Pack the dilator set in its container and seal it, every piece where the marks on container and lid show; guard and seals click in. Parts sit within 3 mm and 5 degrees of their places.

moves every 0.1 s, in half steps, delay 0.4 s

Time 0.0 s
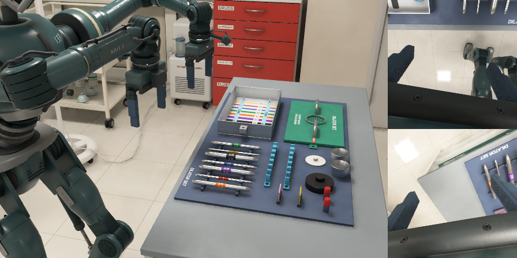C527 R474621505500600499546500589110e427577448 L506632592500600499455500411110e458573650

hold
B501501502
B503504508
B507509517
B511514526
B514518535
B516522542
B519526549
B522529556
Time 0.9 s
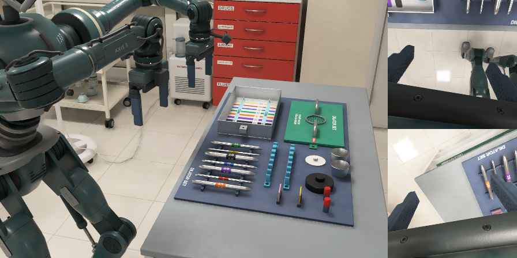C527 R476621508501600500544500590110e431577450 L506632595500600499457500410110e458573653

B524532561
B526535567
B527538571
B527539573
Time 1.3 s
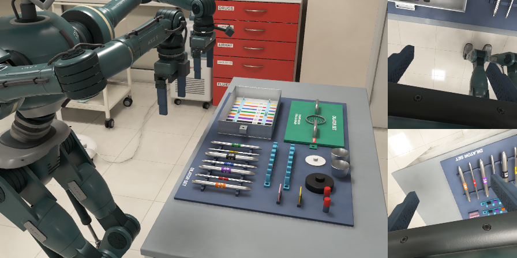C527 R490621525501600500533500595110e452577462 L509632616501600500468500405110e454573667

B528540575
B529541576
B529541578
B529541577
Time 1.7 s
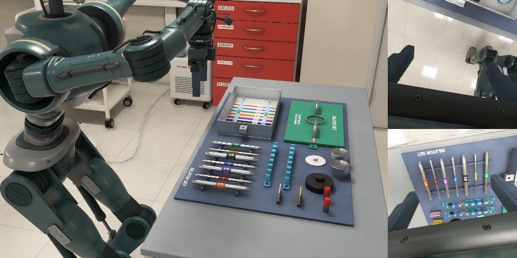C527 R508621556500600500514500599110e482577487 L509632649500600499487500401110e445573688

B528540575
B527538571
B526536568
B524534564
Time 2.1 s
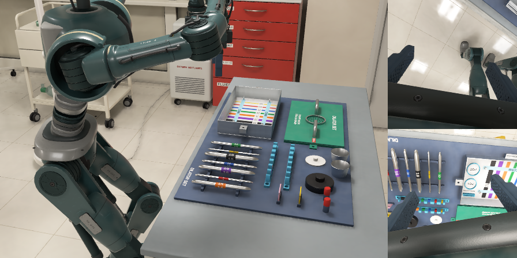C527 R520621596500600500491500600110e510577522 L501632686501600500510499400110e429573710

B522530558
B520527552
B517523544
B514519536
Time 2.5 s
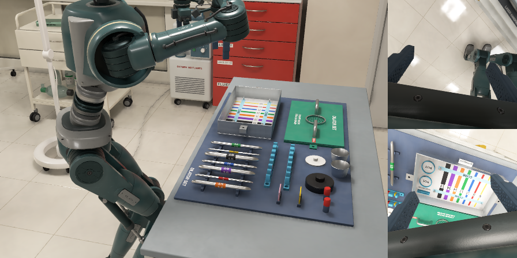C527 R523621635501600500470500596110e529577561 L485632719501600500531499405110e410573727

B512515529
B509510521
B505506512
hold
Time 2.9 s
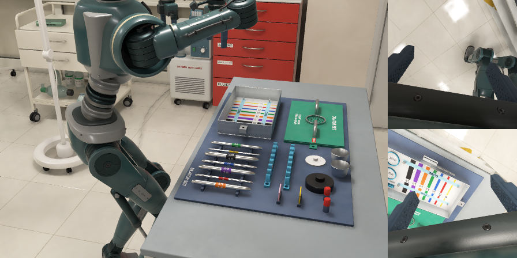C527 R520621664501600500456501590110e538577592 L470632741501600500545499411110e394573737

hold
hold
hold
hold
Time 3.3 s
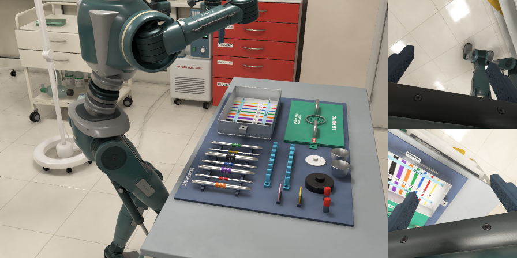C527 R518621676501600500450501587110e540577605 L462632749501600500551499414110e387573741

hold
hold
R502500500
R505502503502500498500
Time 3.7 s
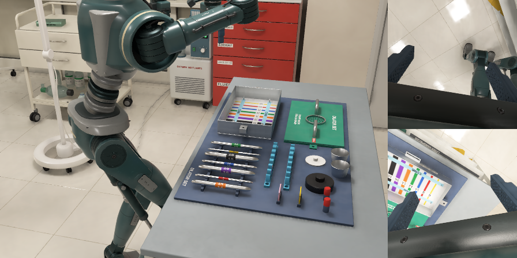C527 R517621675501600500450500587110e540577605 L462632749501600500551500414110e387573741

R511506508506502499500
R518512512513504498500
R525514517516504499500
R531516520519504498500
R538518524524504495500e513512474
R546520526528504493500e515514468
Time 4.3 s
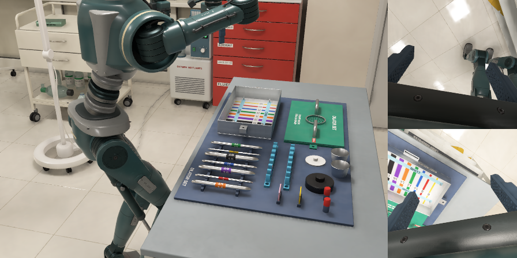C527 R519622676501600502450499587110e540577604 L462632749501600500551500414110e387573741

R554520525530504494500e515518464
R560520526532504492500e516522462
R562516527537502489500
R565516523540500486500
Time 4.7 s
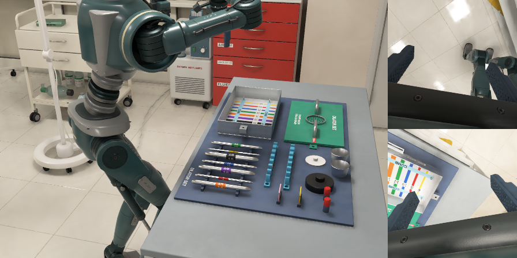C527 R525625681503599516453488587110e543580600 L462632749501600500551500414110e387573741

R568512518540498484500e515534446
R571506514542494482500e512526439
R570500508543492478500
R565492501543488470500
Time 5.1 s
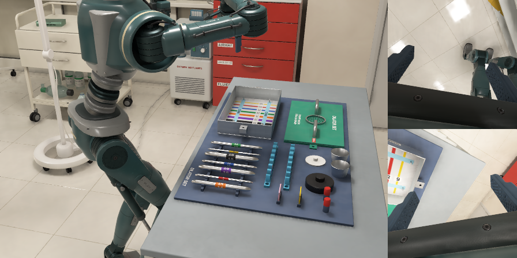C527 R537629686510592539454470583110e546585592 L462632749501600500551499414110e387573741

R561482492542482464500e505530427
R557470481542476453500e499524422 Le500500500
R551460472540472443500e494522421
R539452461534466431500e489518422
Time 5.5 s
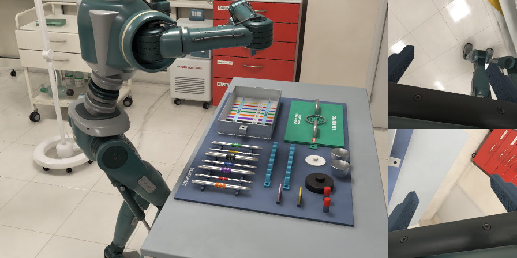C527 R552631689519574565445453570110e549592579 L462632749501600500551500414110e387573741

R528446451527464418500e485518423
R515444444521464408500e481510423
R502452439514462401500
R491462435507462395500
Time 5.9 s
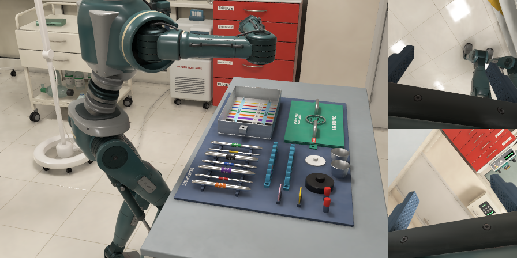C527 R564625686526543586421458545110e549597564 L462632749501600500551500414110e387573741

R481478431501462394500
R474496425495462393500
R469516420489462394500e467500440
R468534418484462397500e465504442
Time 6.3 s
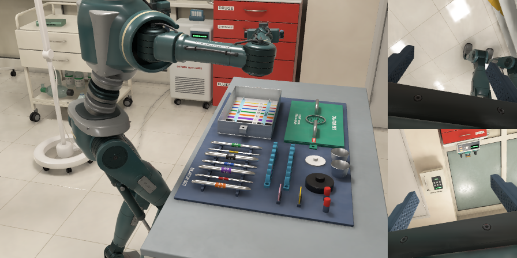C527 R568614674518514597402514516110e545599547 L462632749501600500551499414110e387573741

R471554410479460402500
R475568403474456405500
R480578398469456412500
R488584389463456419500
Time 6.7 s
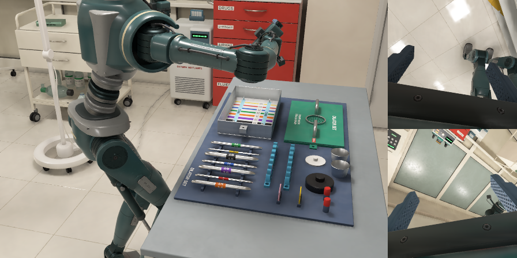C527 R563613659499510599441580491110e539599533 L462632749501600500551499414110e387573741

R496586381460456427500
R501584376458458434500
R506580371457458442500
R511572367455460452500
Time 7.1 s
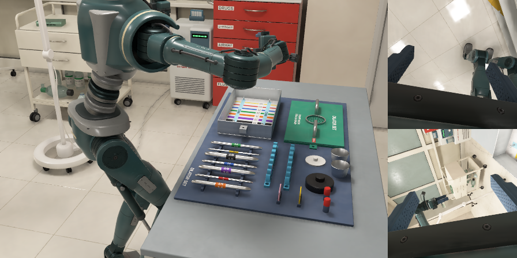C527 R558626639485534593511594467110e531598522 L462632749501600500551500414110e387573741

R513562366453464460500
R513552368454466466500
R512542370455468470500
R511532378458472477500
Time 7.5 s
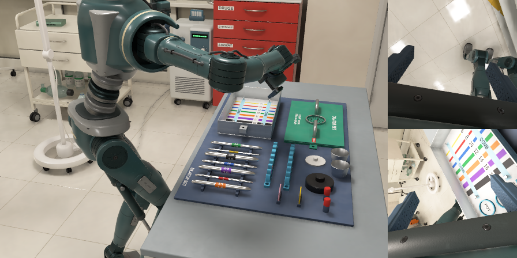C527 R557644612485568572565562455110e522596513 L462632749501600500551500414110e387573741

R508522389461476482500
R506514399464480487500
R504508411467484491500
R503504425471486494500
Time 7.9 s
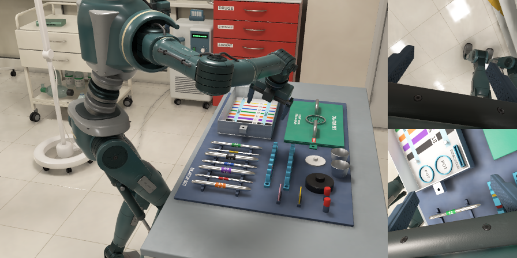C527 R560656584492591542588526460110e514596507 L462632749501600500551500414110e387573741

R503502437476490495500
R500500451482492496500
R499500465488494498500
R500500482492496498500
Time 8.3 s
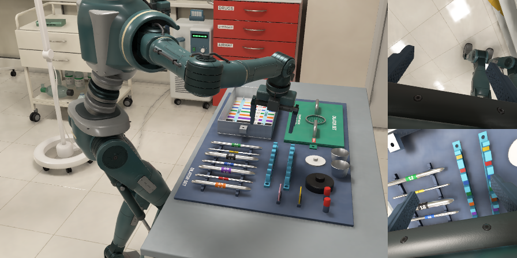C527 R561659562497599515595507469110e508595503 L462632749501600500551500414110e387573741

hold
R500500500
hold
hold
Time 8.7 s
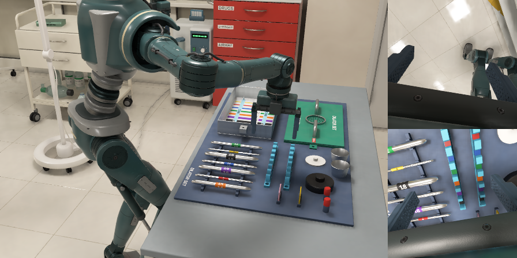C527 R561659551500600502597501475110e505594502 L462632749501600500551500414110e387573741

R500502500500502500460
R500506500500502500460
R500512500500500500460
R500516502500500500460
R500522502500500500460
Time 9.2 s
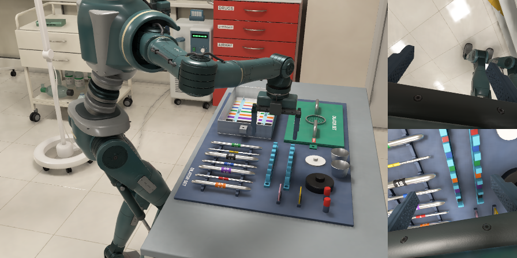C527 R561659550500600500597500476110e505594502 L462632749501600500551500414110e387573741

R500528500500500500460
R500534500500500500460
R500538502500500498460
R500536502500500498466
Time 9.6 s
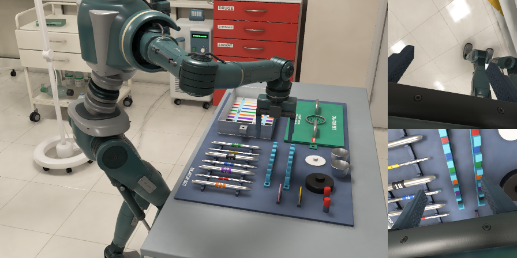C527 R561662550500600500597500475078e505594502 L462632749501600500551500414110e387573741

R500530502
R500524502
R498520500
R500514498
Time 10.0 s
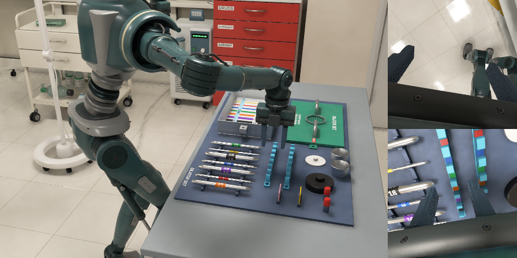C527 R561670550501600500597499475042e507594503 L462632749501600500551500414110e387573741

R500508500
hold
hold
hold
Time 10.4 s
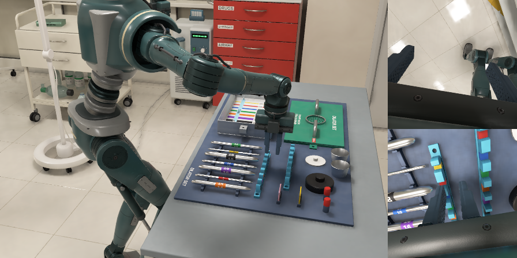C527 R561674551501600500597499475022e508595504 L462632749501600500551500414110e387573741

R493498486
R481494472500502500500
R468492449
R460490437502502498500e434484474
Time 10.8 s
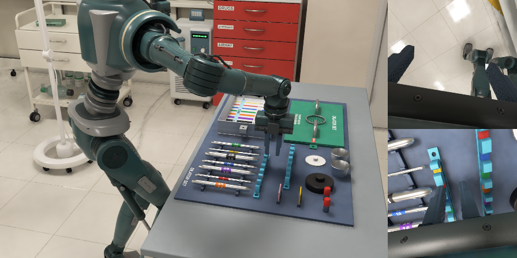C527 R561675551501600500597499475022e508595504 L462632749501600500551500414110e387573741

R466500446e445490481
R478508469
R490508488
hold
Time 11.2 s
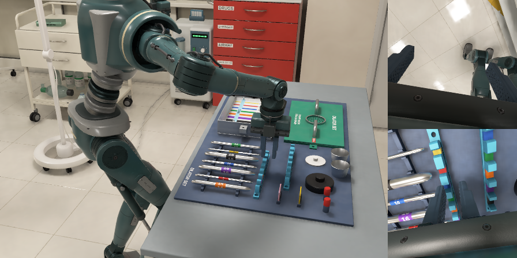C527 R557674543501600500597499474022e502593501 L462632749501600500551500414110e387573741

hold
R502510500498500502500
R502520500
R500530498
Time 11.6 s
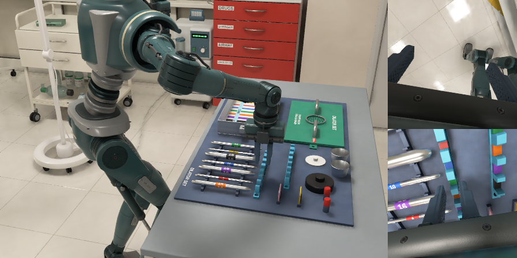C527 R553675537502600501597498474022e494591498 L462632749501600500551500414110e387573741

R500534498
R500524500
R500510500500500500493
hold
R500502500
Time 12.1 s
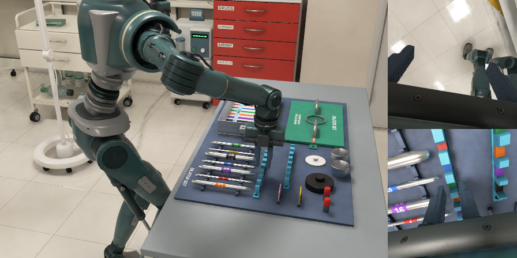C527 R553679537501600500597499474022e496591499 L462632749501600500551500414110e387573741

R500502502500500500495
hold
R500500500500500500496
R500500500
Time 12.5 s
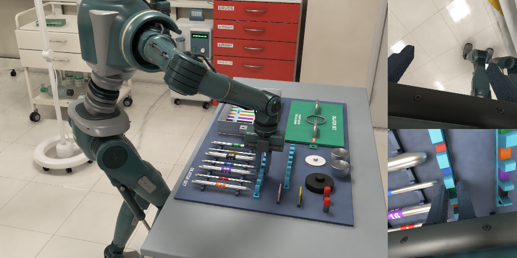C527 R553682537501600500597499474015e498592499 L462632749501600500551500414110e387573741

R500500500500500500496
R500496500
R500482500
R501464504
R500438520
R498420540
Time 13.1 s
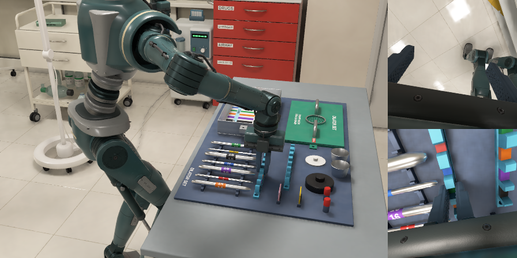C527 R553682537501600500597499474012e498592499 L462632749501600500551500414110e387573741

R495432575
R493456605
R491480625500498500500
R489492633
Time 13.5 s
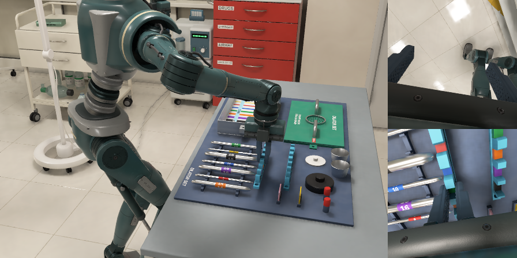C527 R553672540501600500597499474012e496591498 L462632749501600500551500414110e387573741

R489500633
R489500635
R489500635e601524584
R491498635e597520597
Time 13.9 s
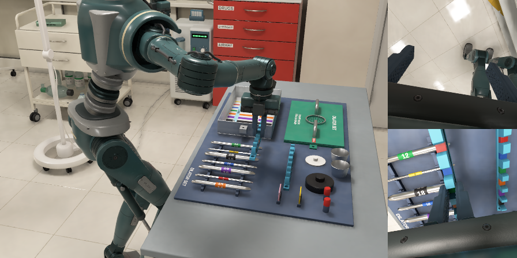C527 R551664562501600500597499475012e504593502 L462632749501600500551500414110e387573741

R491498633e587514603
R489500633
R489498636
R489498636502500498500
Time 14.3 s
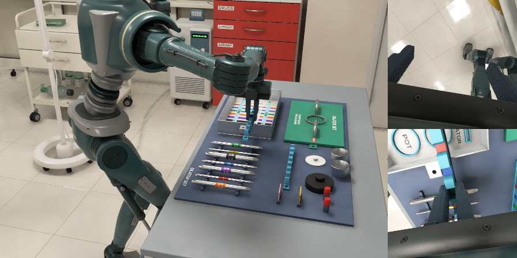C527 R548664591501600500597499475012e526599516 L462632749501600500551500414110e387573741

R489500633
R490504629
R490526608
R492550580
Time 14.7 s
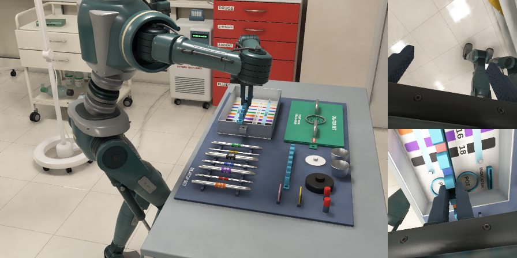C527 R546663619501600500597499474012e543603541 L462632749501600500551500414110e387573741

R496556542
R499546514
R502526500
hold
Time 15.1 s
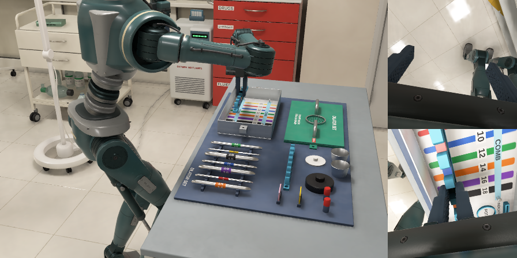C527 R544667644501600500597499474012e548606567 L462632749501600500551500414110e387573741

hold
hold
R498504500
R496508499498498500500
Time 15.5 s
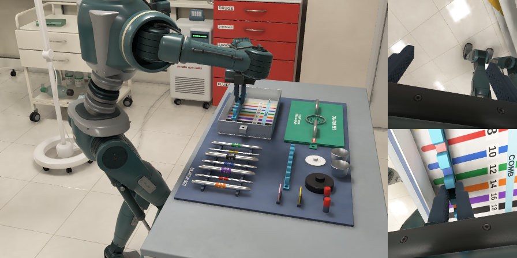C527 R544675648501600501597499474012e548611573 L462632749501600500551500414110e387573741

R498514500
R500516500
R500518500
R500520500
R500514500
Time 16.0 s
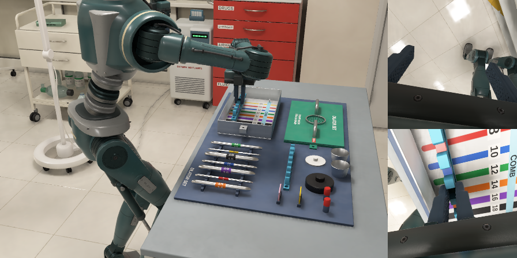C527 R543676648501600500597499475012e548612573 L462632749501600500551500414110e387573741

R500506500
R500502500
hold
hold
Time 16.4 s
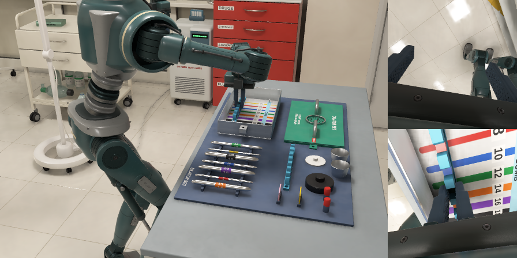C527 R543680648501600500597499475012e547613574 L462632749501600500551500414110e387573741

R500502500500500500510
R500502500500500500506
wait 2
R500490500
R500474500
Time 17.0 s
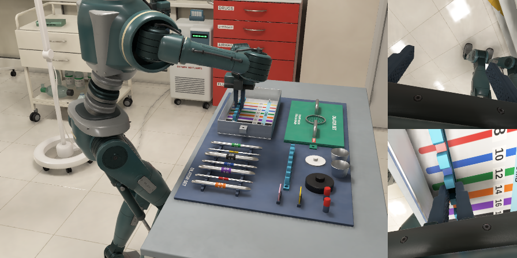C527 R543680648501600500597499475012e547614574 L462632749501600500551500414110e387573741

R505458485
R515444458
R524452423500500500503
R534476395e491472394
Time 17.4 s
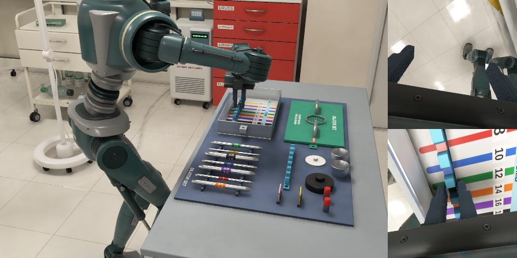C527 R543679648501600500597499475018e547614574 L462632749501600500551500414110e387573741

R537496379
R540500373
R538500373500500502500
R540502373
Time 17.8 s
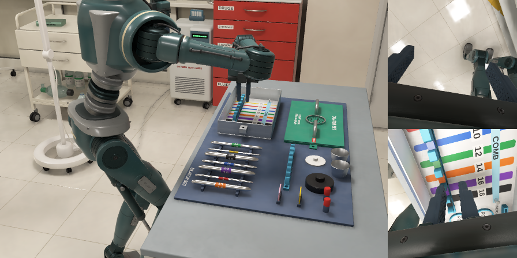C527 R547669636502600500597498475021e548608564 L462632749501600500551499414110e387573741

R540502373
R540500373
R538500373
R538500373
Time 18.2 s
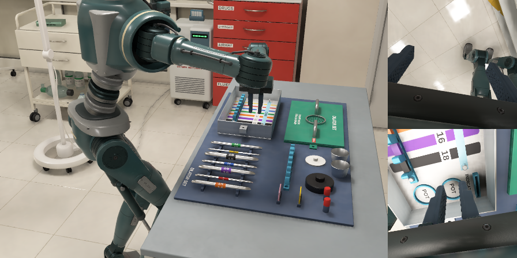C527 R555669610501600501597499475021e541604539 L462632749501600500551499414110e387573741

R540500373
R540500375
R539504379
R536510385500500500500
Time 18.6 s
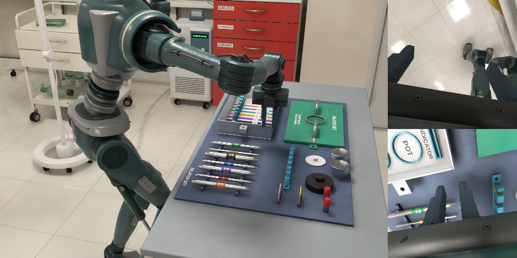C527 R564670583501600501597499475021e529601520 L462632749501600500551499414110e387573741

R528518414
R513528454
R505528485
hold
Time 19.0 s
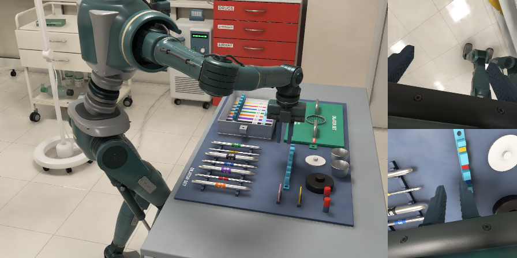C527 R572670556501600500597499475021e517597509 L462632749501600500551499414110e387573741

hold
hold
R500508502
R500518502
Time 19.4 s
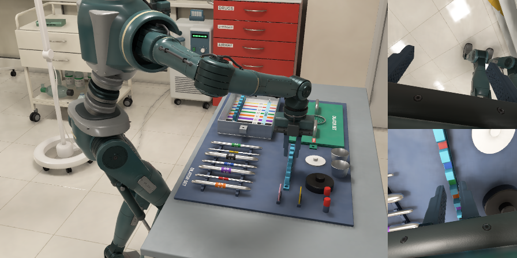C527 R575675547502600501597499475021e515597508 L462632749501600500551500414110e387573741

R500528500
R500532500
R498524500
R498512500500500500493
hold
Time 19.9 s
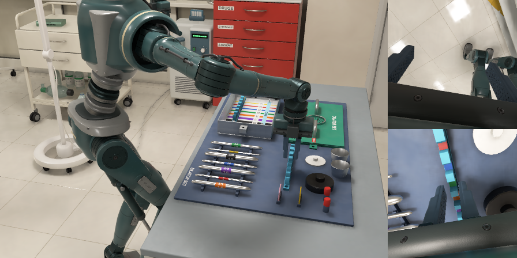C527 R575677547502600500597499475021e515597508 L462632749501600500551500414110e387573741

R500500500500500500494
R502500500500500500495
hold
hold
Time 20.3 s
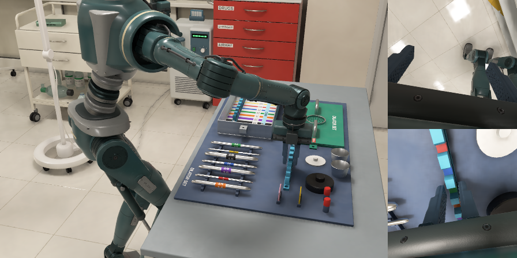C527 R575682547502600500597498475017e516598509 L462632749501600500551500414110e387573741

R500496500500500500496
R500484502
R499466506
R500442522
R499428545
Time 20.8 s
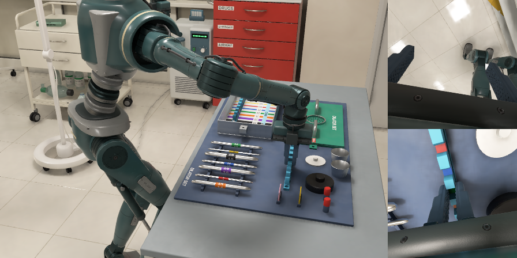C527 R575682547502600500597499475012e516598509 L462632749501600500551500414110e387573741

R496444581
R492468611
R493486627e563510550
R493492627
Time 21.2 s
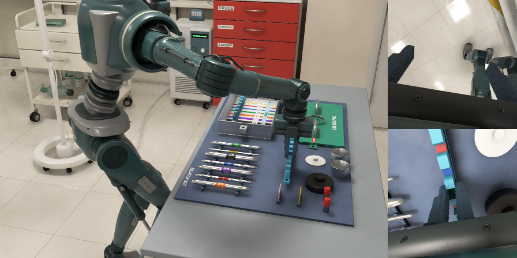C527 R575675549502600500597498475012e515597508 L462632749501600500551500414110e387573741

R492492629
R491496627
R493494627
R492494629
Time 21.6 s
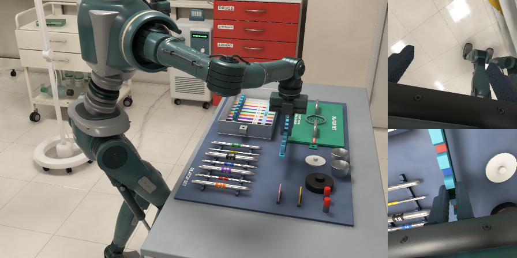C527 R573667570501600500597499475012e524599515 L462632749501600500551500414110e387573741

R492494629
R490494629e545504609
R493494627
R492500621
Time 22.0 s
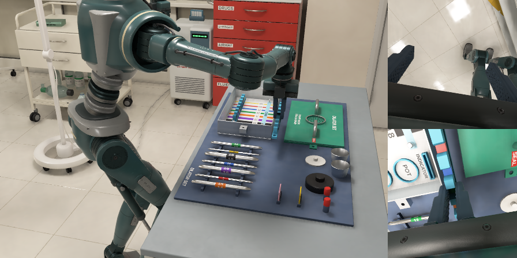C527 R572665597501600500597499475012e537601531 L462632749501600500551500414110e387573741

R492524600
R495548575
R498554538
R500544512
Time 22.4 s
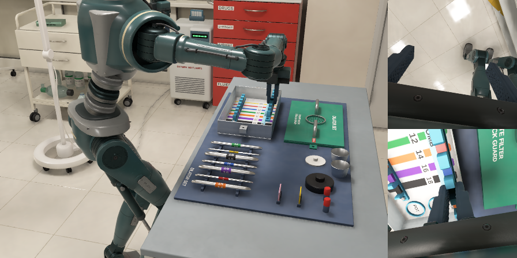C527 R570664625501600500597499475012e547603554 L462632749501600500551500414110e387573741

R500524500
hold
hold
hold
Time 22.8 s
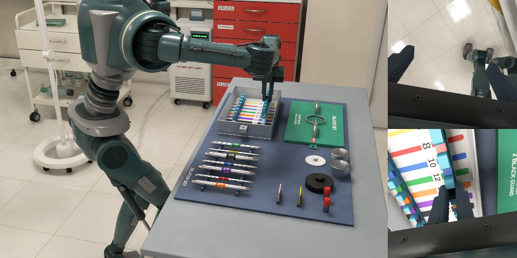C527 R568671641501600500597499475012e548607569 L462632749501600500551500414110e387573741

hold
R500504500
R498508500
R498514500
R500518500
R500520500
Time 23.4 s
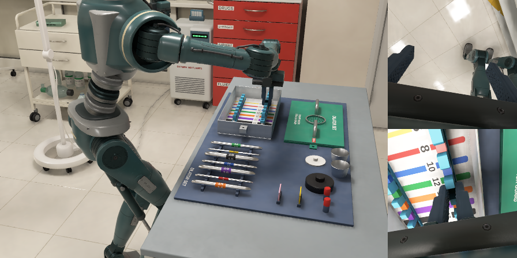C527 R569675641501600501597499475012e548609570 L462632749501600500551500414110e387573741

R500518498
R500512500
R500506500
hold
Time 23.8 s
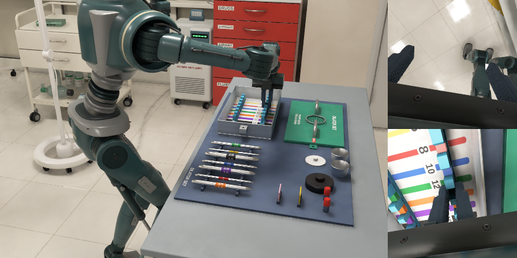C527 R568678641501600501597499475012e548610570 L462632749501600500551500414110e387573741

hold
R500502500500500500510
R500502500500500500506
hold
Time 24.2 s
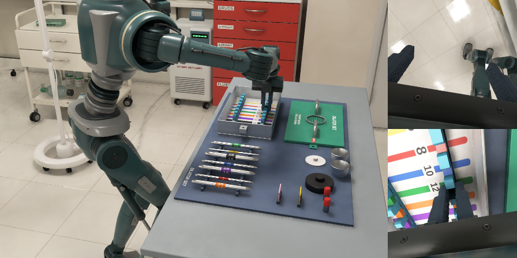C527 R568680641501600500597499475012e548611570 L462632749501600500551500414110e387573741

hold
R500490500
R500474500
R499456485
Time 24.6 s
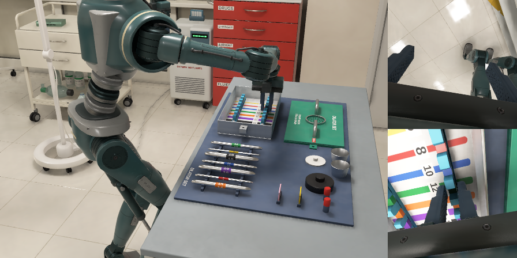C527 R568680641501600500597499475018e548611570 L462632749501600500551500414110e387573741

R499446455
R496454420500500500496
R494476389
R493492372
R493498366
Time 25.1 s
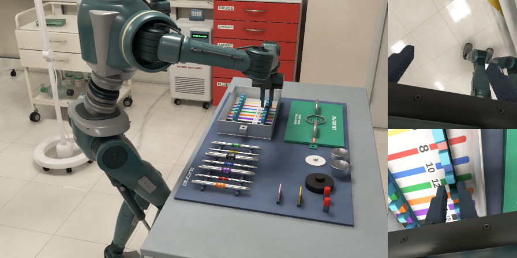C527 R568675640501600500597499475018e548609569 L462632749501600500551500414110e387573741

R492500368
R491500365
R491500365
R492498370
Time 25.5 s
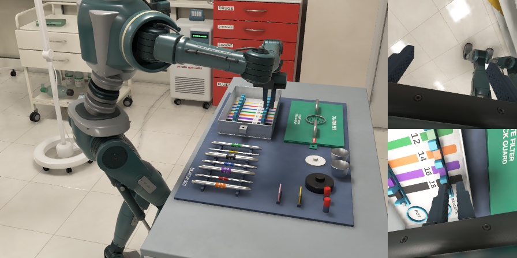C527 R567669619501600501597499475014e545605547 L462632749501600500551499414110e387573741

R493498366
R493500366
R493500366
R492498368
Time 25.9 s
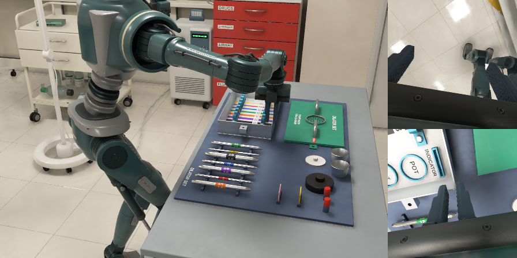C527 R566669591502600501597499475014e532602524 L462632749501600500551499414110e387573741

R492498368
R492498368e426484463
R492500368
R492500368
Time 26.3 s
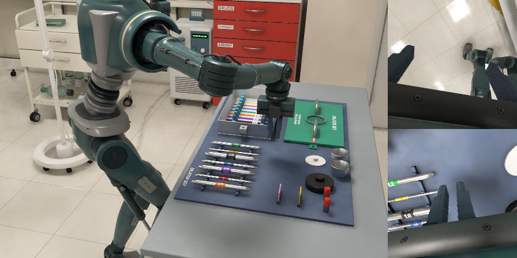C527 R564669562502600501597499475014e515596508 L462632749501600500551499414110e387573741

R491502372
R494506380
R496516409
R498528451e498504500
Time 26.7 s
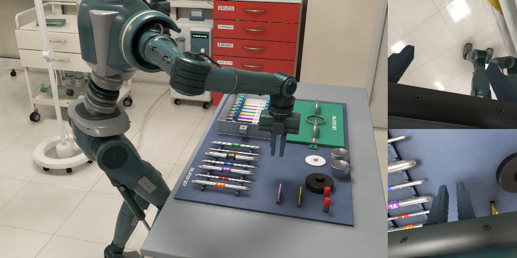C527 R563669534502600501597498475014e499592499 L462632749501600500551499414110e387573741

R499528484e506508501
R498516498e504506501
R500502500500500500500
R500500500
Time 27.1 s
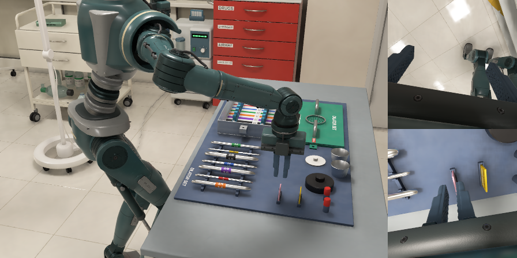C527 R561670510502600500597498475014e491589497 L462632749501600500551500414110e387573741

hold
hold
hold
R500508500
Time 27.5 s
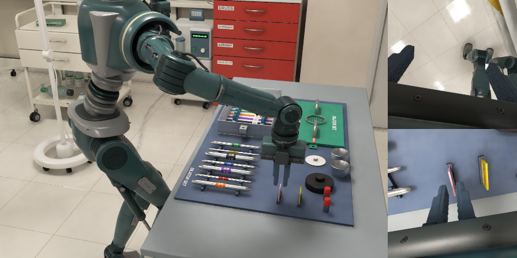C527 R561674507501600500597499475014e491591497 L462632749501600500551500414110e387574741

R500518500
R500526500
R500528500
R500520500
R500510500502500498496
hold
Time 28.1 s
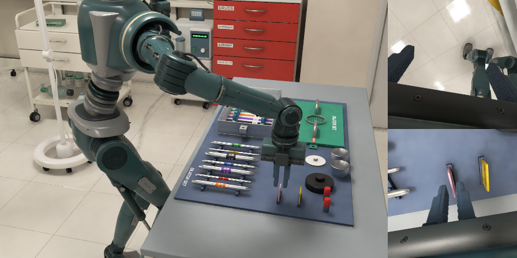C527 R561676508501600500597499475014e492591498 L462632749501600500551500414110e387574741

R498500500500500500500
R500500500500500500497
hold
R500500500500500500497
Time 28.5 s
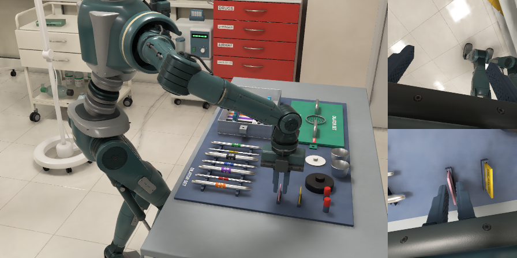C527 R561680508502600501597498475014e494591498 L462632749501600500551500414110e387574741

hold
hold
R500498500500500500505
R500484500
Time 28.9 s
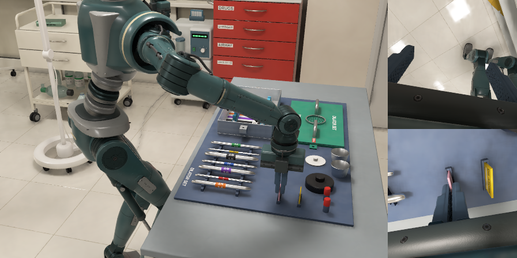C527 R561680507502600501597498475003e494591498 L462632749501600500551500414110e387574741

R501466506
R501452535
R503448568
R504460601e516506503
R504474623500500502500e535514509
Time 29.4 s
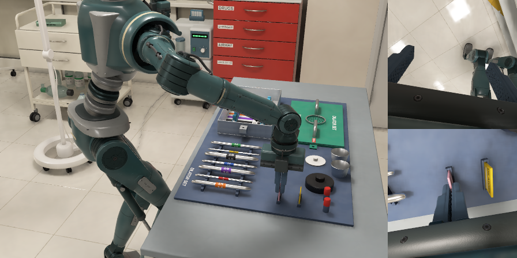C527 R561679507502600501597498475002e493591498 L462632749501600500551500414110e387574741

R504482631e546514513
R502484631
R503482635500500500500
R504482633
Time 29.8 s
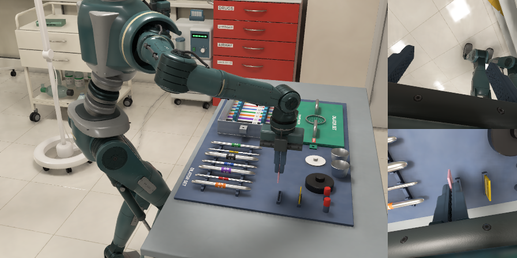C527 R561669520502600501597498475002e493590498 L462632749501600500551500414110e387573741

R504482631
R504482631
R504482633
R506484634
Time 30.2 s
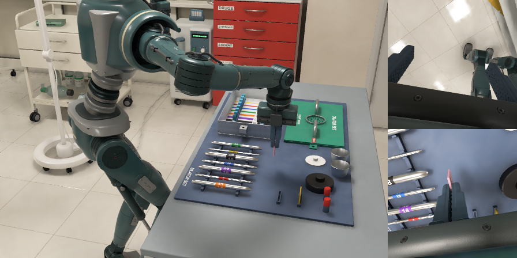C527 R562665549501600500597499475002e505593502 L462632749501600500551500414110e387573741

R505490627500500500500e581510584
R502504619e570512586
R502534580e545518562
R500564541e521522535
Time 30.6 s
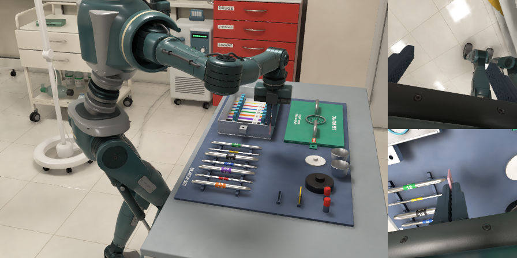C527 R562661577501600500597499475002e523598514 L462632749501600500551500414110e387573741

R500564510
R498550502
R500526500
R500508498
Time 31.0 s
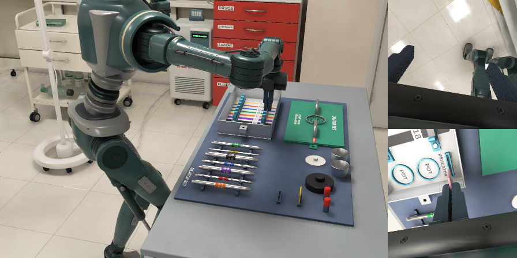C527 R563663601501600500597499475002e537601531 L462632749501600500551500414110e387573741

R500500498
hold
hold
R500504500
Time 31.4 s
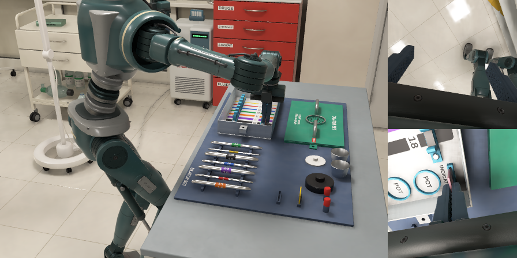C527 R563673602501600500597499475002e538604533 L462632749501600500551500414110e387573741

R500508500
R500510500
R500510500
R500510500
R500510500
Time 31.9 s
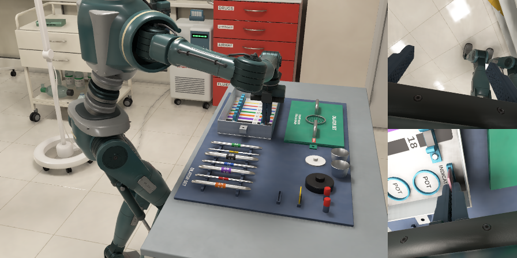C527 R563673602501600500597499475002e538604533 L462632749501600500551500414110e387573741

R500506500
hold
hold
R500506500
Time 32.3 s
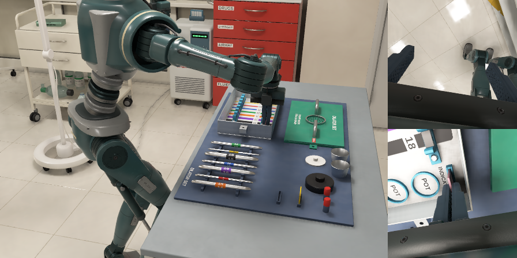C527 R563676602501600500597499475002e538605533 L462632749501600500551500414110e387573741

R500512500
R500510500
R500506500500500500510
R500502500500500500508
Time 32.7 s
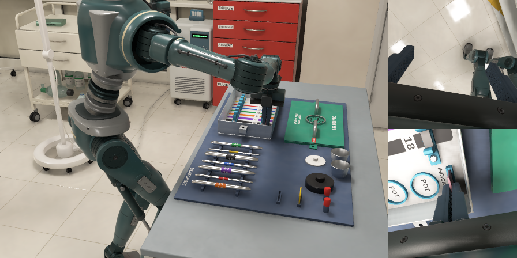C527 R563676602501600500597499475002e538606533 L462632749501600500551500414110e387573741

hold
hold
R500498500
R500484500
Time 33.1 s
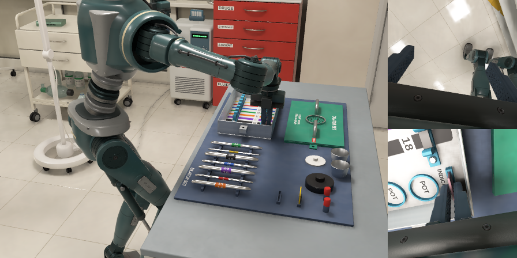C527 R563678602501600500597499475012e538606533 L462632749501600500551500414110e387573741

R502464500
R507436497
R515420487500500500540
R545440458500500500540
R575476430500500500540
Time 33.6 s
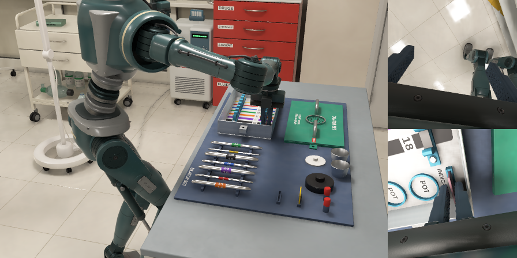C527 R563677602501600500597499475010e538606533 L462632749501600500551500414110e387573741

R595502415500502502540
R598512412
R598512412500500500500
R598512412
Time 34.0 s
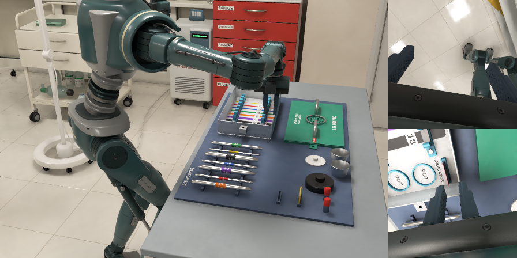C527 R567664599501600501597499475026e537602530 L462632749501600500551499414110e387573741

R597512414
R597514414e522500533
R590516418
R582520429
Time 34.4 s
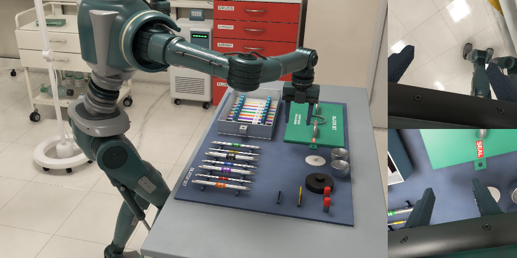C527 R588665580500600501597500475062e535602527 L462632749501600500551500414110e387573741

R550530457
R522536484
R504524499499498496500
R500510500
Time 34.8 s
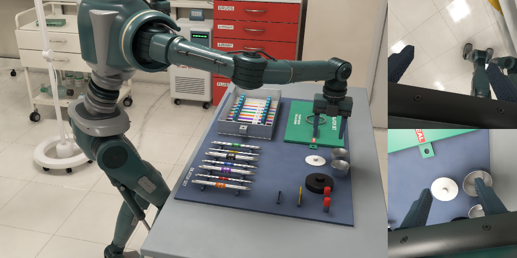C527 R608667562500600501597500475066e539602534 L462632749501600500551500414110e387573741

hold
R500500500
hold
hold
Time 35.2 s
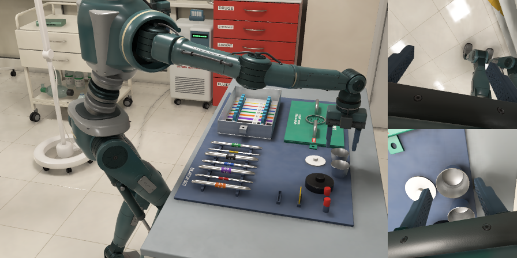C527 R615673556501600501597499475066e542605540 L462632749501600500551500414110e387573741

R500508500500502502500
R500518500
R500526500
R500526500
R500518500
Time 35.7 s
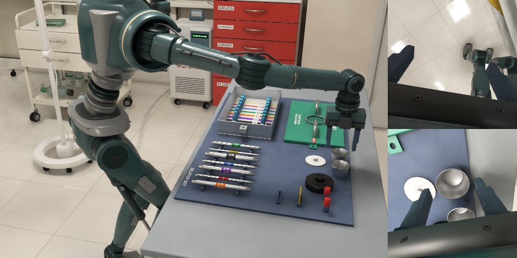C527 R615673556502600500597498476066e541605540 L462632749501600500551500414110e387573741

R500510500500500500496
hold
R500500500500500500496
hold
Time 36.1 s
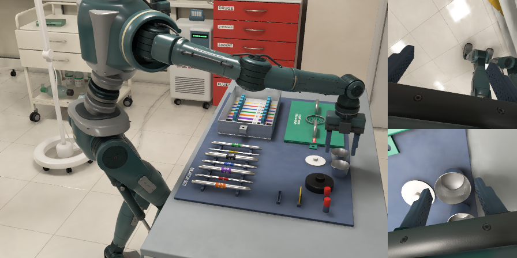C527 R615678556501600500597499475066e542607542 L462632749501600500551500414110e387573741

R500500500500500500496
hold
R500500500500500500496
hold
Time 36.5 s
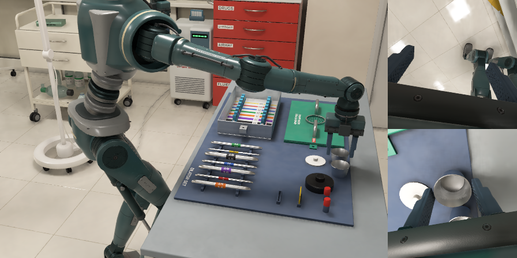C527 R615679556501600500597499475058e542608542 L462632749501600500551500414110e387573741

R500498500500500500496
R500484500
R497466504500500500505
R481442513
R462428525
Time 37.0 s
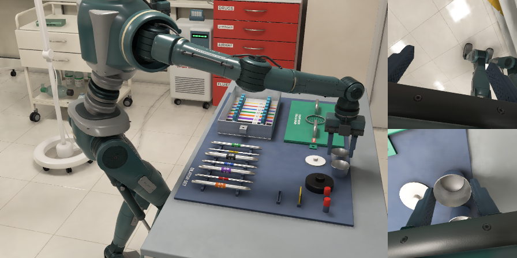C527 R615679556501600500597499475053e542608542 L462632749501600500551500414110e387573741

R436444544
R412468560
R398484569
R395490573
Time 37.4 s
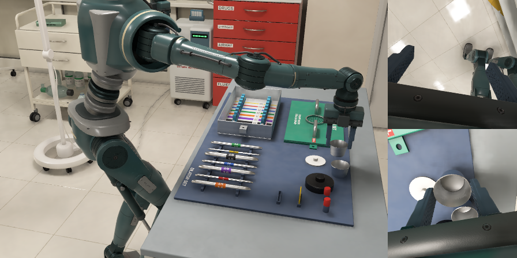C527 R612670558501600500597499475053e541605538 L462632749501600500551500414110e387573741

R391494574
R391494574
R391494574
R391494576
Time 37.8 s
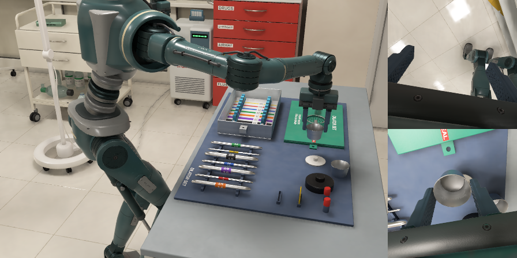C527 R594663570502600500597498475053e534601526 L462632749501600500551500414110e387573741

R391494576e510498510
R393494574e518498522
R395494575
R397500573
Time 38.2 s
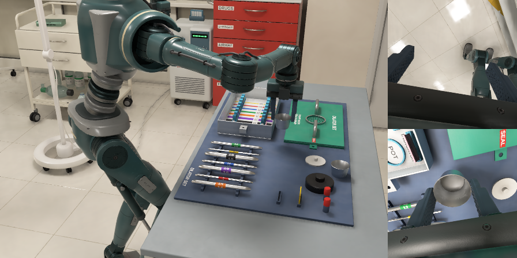C527 R571662586501600500597499475053e531600522 L462632749501600500551500414110e387573741

R412524562500498500500
R434548544
R462552525
R484544509
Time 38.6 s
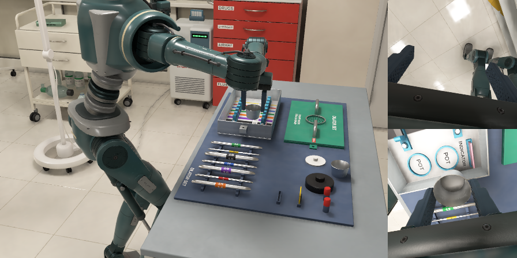C527 R548661601501600501597499475053e534600526 L462632749501600500551500414110e387573741

R498524502
R500510500
hold
hold
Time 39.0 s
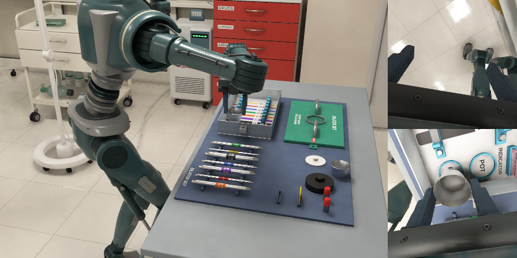C527 R536669609501600500597499475053e539605534 L462632749501600500551500414110e387573741

hold
R500508500500500502500
R500516500
R500520500
R500518500
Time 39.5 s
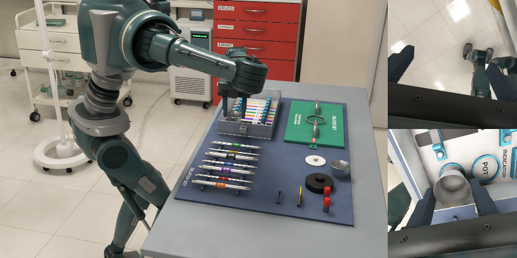C527 R536672609501600500597499475053e539607535 L462632749501600500551500414110e387573741

R500516500
R500516500
R500512500
R500506500
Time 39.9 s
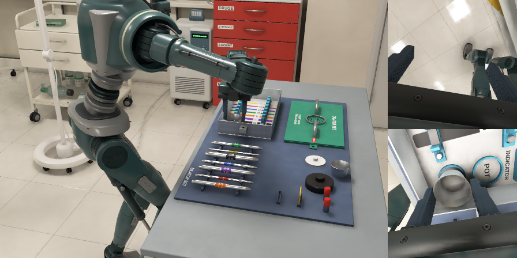C527 R536675609500600500597500475053e539608535 L462632749501600500551500414110e387573741

hold
hold
R500500500500500500510
R500500500500500500505
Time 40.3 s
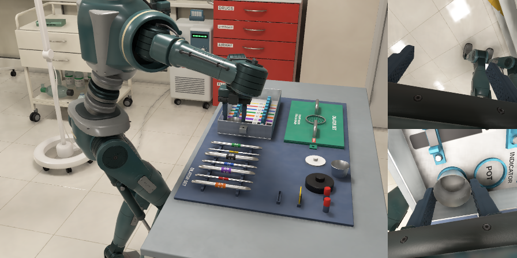C527 R536678609500600500597500475053e539609535 L462632749501600500551500414110e387573741

hold
hold
R500498500
R500484500
R503468496500502500507e501480494
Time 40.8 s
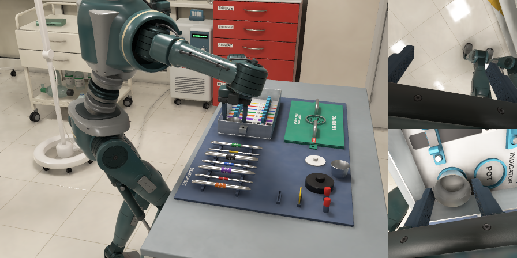C527 R536678609500600500597500475058e539609535 L462632749501600500551500414110e387573741

R523456478500504500500
R548454455500506500500
R571468431500510500500
R587488416500512500500
R592500410500512500500
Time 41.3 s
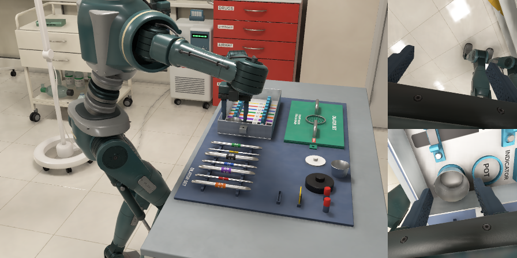C527 R537674609500600500597500475065e539607535 L462632749501600500551500414110e387573741

R592502410500512500500
R592500410500512500500
R592500408498512500500
R594500411498512498500
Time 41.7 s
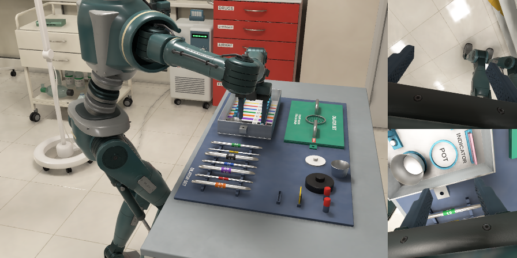C527 R552668593500600501595500468065e532602524 L462632749501600500551500414110e387573741

R594500411500514498500
R592500410500514498500
R592500410500512498500e516498513
R593502413498512500500
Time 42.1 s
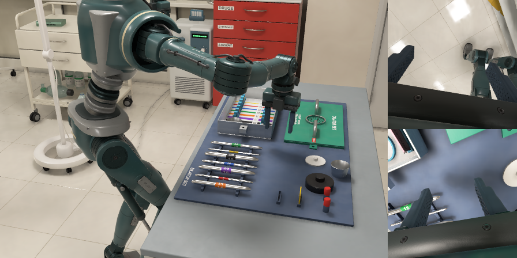C527 R572668574500600500591500459065e526600517 L462632749501600500551500414110e387573741

R595500413498512498500
R586506417498512498500
R574514427500510498500
R548524455
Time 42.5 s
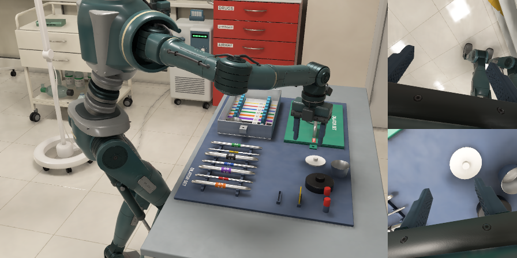C527 R592668555500600501587500451065e527600517 L462632749501600500551500414110e387573741

R522530482498502500500
R507522497
hold
hold
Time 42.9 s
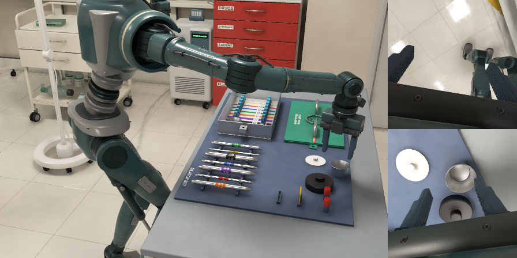C527 R609670538501600501583500444065e534602526 L462632749501600500551500414110e387573741

hold
hold
R500508502
R500518502
R500526500
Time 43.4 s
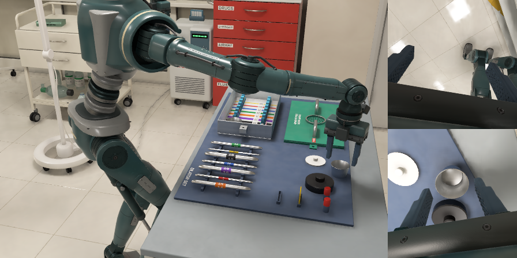C527 R610673537501600500583499444065e536604530 L462632749501600500551500414110e387573741

R500526500
R500518500
R500508500500500498496
hold
R500500500500502500496
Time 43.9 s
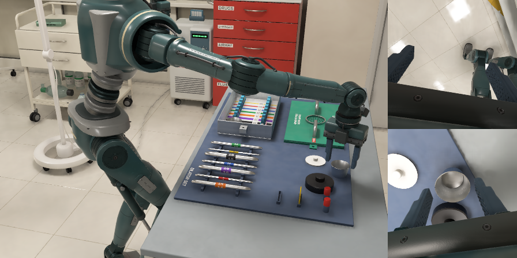C527 R610677538501600500583499444065e537606531 L462632749501600500551500414110e387573741

R500500500500500500496
R500500500500500500500
R500500500500500500496
hold
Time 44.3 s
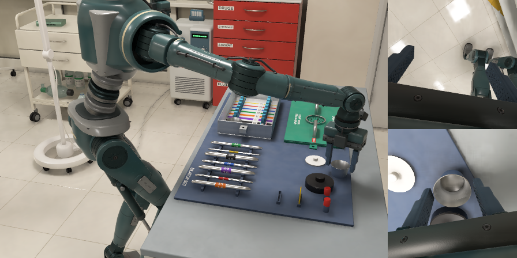C527 R610679538502600500583499444061e536607531 L462632749501600500551500414110e387573741

R500500502500500500496
hold
R500500500500500500496
R500498498
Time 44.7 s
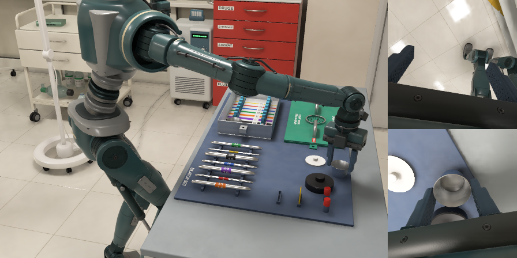C527 R610679537502600500582499443053e536607531 L462632749501600500551500414110e387573741

R500486500500500500505
R499468504
R486448518500502500500
R469440534500506500500
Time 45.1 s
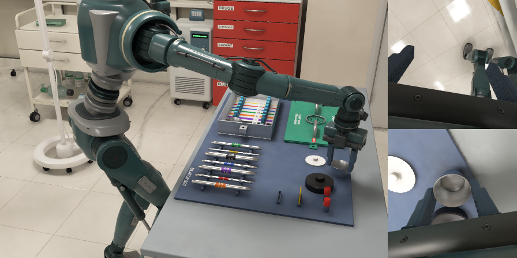C527 R610679538502600500582499443052e536607531 L462632749501600500551500414110e387573741

R447454561500510500500
R428476581500512502500
R418488594500514502500
R417490595500514502500
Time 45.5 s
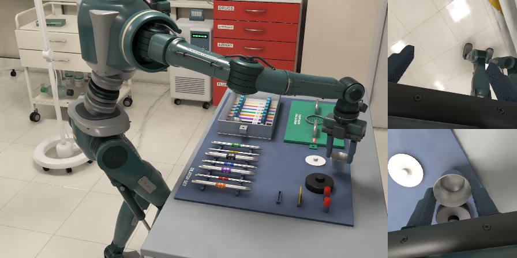C527 R608671540502600500582499442052e535604528 L462632749501600500551500414110e387573741

R417490595502514502500
R415488597502514502500e500490498
R415488597500514500500
R417488597500514500500
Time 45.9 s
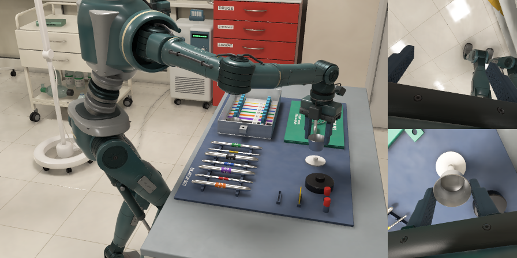C527 R593666557502600500576498435052e529600520 L462632749501600500551500414110e387573741

R417490595502514502500
R417490595502514502500
R419490596500514500500
R422494592500514500500
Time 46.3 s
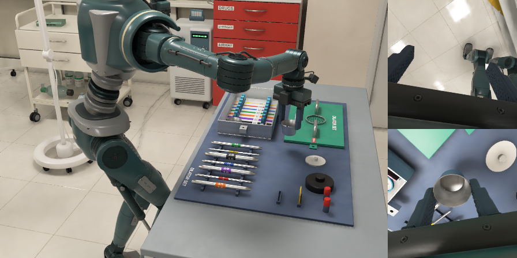C527 R575663577502600500569498428052e528599519 L462632749501600500551500414110e387573741

R441522568500510502500
R463550541502506502500
R484554519502504500500e509514516
R495540505
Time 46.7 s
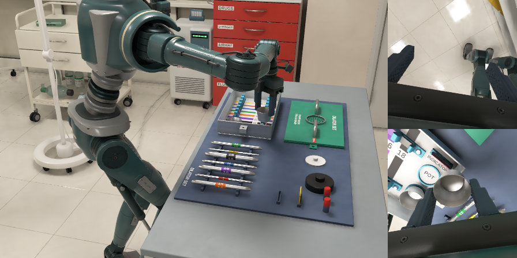C527 R558661598502600500562499421052e533600525 L462632749501600500551500414110e387573741

R500520500
R500508498
hold
hold
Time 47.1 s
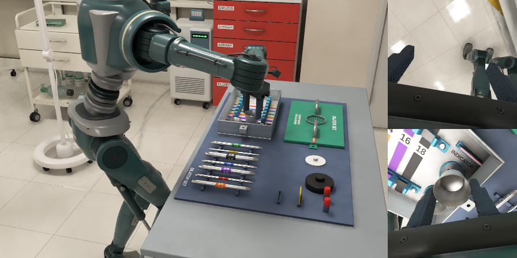C527 R551670606501600500558500419052e538604532 L462632749501600500551500414110e387573741

hold
R500510500
R498518502
R498522502
R500518500
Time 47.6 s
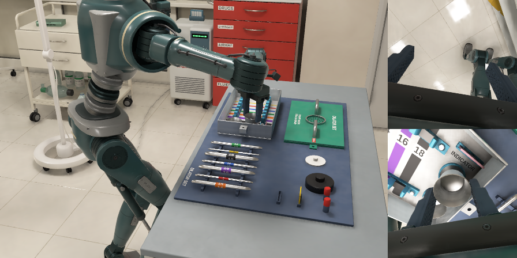C527 R551672605501600500558500419052e538605532 L462632749501600500551500414110e387573741

R502516500
R500514500
R500510500
R500506500
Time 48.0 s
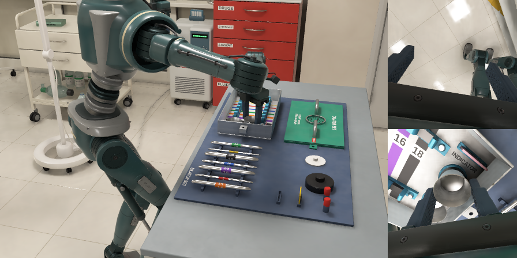C527 R551675606501600500558500419052e538606533 L462632749501600500551500414110e387573741

hold
hold
R500502500500500500510
R500502500500500500506
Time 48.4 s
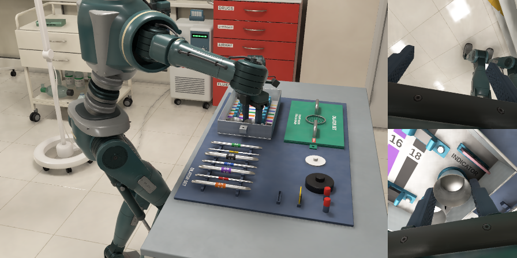C527 R551678606501600500558500419052e538607533 L462632749501600500551500414110e387573741

hold
hold
R500496500
R500482500
R500462498
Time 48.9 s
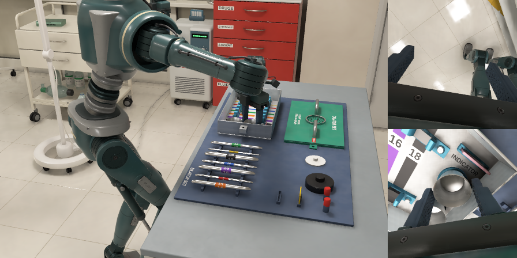C527 R551678606501600500558500419058e538607533 L462632749501600500551500414110e387573741

R502434488500502500497
R508418471500506500497
R516444432500518500500
R524480391500528500500
R529504367500532500500
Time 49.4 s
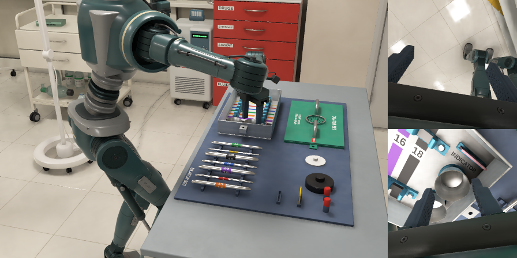C527 R551673605501600501558500419058e538606532 L462632749501600500551500414110e387573741

R527508365500532502500
R529508365500534500500
R529508365500534500500
R529508365500534500500
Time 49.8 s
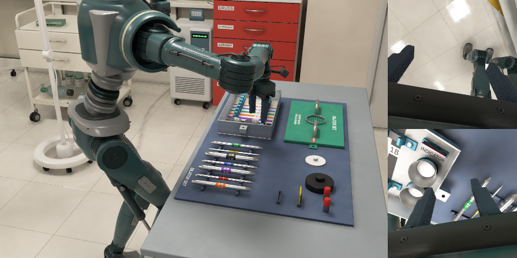C527 R555663588501600501545500411055e529600521 L462632749501600500551500414110e387573741

R529508367500532500500
R529508367498532500500e452490476
R529510365498534500500e463498482
R529508367500534500500
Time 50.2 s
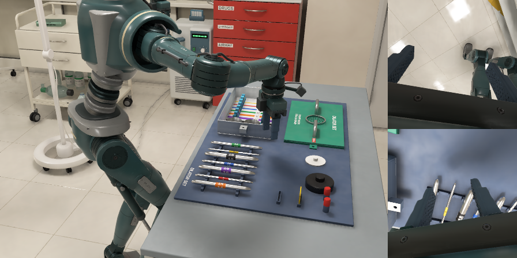C527 R561665559501600501522501403055e512595506 L462632749501600500551499414110e387573741

R529508365500534500500
R528512373498530500500
R524518391498526500500
R514528431498518500500
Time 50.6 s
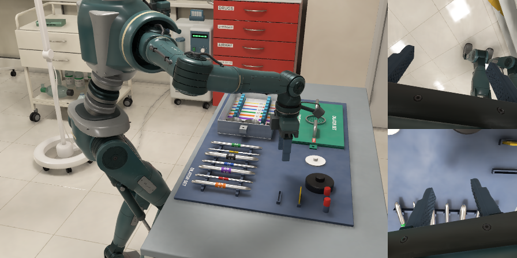C527 R568667531501600501498501400055e502593501 L462632749501600500551499414110e387574741

R506534473
R503524496
hold
hold
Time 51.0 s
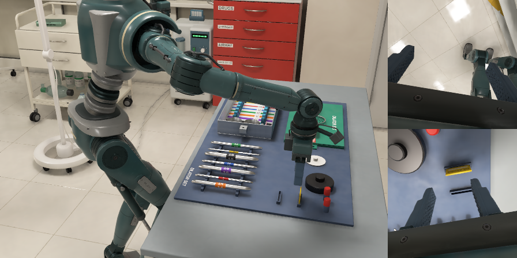C527 R573670506501600501477501403055e501592500 L462632749501600500551500414110e387573741

hold
R500508502
R500518502
R500530502
R500534500
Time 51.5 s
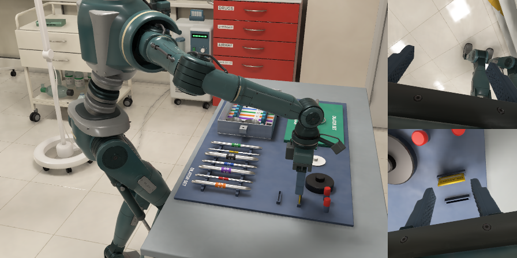C527 R573674504501600500475501403055e503593501 L462632749501600500551500414110e387573741

R500524500
R500512500502500498496
hold
R500500500500500500496
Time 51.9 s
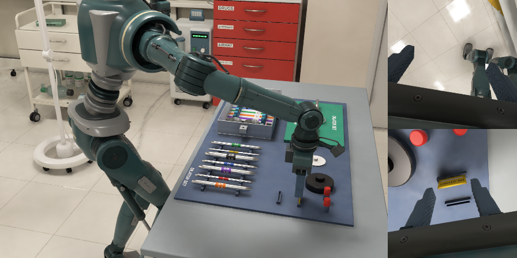C527 R573677505501600500476500403055e504593502 L462632749501600500551500414110e387573741

R500498500500500500496
hold
R500500500500500500496
hold
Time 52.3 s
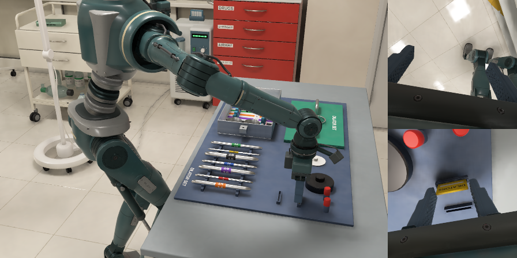C527 R573681504502600501475502403051e505594502 L462632749501600500551500414110e387573741

R500500500500500500496
hold
R500500500500500500496
R500498500
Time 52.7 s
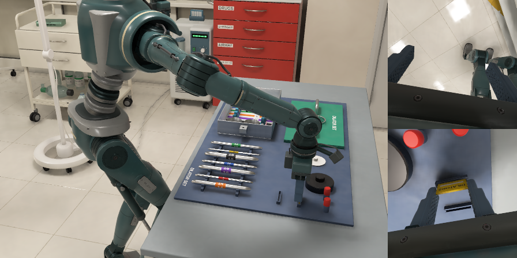C527 R573680504502600501475501403045e505593502 L462632749501600500551500414110e387573741

R502484500
R502462502500500500505
R496434511e474498487
R490420529
R478442569
R466476607
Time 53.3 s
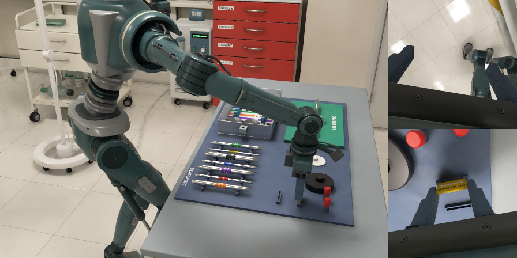C527 R574678505502600501475501403044e504593502 L462632749501600500551500414110e387573741

R460494629
R457498630500500502500
R455500630
R456500634
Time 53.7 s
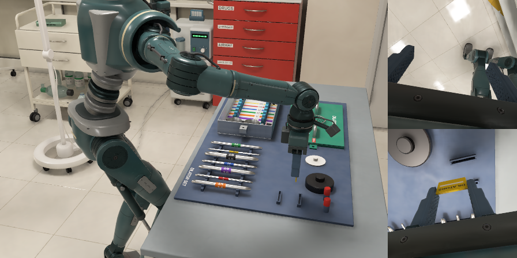C527 R570665515502600501475501403044e498592499 L462632749501600500551500414110e387573741

R457500630
R460500629
R457500632
R460498629500500500500
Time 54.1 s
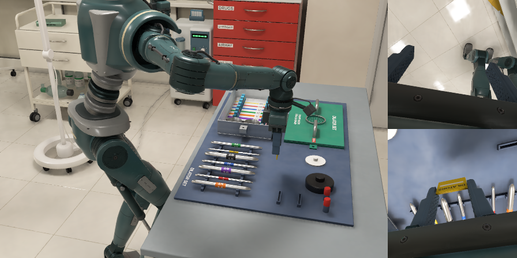C527 R561665542501600500475501403044e500591500 L462632749501600500551500414110e387573741

R457498630
R459498631e589526573
R459500632e590524588
R460498629e585524603
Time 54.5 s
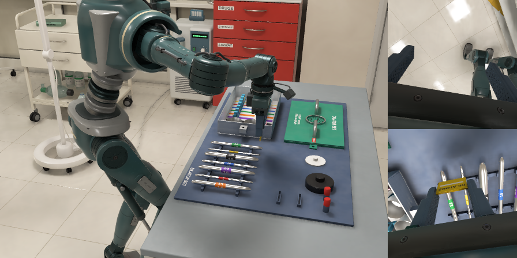C527 R552664570501600501476501403044e511595505 L462632749501600500551500414110e387573741

R455500630e579526616
R457498632e570522628
R459498631e557520634
R460500629e542518637
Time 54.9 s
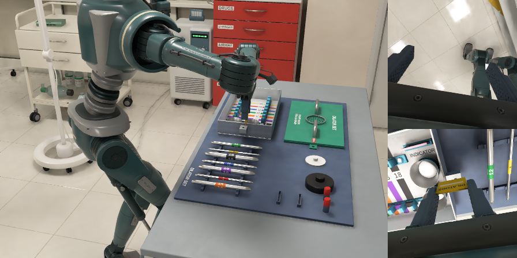C527 R543664598501600500476501403044e530601521 L462632749501600500551500414110e387573741

R461504623e527516630
R464508609e513516619
R476522569e503516574
R491532527
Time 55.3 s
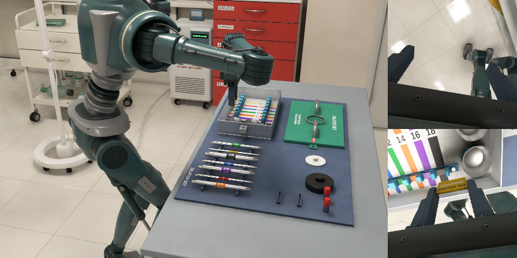C527 R534664625500600500475500403044e545605548 L462632749501600500551500414110e387573741

R499524504
R500510498
hold
hold
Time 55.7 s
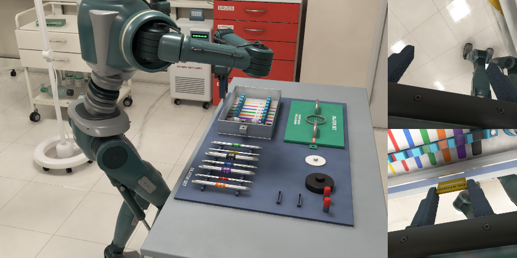C527 R527667644500600500475500403044e548609572 L462632749501600500551499414110e387573741

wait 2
R500512500
R500524500500500498500
R500528502
R500524502
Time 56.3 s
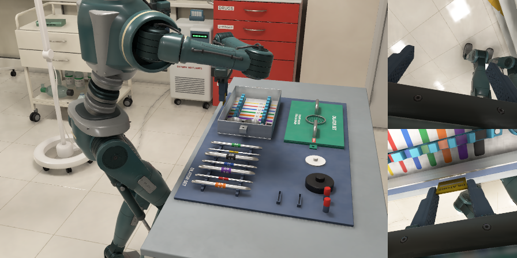C527 R527669644500600501476501403044e548610572 L462632749501600500551500414110e387573741

R500518500
R500512500
R498510500
R498510500
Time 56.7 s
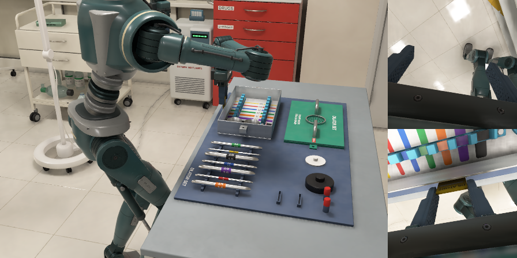C527 R527673644501600501476501403044e548612572 L462632749501600500551500414110e387573741

hold
R500502500
hold
hold
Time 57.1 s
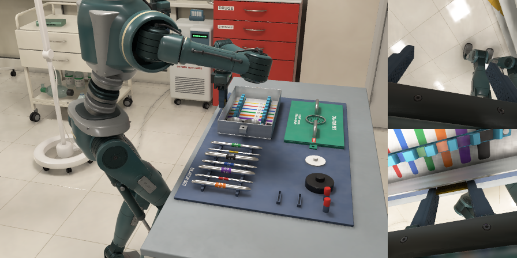C527 R527676644501600501476501403044e547614572 L462632749501600500551500414110e387573741

R500504500
R500508500
R500508500
R500506500500500500510
R500502500500500500508
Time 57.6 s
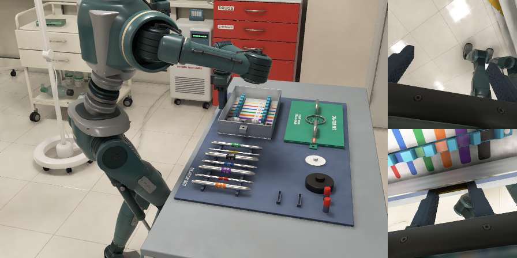C527 R527677644501600501476501403044e547614572 L462632749501600500551500414110e387573741

hold
hold
R500498500
R500484500
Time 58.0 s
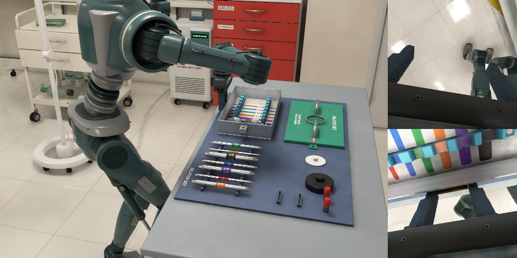C527 R527678644501600501476501403051e547615572 L462632749501600500551500414110e387573741

R503464496
R507442485
R511432464500500500496
R519454424
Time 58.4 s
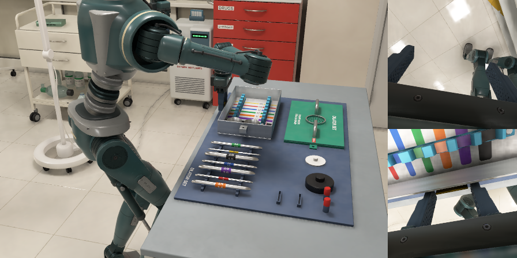C527 R527678644501600501476501403052e547615572 L462632749501600500551500414110e387573741

R527488385500500500496
R527508367500500502496
R521510366e452476364
R515508366498500500496
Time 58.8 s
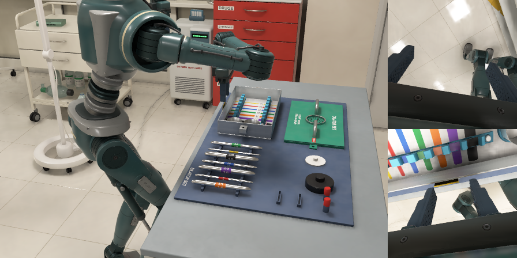C527 R529666639502600501476502403049e548610568 L462632749501600500551499414110e387573741

R509508365
R503508364498500502496
R496508367
R491508365500500502496
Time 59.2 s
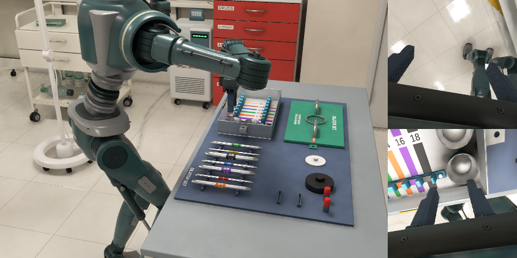C527 R534667611501600501476502403041e542606540 L462632749501600500551499414110e387573741

R485510364
R481512374500500500497
R478516389e385462454
R486526430
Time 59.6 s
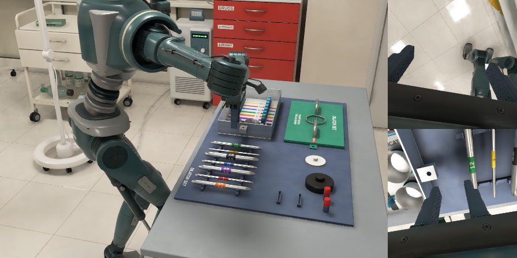C527 R535669583501600501476501403033e522599514 L462632749501600500551499414110e387573741

R495534473
R499524494
R500508500
R500500500
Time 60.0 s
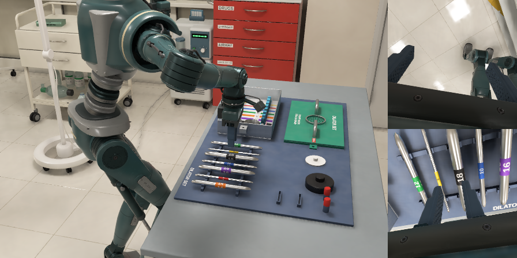C527 R531672558501600501476501403029e496590499 L462632749501600500551499414110e387573741

hold
hold
R500508500
R502518502500500502500
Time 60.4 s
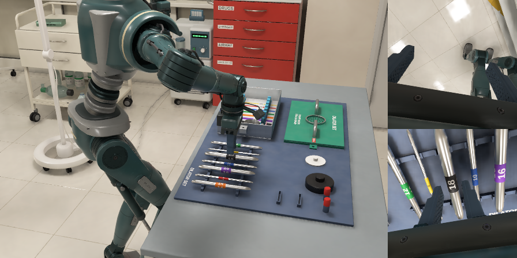C527 R530676557501600501476501403029e494589498 L462632749501600500551500414110e387573741

R502528502
R500532500
R500522498
R500510500500500500471
R500504500
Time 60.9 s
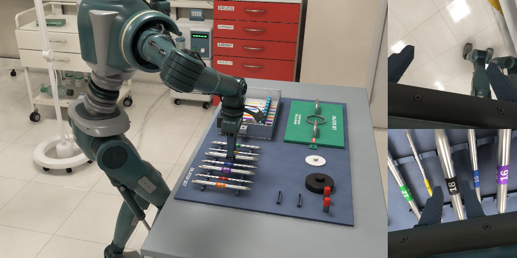C527 R531678557500600501476501403029e496590499 L462632749501600500551500414110e387573741

hold
R500500500
R500498500
R500486500
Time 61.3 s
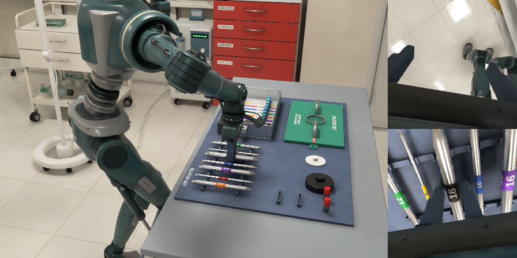C527 R531682557500600501476501403022e499591500 L462632749501600500551500414110e387573741

R504468503
R517446518
R533434539
R553448570
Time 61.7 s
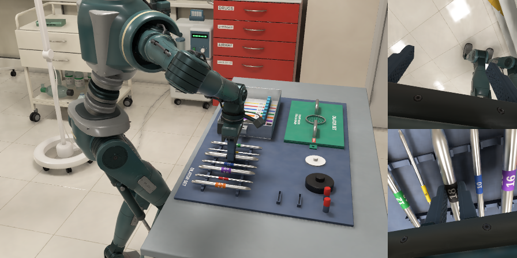C527 R531682557500600501476501403017e499591500 L462632749501600500551500414110e387573741

R566474595
R566490609500502500500
R555492613
R543492619e602528590
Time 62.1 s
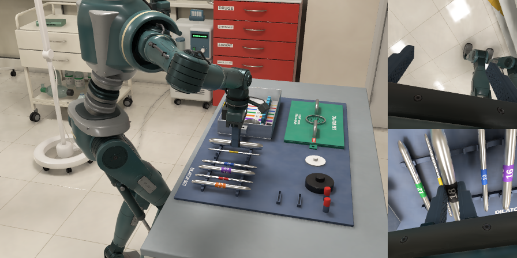C527 R535671562500600501476501403017e499591500 L462632749501600500551500414110e387573741

R533492621500500498500
R522492625
R511494627
R500500620
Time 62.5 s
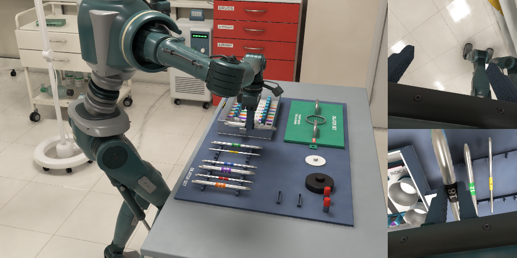C527 R548668585499600501475500403017e522599513 L462632749501600500551500414110e387573741

R493508607
R491520565
R494526527
R499520504
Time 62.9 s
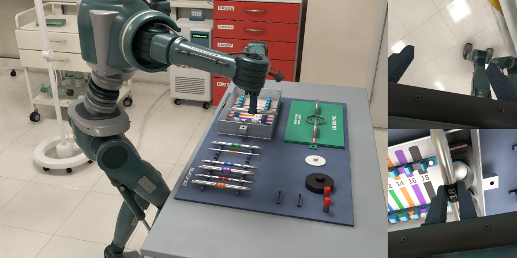C527 R552667612500600500475500403017e539604535 L462632749501600500551500414110e387573741

hold
hold
hold
hold
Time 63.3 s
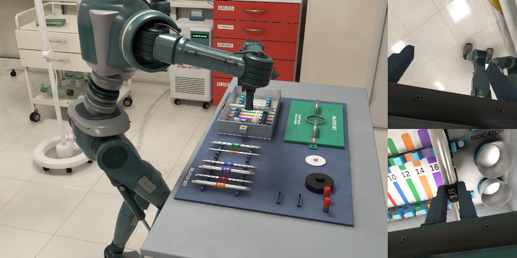C527 R550671624500600501475501403017e545608549 L462632749501600500551500414110e387573741

hold
R500512500e500498498
R500524500e500502500
R500526500502500500500
R498522500
R500520500
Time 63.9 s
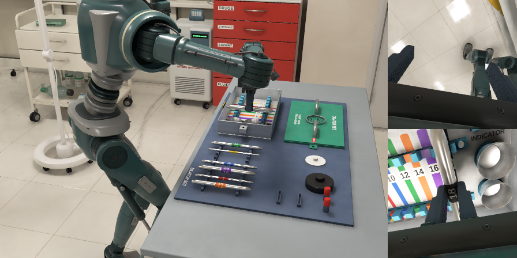C527 R550672624500600501475501403017e545608549 L462632749501600500551500414110e387573741

R500518500
R500514500
R500508502
hold
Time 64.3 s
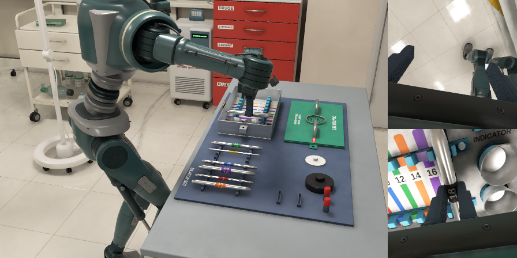C527 R550677624500600502475501403017e544609549 L462632749501600500551500414110e387573741

hold
hold
R500504500500500500510
R500504500500500500504
R500494500
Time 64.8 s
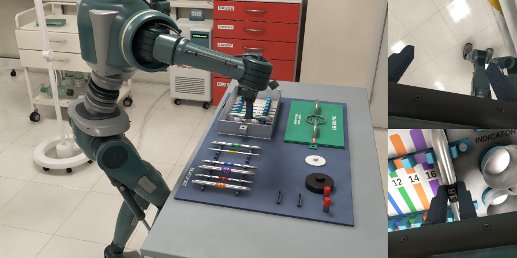C527 R550679624500600501475501403017e544611549 L462632749501600500551500414110e387573741

R500476500
R499458484
R495448456
R490456420500500500506
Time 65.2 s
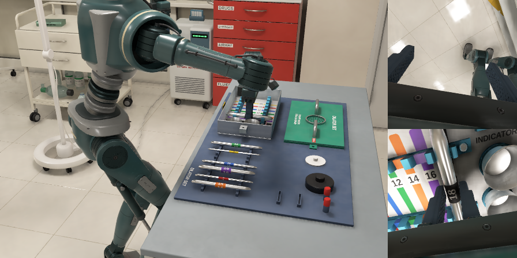C527 R550680624500600501475501403021e544611550 L462632749501600500551500414110e387573741

R483478392
R478496375
R473504370498500500500
R469504371
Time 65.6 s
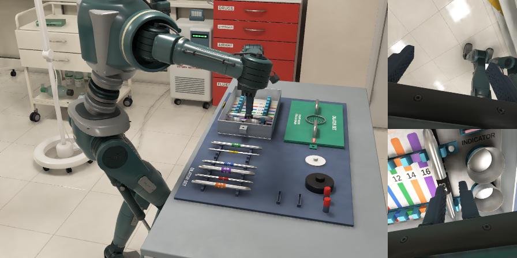C527 R550671618500600502475502403021e543607545 L462632749501600500551500414110e387573741

R466502375
R464502374
R460502376
R456502375e371458441
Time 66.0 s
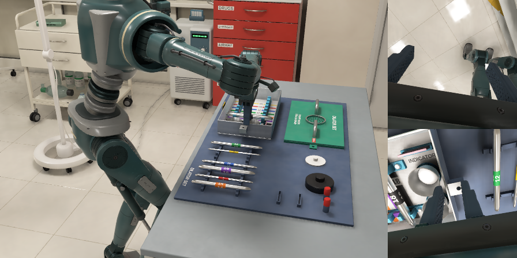C527 R545670591501600501475502403027e530602522 L462632749501600500551499414110e387573741

R453502378e364462454
R452504382500500502500
R453510390
R464520417
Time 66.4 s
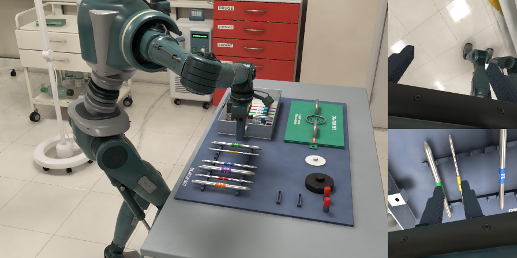C527 R537671565501600501475501403027e507593503 L462632749501600500551499414110e387573741

R481530455
R495528485
hold
R500502500
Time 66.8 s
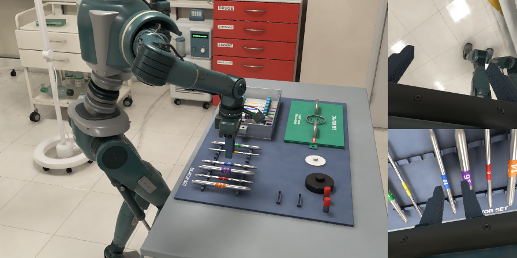C527 R527672541500600501475501403027e480584496 L462632749501600500551499414110e387573741

hold
hold
hold
R500508500
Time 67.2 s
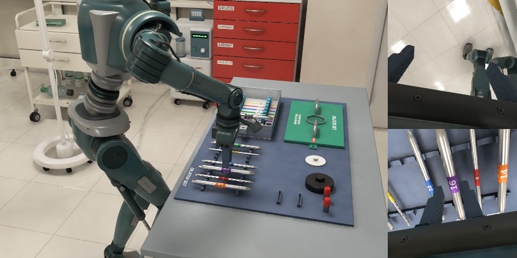C527 R526677538500600501475501403027e477583496 L462632749501600500551500414110e387573741

R500518498
R500526498
R502528500
R500520500
R500510500500500498473
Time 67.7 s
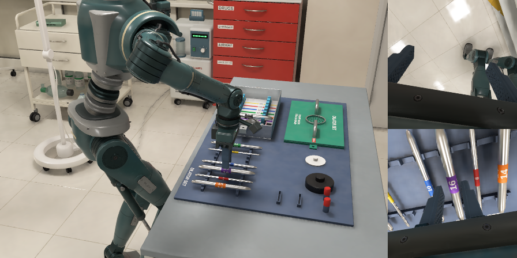C527 R526678538500600501475501403027e477583496 L462632749501600500551500414110e387573741

hold
hold
hold
hold
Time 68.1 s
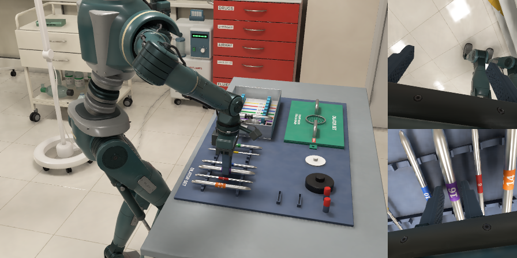C527 R526682538500600501475501403027e481584496 L462632749501600500551500414110e387573741

hold
R500498500
R500482500
R503464507e484500501
R515454538e504508499
R530452573e544526503
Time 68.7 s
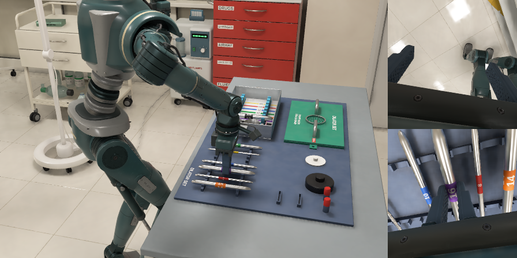C527 R526683537501600501475501403015e481584496 L462632749501600500551500414110e387573741

R540466604
R545482621
R545490630
R543490629
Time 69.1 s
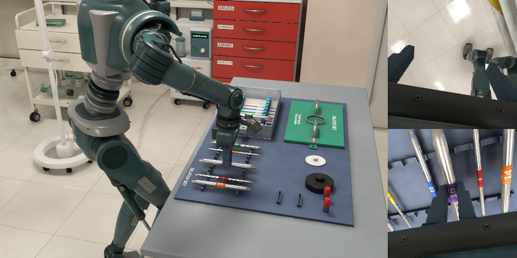C527 R527676541501600501475501403015e479584496 L462632749501600500551500414110e387573741

R540490633
R538490632
R537490632
R534488633e598524612
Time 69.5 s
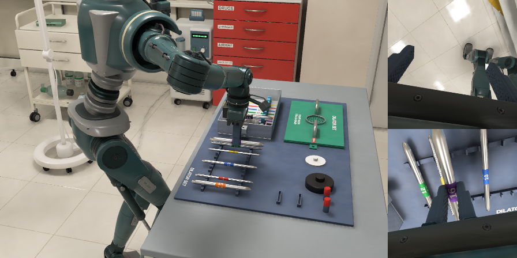C527 R536671565501600501475501403015e503593501 L462632749501600500551500414110e387573741

R532490633e584518619
R530490633e571512625
R527496630
R521502617
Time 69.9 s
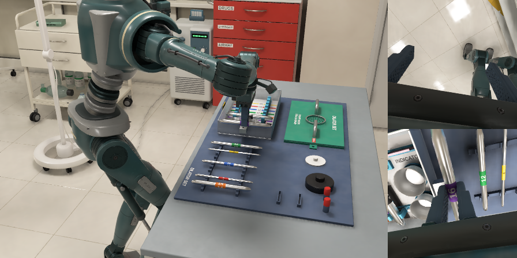C527 R544669593500600501475501403015e529602520 L462632749501600500551500414110e387573741

R513516576
R506528532
R501524506
hold
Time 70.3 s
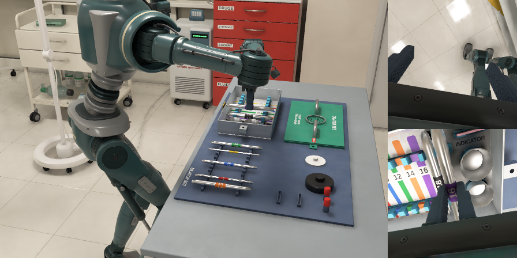C527 R551667620500600501475501403015e544605546 L462632749501600500551500414110e387573741

hold
hold
hold
hold
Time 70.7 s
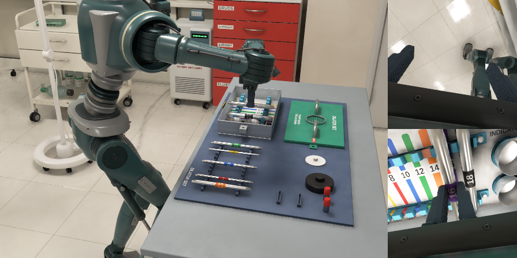C527 R552671631500600501475501403015e547608556 L462632749501600500551500414110e387573741

R500512500
R500524500500502500500
R500526498
R500522498
R500520500
R500518502
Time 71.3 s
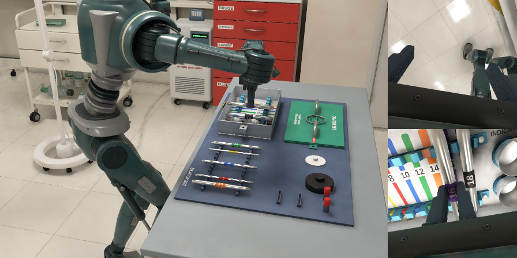C527 R552672631500600501475501403015e547608556 L462632749501600500551500414110e387573741

R500512500
R500508500
hold
hold
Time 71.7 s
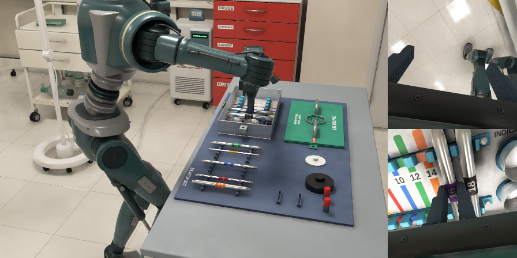C527 R552678631500600501474501403015e546611556 L462632749501600500551500414110e387573741

hold
R500504500500500500510
R500504500500500500504
R500496500
R500476500
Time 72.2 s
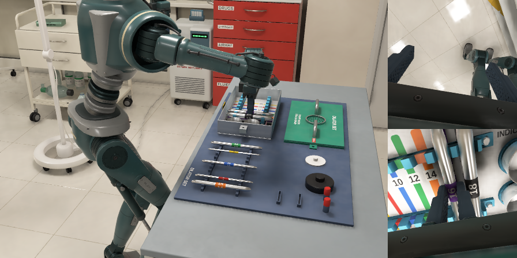C527 R552679631500600501474501403015e546611556 L462632749501600500551500414110e387573741

R497458483500500500506
R491448453
R484458417
R478478389
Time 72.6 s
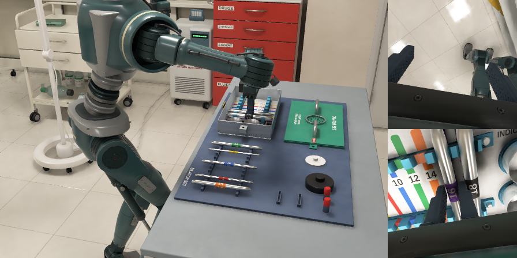C527 R552679631500600501474501403019e546611557 L462632749501600500551500414110e387573741

R472494374
R471498372
R471498374
R469498371
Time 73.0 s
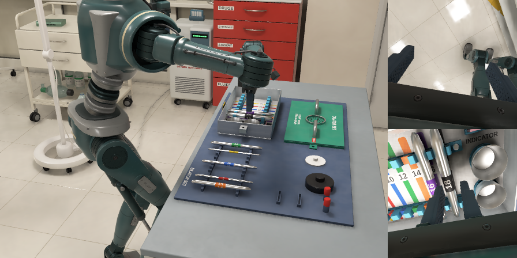C527 R550670618501600501474501403025e544607546 L462632749501600500551499414110e387573741

R467500371
R465500372
R463498372498498502500
R462498374e366460438
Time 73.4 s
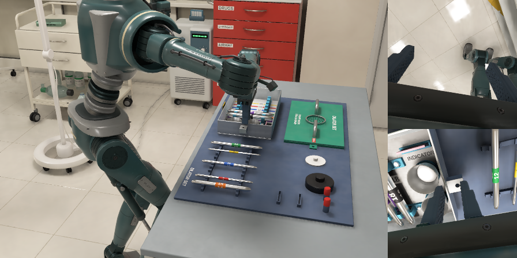C527 R544669591501600502475502403025e530602521 L462632749501600500551499414110e387573741

R462498376500500500500
R460498376
R458498375
R458498373e380460500
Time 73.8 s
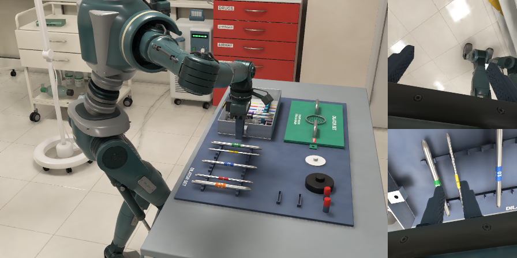C527 R536669564501600501476501403025e505593502 L462632749501600500551499414110e387573741

R459506381e398472508
R464524397e429484508
R472536425e464494507
R485538462e494502501
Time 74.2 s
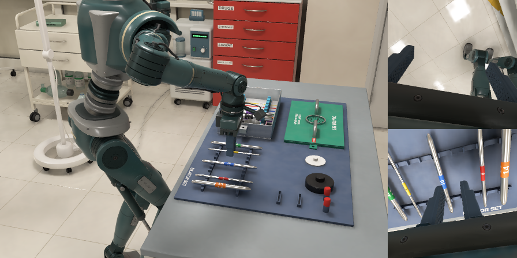C527 R528669538501600501475501403025e476584496 L462632749501600500551499414110e387573741

R496530491
hold
hold
R500500500
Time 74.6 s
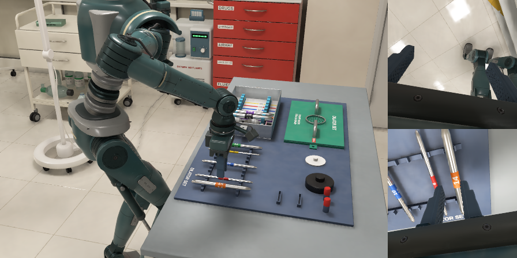C527 R521674519501600501475501403025e460580497 L462632749501600500551500414110e387573741

R500500500500498500500
hold
hold
R500508500
R498518500
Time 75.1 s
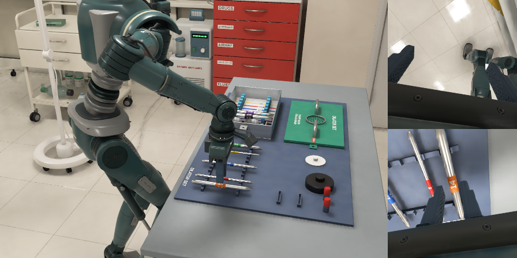C527 R521677518501600501475501403025e461581497 L462632749501600500551500414110e387573741

R500526500
R500528500
R500520500
R500510500500502500475
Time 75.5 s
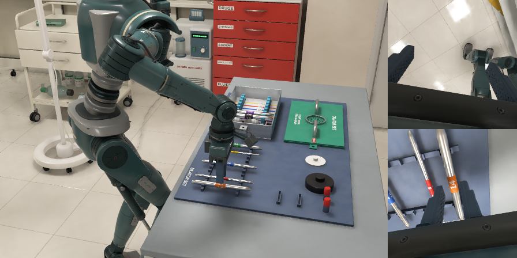C527 R521677518501600501476501403025e462581497 L462632749501600500551500414110e387573741

hold
hold
hold
R500496500
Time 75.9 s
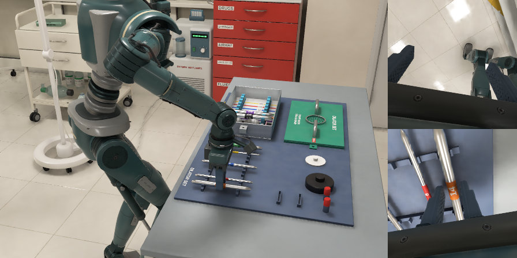C527 R521683518501600501476501403025e465582496 L462632749501600500551500414110e387573741

R500482500
R503466507e483492503
R513456537e498498502
R526454573e525506497
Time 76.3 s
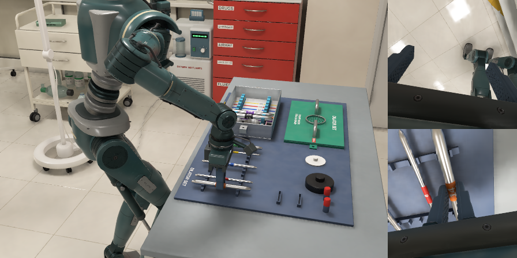C527 R521683518501600501475501403013e465582496 L462632749501600500551500414110e387573741

R536466603e566520495
R543482619e597530495
R544492627e620542504
R543492629
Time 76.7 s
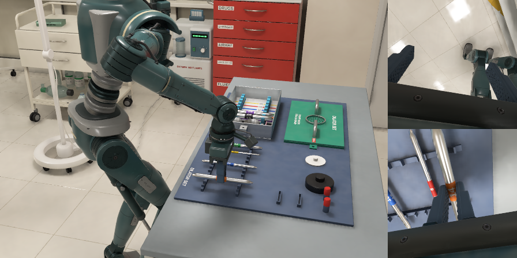C527 R522677521501600501475501403013e463581496 L462632749501600500551500414110e387573741

R541492629
R539492630
R539492628
R539492628
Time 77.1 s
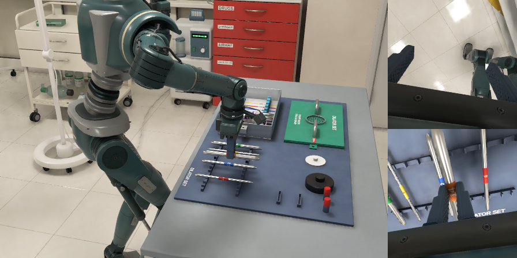C527 R530672545501600501476501403013e482587496 L462632749501600500551500414110e387573741

R537492632
R535492631
R532492633e597518614
R531492631
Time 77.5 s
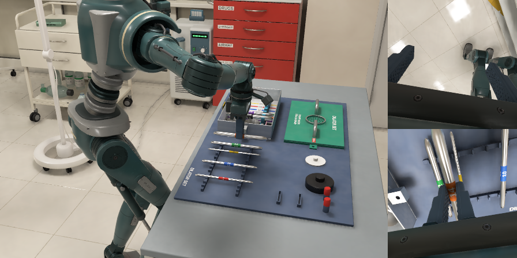C527 R539670572501600501475501403013e511596505 L462632749501600500551500414110e387573741

R530490633
R530492633
R527496628
R522504613
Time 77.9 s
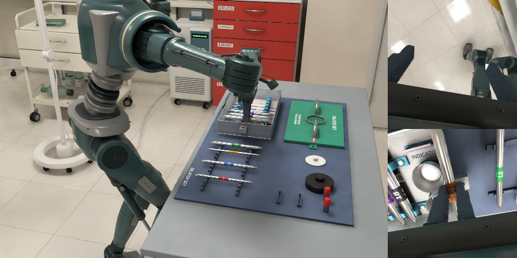C527 R546669600500600501475501403013e534602527 L462632749501600500551500414110e387573741

R514518572
R506530530
R503522505
R500508500
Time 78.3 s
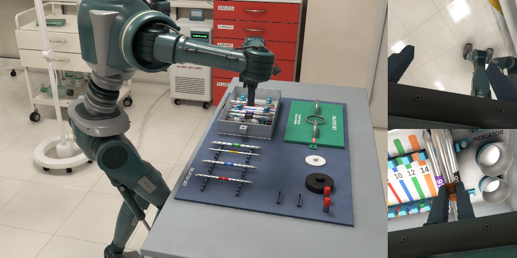C527 R552667628500600501475501403013e546604553 L462632749501600500551500414110e387573741

hold
hold
R500500498
hold
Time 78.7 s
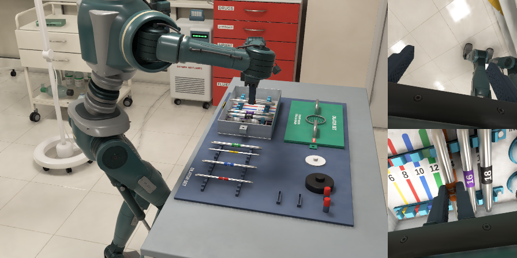C527 R554671638500600501475501403013e548607563 L462632749501600500551500414110e387573741

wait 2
R500512500500502500500
R498524500
R498528500
R500522500e500502502
R500520500
R500518500
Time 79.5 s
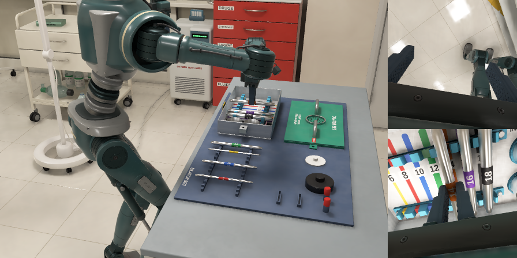C527 R554672638500600501475501403013e548608563 L462632749501600500551500414110e387573741

R498514500
R500508500
hold
hold
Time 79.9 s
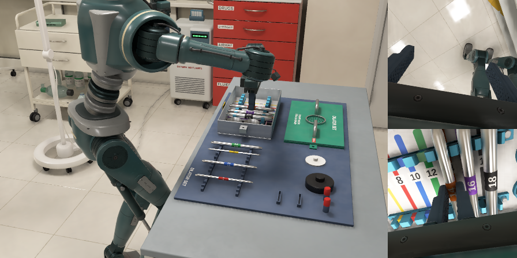C527 R554677638500600501474501403013e548609564 L462632749501600500551500414110e387573741

R500504500500500500510
R500504500500500500504
R500494500
R500474500
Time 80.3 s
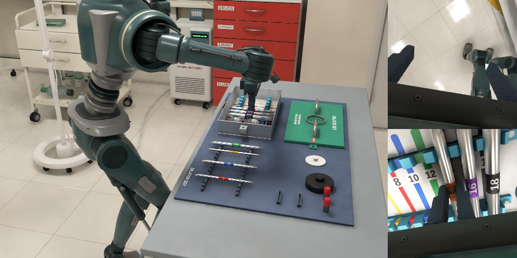C527 R554679638500600501474501403013e547610564 L462632749501600500551500414110e387573741

R496458481500500500506
R486448448
R475458413
R468478387
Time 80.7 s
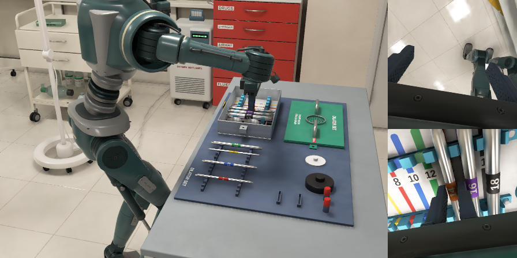C527 R554679638500600501474501403017e547610564 L462632749501600500551500414110e387573741

R463494372498498500500
R459500369
R459500369
R461498370
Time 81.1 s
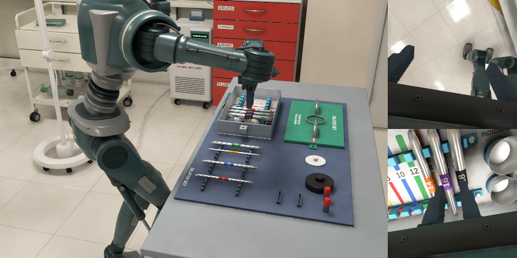C527 R550670625500600502475502403023e546605553 L462632749501600500551499414110e387573741

R462506374
R465522389500498502500
R476536420
R486540458
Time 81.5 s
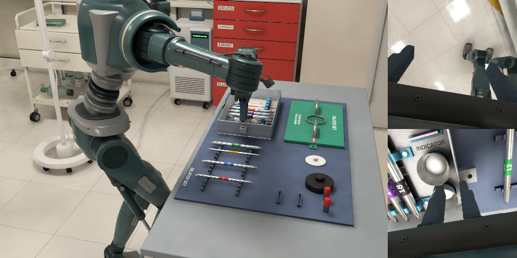C527 R542669598501600501475501403023e534602527 L462632749501600500551499414110e387573741

R496532489
hold
R500504500
hold
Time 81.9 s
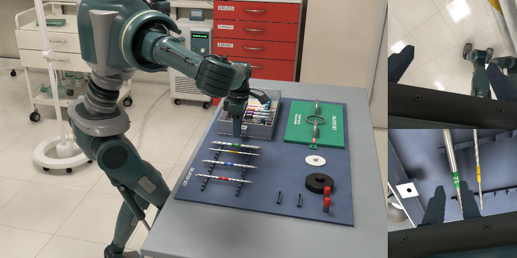C527 R536674577501600501476501403023e516597508 L462632749501600500551499414110e387573741

hold
R500508498
R500518498502502500500
R500524500
R500524500
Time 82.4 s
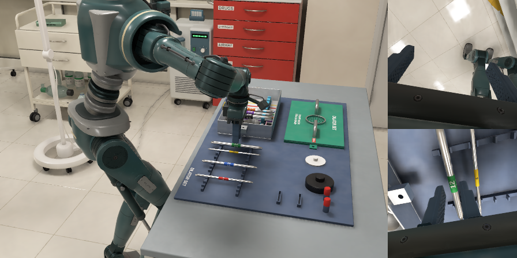C527 R536677577500600501476501403023e515598508 L462632749501600500551500414110e387573741

R500518500
R500510500500500500477
hold
hold
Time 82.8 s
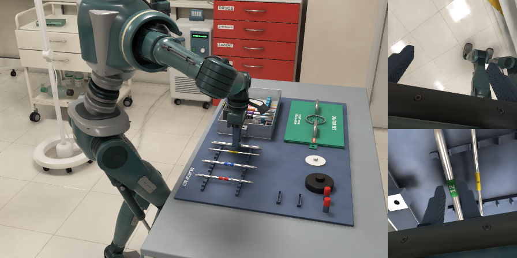C527 R536681576500600502475502403023e516598508 L462632749501600500551500414110e387573741

hold
R500498500
R500484500
R501464504
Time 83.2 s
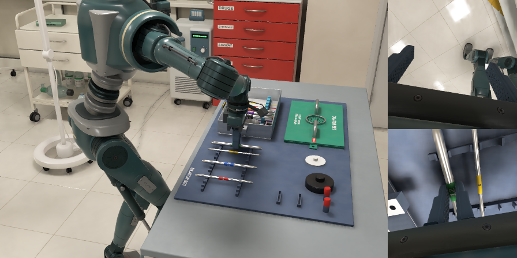C527 R536683576500600502475502403012e517599509 L462632749501600500551500414110e387573741

R507440518
R513426537
R522440572
R530464604e590516579
R537484622498500500500
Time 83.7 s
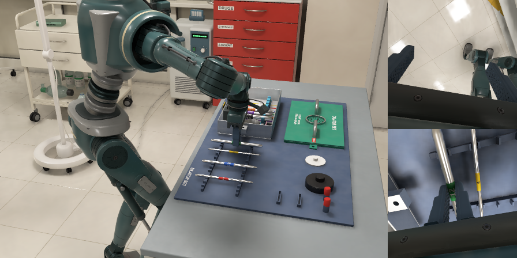C527 R536680577500600502475502403011e516598508 L462632749501600500551500414110e387573741

R539494622
R536498624
R536498624
R536498624e549508622
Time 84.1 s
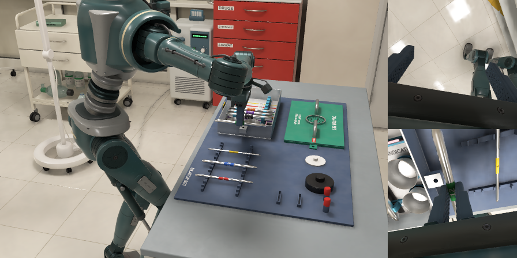C527 R540668591500600502475502403011e526600517 L462632749501600500551500414110e387573741

R536498624e537506620
R535502617e526504615
R528512602
R520522563
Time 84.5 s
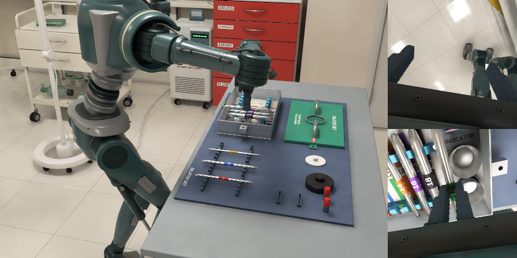C527 R548667617500600501475500403011e543603542 L462632749501600500551500414110e387573741

R509530526
R503522505
hold
hold
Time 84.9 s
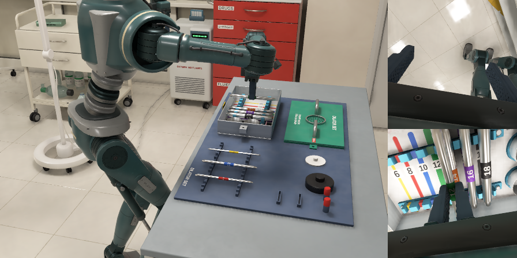C527 R555667641500600501475500403011e549605567 L462632749501600500551500414110e387573741

R500500498
hold
hold
R500512500500502500500
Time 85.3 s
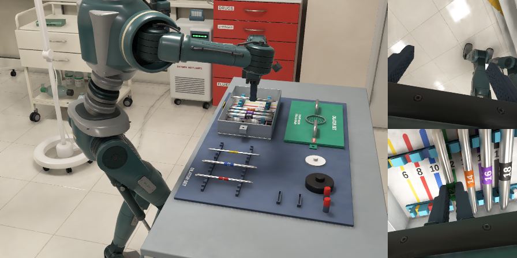C527 R556671645500600501475501403011e549607570 L462632749501600500551500414110e387573741

R498524500
R498528500
R498524500
R500520500
R500520500
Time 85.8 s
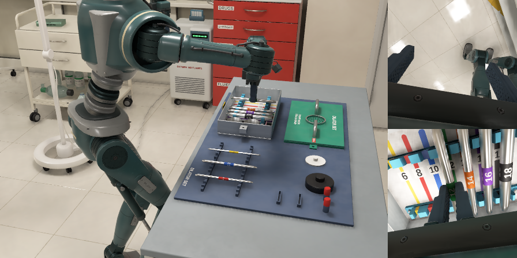C527 R556673645500600501474501403011e548607570 L462632749501600500551500414110e387573741

R500514500
R500508500
hold
hold
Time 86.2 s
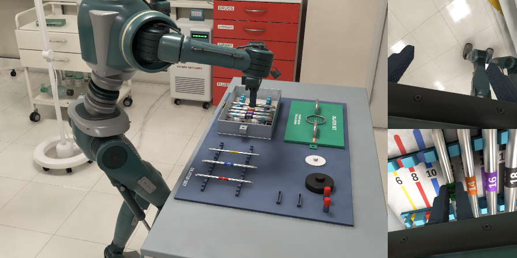C527 R556678645500600501474501403011e548610571 L462632749501600500551500414110e387573741

R500504500500500500510
R500504500500500500506
R500502500
hold
R500490500
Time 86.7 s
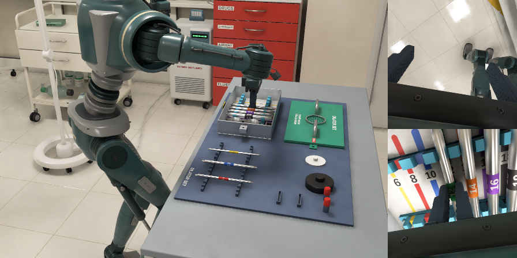C527 R556679645500600501474501403011e548611571 L462632749501600500551500414110e387573741

R500476500
R499462484500500500504
R495452452
R493458415
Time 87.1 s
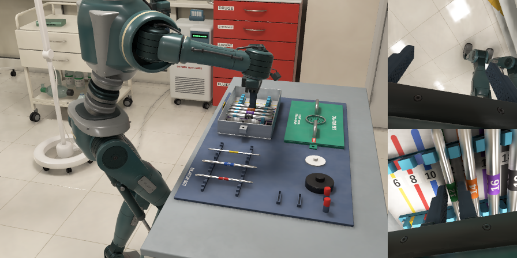C527 R556680645500600501474501403017e548611571 L462632749501600500551500414110e387573741

R486478389
R481494374
R477500371
R473502372
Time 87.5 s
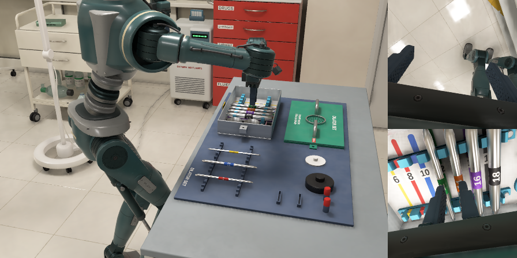C527 R555671638500600502474502403021e548607566 L462632749501600500551500414110e387573741

R471502374
R468500375
R462498374
R460498376
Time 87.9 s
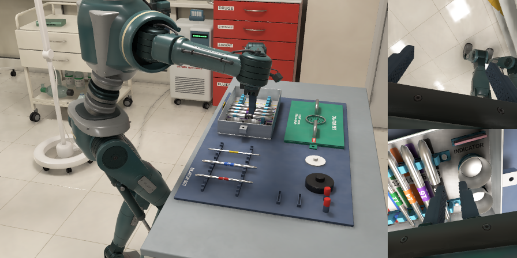C527 R551670612500600502474502403021e542604541 L462632749501600500551499414110e387573741

R458500375
R453500378
R449498377e364464436
R450508386
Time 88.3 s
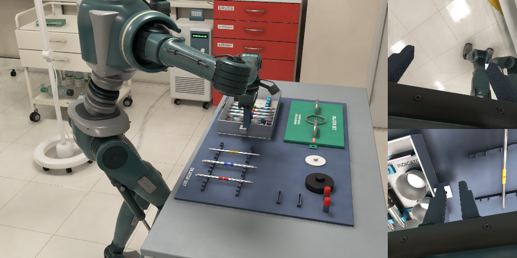C527 R544670585501600502475502403021e526600517 L462632749501600500551499414110e387573741

R454524403
R465536430498498502500
R485538464
R496532489
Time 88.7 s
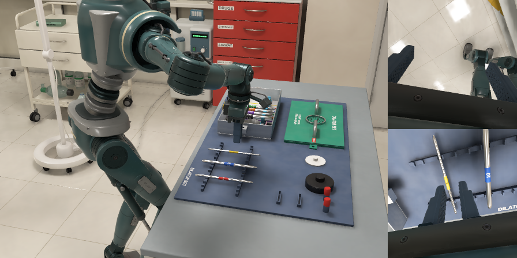C527 R534670559501600501475501403021e499592500 L462632749501600500551499414110e387573741

hold
hold
hold
R500508500
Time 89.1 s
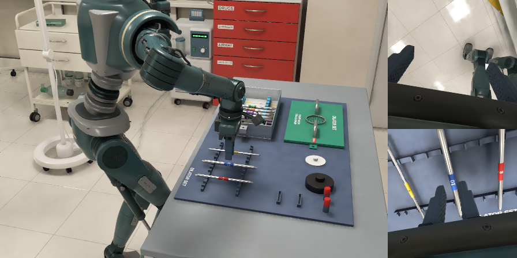C527 R528677547500600501476501403021e485587496 L462632749501600500551500414110e387573741

R500518500
R500524498500502500500
R500524500
R500516500
R500508500500500500479
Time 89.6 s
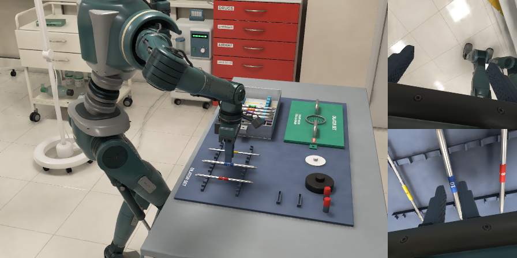C527 R528679547500600501475501403021e486588496 L462632749501600500551500414110e387573741

hold
hold
hold
R500498500
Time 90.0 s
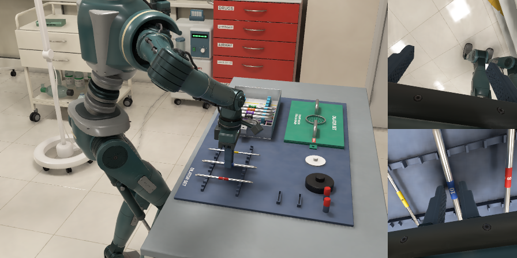C527 R528683547500600501475501403021e489588497 L462632749501600500551500414110e387573741

R500482500e484502497
R503464505
R519444528
R536436556
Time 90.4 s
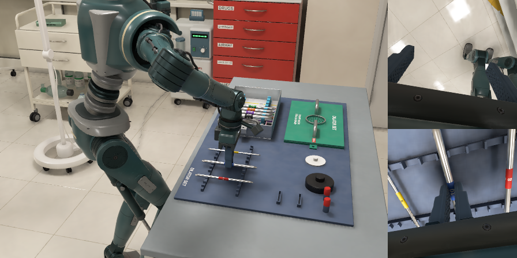C527 R528683547500600501475501403009e489588497 L462632749501600500551500414110e387573741

R552454588
R561480610
R565492623
R560494626
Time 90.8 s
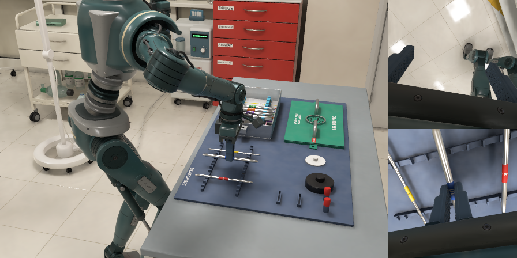C527 R530676549501600501474501403009e487589496 L462632749501600500551500414110e387573741

R552494627
R546494628e606518599
R541494631
R537494632
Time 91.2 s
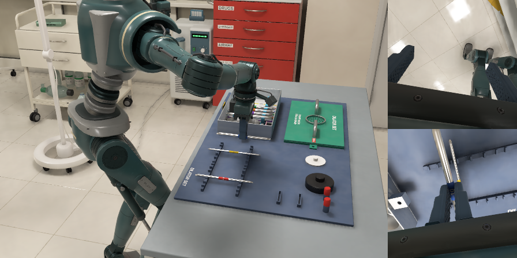C527 R542670571500600500475500403009e511596505 L462632749501600500551500414110e387573741

R530494635
R524494635
R517492638
R513494639
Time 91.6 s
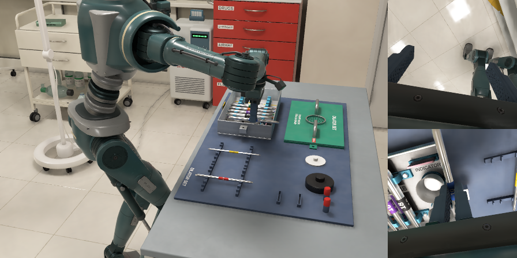C527 R552668598500600500474500403009e534600526 L462632749501600500551500414110e387573741

R507498634
R502506619
R499520577
R500530533
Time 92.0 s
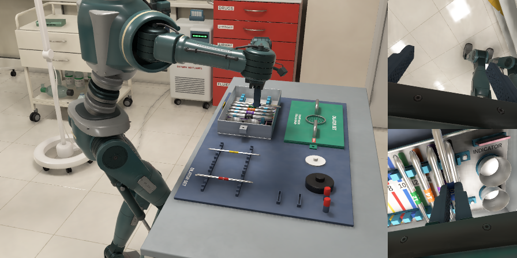C527 R557667627499600500474500403009e546604553 L462632749501600500551500414110e387573741

R501524506
hold
hold
R500500498500500498500
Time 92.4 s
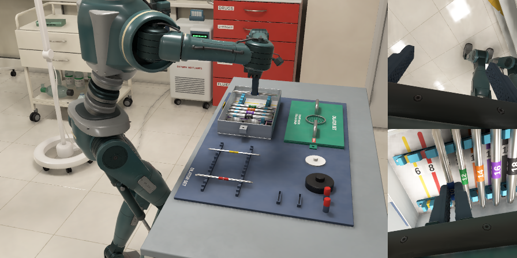C527 R558668651499600500474500403009e549606577 L462632749501600500551500414110e387573741

hold
hold
R500512500
R500524502
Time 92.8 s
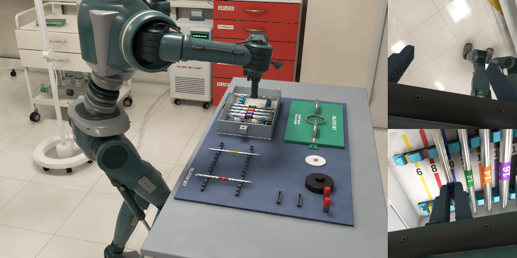C527 R558671652500600501474501403009e548608578 L462632749501600500551500414110e387573741

R498528500
R498524500
R500520500502500500500
R500518500e500502502
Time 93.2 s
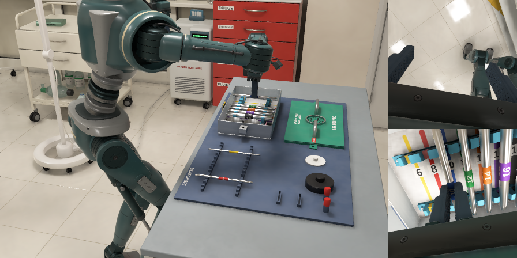C527 R558672652501600501474501403009e548608577 L462632749501600500551500414110e387573741

R500514500
R500506500
hold
hold
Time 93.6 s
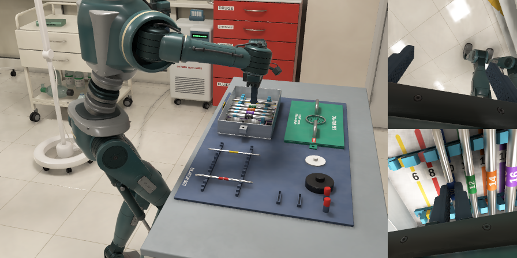C527 R558677652500600501474501403009e548611578 L462632749501600500551500414110e387573741

R500502500498500500510
R500502500498500500506
hold
hold
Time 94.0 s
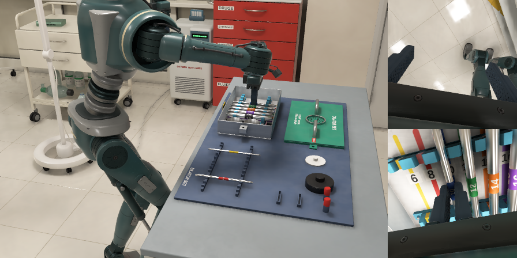C527 R558679652500600502474502403009e548610578 L462632749501600500551500414110e387573741

R500492500
R500476500
R499456485500500500504
R493438462
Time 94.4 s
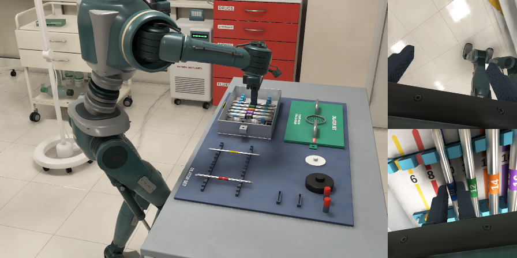C527 R558679652500600501474501403015e548610578 L462632749501600500551500414110e387573741

R488444428
R482472396
R478496375
R474504368
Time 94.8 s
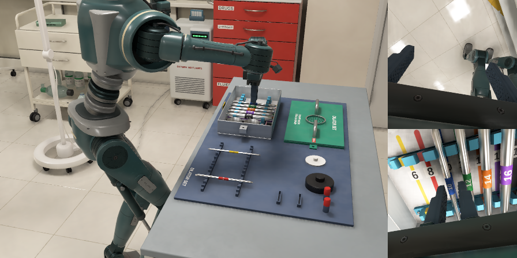C527 R557673650500600501474501403019e548608577 L462632749501600500551499414110e387573741

R471504370
R471504372
R469504371
R469504373
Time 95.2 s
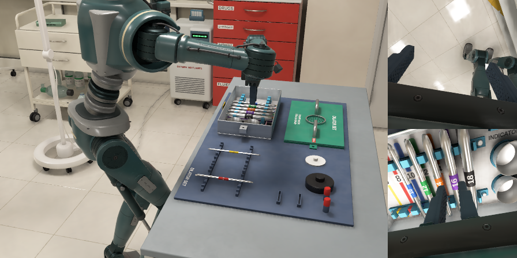C527 R553668627501600501474502403019e547604556 L462632749501600500551499414110e387573741

R467502373
R464502374
R462502374
R460502374
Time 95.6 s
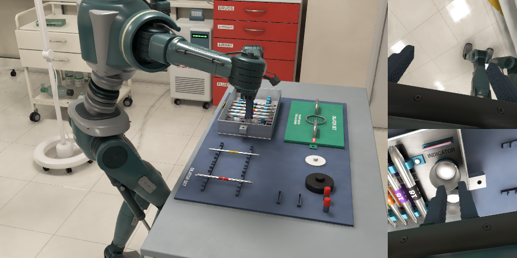C527 R547668600501600501474502403019e536602529 L462632749501600500551499414110e387573741

R458502373e366468434
R458504373e358468447
R458504377e362466466
R454502376e361462480
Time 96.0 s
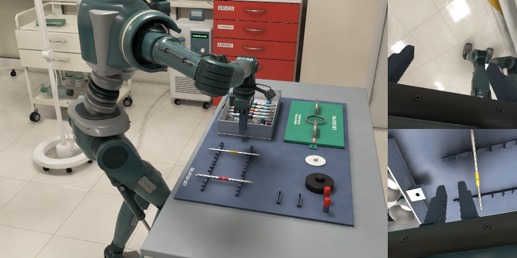C527 R540669573501600501475501403019e515596508 L462632749501600500551499414110e387573741

R456510385e383468495
R461526400e416478503
R472538429
R485540462
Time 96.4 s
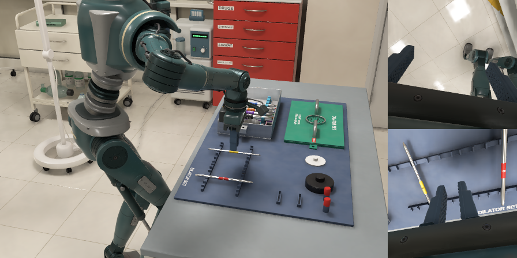C527 R531670547501600501475501403019e486589496 L462632749501600500551500414110e387573741

R496530489
R500516498
R500504500500498500500
hold
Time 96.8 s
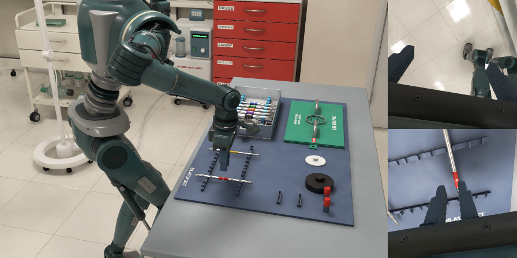C527 R524676528501600501474501403019e466584496 L462632749501600500551500414110e387573741

hold
hold
R500508500
R500518502
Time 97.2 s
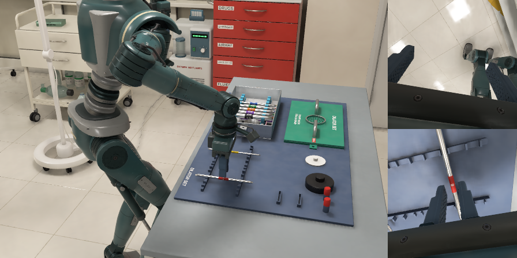C527 R524679528501600501475501403019e468584496 L462632749501600500551500414110e387573741

R500524500
R500524500
R500516500
R500508500500500500481
hold
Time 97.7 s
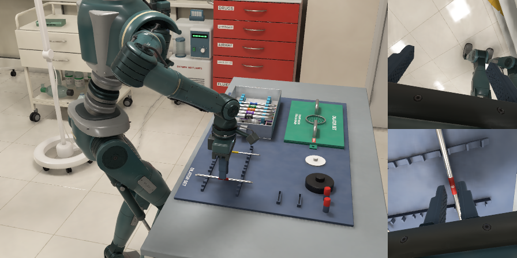C527 R524681528501600501475501403019e469584495 L462632749501600500551500414110e387573741

hold
hold
R500498500
R500482500
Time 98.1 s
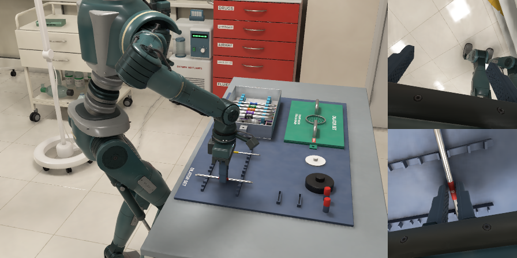C527 R524684528501600501475501403009e471585495 L462632749501600500551500414110e387573741

R501464506e481496502
R511444529e486500499
R523436556
R537456589
R544480615
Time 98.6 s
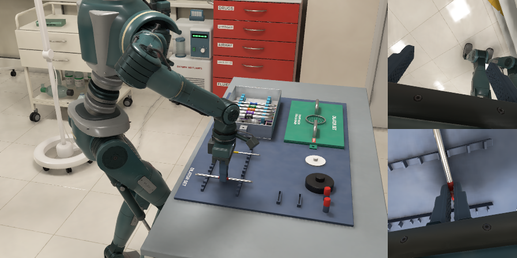C527 R524683528501600501475501403007e470585495 L462632749501600500551500414110e387573741

R548492626
R546496626
R543496629
R541496629
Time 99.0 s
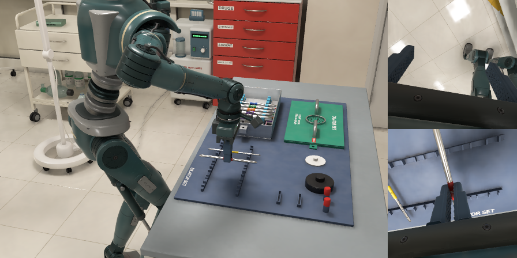C527 R528671539501600501475501403007e474586495 L462632749501600500551500414110e387573741

R541494631
R539494630
R537494630e608518601
R537494630e594514609
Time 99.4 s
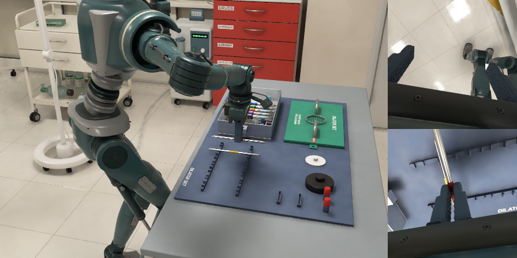C527 R537670566500600501475501403007e504594502 L462632749501600500551500414110e387573741

R537494632e582514619
R531496631e567514622
R530494633e555510623
R530494635e543506631
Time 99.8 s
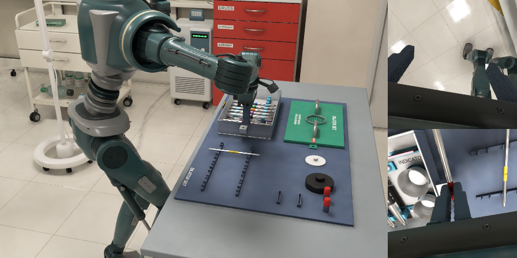C527 R545669593500600501475501403007e530600521 L462632749501600500551500414110e387573741

R528494634
R526494632
R524500625
R520508610
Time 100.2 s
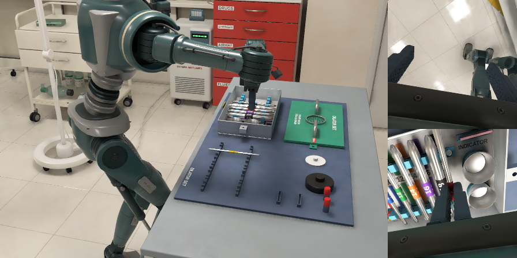C527 R552667621500600501475501403007e545603547 L462632749501600500551500414110e387573741

R512522570
R506530530
R503524507
hold
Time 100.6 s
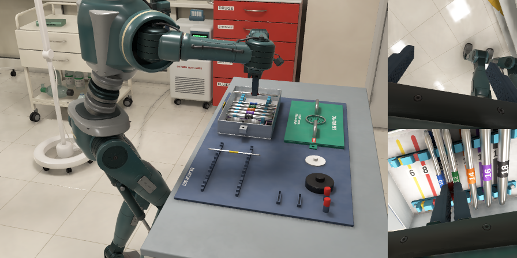C527 R558666649500600501475501403007e549604575 L462632749501600500551500414110e387573741

R500502498500502500500
R500500498
R500500498500500500500
hold
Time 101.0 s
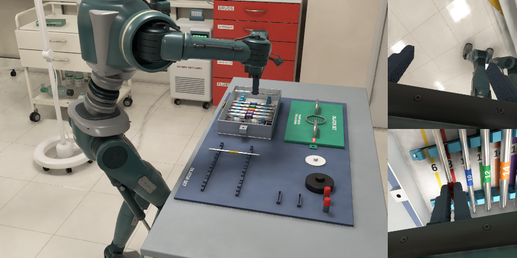C527 R559671659500600501475501403007e547607585 L462632749501600500551500414110e387573741

hold
hold
R500512500
R500524500
R500528500
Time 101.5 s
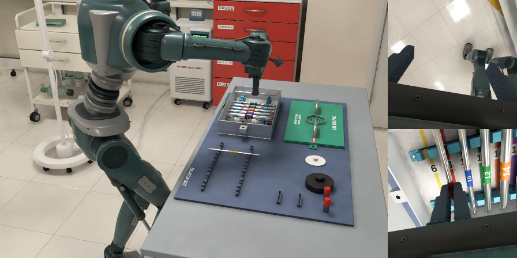C527 R559671659500600501475501403007e548607585 L462632749501600500551500414110e387573741

R500522502
R498520502
R500518500
R500514500
hold
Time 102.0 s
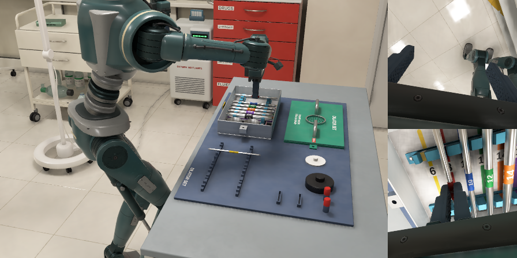C527 R560675659500600501475501403007e547609585 L462632749501600500551500414110e387573741

R500502500
hold
hold
hold
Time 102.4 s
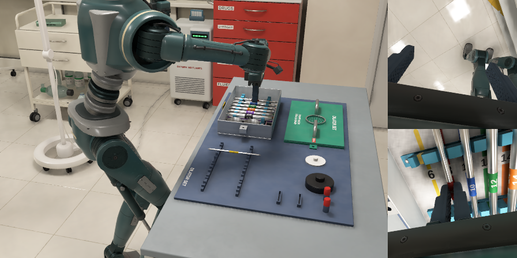C527 R560679659500600501475501403007e547610586 L462632749501600500551500414110e387573741

R500500500500502500510
R500500500500502500506
R500500500500500500500
hold
R500492500
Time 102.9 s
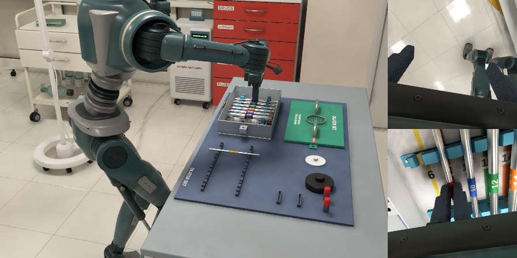C527 R560679659500600501475501403008e547611586 L462632749501600500551500414110e387573741

R500478500
R496458489500500500504
R490440467
R483444435
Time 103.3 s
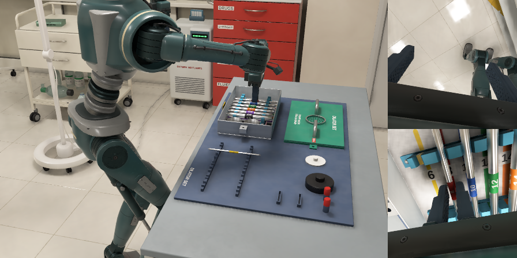C527 R560679659500600501474501403013e547611586 L462632749501600500551500414110e387573741

R474472405
R469496383
R466504377
R463506378
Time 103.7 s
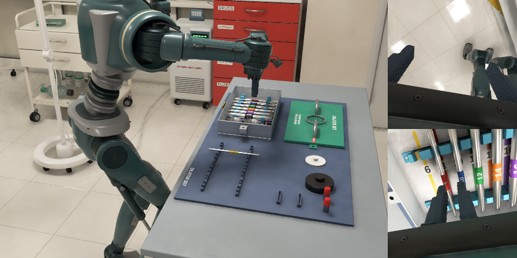C527 R558669654500600502474502403017e548607581 L462632749501600500551500414110e387573741

R463508378
R464506376e455486381
R464506376e444480383
R463504378
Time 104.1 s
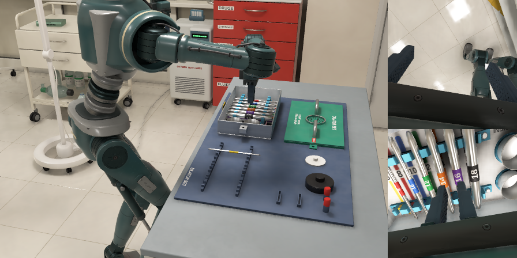C527 R552668630501600502474502403017e548604558 L462632749501600500551499414110e387573741

R463504378
R464506376
R465504379
R468514387
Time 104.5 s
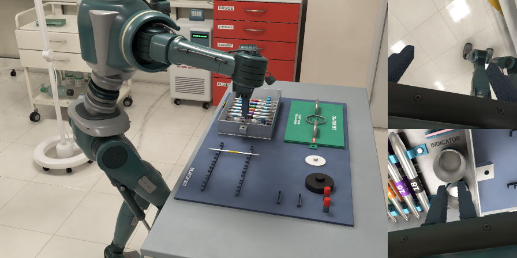C527 R544669604501600502474502403017e538602533 L462632749501600500551499414110e387573741

R471530402
R479540431
R491540465
R498530491
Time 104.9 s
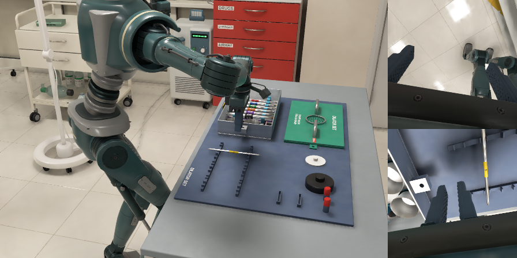C527 R537670579501600502474502403017e519598510 L462632749501600500551499414110e387573741

R500514500
hold
hold
R502508500
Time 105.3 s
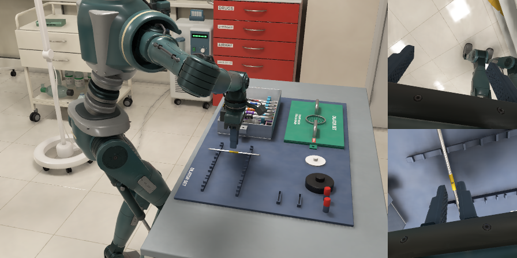C527 R533678567500600501474501403017e505594502 L462632749501600500551500414110e387573741

R502518500
R500522500
R500520500500498500500
R500514500
R500508500500500500483
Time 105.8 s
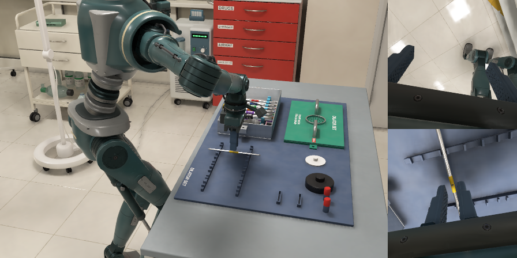C527 R533679567501600501474501403017e506594503 L462632749501600500551500414110e387573741

R500502500
hold
hold
R500496500
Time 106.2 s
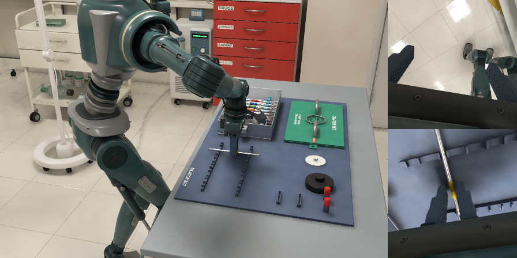C527 R533684567500600501475501403017e508595504 L462632749501600500551500414110e387573741

R500482500
R501464504
R511440518
R521424539
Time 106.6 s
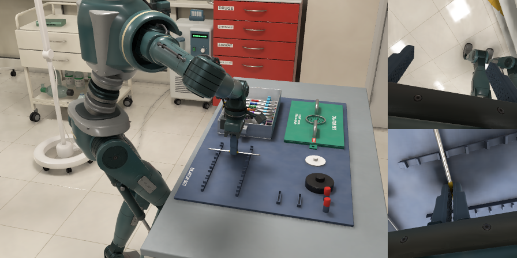C527 R533684567500600501475501403005e508595504 L462632749501600500551500414110e387573741

R536442575
R546468603
R553488621e616524591
R550496624e607516605
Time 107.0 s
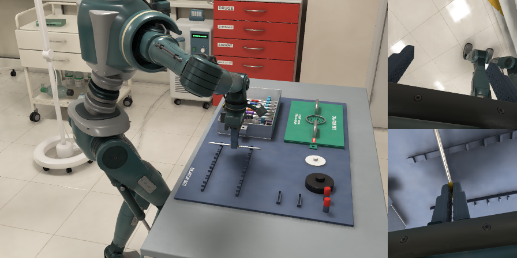C527 R534676568501600501475501403005e507594503 L462632749501600500551500414110e387573741

R546496626
R544498627
R539498628
R535498628
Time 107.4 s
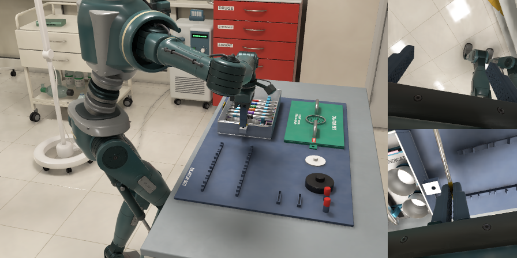C527 R543668588500600501475501403005e525599516 L462632749501600500551500414110e387573741

R533496631
R529496630e529504628
R526498632e517502628
R524498631e505502627
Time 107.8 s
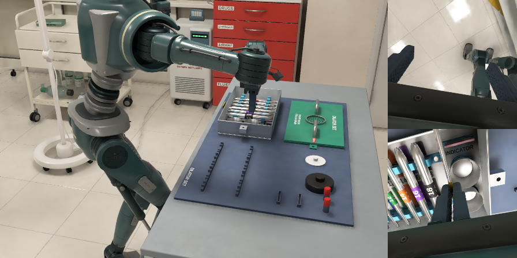C527 R552667615500600501475500403005e542602541 L462632749501600500551500414110e387573741

R517502626
R514510611
R508524571
R506532532
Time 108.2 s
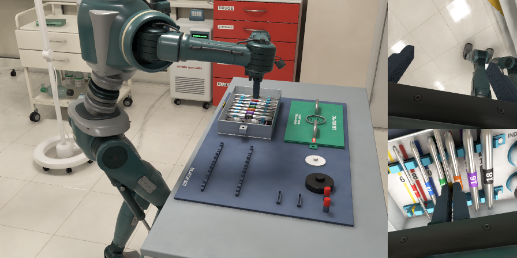C527 R558666643499600501475500403005e549603568 L462632749501600500551500414110e387573741

R503524505
hold
hold
hold
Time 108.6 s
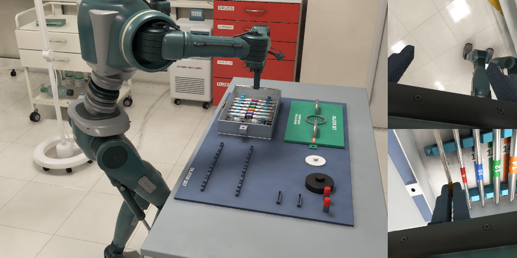C527 R561668665499600501475500403005e546605592 L462632749501600500551500414110e387573741

hold
hold
R500500498
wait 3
R500512500
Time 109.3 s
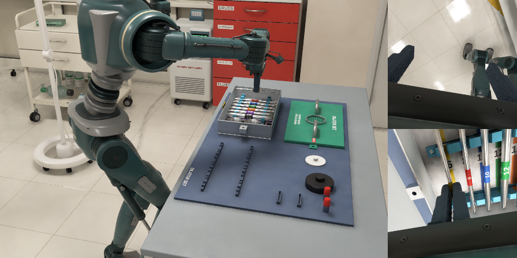C527 R561671666500600501475501403005e546607592 L462632749501600500551500414110e387573741

R500524500
R500528500
R502522500
R500522500
R498520500
R500514500
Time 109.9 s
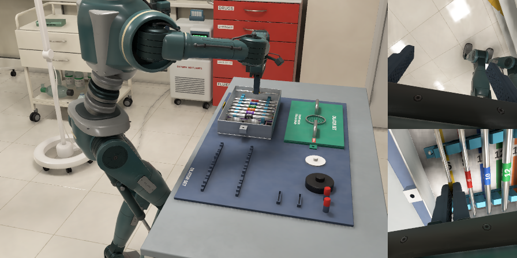C527 R561674666500600501475501403005e546608593 L462632749501600500551500414110e387573741

R500506500
R500502500
hold
hold
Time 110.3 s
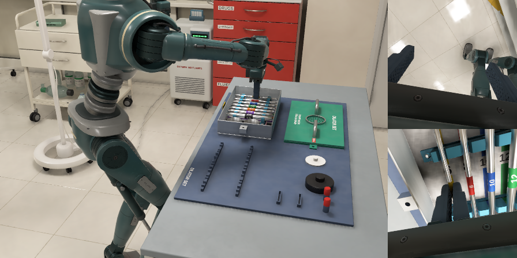C527 R561678666500600501475501403005e545610593 L462632749501600500551500414110e387573741

R500502500500502500510
R500502500500502500506
hold
hold
R500490500
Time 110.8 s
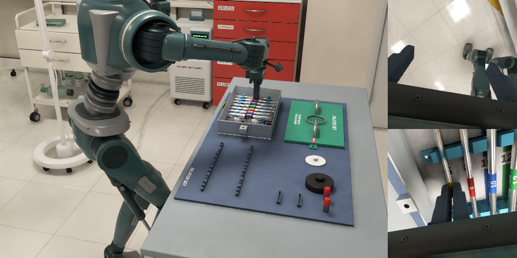C527 R561679666500600501475501403005e545611593 L462632749501600500551500414110e387573741

R500474500
R511460484500500500540
R531452455500500500540
R552460423500500500540
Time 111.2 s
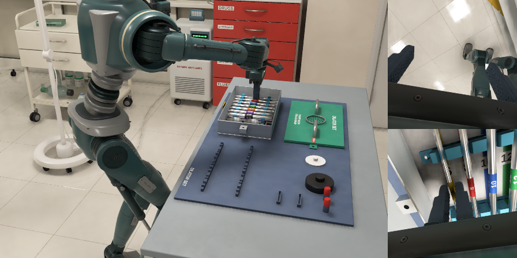C527 R561679666500600501474501403011e545611593 L462632749501600500551500414110e387573741

R567474401500498500540
R571488390500498500540
R571490392500500500540
R573490390500500500540
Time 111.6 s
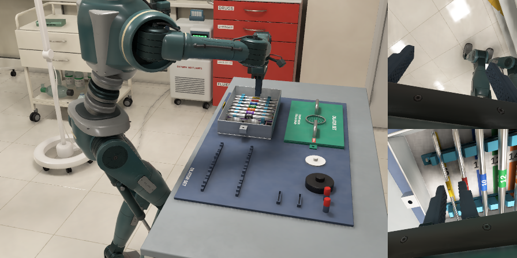C527 R564672662500600501474501403024e547607589 L462632749501600500551499414110e387573741

R573490390
R573492390
R574490388
R570494394
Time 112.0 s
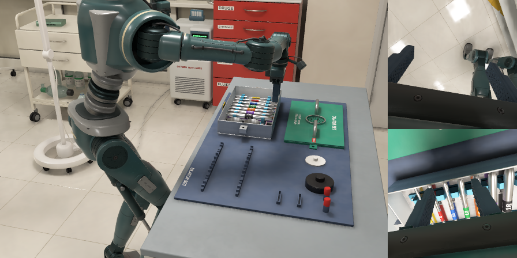C527 R579668640501600502475502403060e549604570 L462632749501600500551499414110e387573741

R567498401
R550512424
R526526460
R509528486
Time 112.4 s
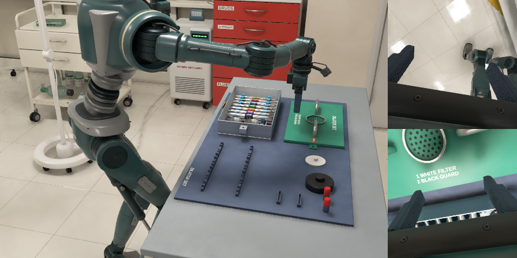C527 R595666616500600502475502403091e548603557 L462632749501600500551500414110e387573741

hold
hold
R500500502
hold
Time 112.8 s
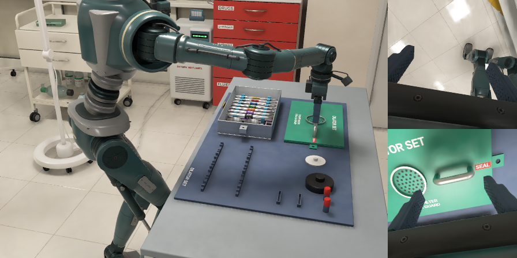C527 R605668600501600502475502403091e546604553 L462632749501600500551500414110e387573741

hold
hold
hold
hold
R500500502
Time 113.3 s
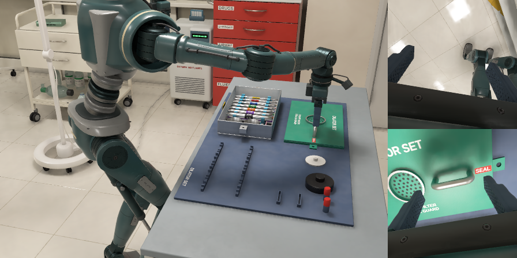C527 R605670600501600501475501403091e546605553 L462632749501600500551500414110e387573741

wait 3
R500510500
R498522500500498500500
R498532498
R500532498
R500532500
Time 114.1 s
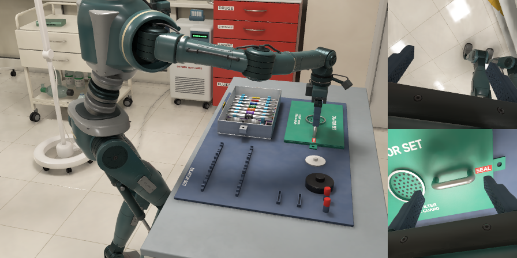C527 R605670600501600501475502403091e547605554 L462632749501600500551500414110e387573741

R498530502
R500520500
R502508500
R500502500
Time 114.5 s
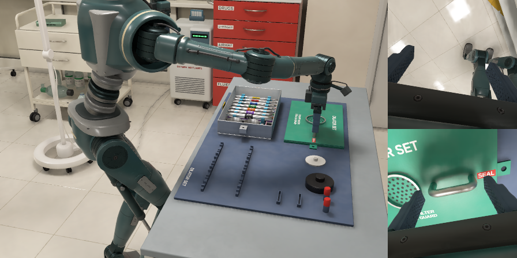C527 R605676600501600501476501403091e546607554 L462632749501600500551500414110e387573741

hold
R500500500500500500460
R500500498500500500460
R500500500500500500460
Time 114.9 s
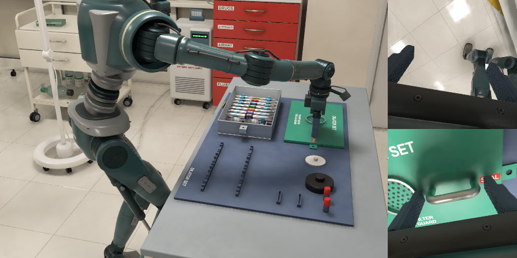C527 R605680600501600501476501403091e546609555 L462632749501600500551500414110e387573741

R500500500500500500460
R500500500500500500490
R500500500500500500490
R500498500500500500490
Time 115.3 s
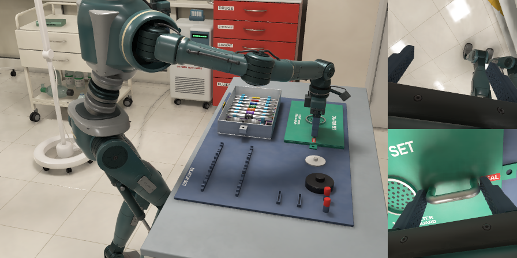C527 R605680600501600501476501403077e546609555 L462632749501600500551500414110e387573741

R500482500
R498462502e504474493
R487430505e499462475
R471408512
R445416518
R422440523
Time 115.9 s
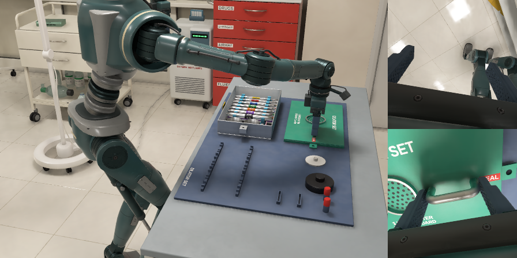C527 R605678600500600500476500403077e546609555 L462632749501600500551500414110e387573741

R405466526
R400480529
R398488528506500501500
R398490528
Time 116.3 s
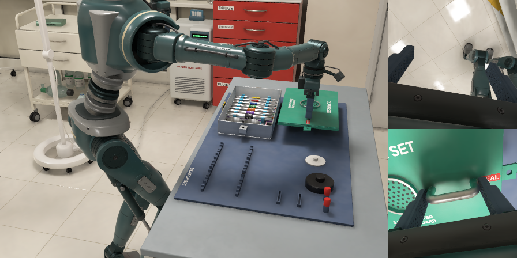C527 R597663602501600500475500403077e546601549 L462632749501600500551500414110e387573741

R398492528
R398492528504500499500
R400496529
R407502526
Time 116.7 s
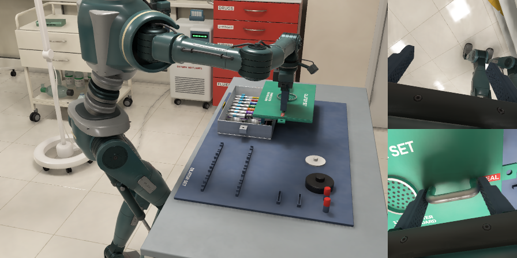C527 R576659608501600501475501403077e543599541 L462632749501600500551500414110e387573741

R435516519e502502502
R469526510506500501500
R493520503
hold
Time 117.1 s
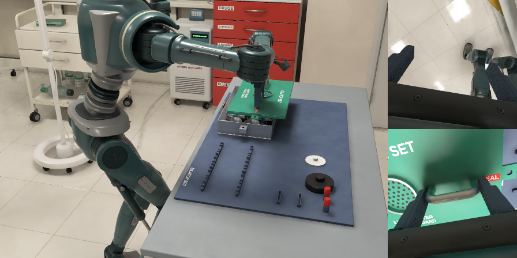C527 R554659613501600501475501403077e542600538 L462632749501600500551500414110e387573741

hold
hold
R503498505504498501500
R505502505505498503500
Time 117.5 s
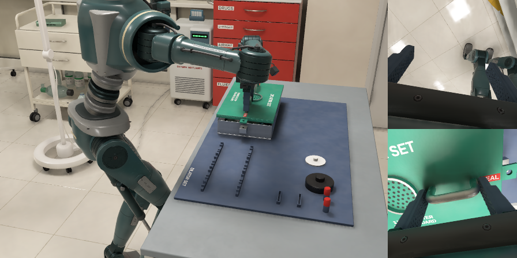C527 R548664615500600502475502403077e542601539 L462632749501600500551500414110e387573741

R503504505506498501500
R502506500
R496502499
R495500497
R496502499503500496500
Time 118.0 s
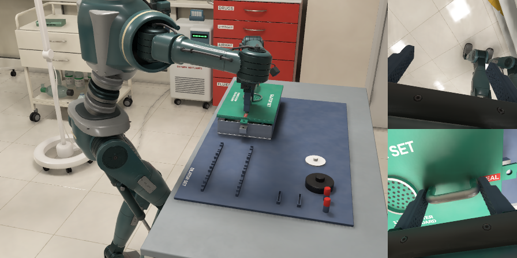C527 R548664615499600503476502403077e542601540 L462632749501600500551500414110e387573741

R498506500
R498512502503500496500
R500518502
R500522502500500500500
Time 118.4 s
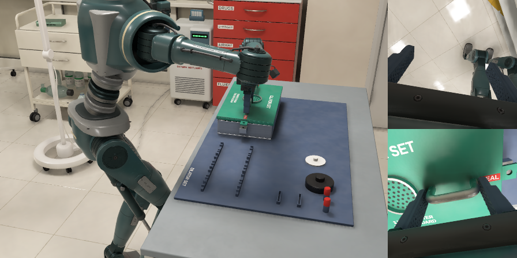C527 R548665615499600503476503403077e542602539 L462632749501600500551500414110e387573741

R500524502
hold
hold
R500520502
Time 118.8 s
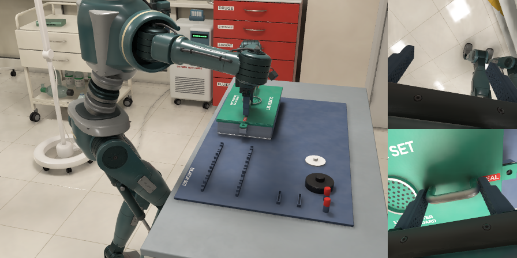C527 R548668615501600504476504403077e541603539 L462632749501600500551500414110e387573741

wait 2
R500510500502500500500
R500500500
R500498500504500499500
R500500500500500500511
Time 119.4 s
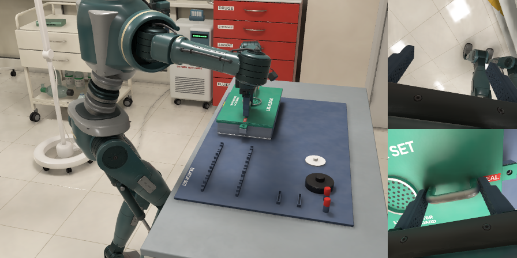C527 R548668615501600503476503403077e542603540 L462632749501600500551500414110e387573741

hold
hold
hold
hold
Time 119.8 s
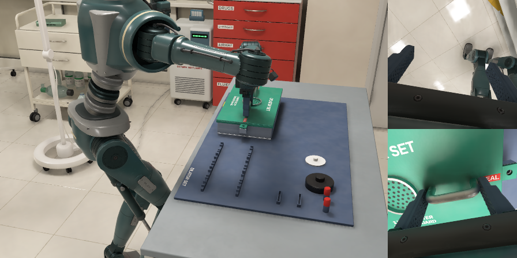C527 R548668615501600503476503403077e542603539 L462632749501600500551500414110e387573741

hold
hold
hold
R500498500
R500486500
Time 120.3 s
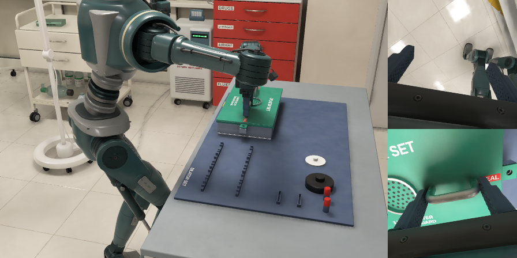C527 R548668615501600503476503403082e542603539 L462632749501600500551500414110e387573741

R502468500
R505442497
R511430488500498500460
R535460458500492500460
R560502424498488502460
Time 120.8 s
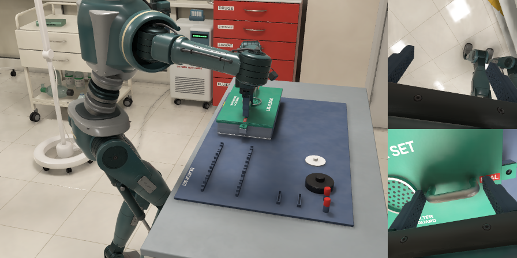C527 R548667615501600503476503403088e542603539 L462632749501600500551500414110e387573741

R576528407498486502460
R578532406500484500461e466494448
R576532405500484500500
R576530405498484500500
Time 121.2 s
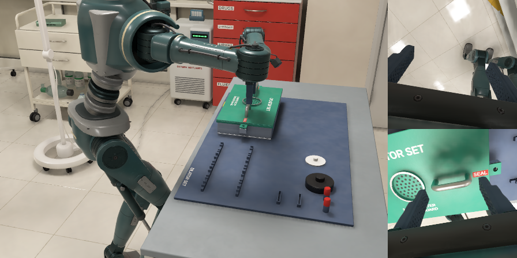C527 R551656611502600503478504402073e540599535 L462632749501600500551499414110e387573741

R576530407498484500500
R578532406498484500500
R578530408498484500500
R576530409498484500500
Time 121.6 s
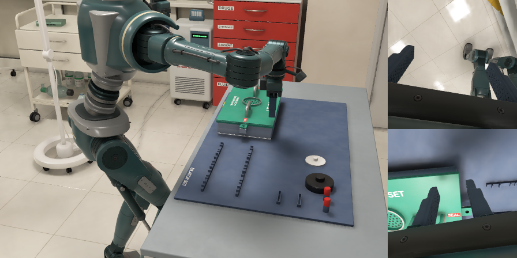C527 R568662591501600503489503401037e533598524 L462632749501600500551499414110e387574741

R568534416498484498500
R559538428500486498500
R535540458
R513534488
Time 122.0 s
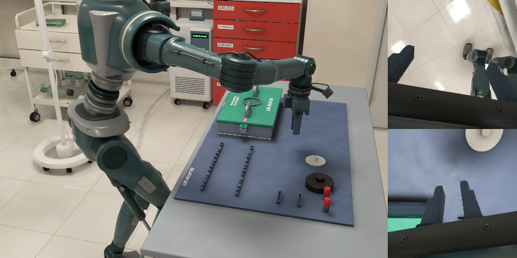C527 R584669571500600501500501400025e530600521 L462632749501600500551500414110e387574741

R502522500
hold
hold
hold
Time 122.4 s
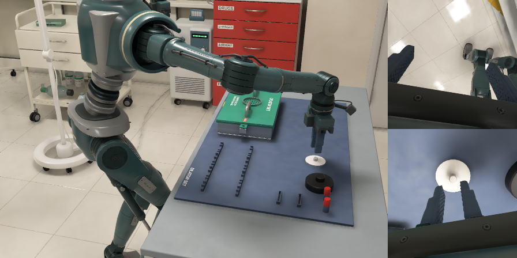C527 R596676557501600502509501400025e531602523 L462632749501600500551500414110e387574741

hold
R500508500498498500500
R500516500
R500522502
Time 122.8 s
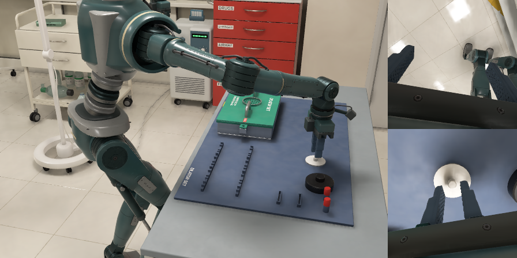C527 R597679557501600501509501400025e532603524 L462632749501600500551500414110e387574741

R500522502
R498516500
R500508498500500500496
hold
R500502500500500500496
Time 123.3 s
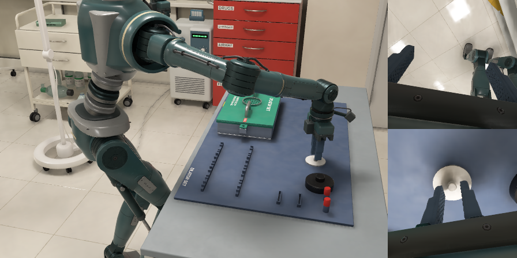C527 R597682557501600500510500401025e532604524 L462632749501600500551500414110e387574741

hold
R500500500500500500496
hold
R500500500500500500496
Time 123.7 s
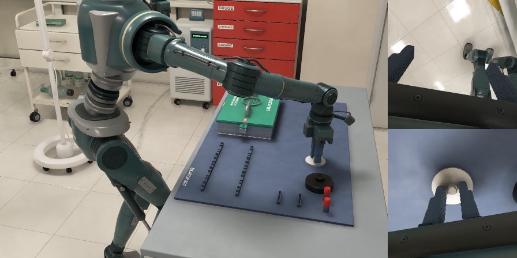C527 R597684557501600500510500401021e533605525 L462632749501600500551500414110e387574741

hold
R500496500500500500496
R500482502
R496464509e495482493
R480452539500494500500
R463448572500488500500
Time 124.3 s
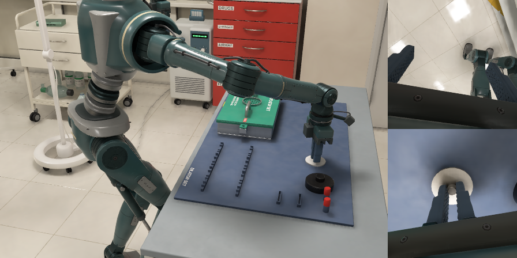C527 R597684557501600500510500401013e533605525 L462632749501600500551500414110e387574741

R449454600500484500500
R442462613500484502500
R437466620500482502500
R439468618502482500500e527490536
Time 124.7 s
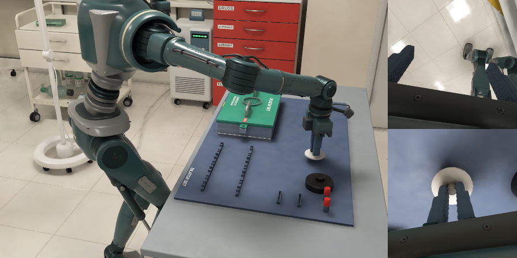C527 R595678560501600500512500401013e532602524 L462632749501600500551500414110e387573741

R439468618502482500500e532490545
R437466618500482502500
R437466618500482502500
R439466618502482500500
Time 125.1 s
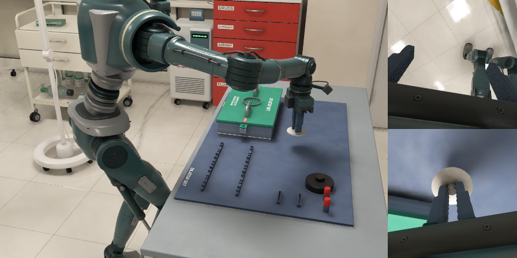C527 R583669583501600500524500403013e534601527 L462632749501600500551500414110e387573741

R439468618502482500500
R440472616500482500500
R447500599500484500500
R459530580502488500500
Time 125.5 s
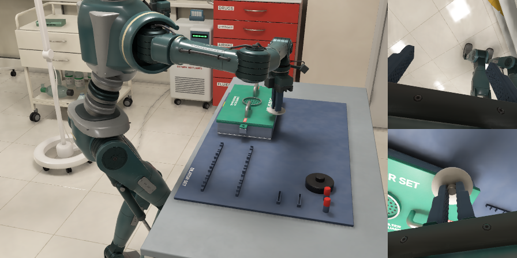C527 R570662608501600500536500407013e542599539 L462632749501600500551500414110e387574741

R476544546502492500500
R491542516
R498526502
hold
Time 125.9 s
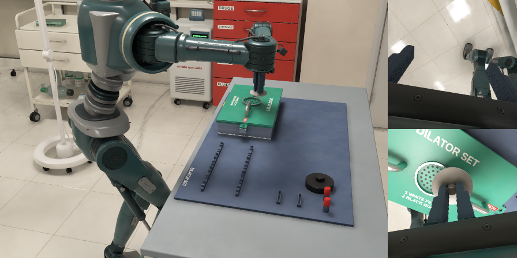C527 R557657632501600500548500412013e548599557 L462632749501600500551500414110e387574741

hold
hold
hold
R500504500498500502500
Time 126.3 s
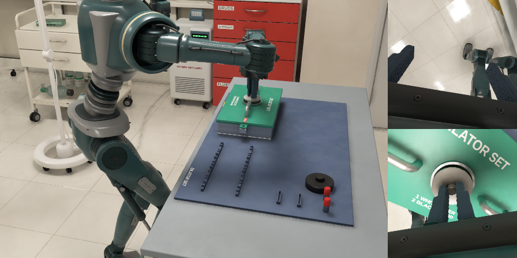C527 R554665638501600501551501414013e548603563 L462632749501600500551500414110e387574741

R500508500
R500516500
R500520498
R500516498
R500508500
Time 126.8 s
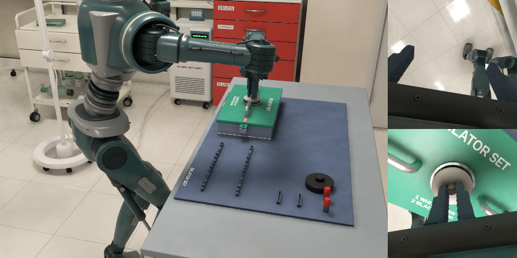C527 R554666638500600500551500414013e549603563 L462632749501600500551500414110e387574741

hold
hold
R500500500500500500510
R500500500500500500507
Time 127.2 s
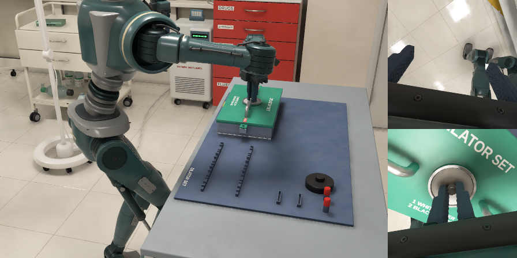C527 R554669637500600500551500414013e548605563 L462632749501600500551500414110e387574741

hold
hold
R500496500
R500484500
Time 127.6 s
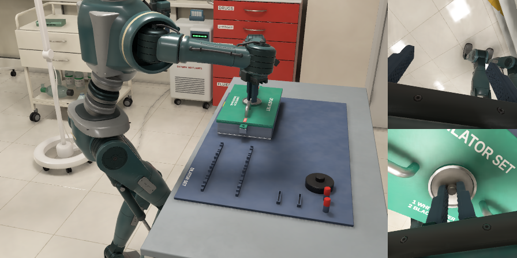C527 R554669638500600500551500414019e548605563 L462632749501600500551500414110e387574741

R501468494
R511458466500498500500e497474467
R525460429500496500500e489472433
R534480401500492500500
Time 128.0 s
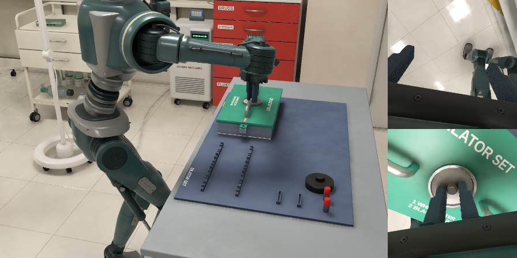C527 R554669638500600500551500414020e548605563 L462632749501600500551500414110e387574741

R538500381500492500517
R540508375500492500500
R540510373500492500500
R540510375498492502500
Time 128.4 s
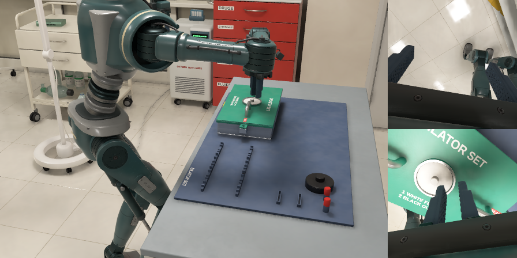C527 R557661628500600500553500415020e548600556 L462632749501600500551500414110e387573741

R542510374498492500500
R542510376500492500500
R542510374500492500500
R542510374500492500500
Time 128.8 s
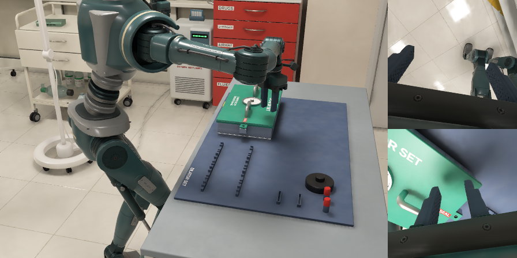C527 R566662601501600501558500418037e539599534 L462632749501600500551499414110e387573741

R542508376500492500500
R539508377500490500500
R540510375500490500500
R540510373500492500500
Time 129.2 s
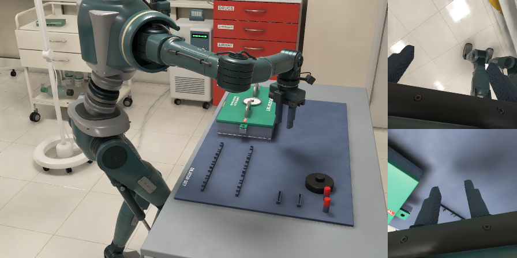C527 R575664574501600500563500422037e528599519 L462632749501600500551499414110e387573741

R542510376498492498500
R538514385498492498500
R533520398500492500500
R521528435
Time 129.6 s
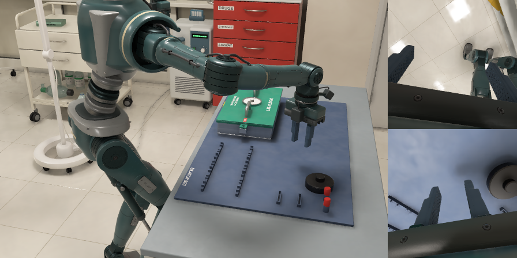C527 R584667548500600501567500426037e520597511 L462632749501600500551499414110e387573741

R509534473
R503522495
R500508500
hold
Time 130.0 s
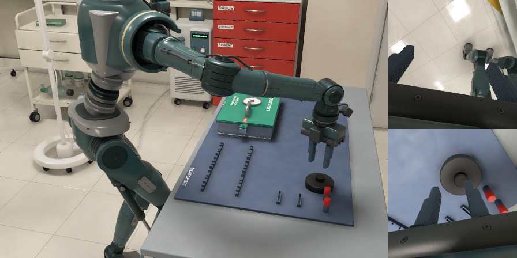C527 R591670524501600501571500430037e519598510 L462632749501600500551500414110e387573741

hold
hold
R500508500
R502518500
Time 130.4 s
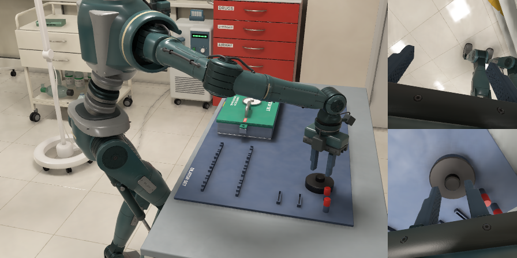C527 R592674523501600501571500430037e520599511 L462632749501600500551500414110e387573741

R500526500
R500528500
R500520500
R500510500498500498463
R500504500
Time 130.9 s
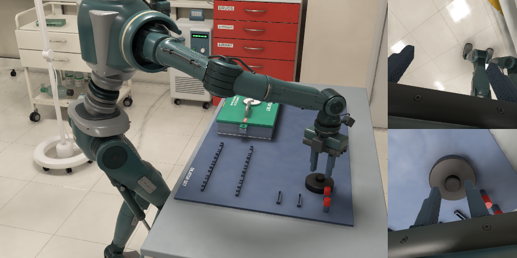C527 R592676523501600500571500430037e520599512 L462632749501600500551500414110e387573741

R500500500500500500500
R500500500
R500498500
R500486500
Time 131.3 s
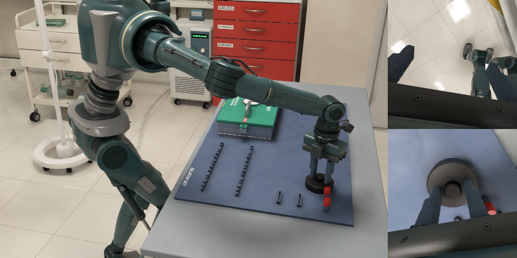C527 R592680523501600500571499430031e521600513 L462632749501600500551500414110e387573741

R499470506
R489456533500496500500
R481452563500494500500
R471460594500492500500
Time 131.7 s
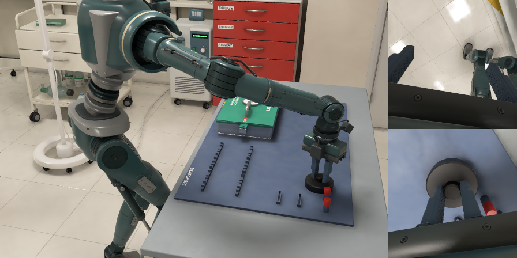C527 R592680523501600500571499430025e521600513 L462632749501600500551500414110e387573741

R463472611500490500500
R462476619500488502500
R461476621500490502500
R461476621502490500500
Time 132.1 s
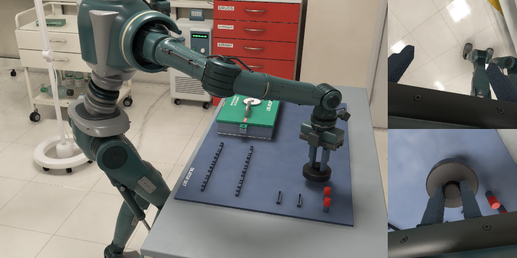C527 R590672530502600500573499432025e519598511 L462632749501600500551500414110e387573741

R462478619502490500500
R461476621500490502500
R462476619500490502500e546500544
R462476619500490500500
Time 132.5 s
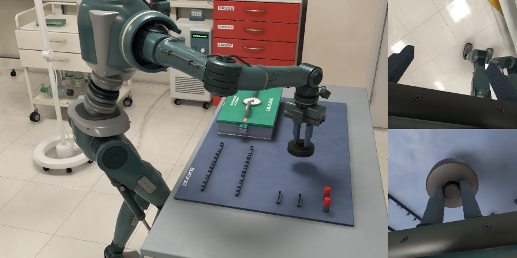C527 R582666554501600500578499437025e521598512 L462632749501600500551500414110e387573741

R462476619500488500500
R459478620500488500500
R462478619502490500500
R461476621502490500500
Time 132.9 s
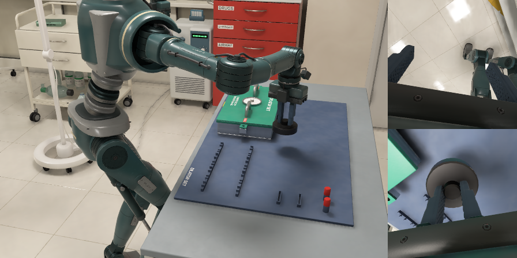C527 R573661580501600500582499443025e529599519 L462632749501600500551500414110e387573741

R462476619500490500500
R461476621500490500500
R462484615502490500500e530492602
R472514586502492500500e518502581
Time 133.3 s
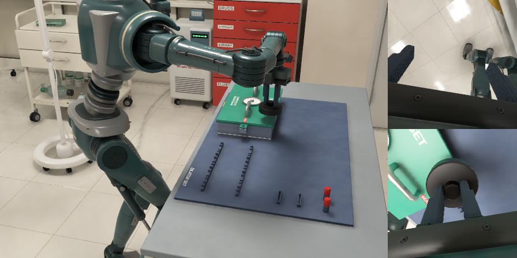C527 R565656605501600500587499450025e539601534 L462632749501600500551500414110e387573741

R482542558
R491552525500498500500
R496542507
R498524500
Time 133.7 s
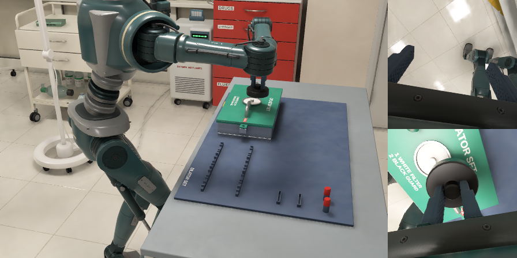C527 R556652630501600500590499457025e547600556 L462632749501600500551500414110e387573741

hold
R502500498
hold
hold
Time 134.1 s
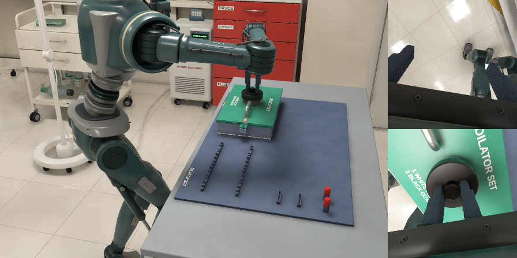C527 R554660638501600500591499459025e548604563 L462632749501600500551500414110e387574741

hold
R496502499499500494500
R494504501498500489500
R496506501498500491500
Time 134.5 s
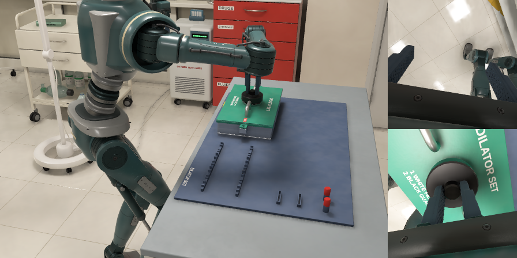C527 R554661638501600500591499459025e548605563 L462632749501600500551500414110e387574741

R500508500
R502508498
R504506499
R502506498501500504500
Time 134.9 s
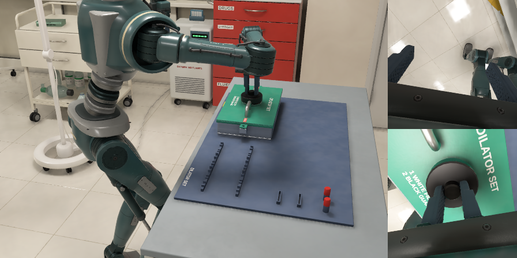C527 R553662638506600499591495459025e548604563 L462632749501600500551500414110e387574741

R500510500503500507500
R500518500503500507500
R500524500501500504500
R500532500
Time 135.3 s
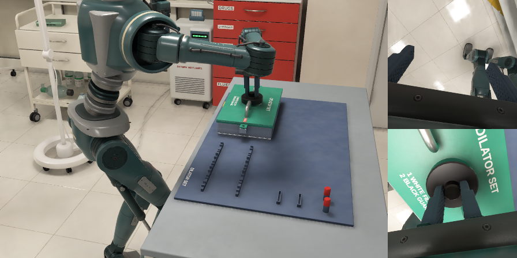C527 R554663638506600499591494459025e548605563 L462632749501600500551500414110e387574741

R498542498500500502500
R498542500
hold
hold
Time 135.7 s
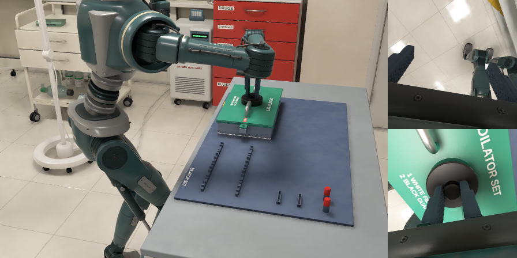C527 R554665638502600500591498459025e548606563 L462632749501600500551500414110e387573741

R498522500
R500508500500500500500
R500502500
R500496500
hold
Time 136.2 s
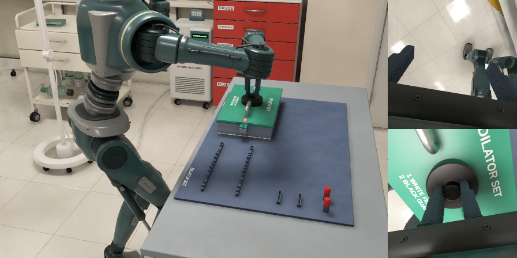C527 R554665638502600501591499459025e548607563 L461632749501600500551499414110e387574741

hold
hold
R500496502500500500510
R500496502500500500509
hold
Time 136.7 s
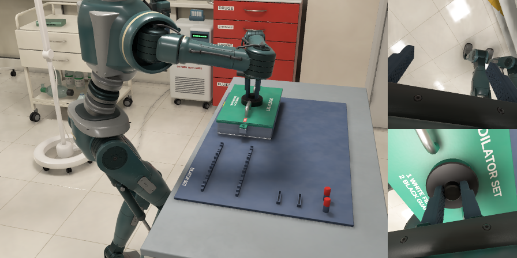C527 R554665638502600501591499459025e548607562 L462632749501600500551500414110e387574741

hold
R500492498
R500474500
R506460483500500500495
R514452450
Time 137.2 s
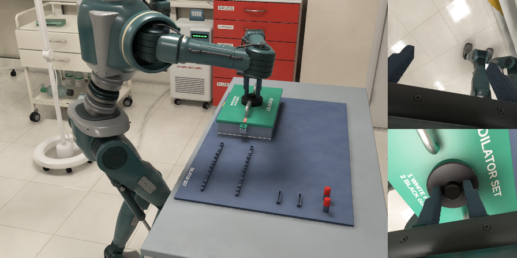C527 R554665638502600501591499459034e548606562 L462632749501600500551500414110e387574741

R525464415
R533488388
R536508373
R537514369
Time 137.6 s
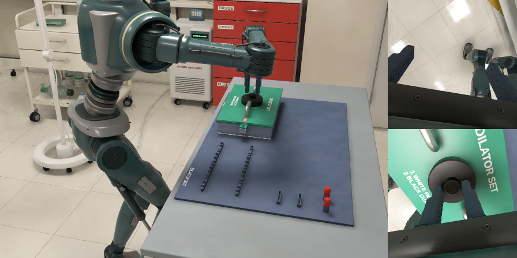C527 R554660637502600501591499459029e548604561 L462632749501600500551500414110e387574741

R536514371e445486399
R537514369
R536512371
R539514369
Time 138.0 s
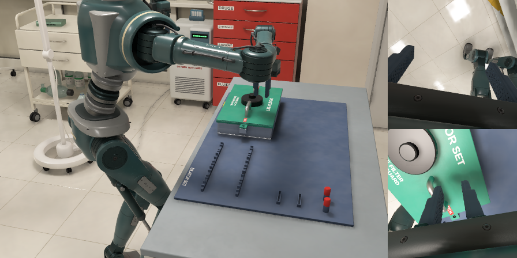C527 R561656615502600501591499459029e543602541 L462632749501600500551499414110e387574741

R538514371
R538512371
R537512369500500502500
R536512371
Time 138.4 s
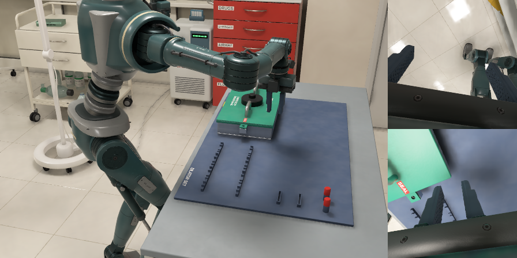C527 R569659587502600501591499459029e530599521 L462632749501600500551499414110e387574741

R537514369
R538512371
R536512371
R538512371
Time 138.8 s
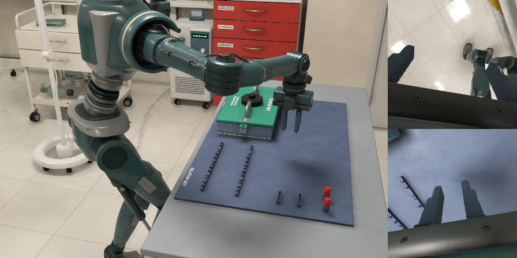C527 R577662560502600501591499459029e519597511 L462632749501600500551499414110e387574741

R536516375
R534520384
R526526411
R515534454
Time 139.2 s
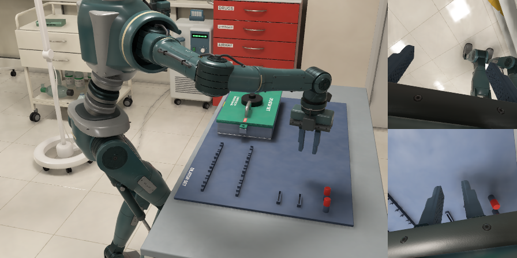C527 R585664532501600501591499458029e514596507 L462632749501600500551499414110e387574741

R507530487
R502516498
hold
hold
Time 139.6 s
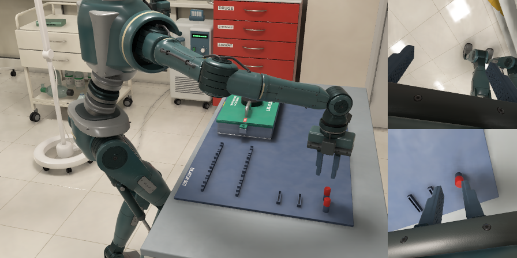C527 R592669508501600501591499458029e518598510 L462632749501600500551500414110e387574741

hold
R500508500
R500518500
R500526500
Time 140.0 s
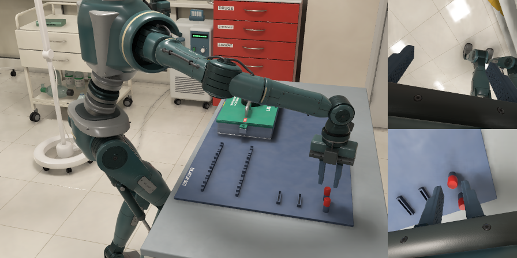C527 R593673506502600501591499459029e519599511 L462632749501600500551500414110e387574741

R500528500
R500520500
R500510500500500500472
hold
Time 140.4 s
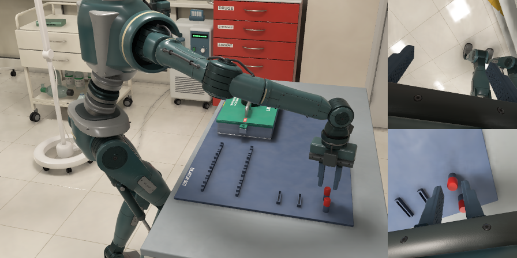C527 R593675506502600501591499459029e520600511 L462632749501600500551500414110e387573741

hold
hold
R500498500
R500484500
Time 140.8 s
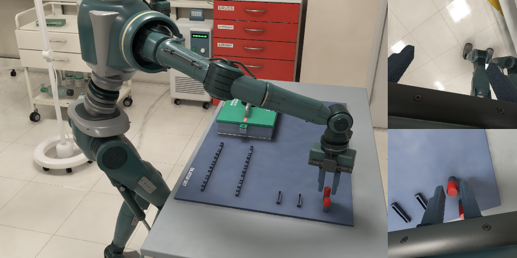C527 R593679506502600501591499459020e521601512 L462632749501600500551500414110e387573741

R499466504
R490446518
R477434542500498500500
R459448573500494500500
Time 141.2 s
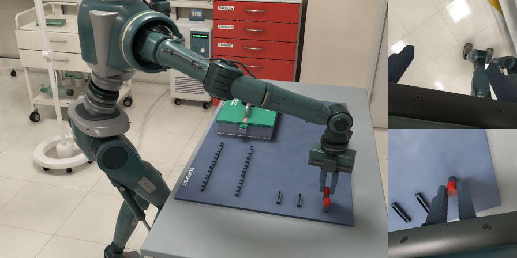C527 R593678506502600501591499459016e521601512 L462632749501600500551500414110e387573741

R445474599500494500500
R437490610500494502500
R434492613502494502500
R434492613502494502500e487500493 Le500498500
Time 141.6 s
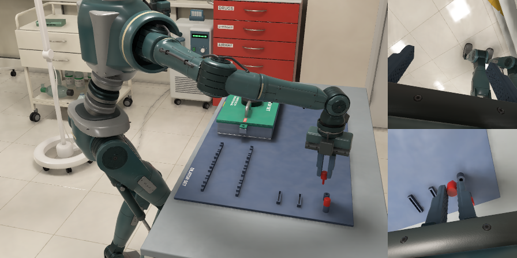C527 R589667512502600500591498460016e516597508 L462632749501600500551500414110e387573741

R436492614502494502500e496504497
R436490616500494500500e507506504
R434492615500492502500
R436490614
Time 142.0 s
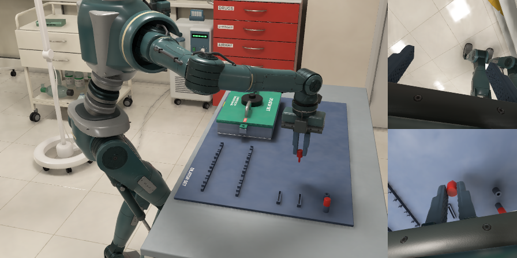C527 R576664535502600500593498464016e509594504 L462632749501600500551500414110e387573741

R436490614502494502500
R436492614502492500500
R439492612500492500500
R442496607500494500500e565516552
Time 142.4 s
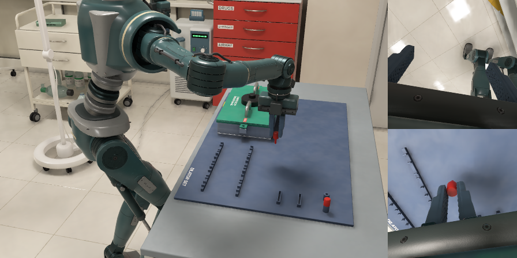C527 R562662559502600500595498469016e510595505 L462632749501600500551500414110e387573741

R449506592e560512555
R466518558502498500500
R485528525502498502500
R497522505
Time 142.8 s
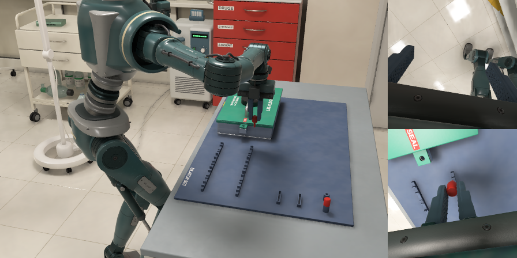C527 R549660583501600500596499473016e520598511 L462632749501600500551500414110e387573741

R500508500500500500500
hold
hold
hold
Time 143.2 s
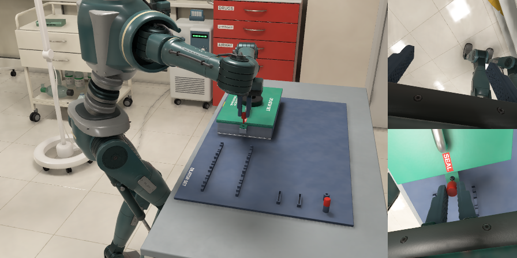C527 R542664593500600500597500475016e529600520 L462632749501600500551500414110e387573741

hold
R500502498504500501500
R500506498506500499500
R500510498
R498514500
R500518500
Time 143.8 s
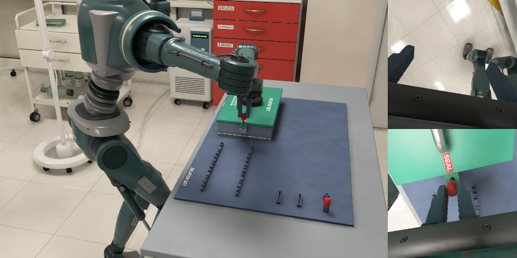C527 R542664593501600500597499475016e529601520 L462632749501600500551500414110e387573741

R500518500
R500518500
R498518500
R500518500
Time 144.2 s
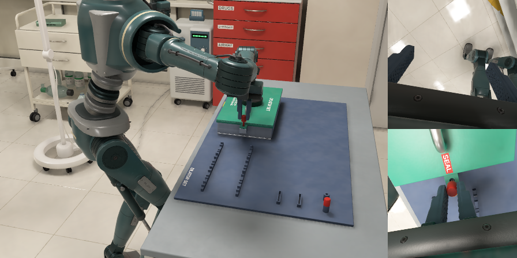C527 R543666593501600503597500475016e527601518 L462632749501600500551500414110e387573741

R500518500
R500526500
R498534500
R498534498
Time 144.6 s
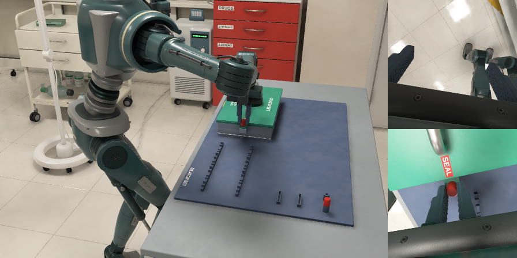C527 R543670593501600503597500475016e528602519 L462632749501600500551500414110e387573741

hold
hold
R498516498500500502500
R500506500500500500500
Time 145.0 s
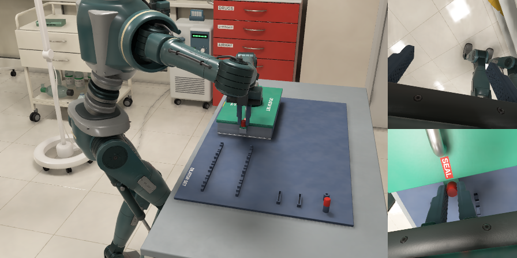C527 R543671593502600503597499475016e528602519 L461632749501600500551499414110e387573741

R500500500
R500496500
hold
hold
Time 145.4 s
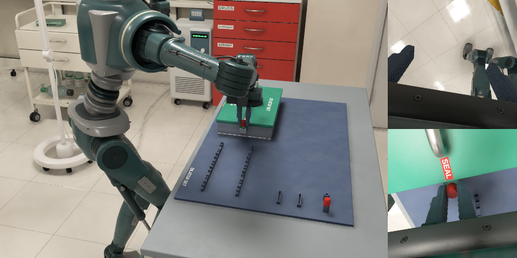C527 R543672593502600504597499475016e528602519 L462632749501600500551499414110e387573741

hold
R500496500500500500510
R500496500500500500509
hold
R500500500
R500490500
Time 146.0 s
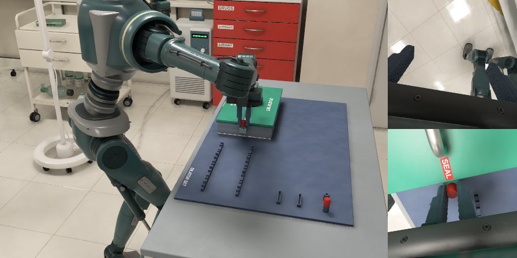C527 R543672593502600504597499475016e528602519 L462632749501600500551500414110e387573741

R500474500
R507458483
R522450453
R536460422500500500504
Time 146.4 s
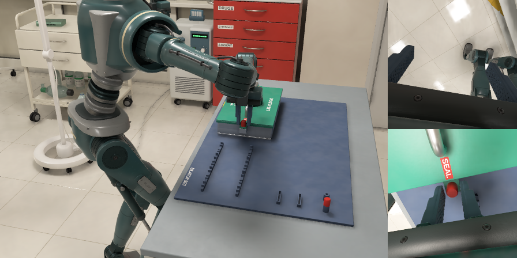C527 R543671593502600504597499475025e528602519 L462632749501600500551500414110e387573741

R550484396
R557504379498500502500
R558510375
R558510375
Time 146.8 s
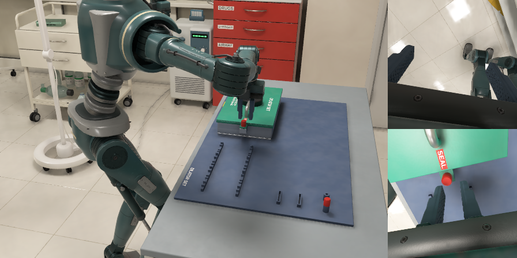C527 R545663589502600504597499475025e524599515 L462632749501600500551500414110e387573741

R558510377e462492478
R558510377498500500500e472498486
R558510375
R556508377
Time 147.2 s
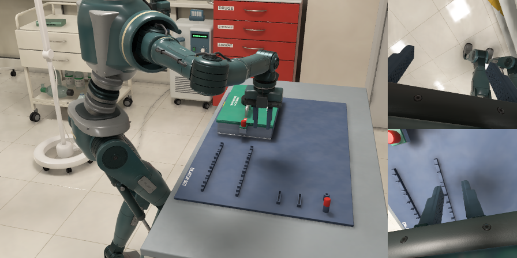C527 R556662565502600503597499475029e510594505 L462632749501600500551500414110e387573741

R558508375
R560508375498500500500
R560510377
R557512381
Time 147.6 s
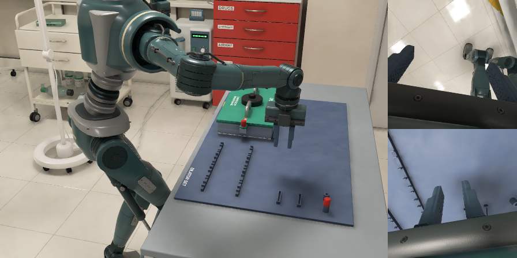C527 R569664539502600503597499475029e504593501 L462632749501600500551499414110e387573741

R553516388
R542524413
R523534456
R511532486
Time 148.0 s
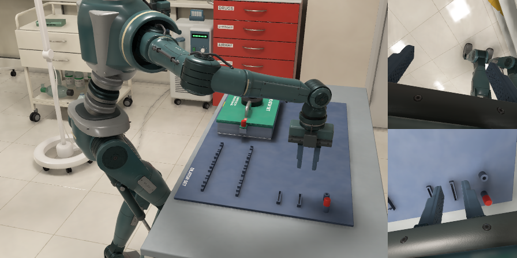C527 R581666512501600502597499475029e507594503 L462632749501600500551500414110e387573741

hold
R502504500498500500500
hold
hold
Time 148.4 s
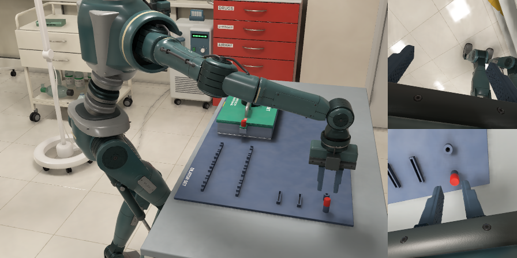C527 R589670494502600502597499475029e517598509 L462632749501600500551500414110e387573741

R500510502
R500520502498498500500
R500528502
R500530500500500500500
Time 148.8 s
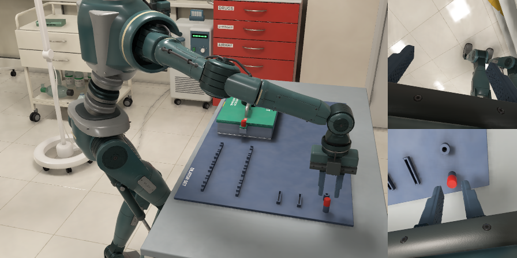C527 R590672493502600501597498475029e518599510 L462632749501600500551500414110e387573741

R500522500
R500510500500500500472
hold
hold
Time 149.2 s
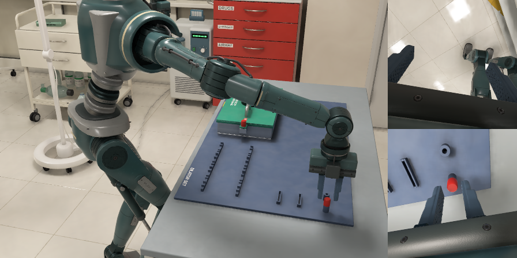C527 R590676494502600500597498476029e519599511 L462632749501600500551500414110e387573741

hold
R500498500
R500484500
R500464502
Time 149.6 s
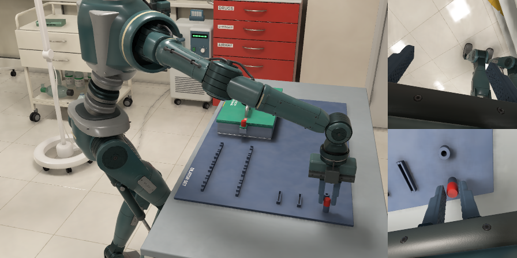C527 R590679494502600500597498475017e520600511 L462632749501600500551500414110e387573741

R499436516
R496422540
R490440580
R487470614
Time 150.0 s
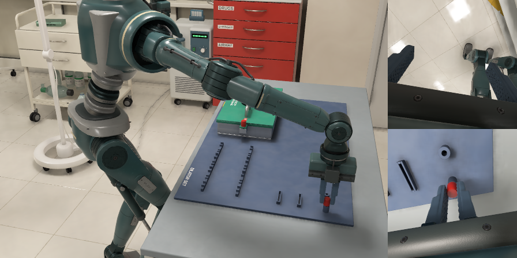C527 R590678494502600500597498475016e519600511 L462632749501600500551500414110e387573741

R484490629
R482494637
R482496637
R483496635
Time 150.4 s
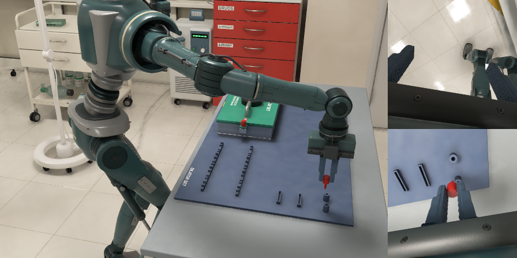C527 R588664503502600500597498475016e514596507 L462632749501600500551500414110e387573741

R483496635
R483494635e541508531 Le500502500
R483494635e549506539
R485492636
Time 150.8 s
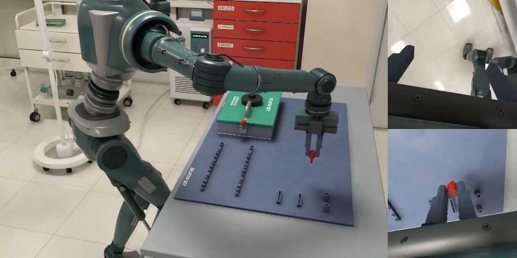C527 R585662531502600500597498475016e514596507 L462632749501600500551500414110e387573741

R483498635
R483496633
R483494633
R483494635500500500500
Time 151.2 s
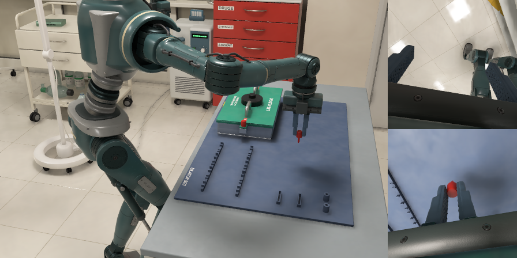C527 R581661559502600500597498476016e522597513 L462632749501600500551500414110e387573741

R483494635e555504589
R485494634
R485494634
R483494635
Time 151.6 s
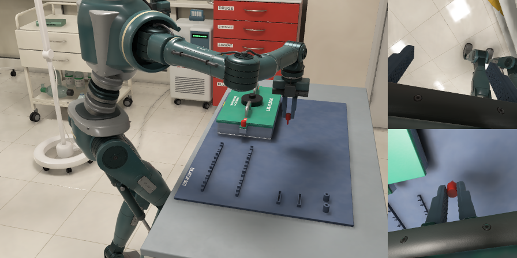C527 R577660588501600501597499475016e534600526 L462632749501600500551500414110e387573741

R482494637
R483494633
R483494635
R482494637
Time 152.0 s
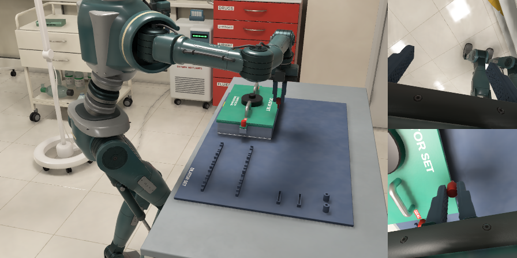C527 R574658617501600500597499475016e545602547 L462632749501600500551500414110e387574741

R482494637
R484496631
R486510622
R487526605
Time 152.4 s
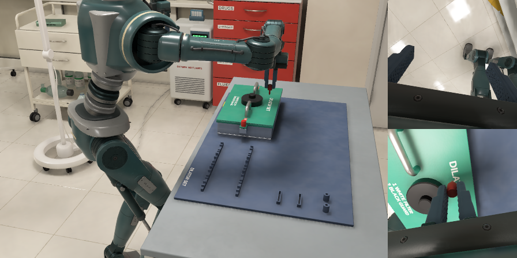C527 R570657645501600500597500475016e549602573 L462632749501600500551500414110e387574741

R491538564
R497540524
R504526503
hold
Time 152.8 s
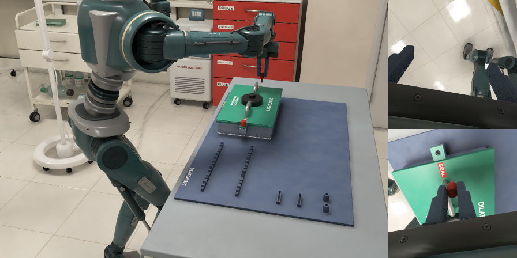C527 R566657673500600500597500475016e543602601 L462632749501600500551500414110e387574741

hold
hold
hold
hold
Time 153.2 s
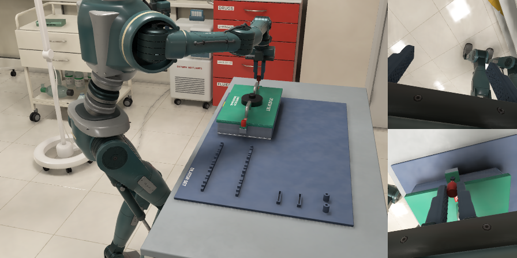C527 R565664681501600500597499475016e538605611 L462632749501600500551500414110e387574741

hold
R500502500
R502506500502500500500
R502510500
R500514500
R500516500
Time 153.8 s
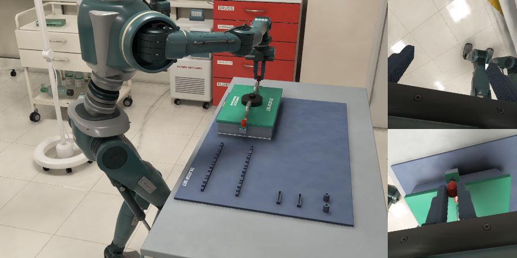C527 R565664682501600501597499475016e538605611 L462632749501600500551500414110e387574741

R500518500
R500518500
R500518500
R500518500
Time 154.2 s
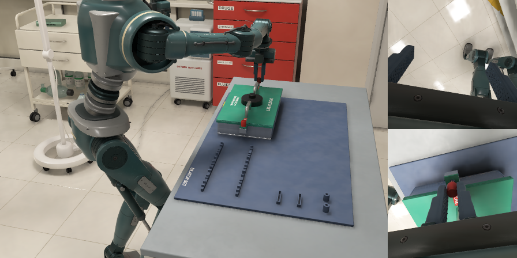C527 R565666682501600501597500475016e538606611 L462632749501600500551500414110e387574741

R500518500
R500526500
R498532500
R498532500
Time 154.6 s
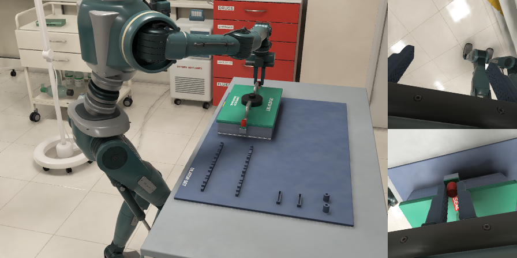C527 R565670682501600501597500475016e538608611 L462632749501600500551500414110e387574741

hold
hold
R500520500
R500508500500500500500
R500502500
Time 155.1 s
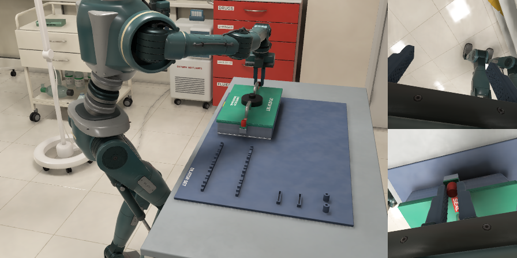C527 R565670682501600502597499475016e537609612 L461632749501600500551500414110e387574741

R500498500
R500496500
hold
hold
R500496500500500500510
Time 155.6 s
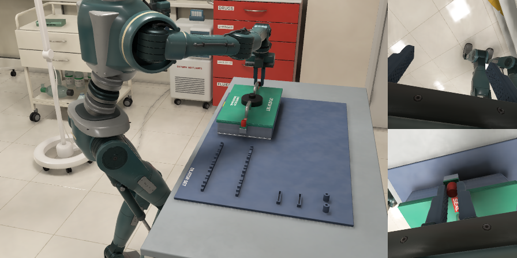C527 R565670682501600502597499475016e538608611 L462632749501600500551500414110e387574741

R500496500500500500509
hold
hold
R500494500
R500478500
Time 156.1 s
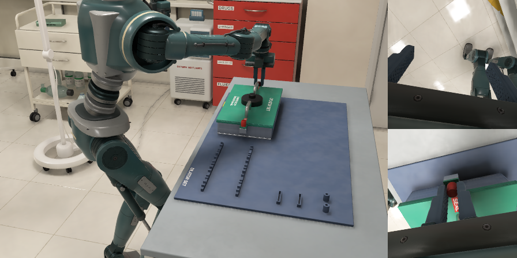C527 R565670682501600502597499475020e538608611 L462632749501600500551500414110e387574741

R498452498
R497426495
R487416483500500500536
R470422465
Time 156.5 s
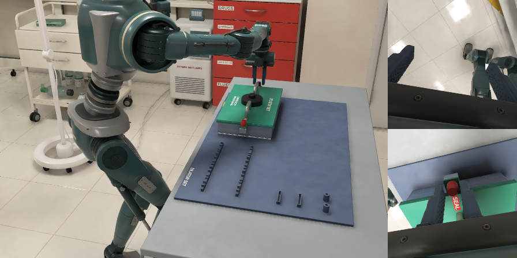C527 R565669682501600502597499475025e538608611 L462632749501600500551500414110e387574741

R454440446
R446458436
R449472439
R461484453
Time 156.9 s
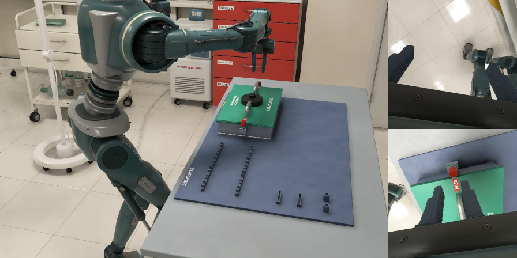C527 R563654679502600502597499475032e541601607 L462632749501600500551499414110e387574741

R475492472
hold
hold
hold
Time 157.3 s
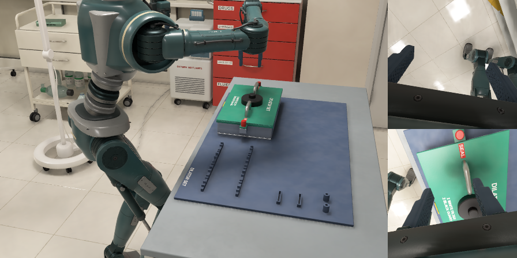C527 R553645667502600502597499475061e547597592 L462632749501600500551499414110e387574741

hold
hold
hold
hold
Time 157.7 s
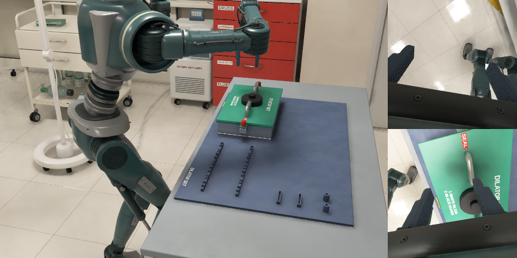C527 R551644665501600502597499475061e548597589 L462632749501600500551500414110e387574741

hold
hold
hold
hold
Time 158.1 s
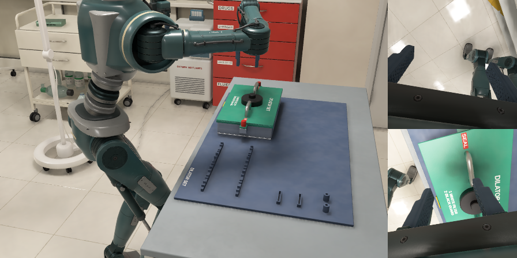C527 R551645665501600502597499475061e548597589 L462632749501600500551500414110e387574741

hold
hold
hold
hold
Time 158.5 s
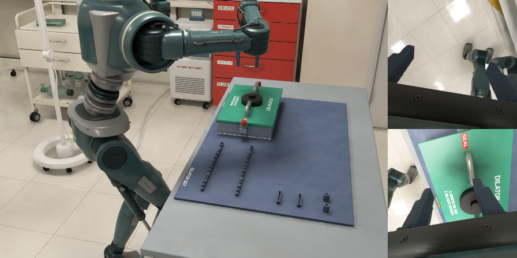C527 R551645665501600502597499475061e548597589 L462632749501600500551500414110e387574741

done
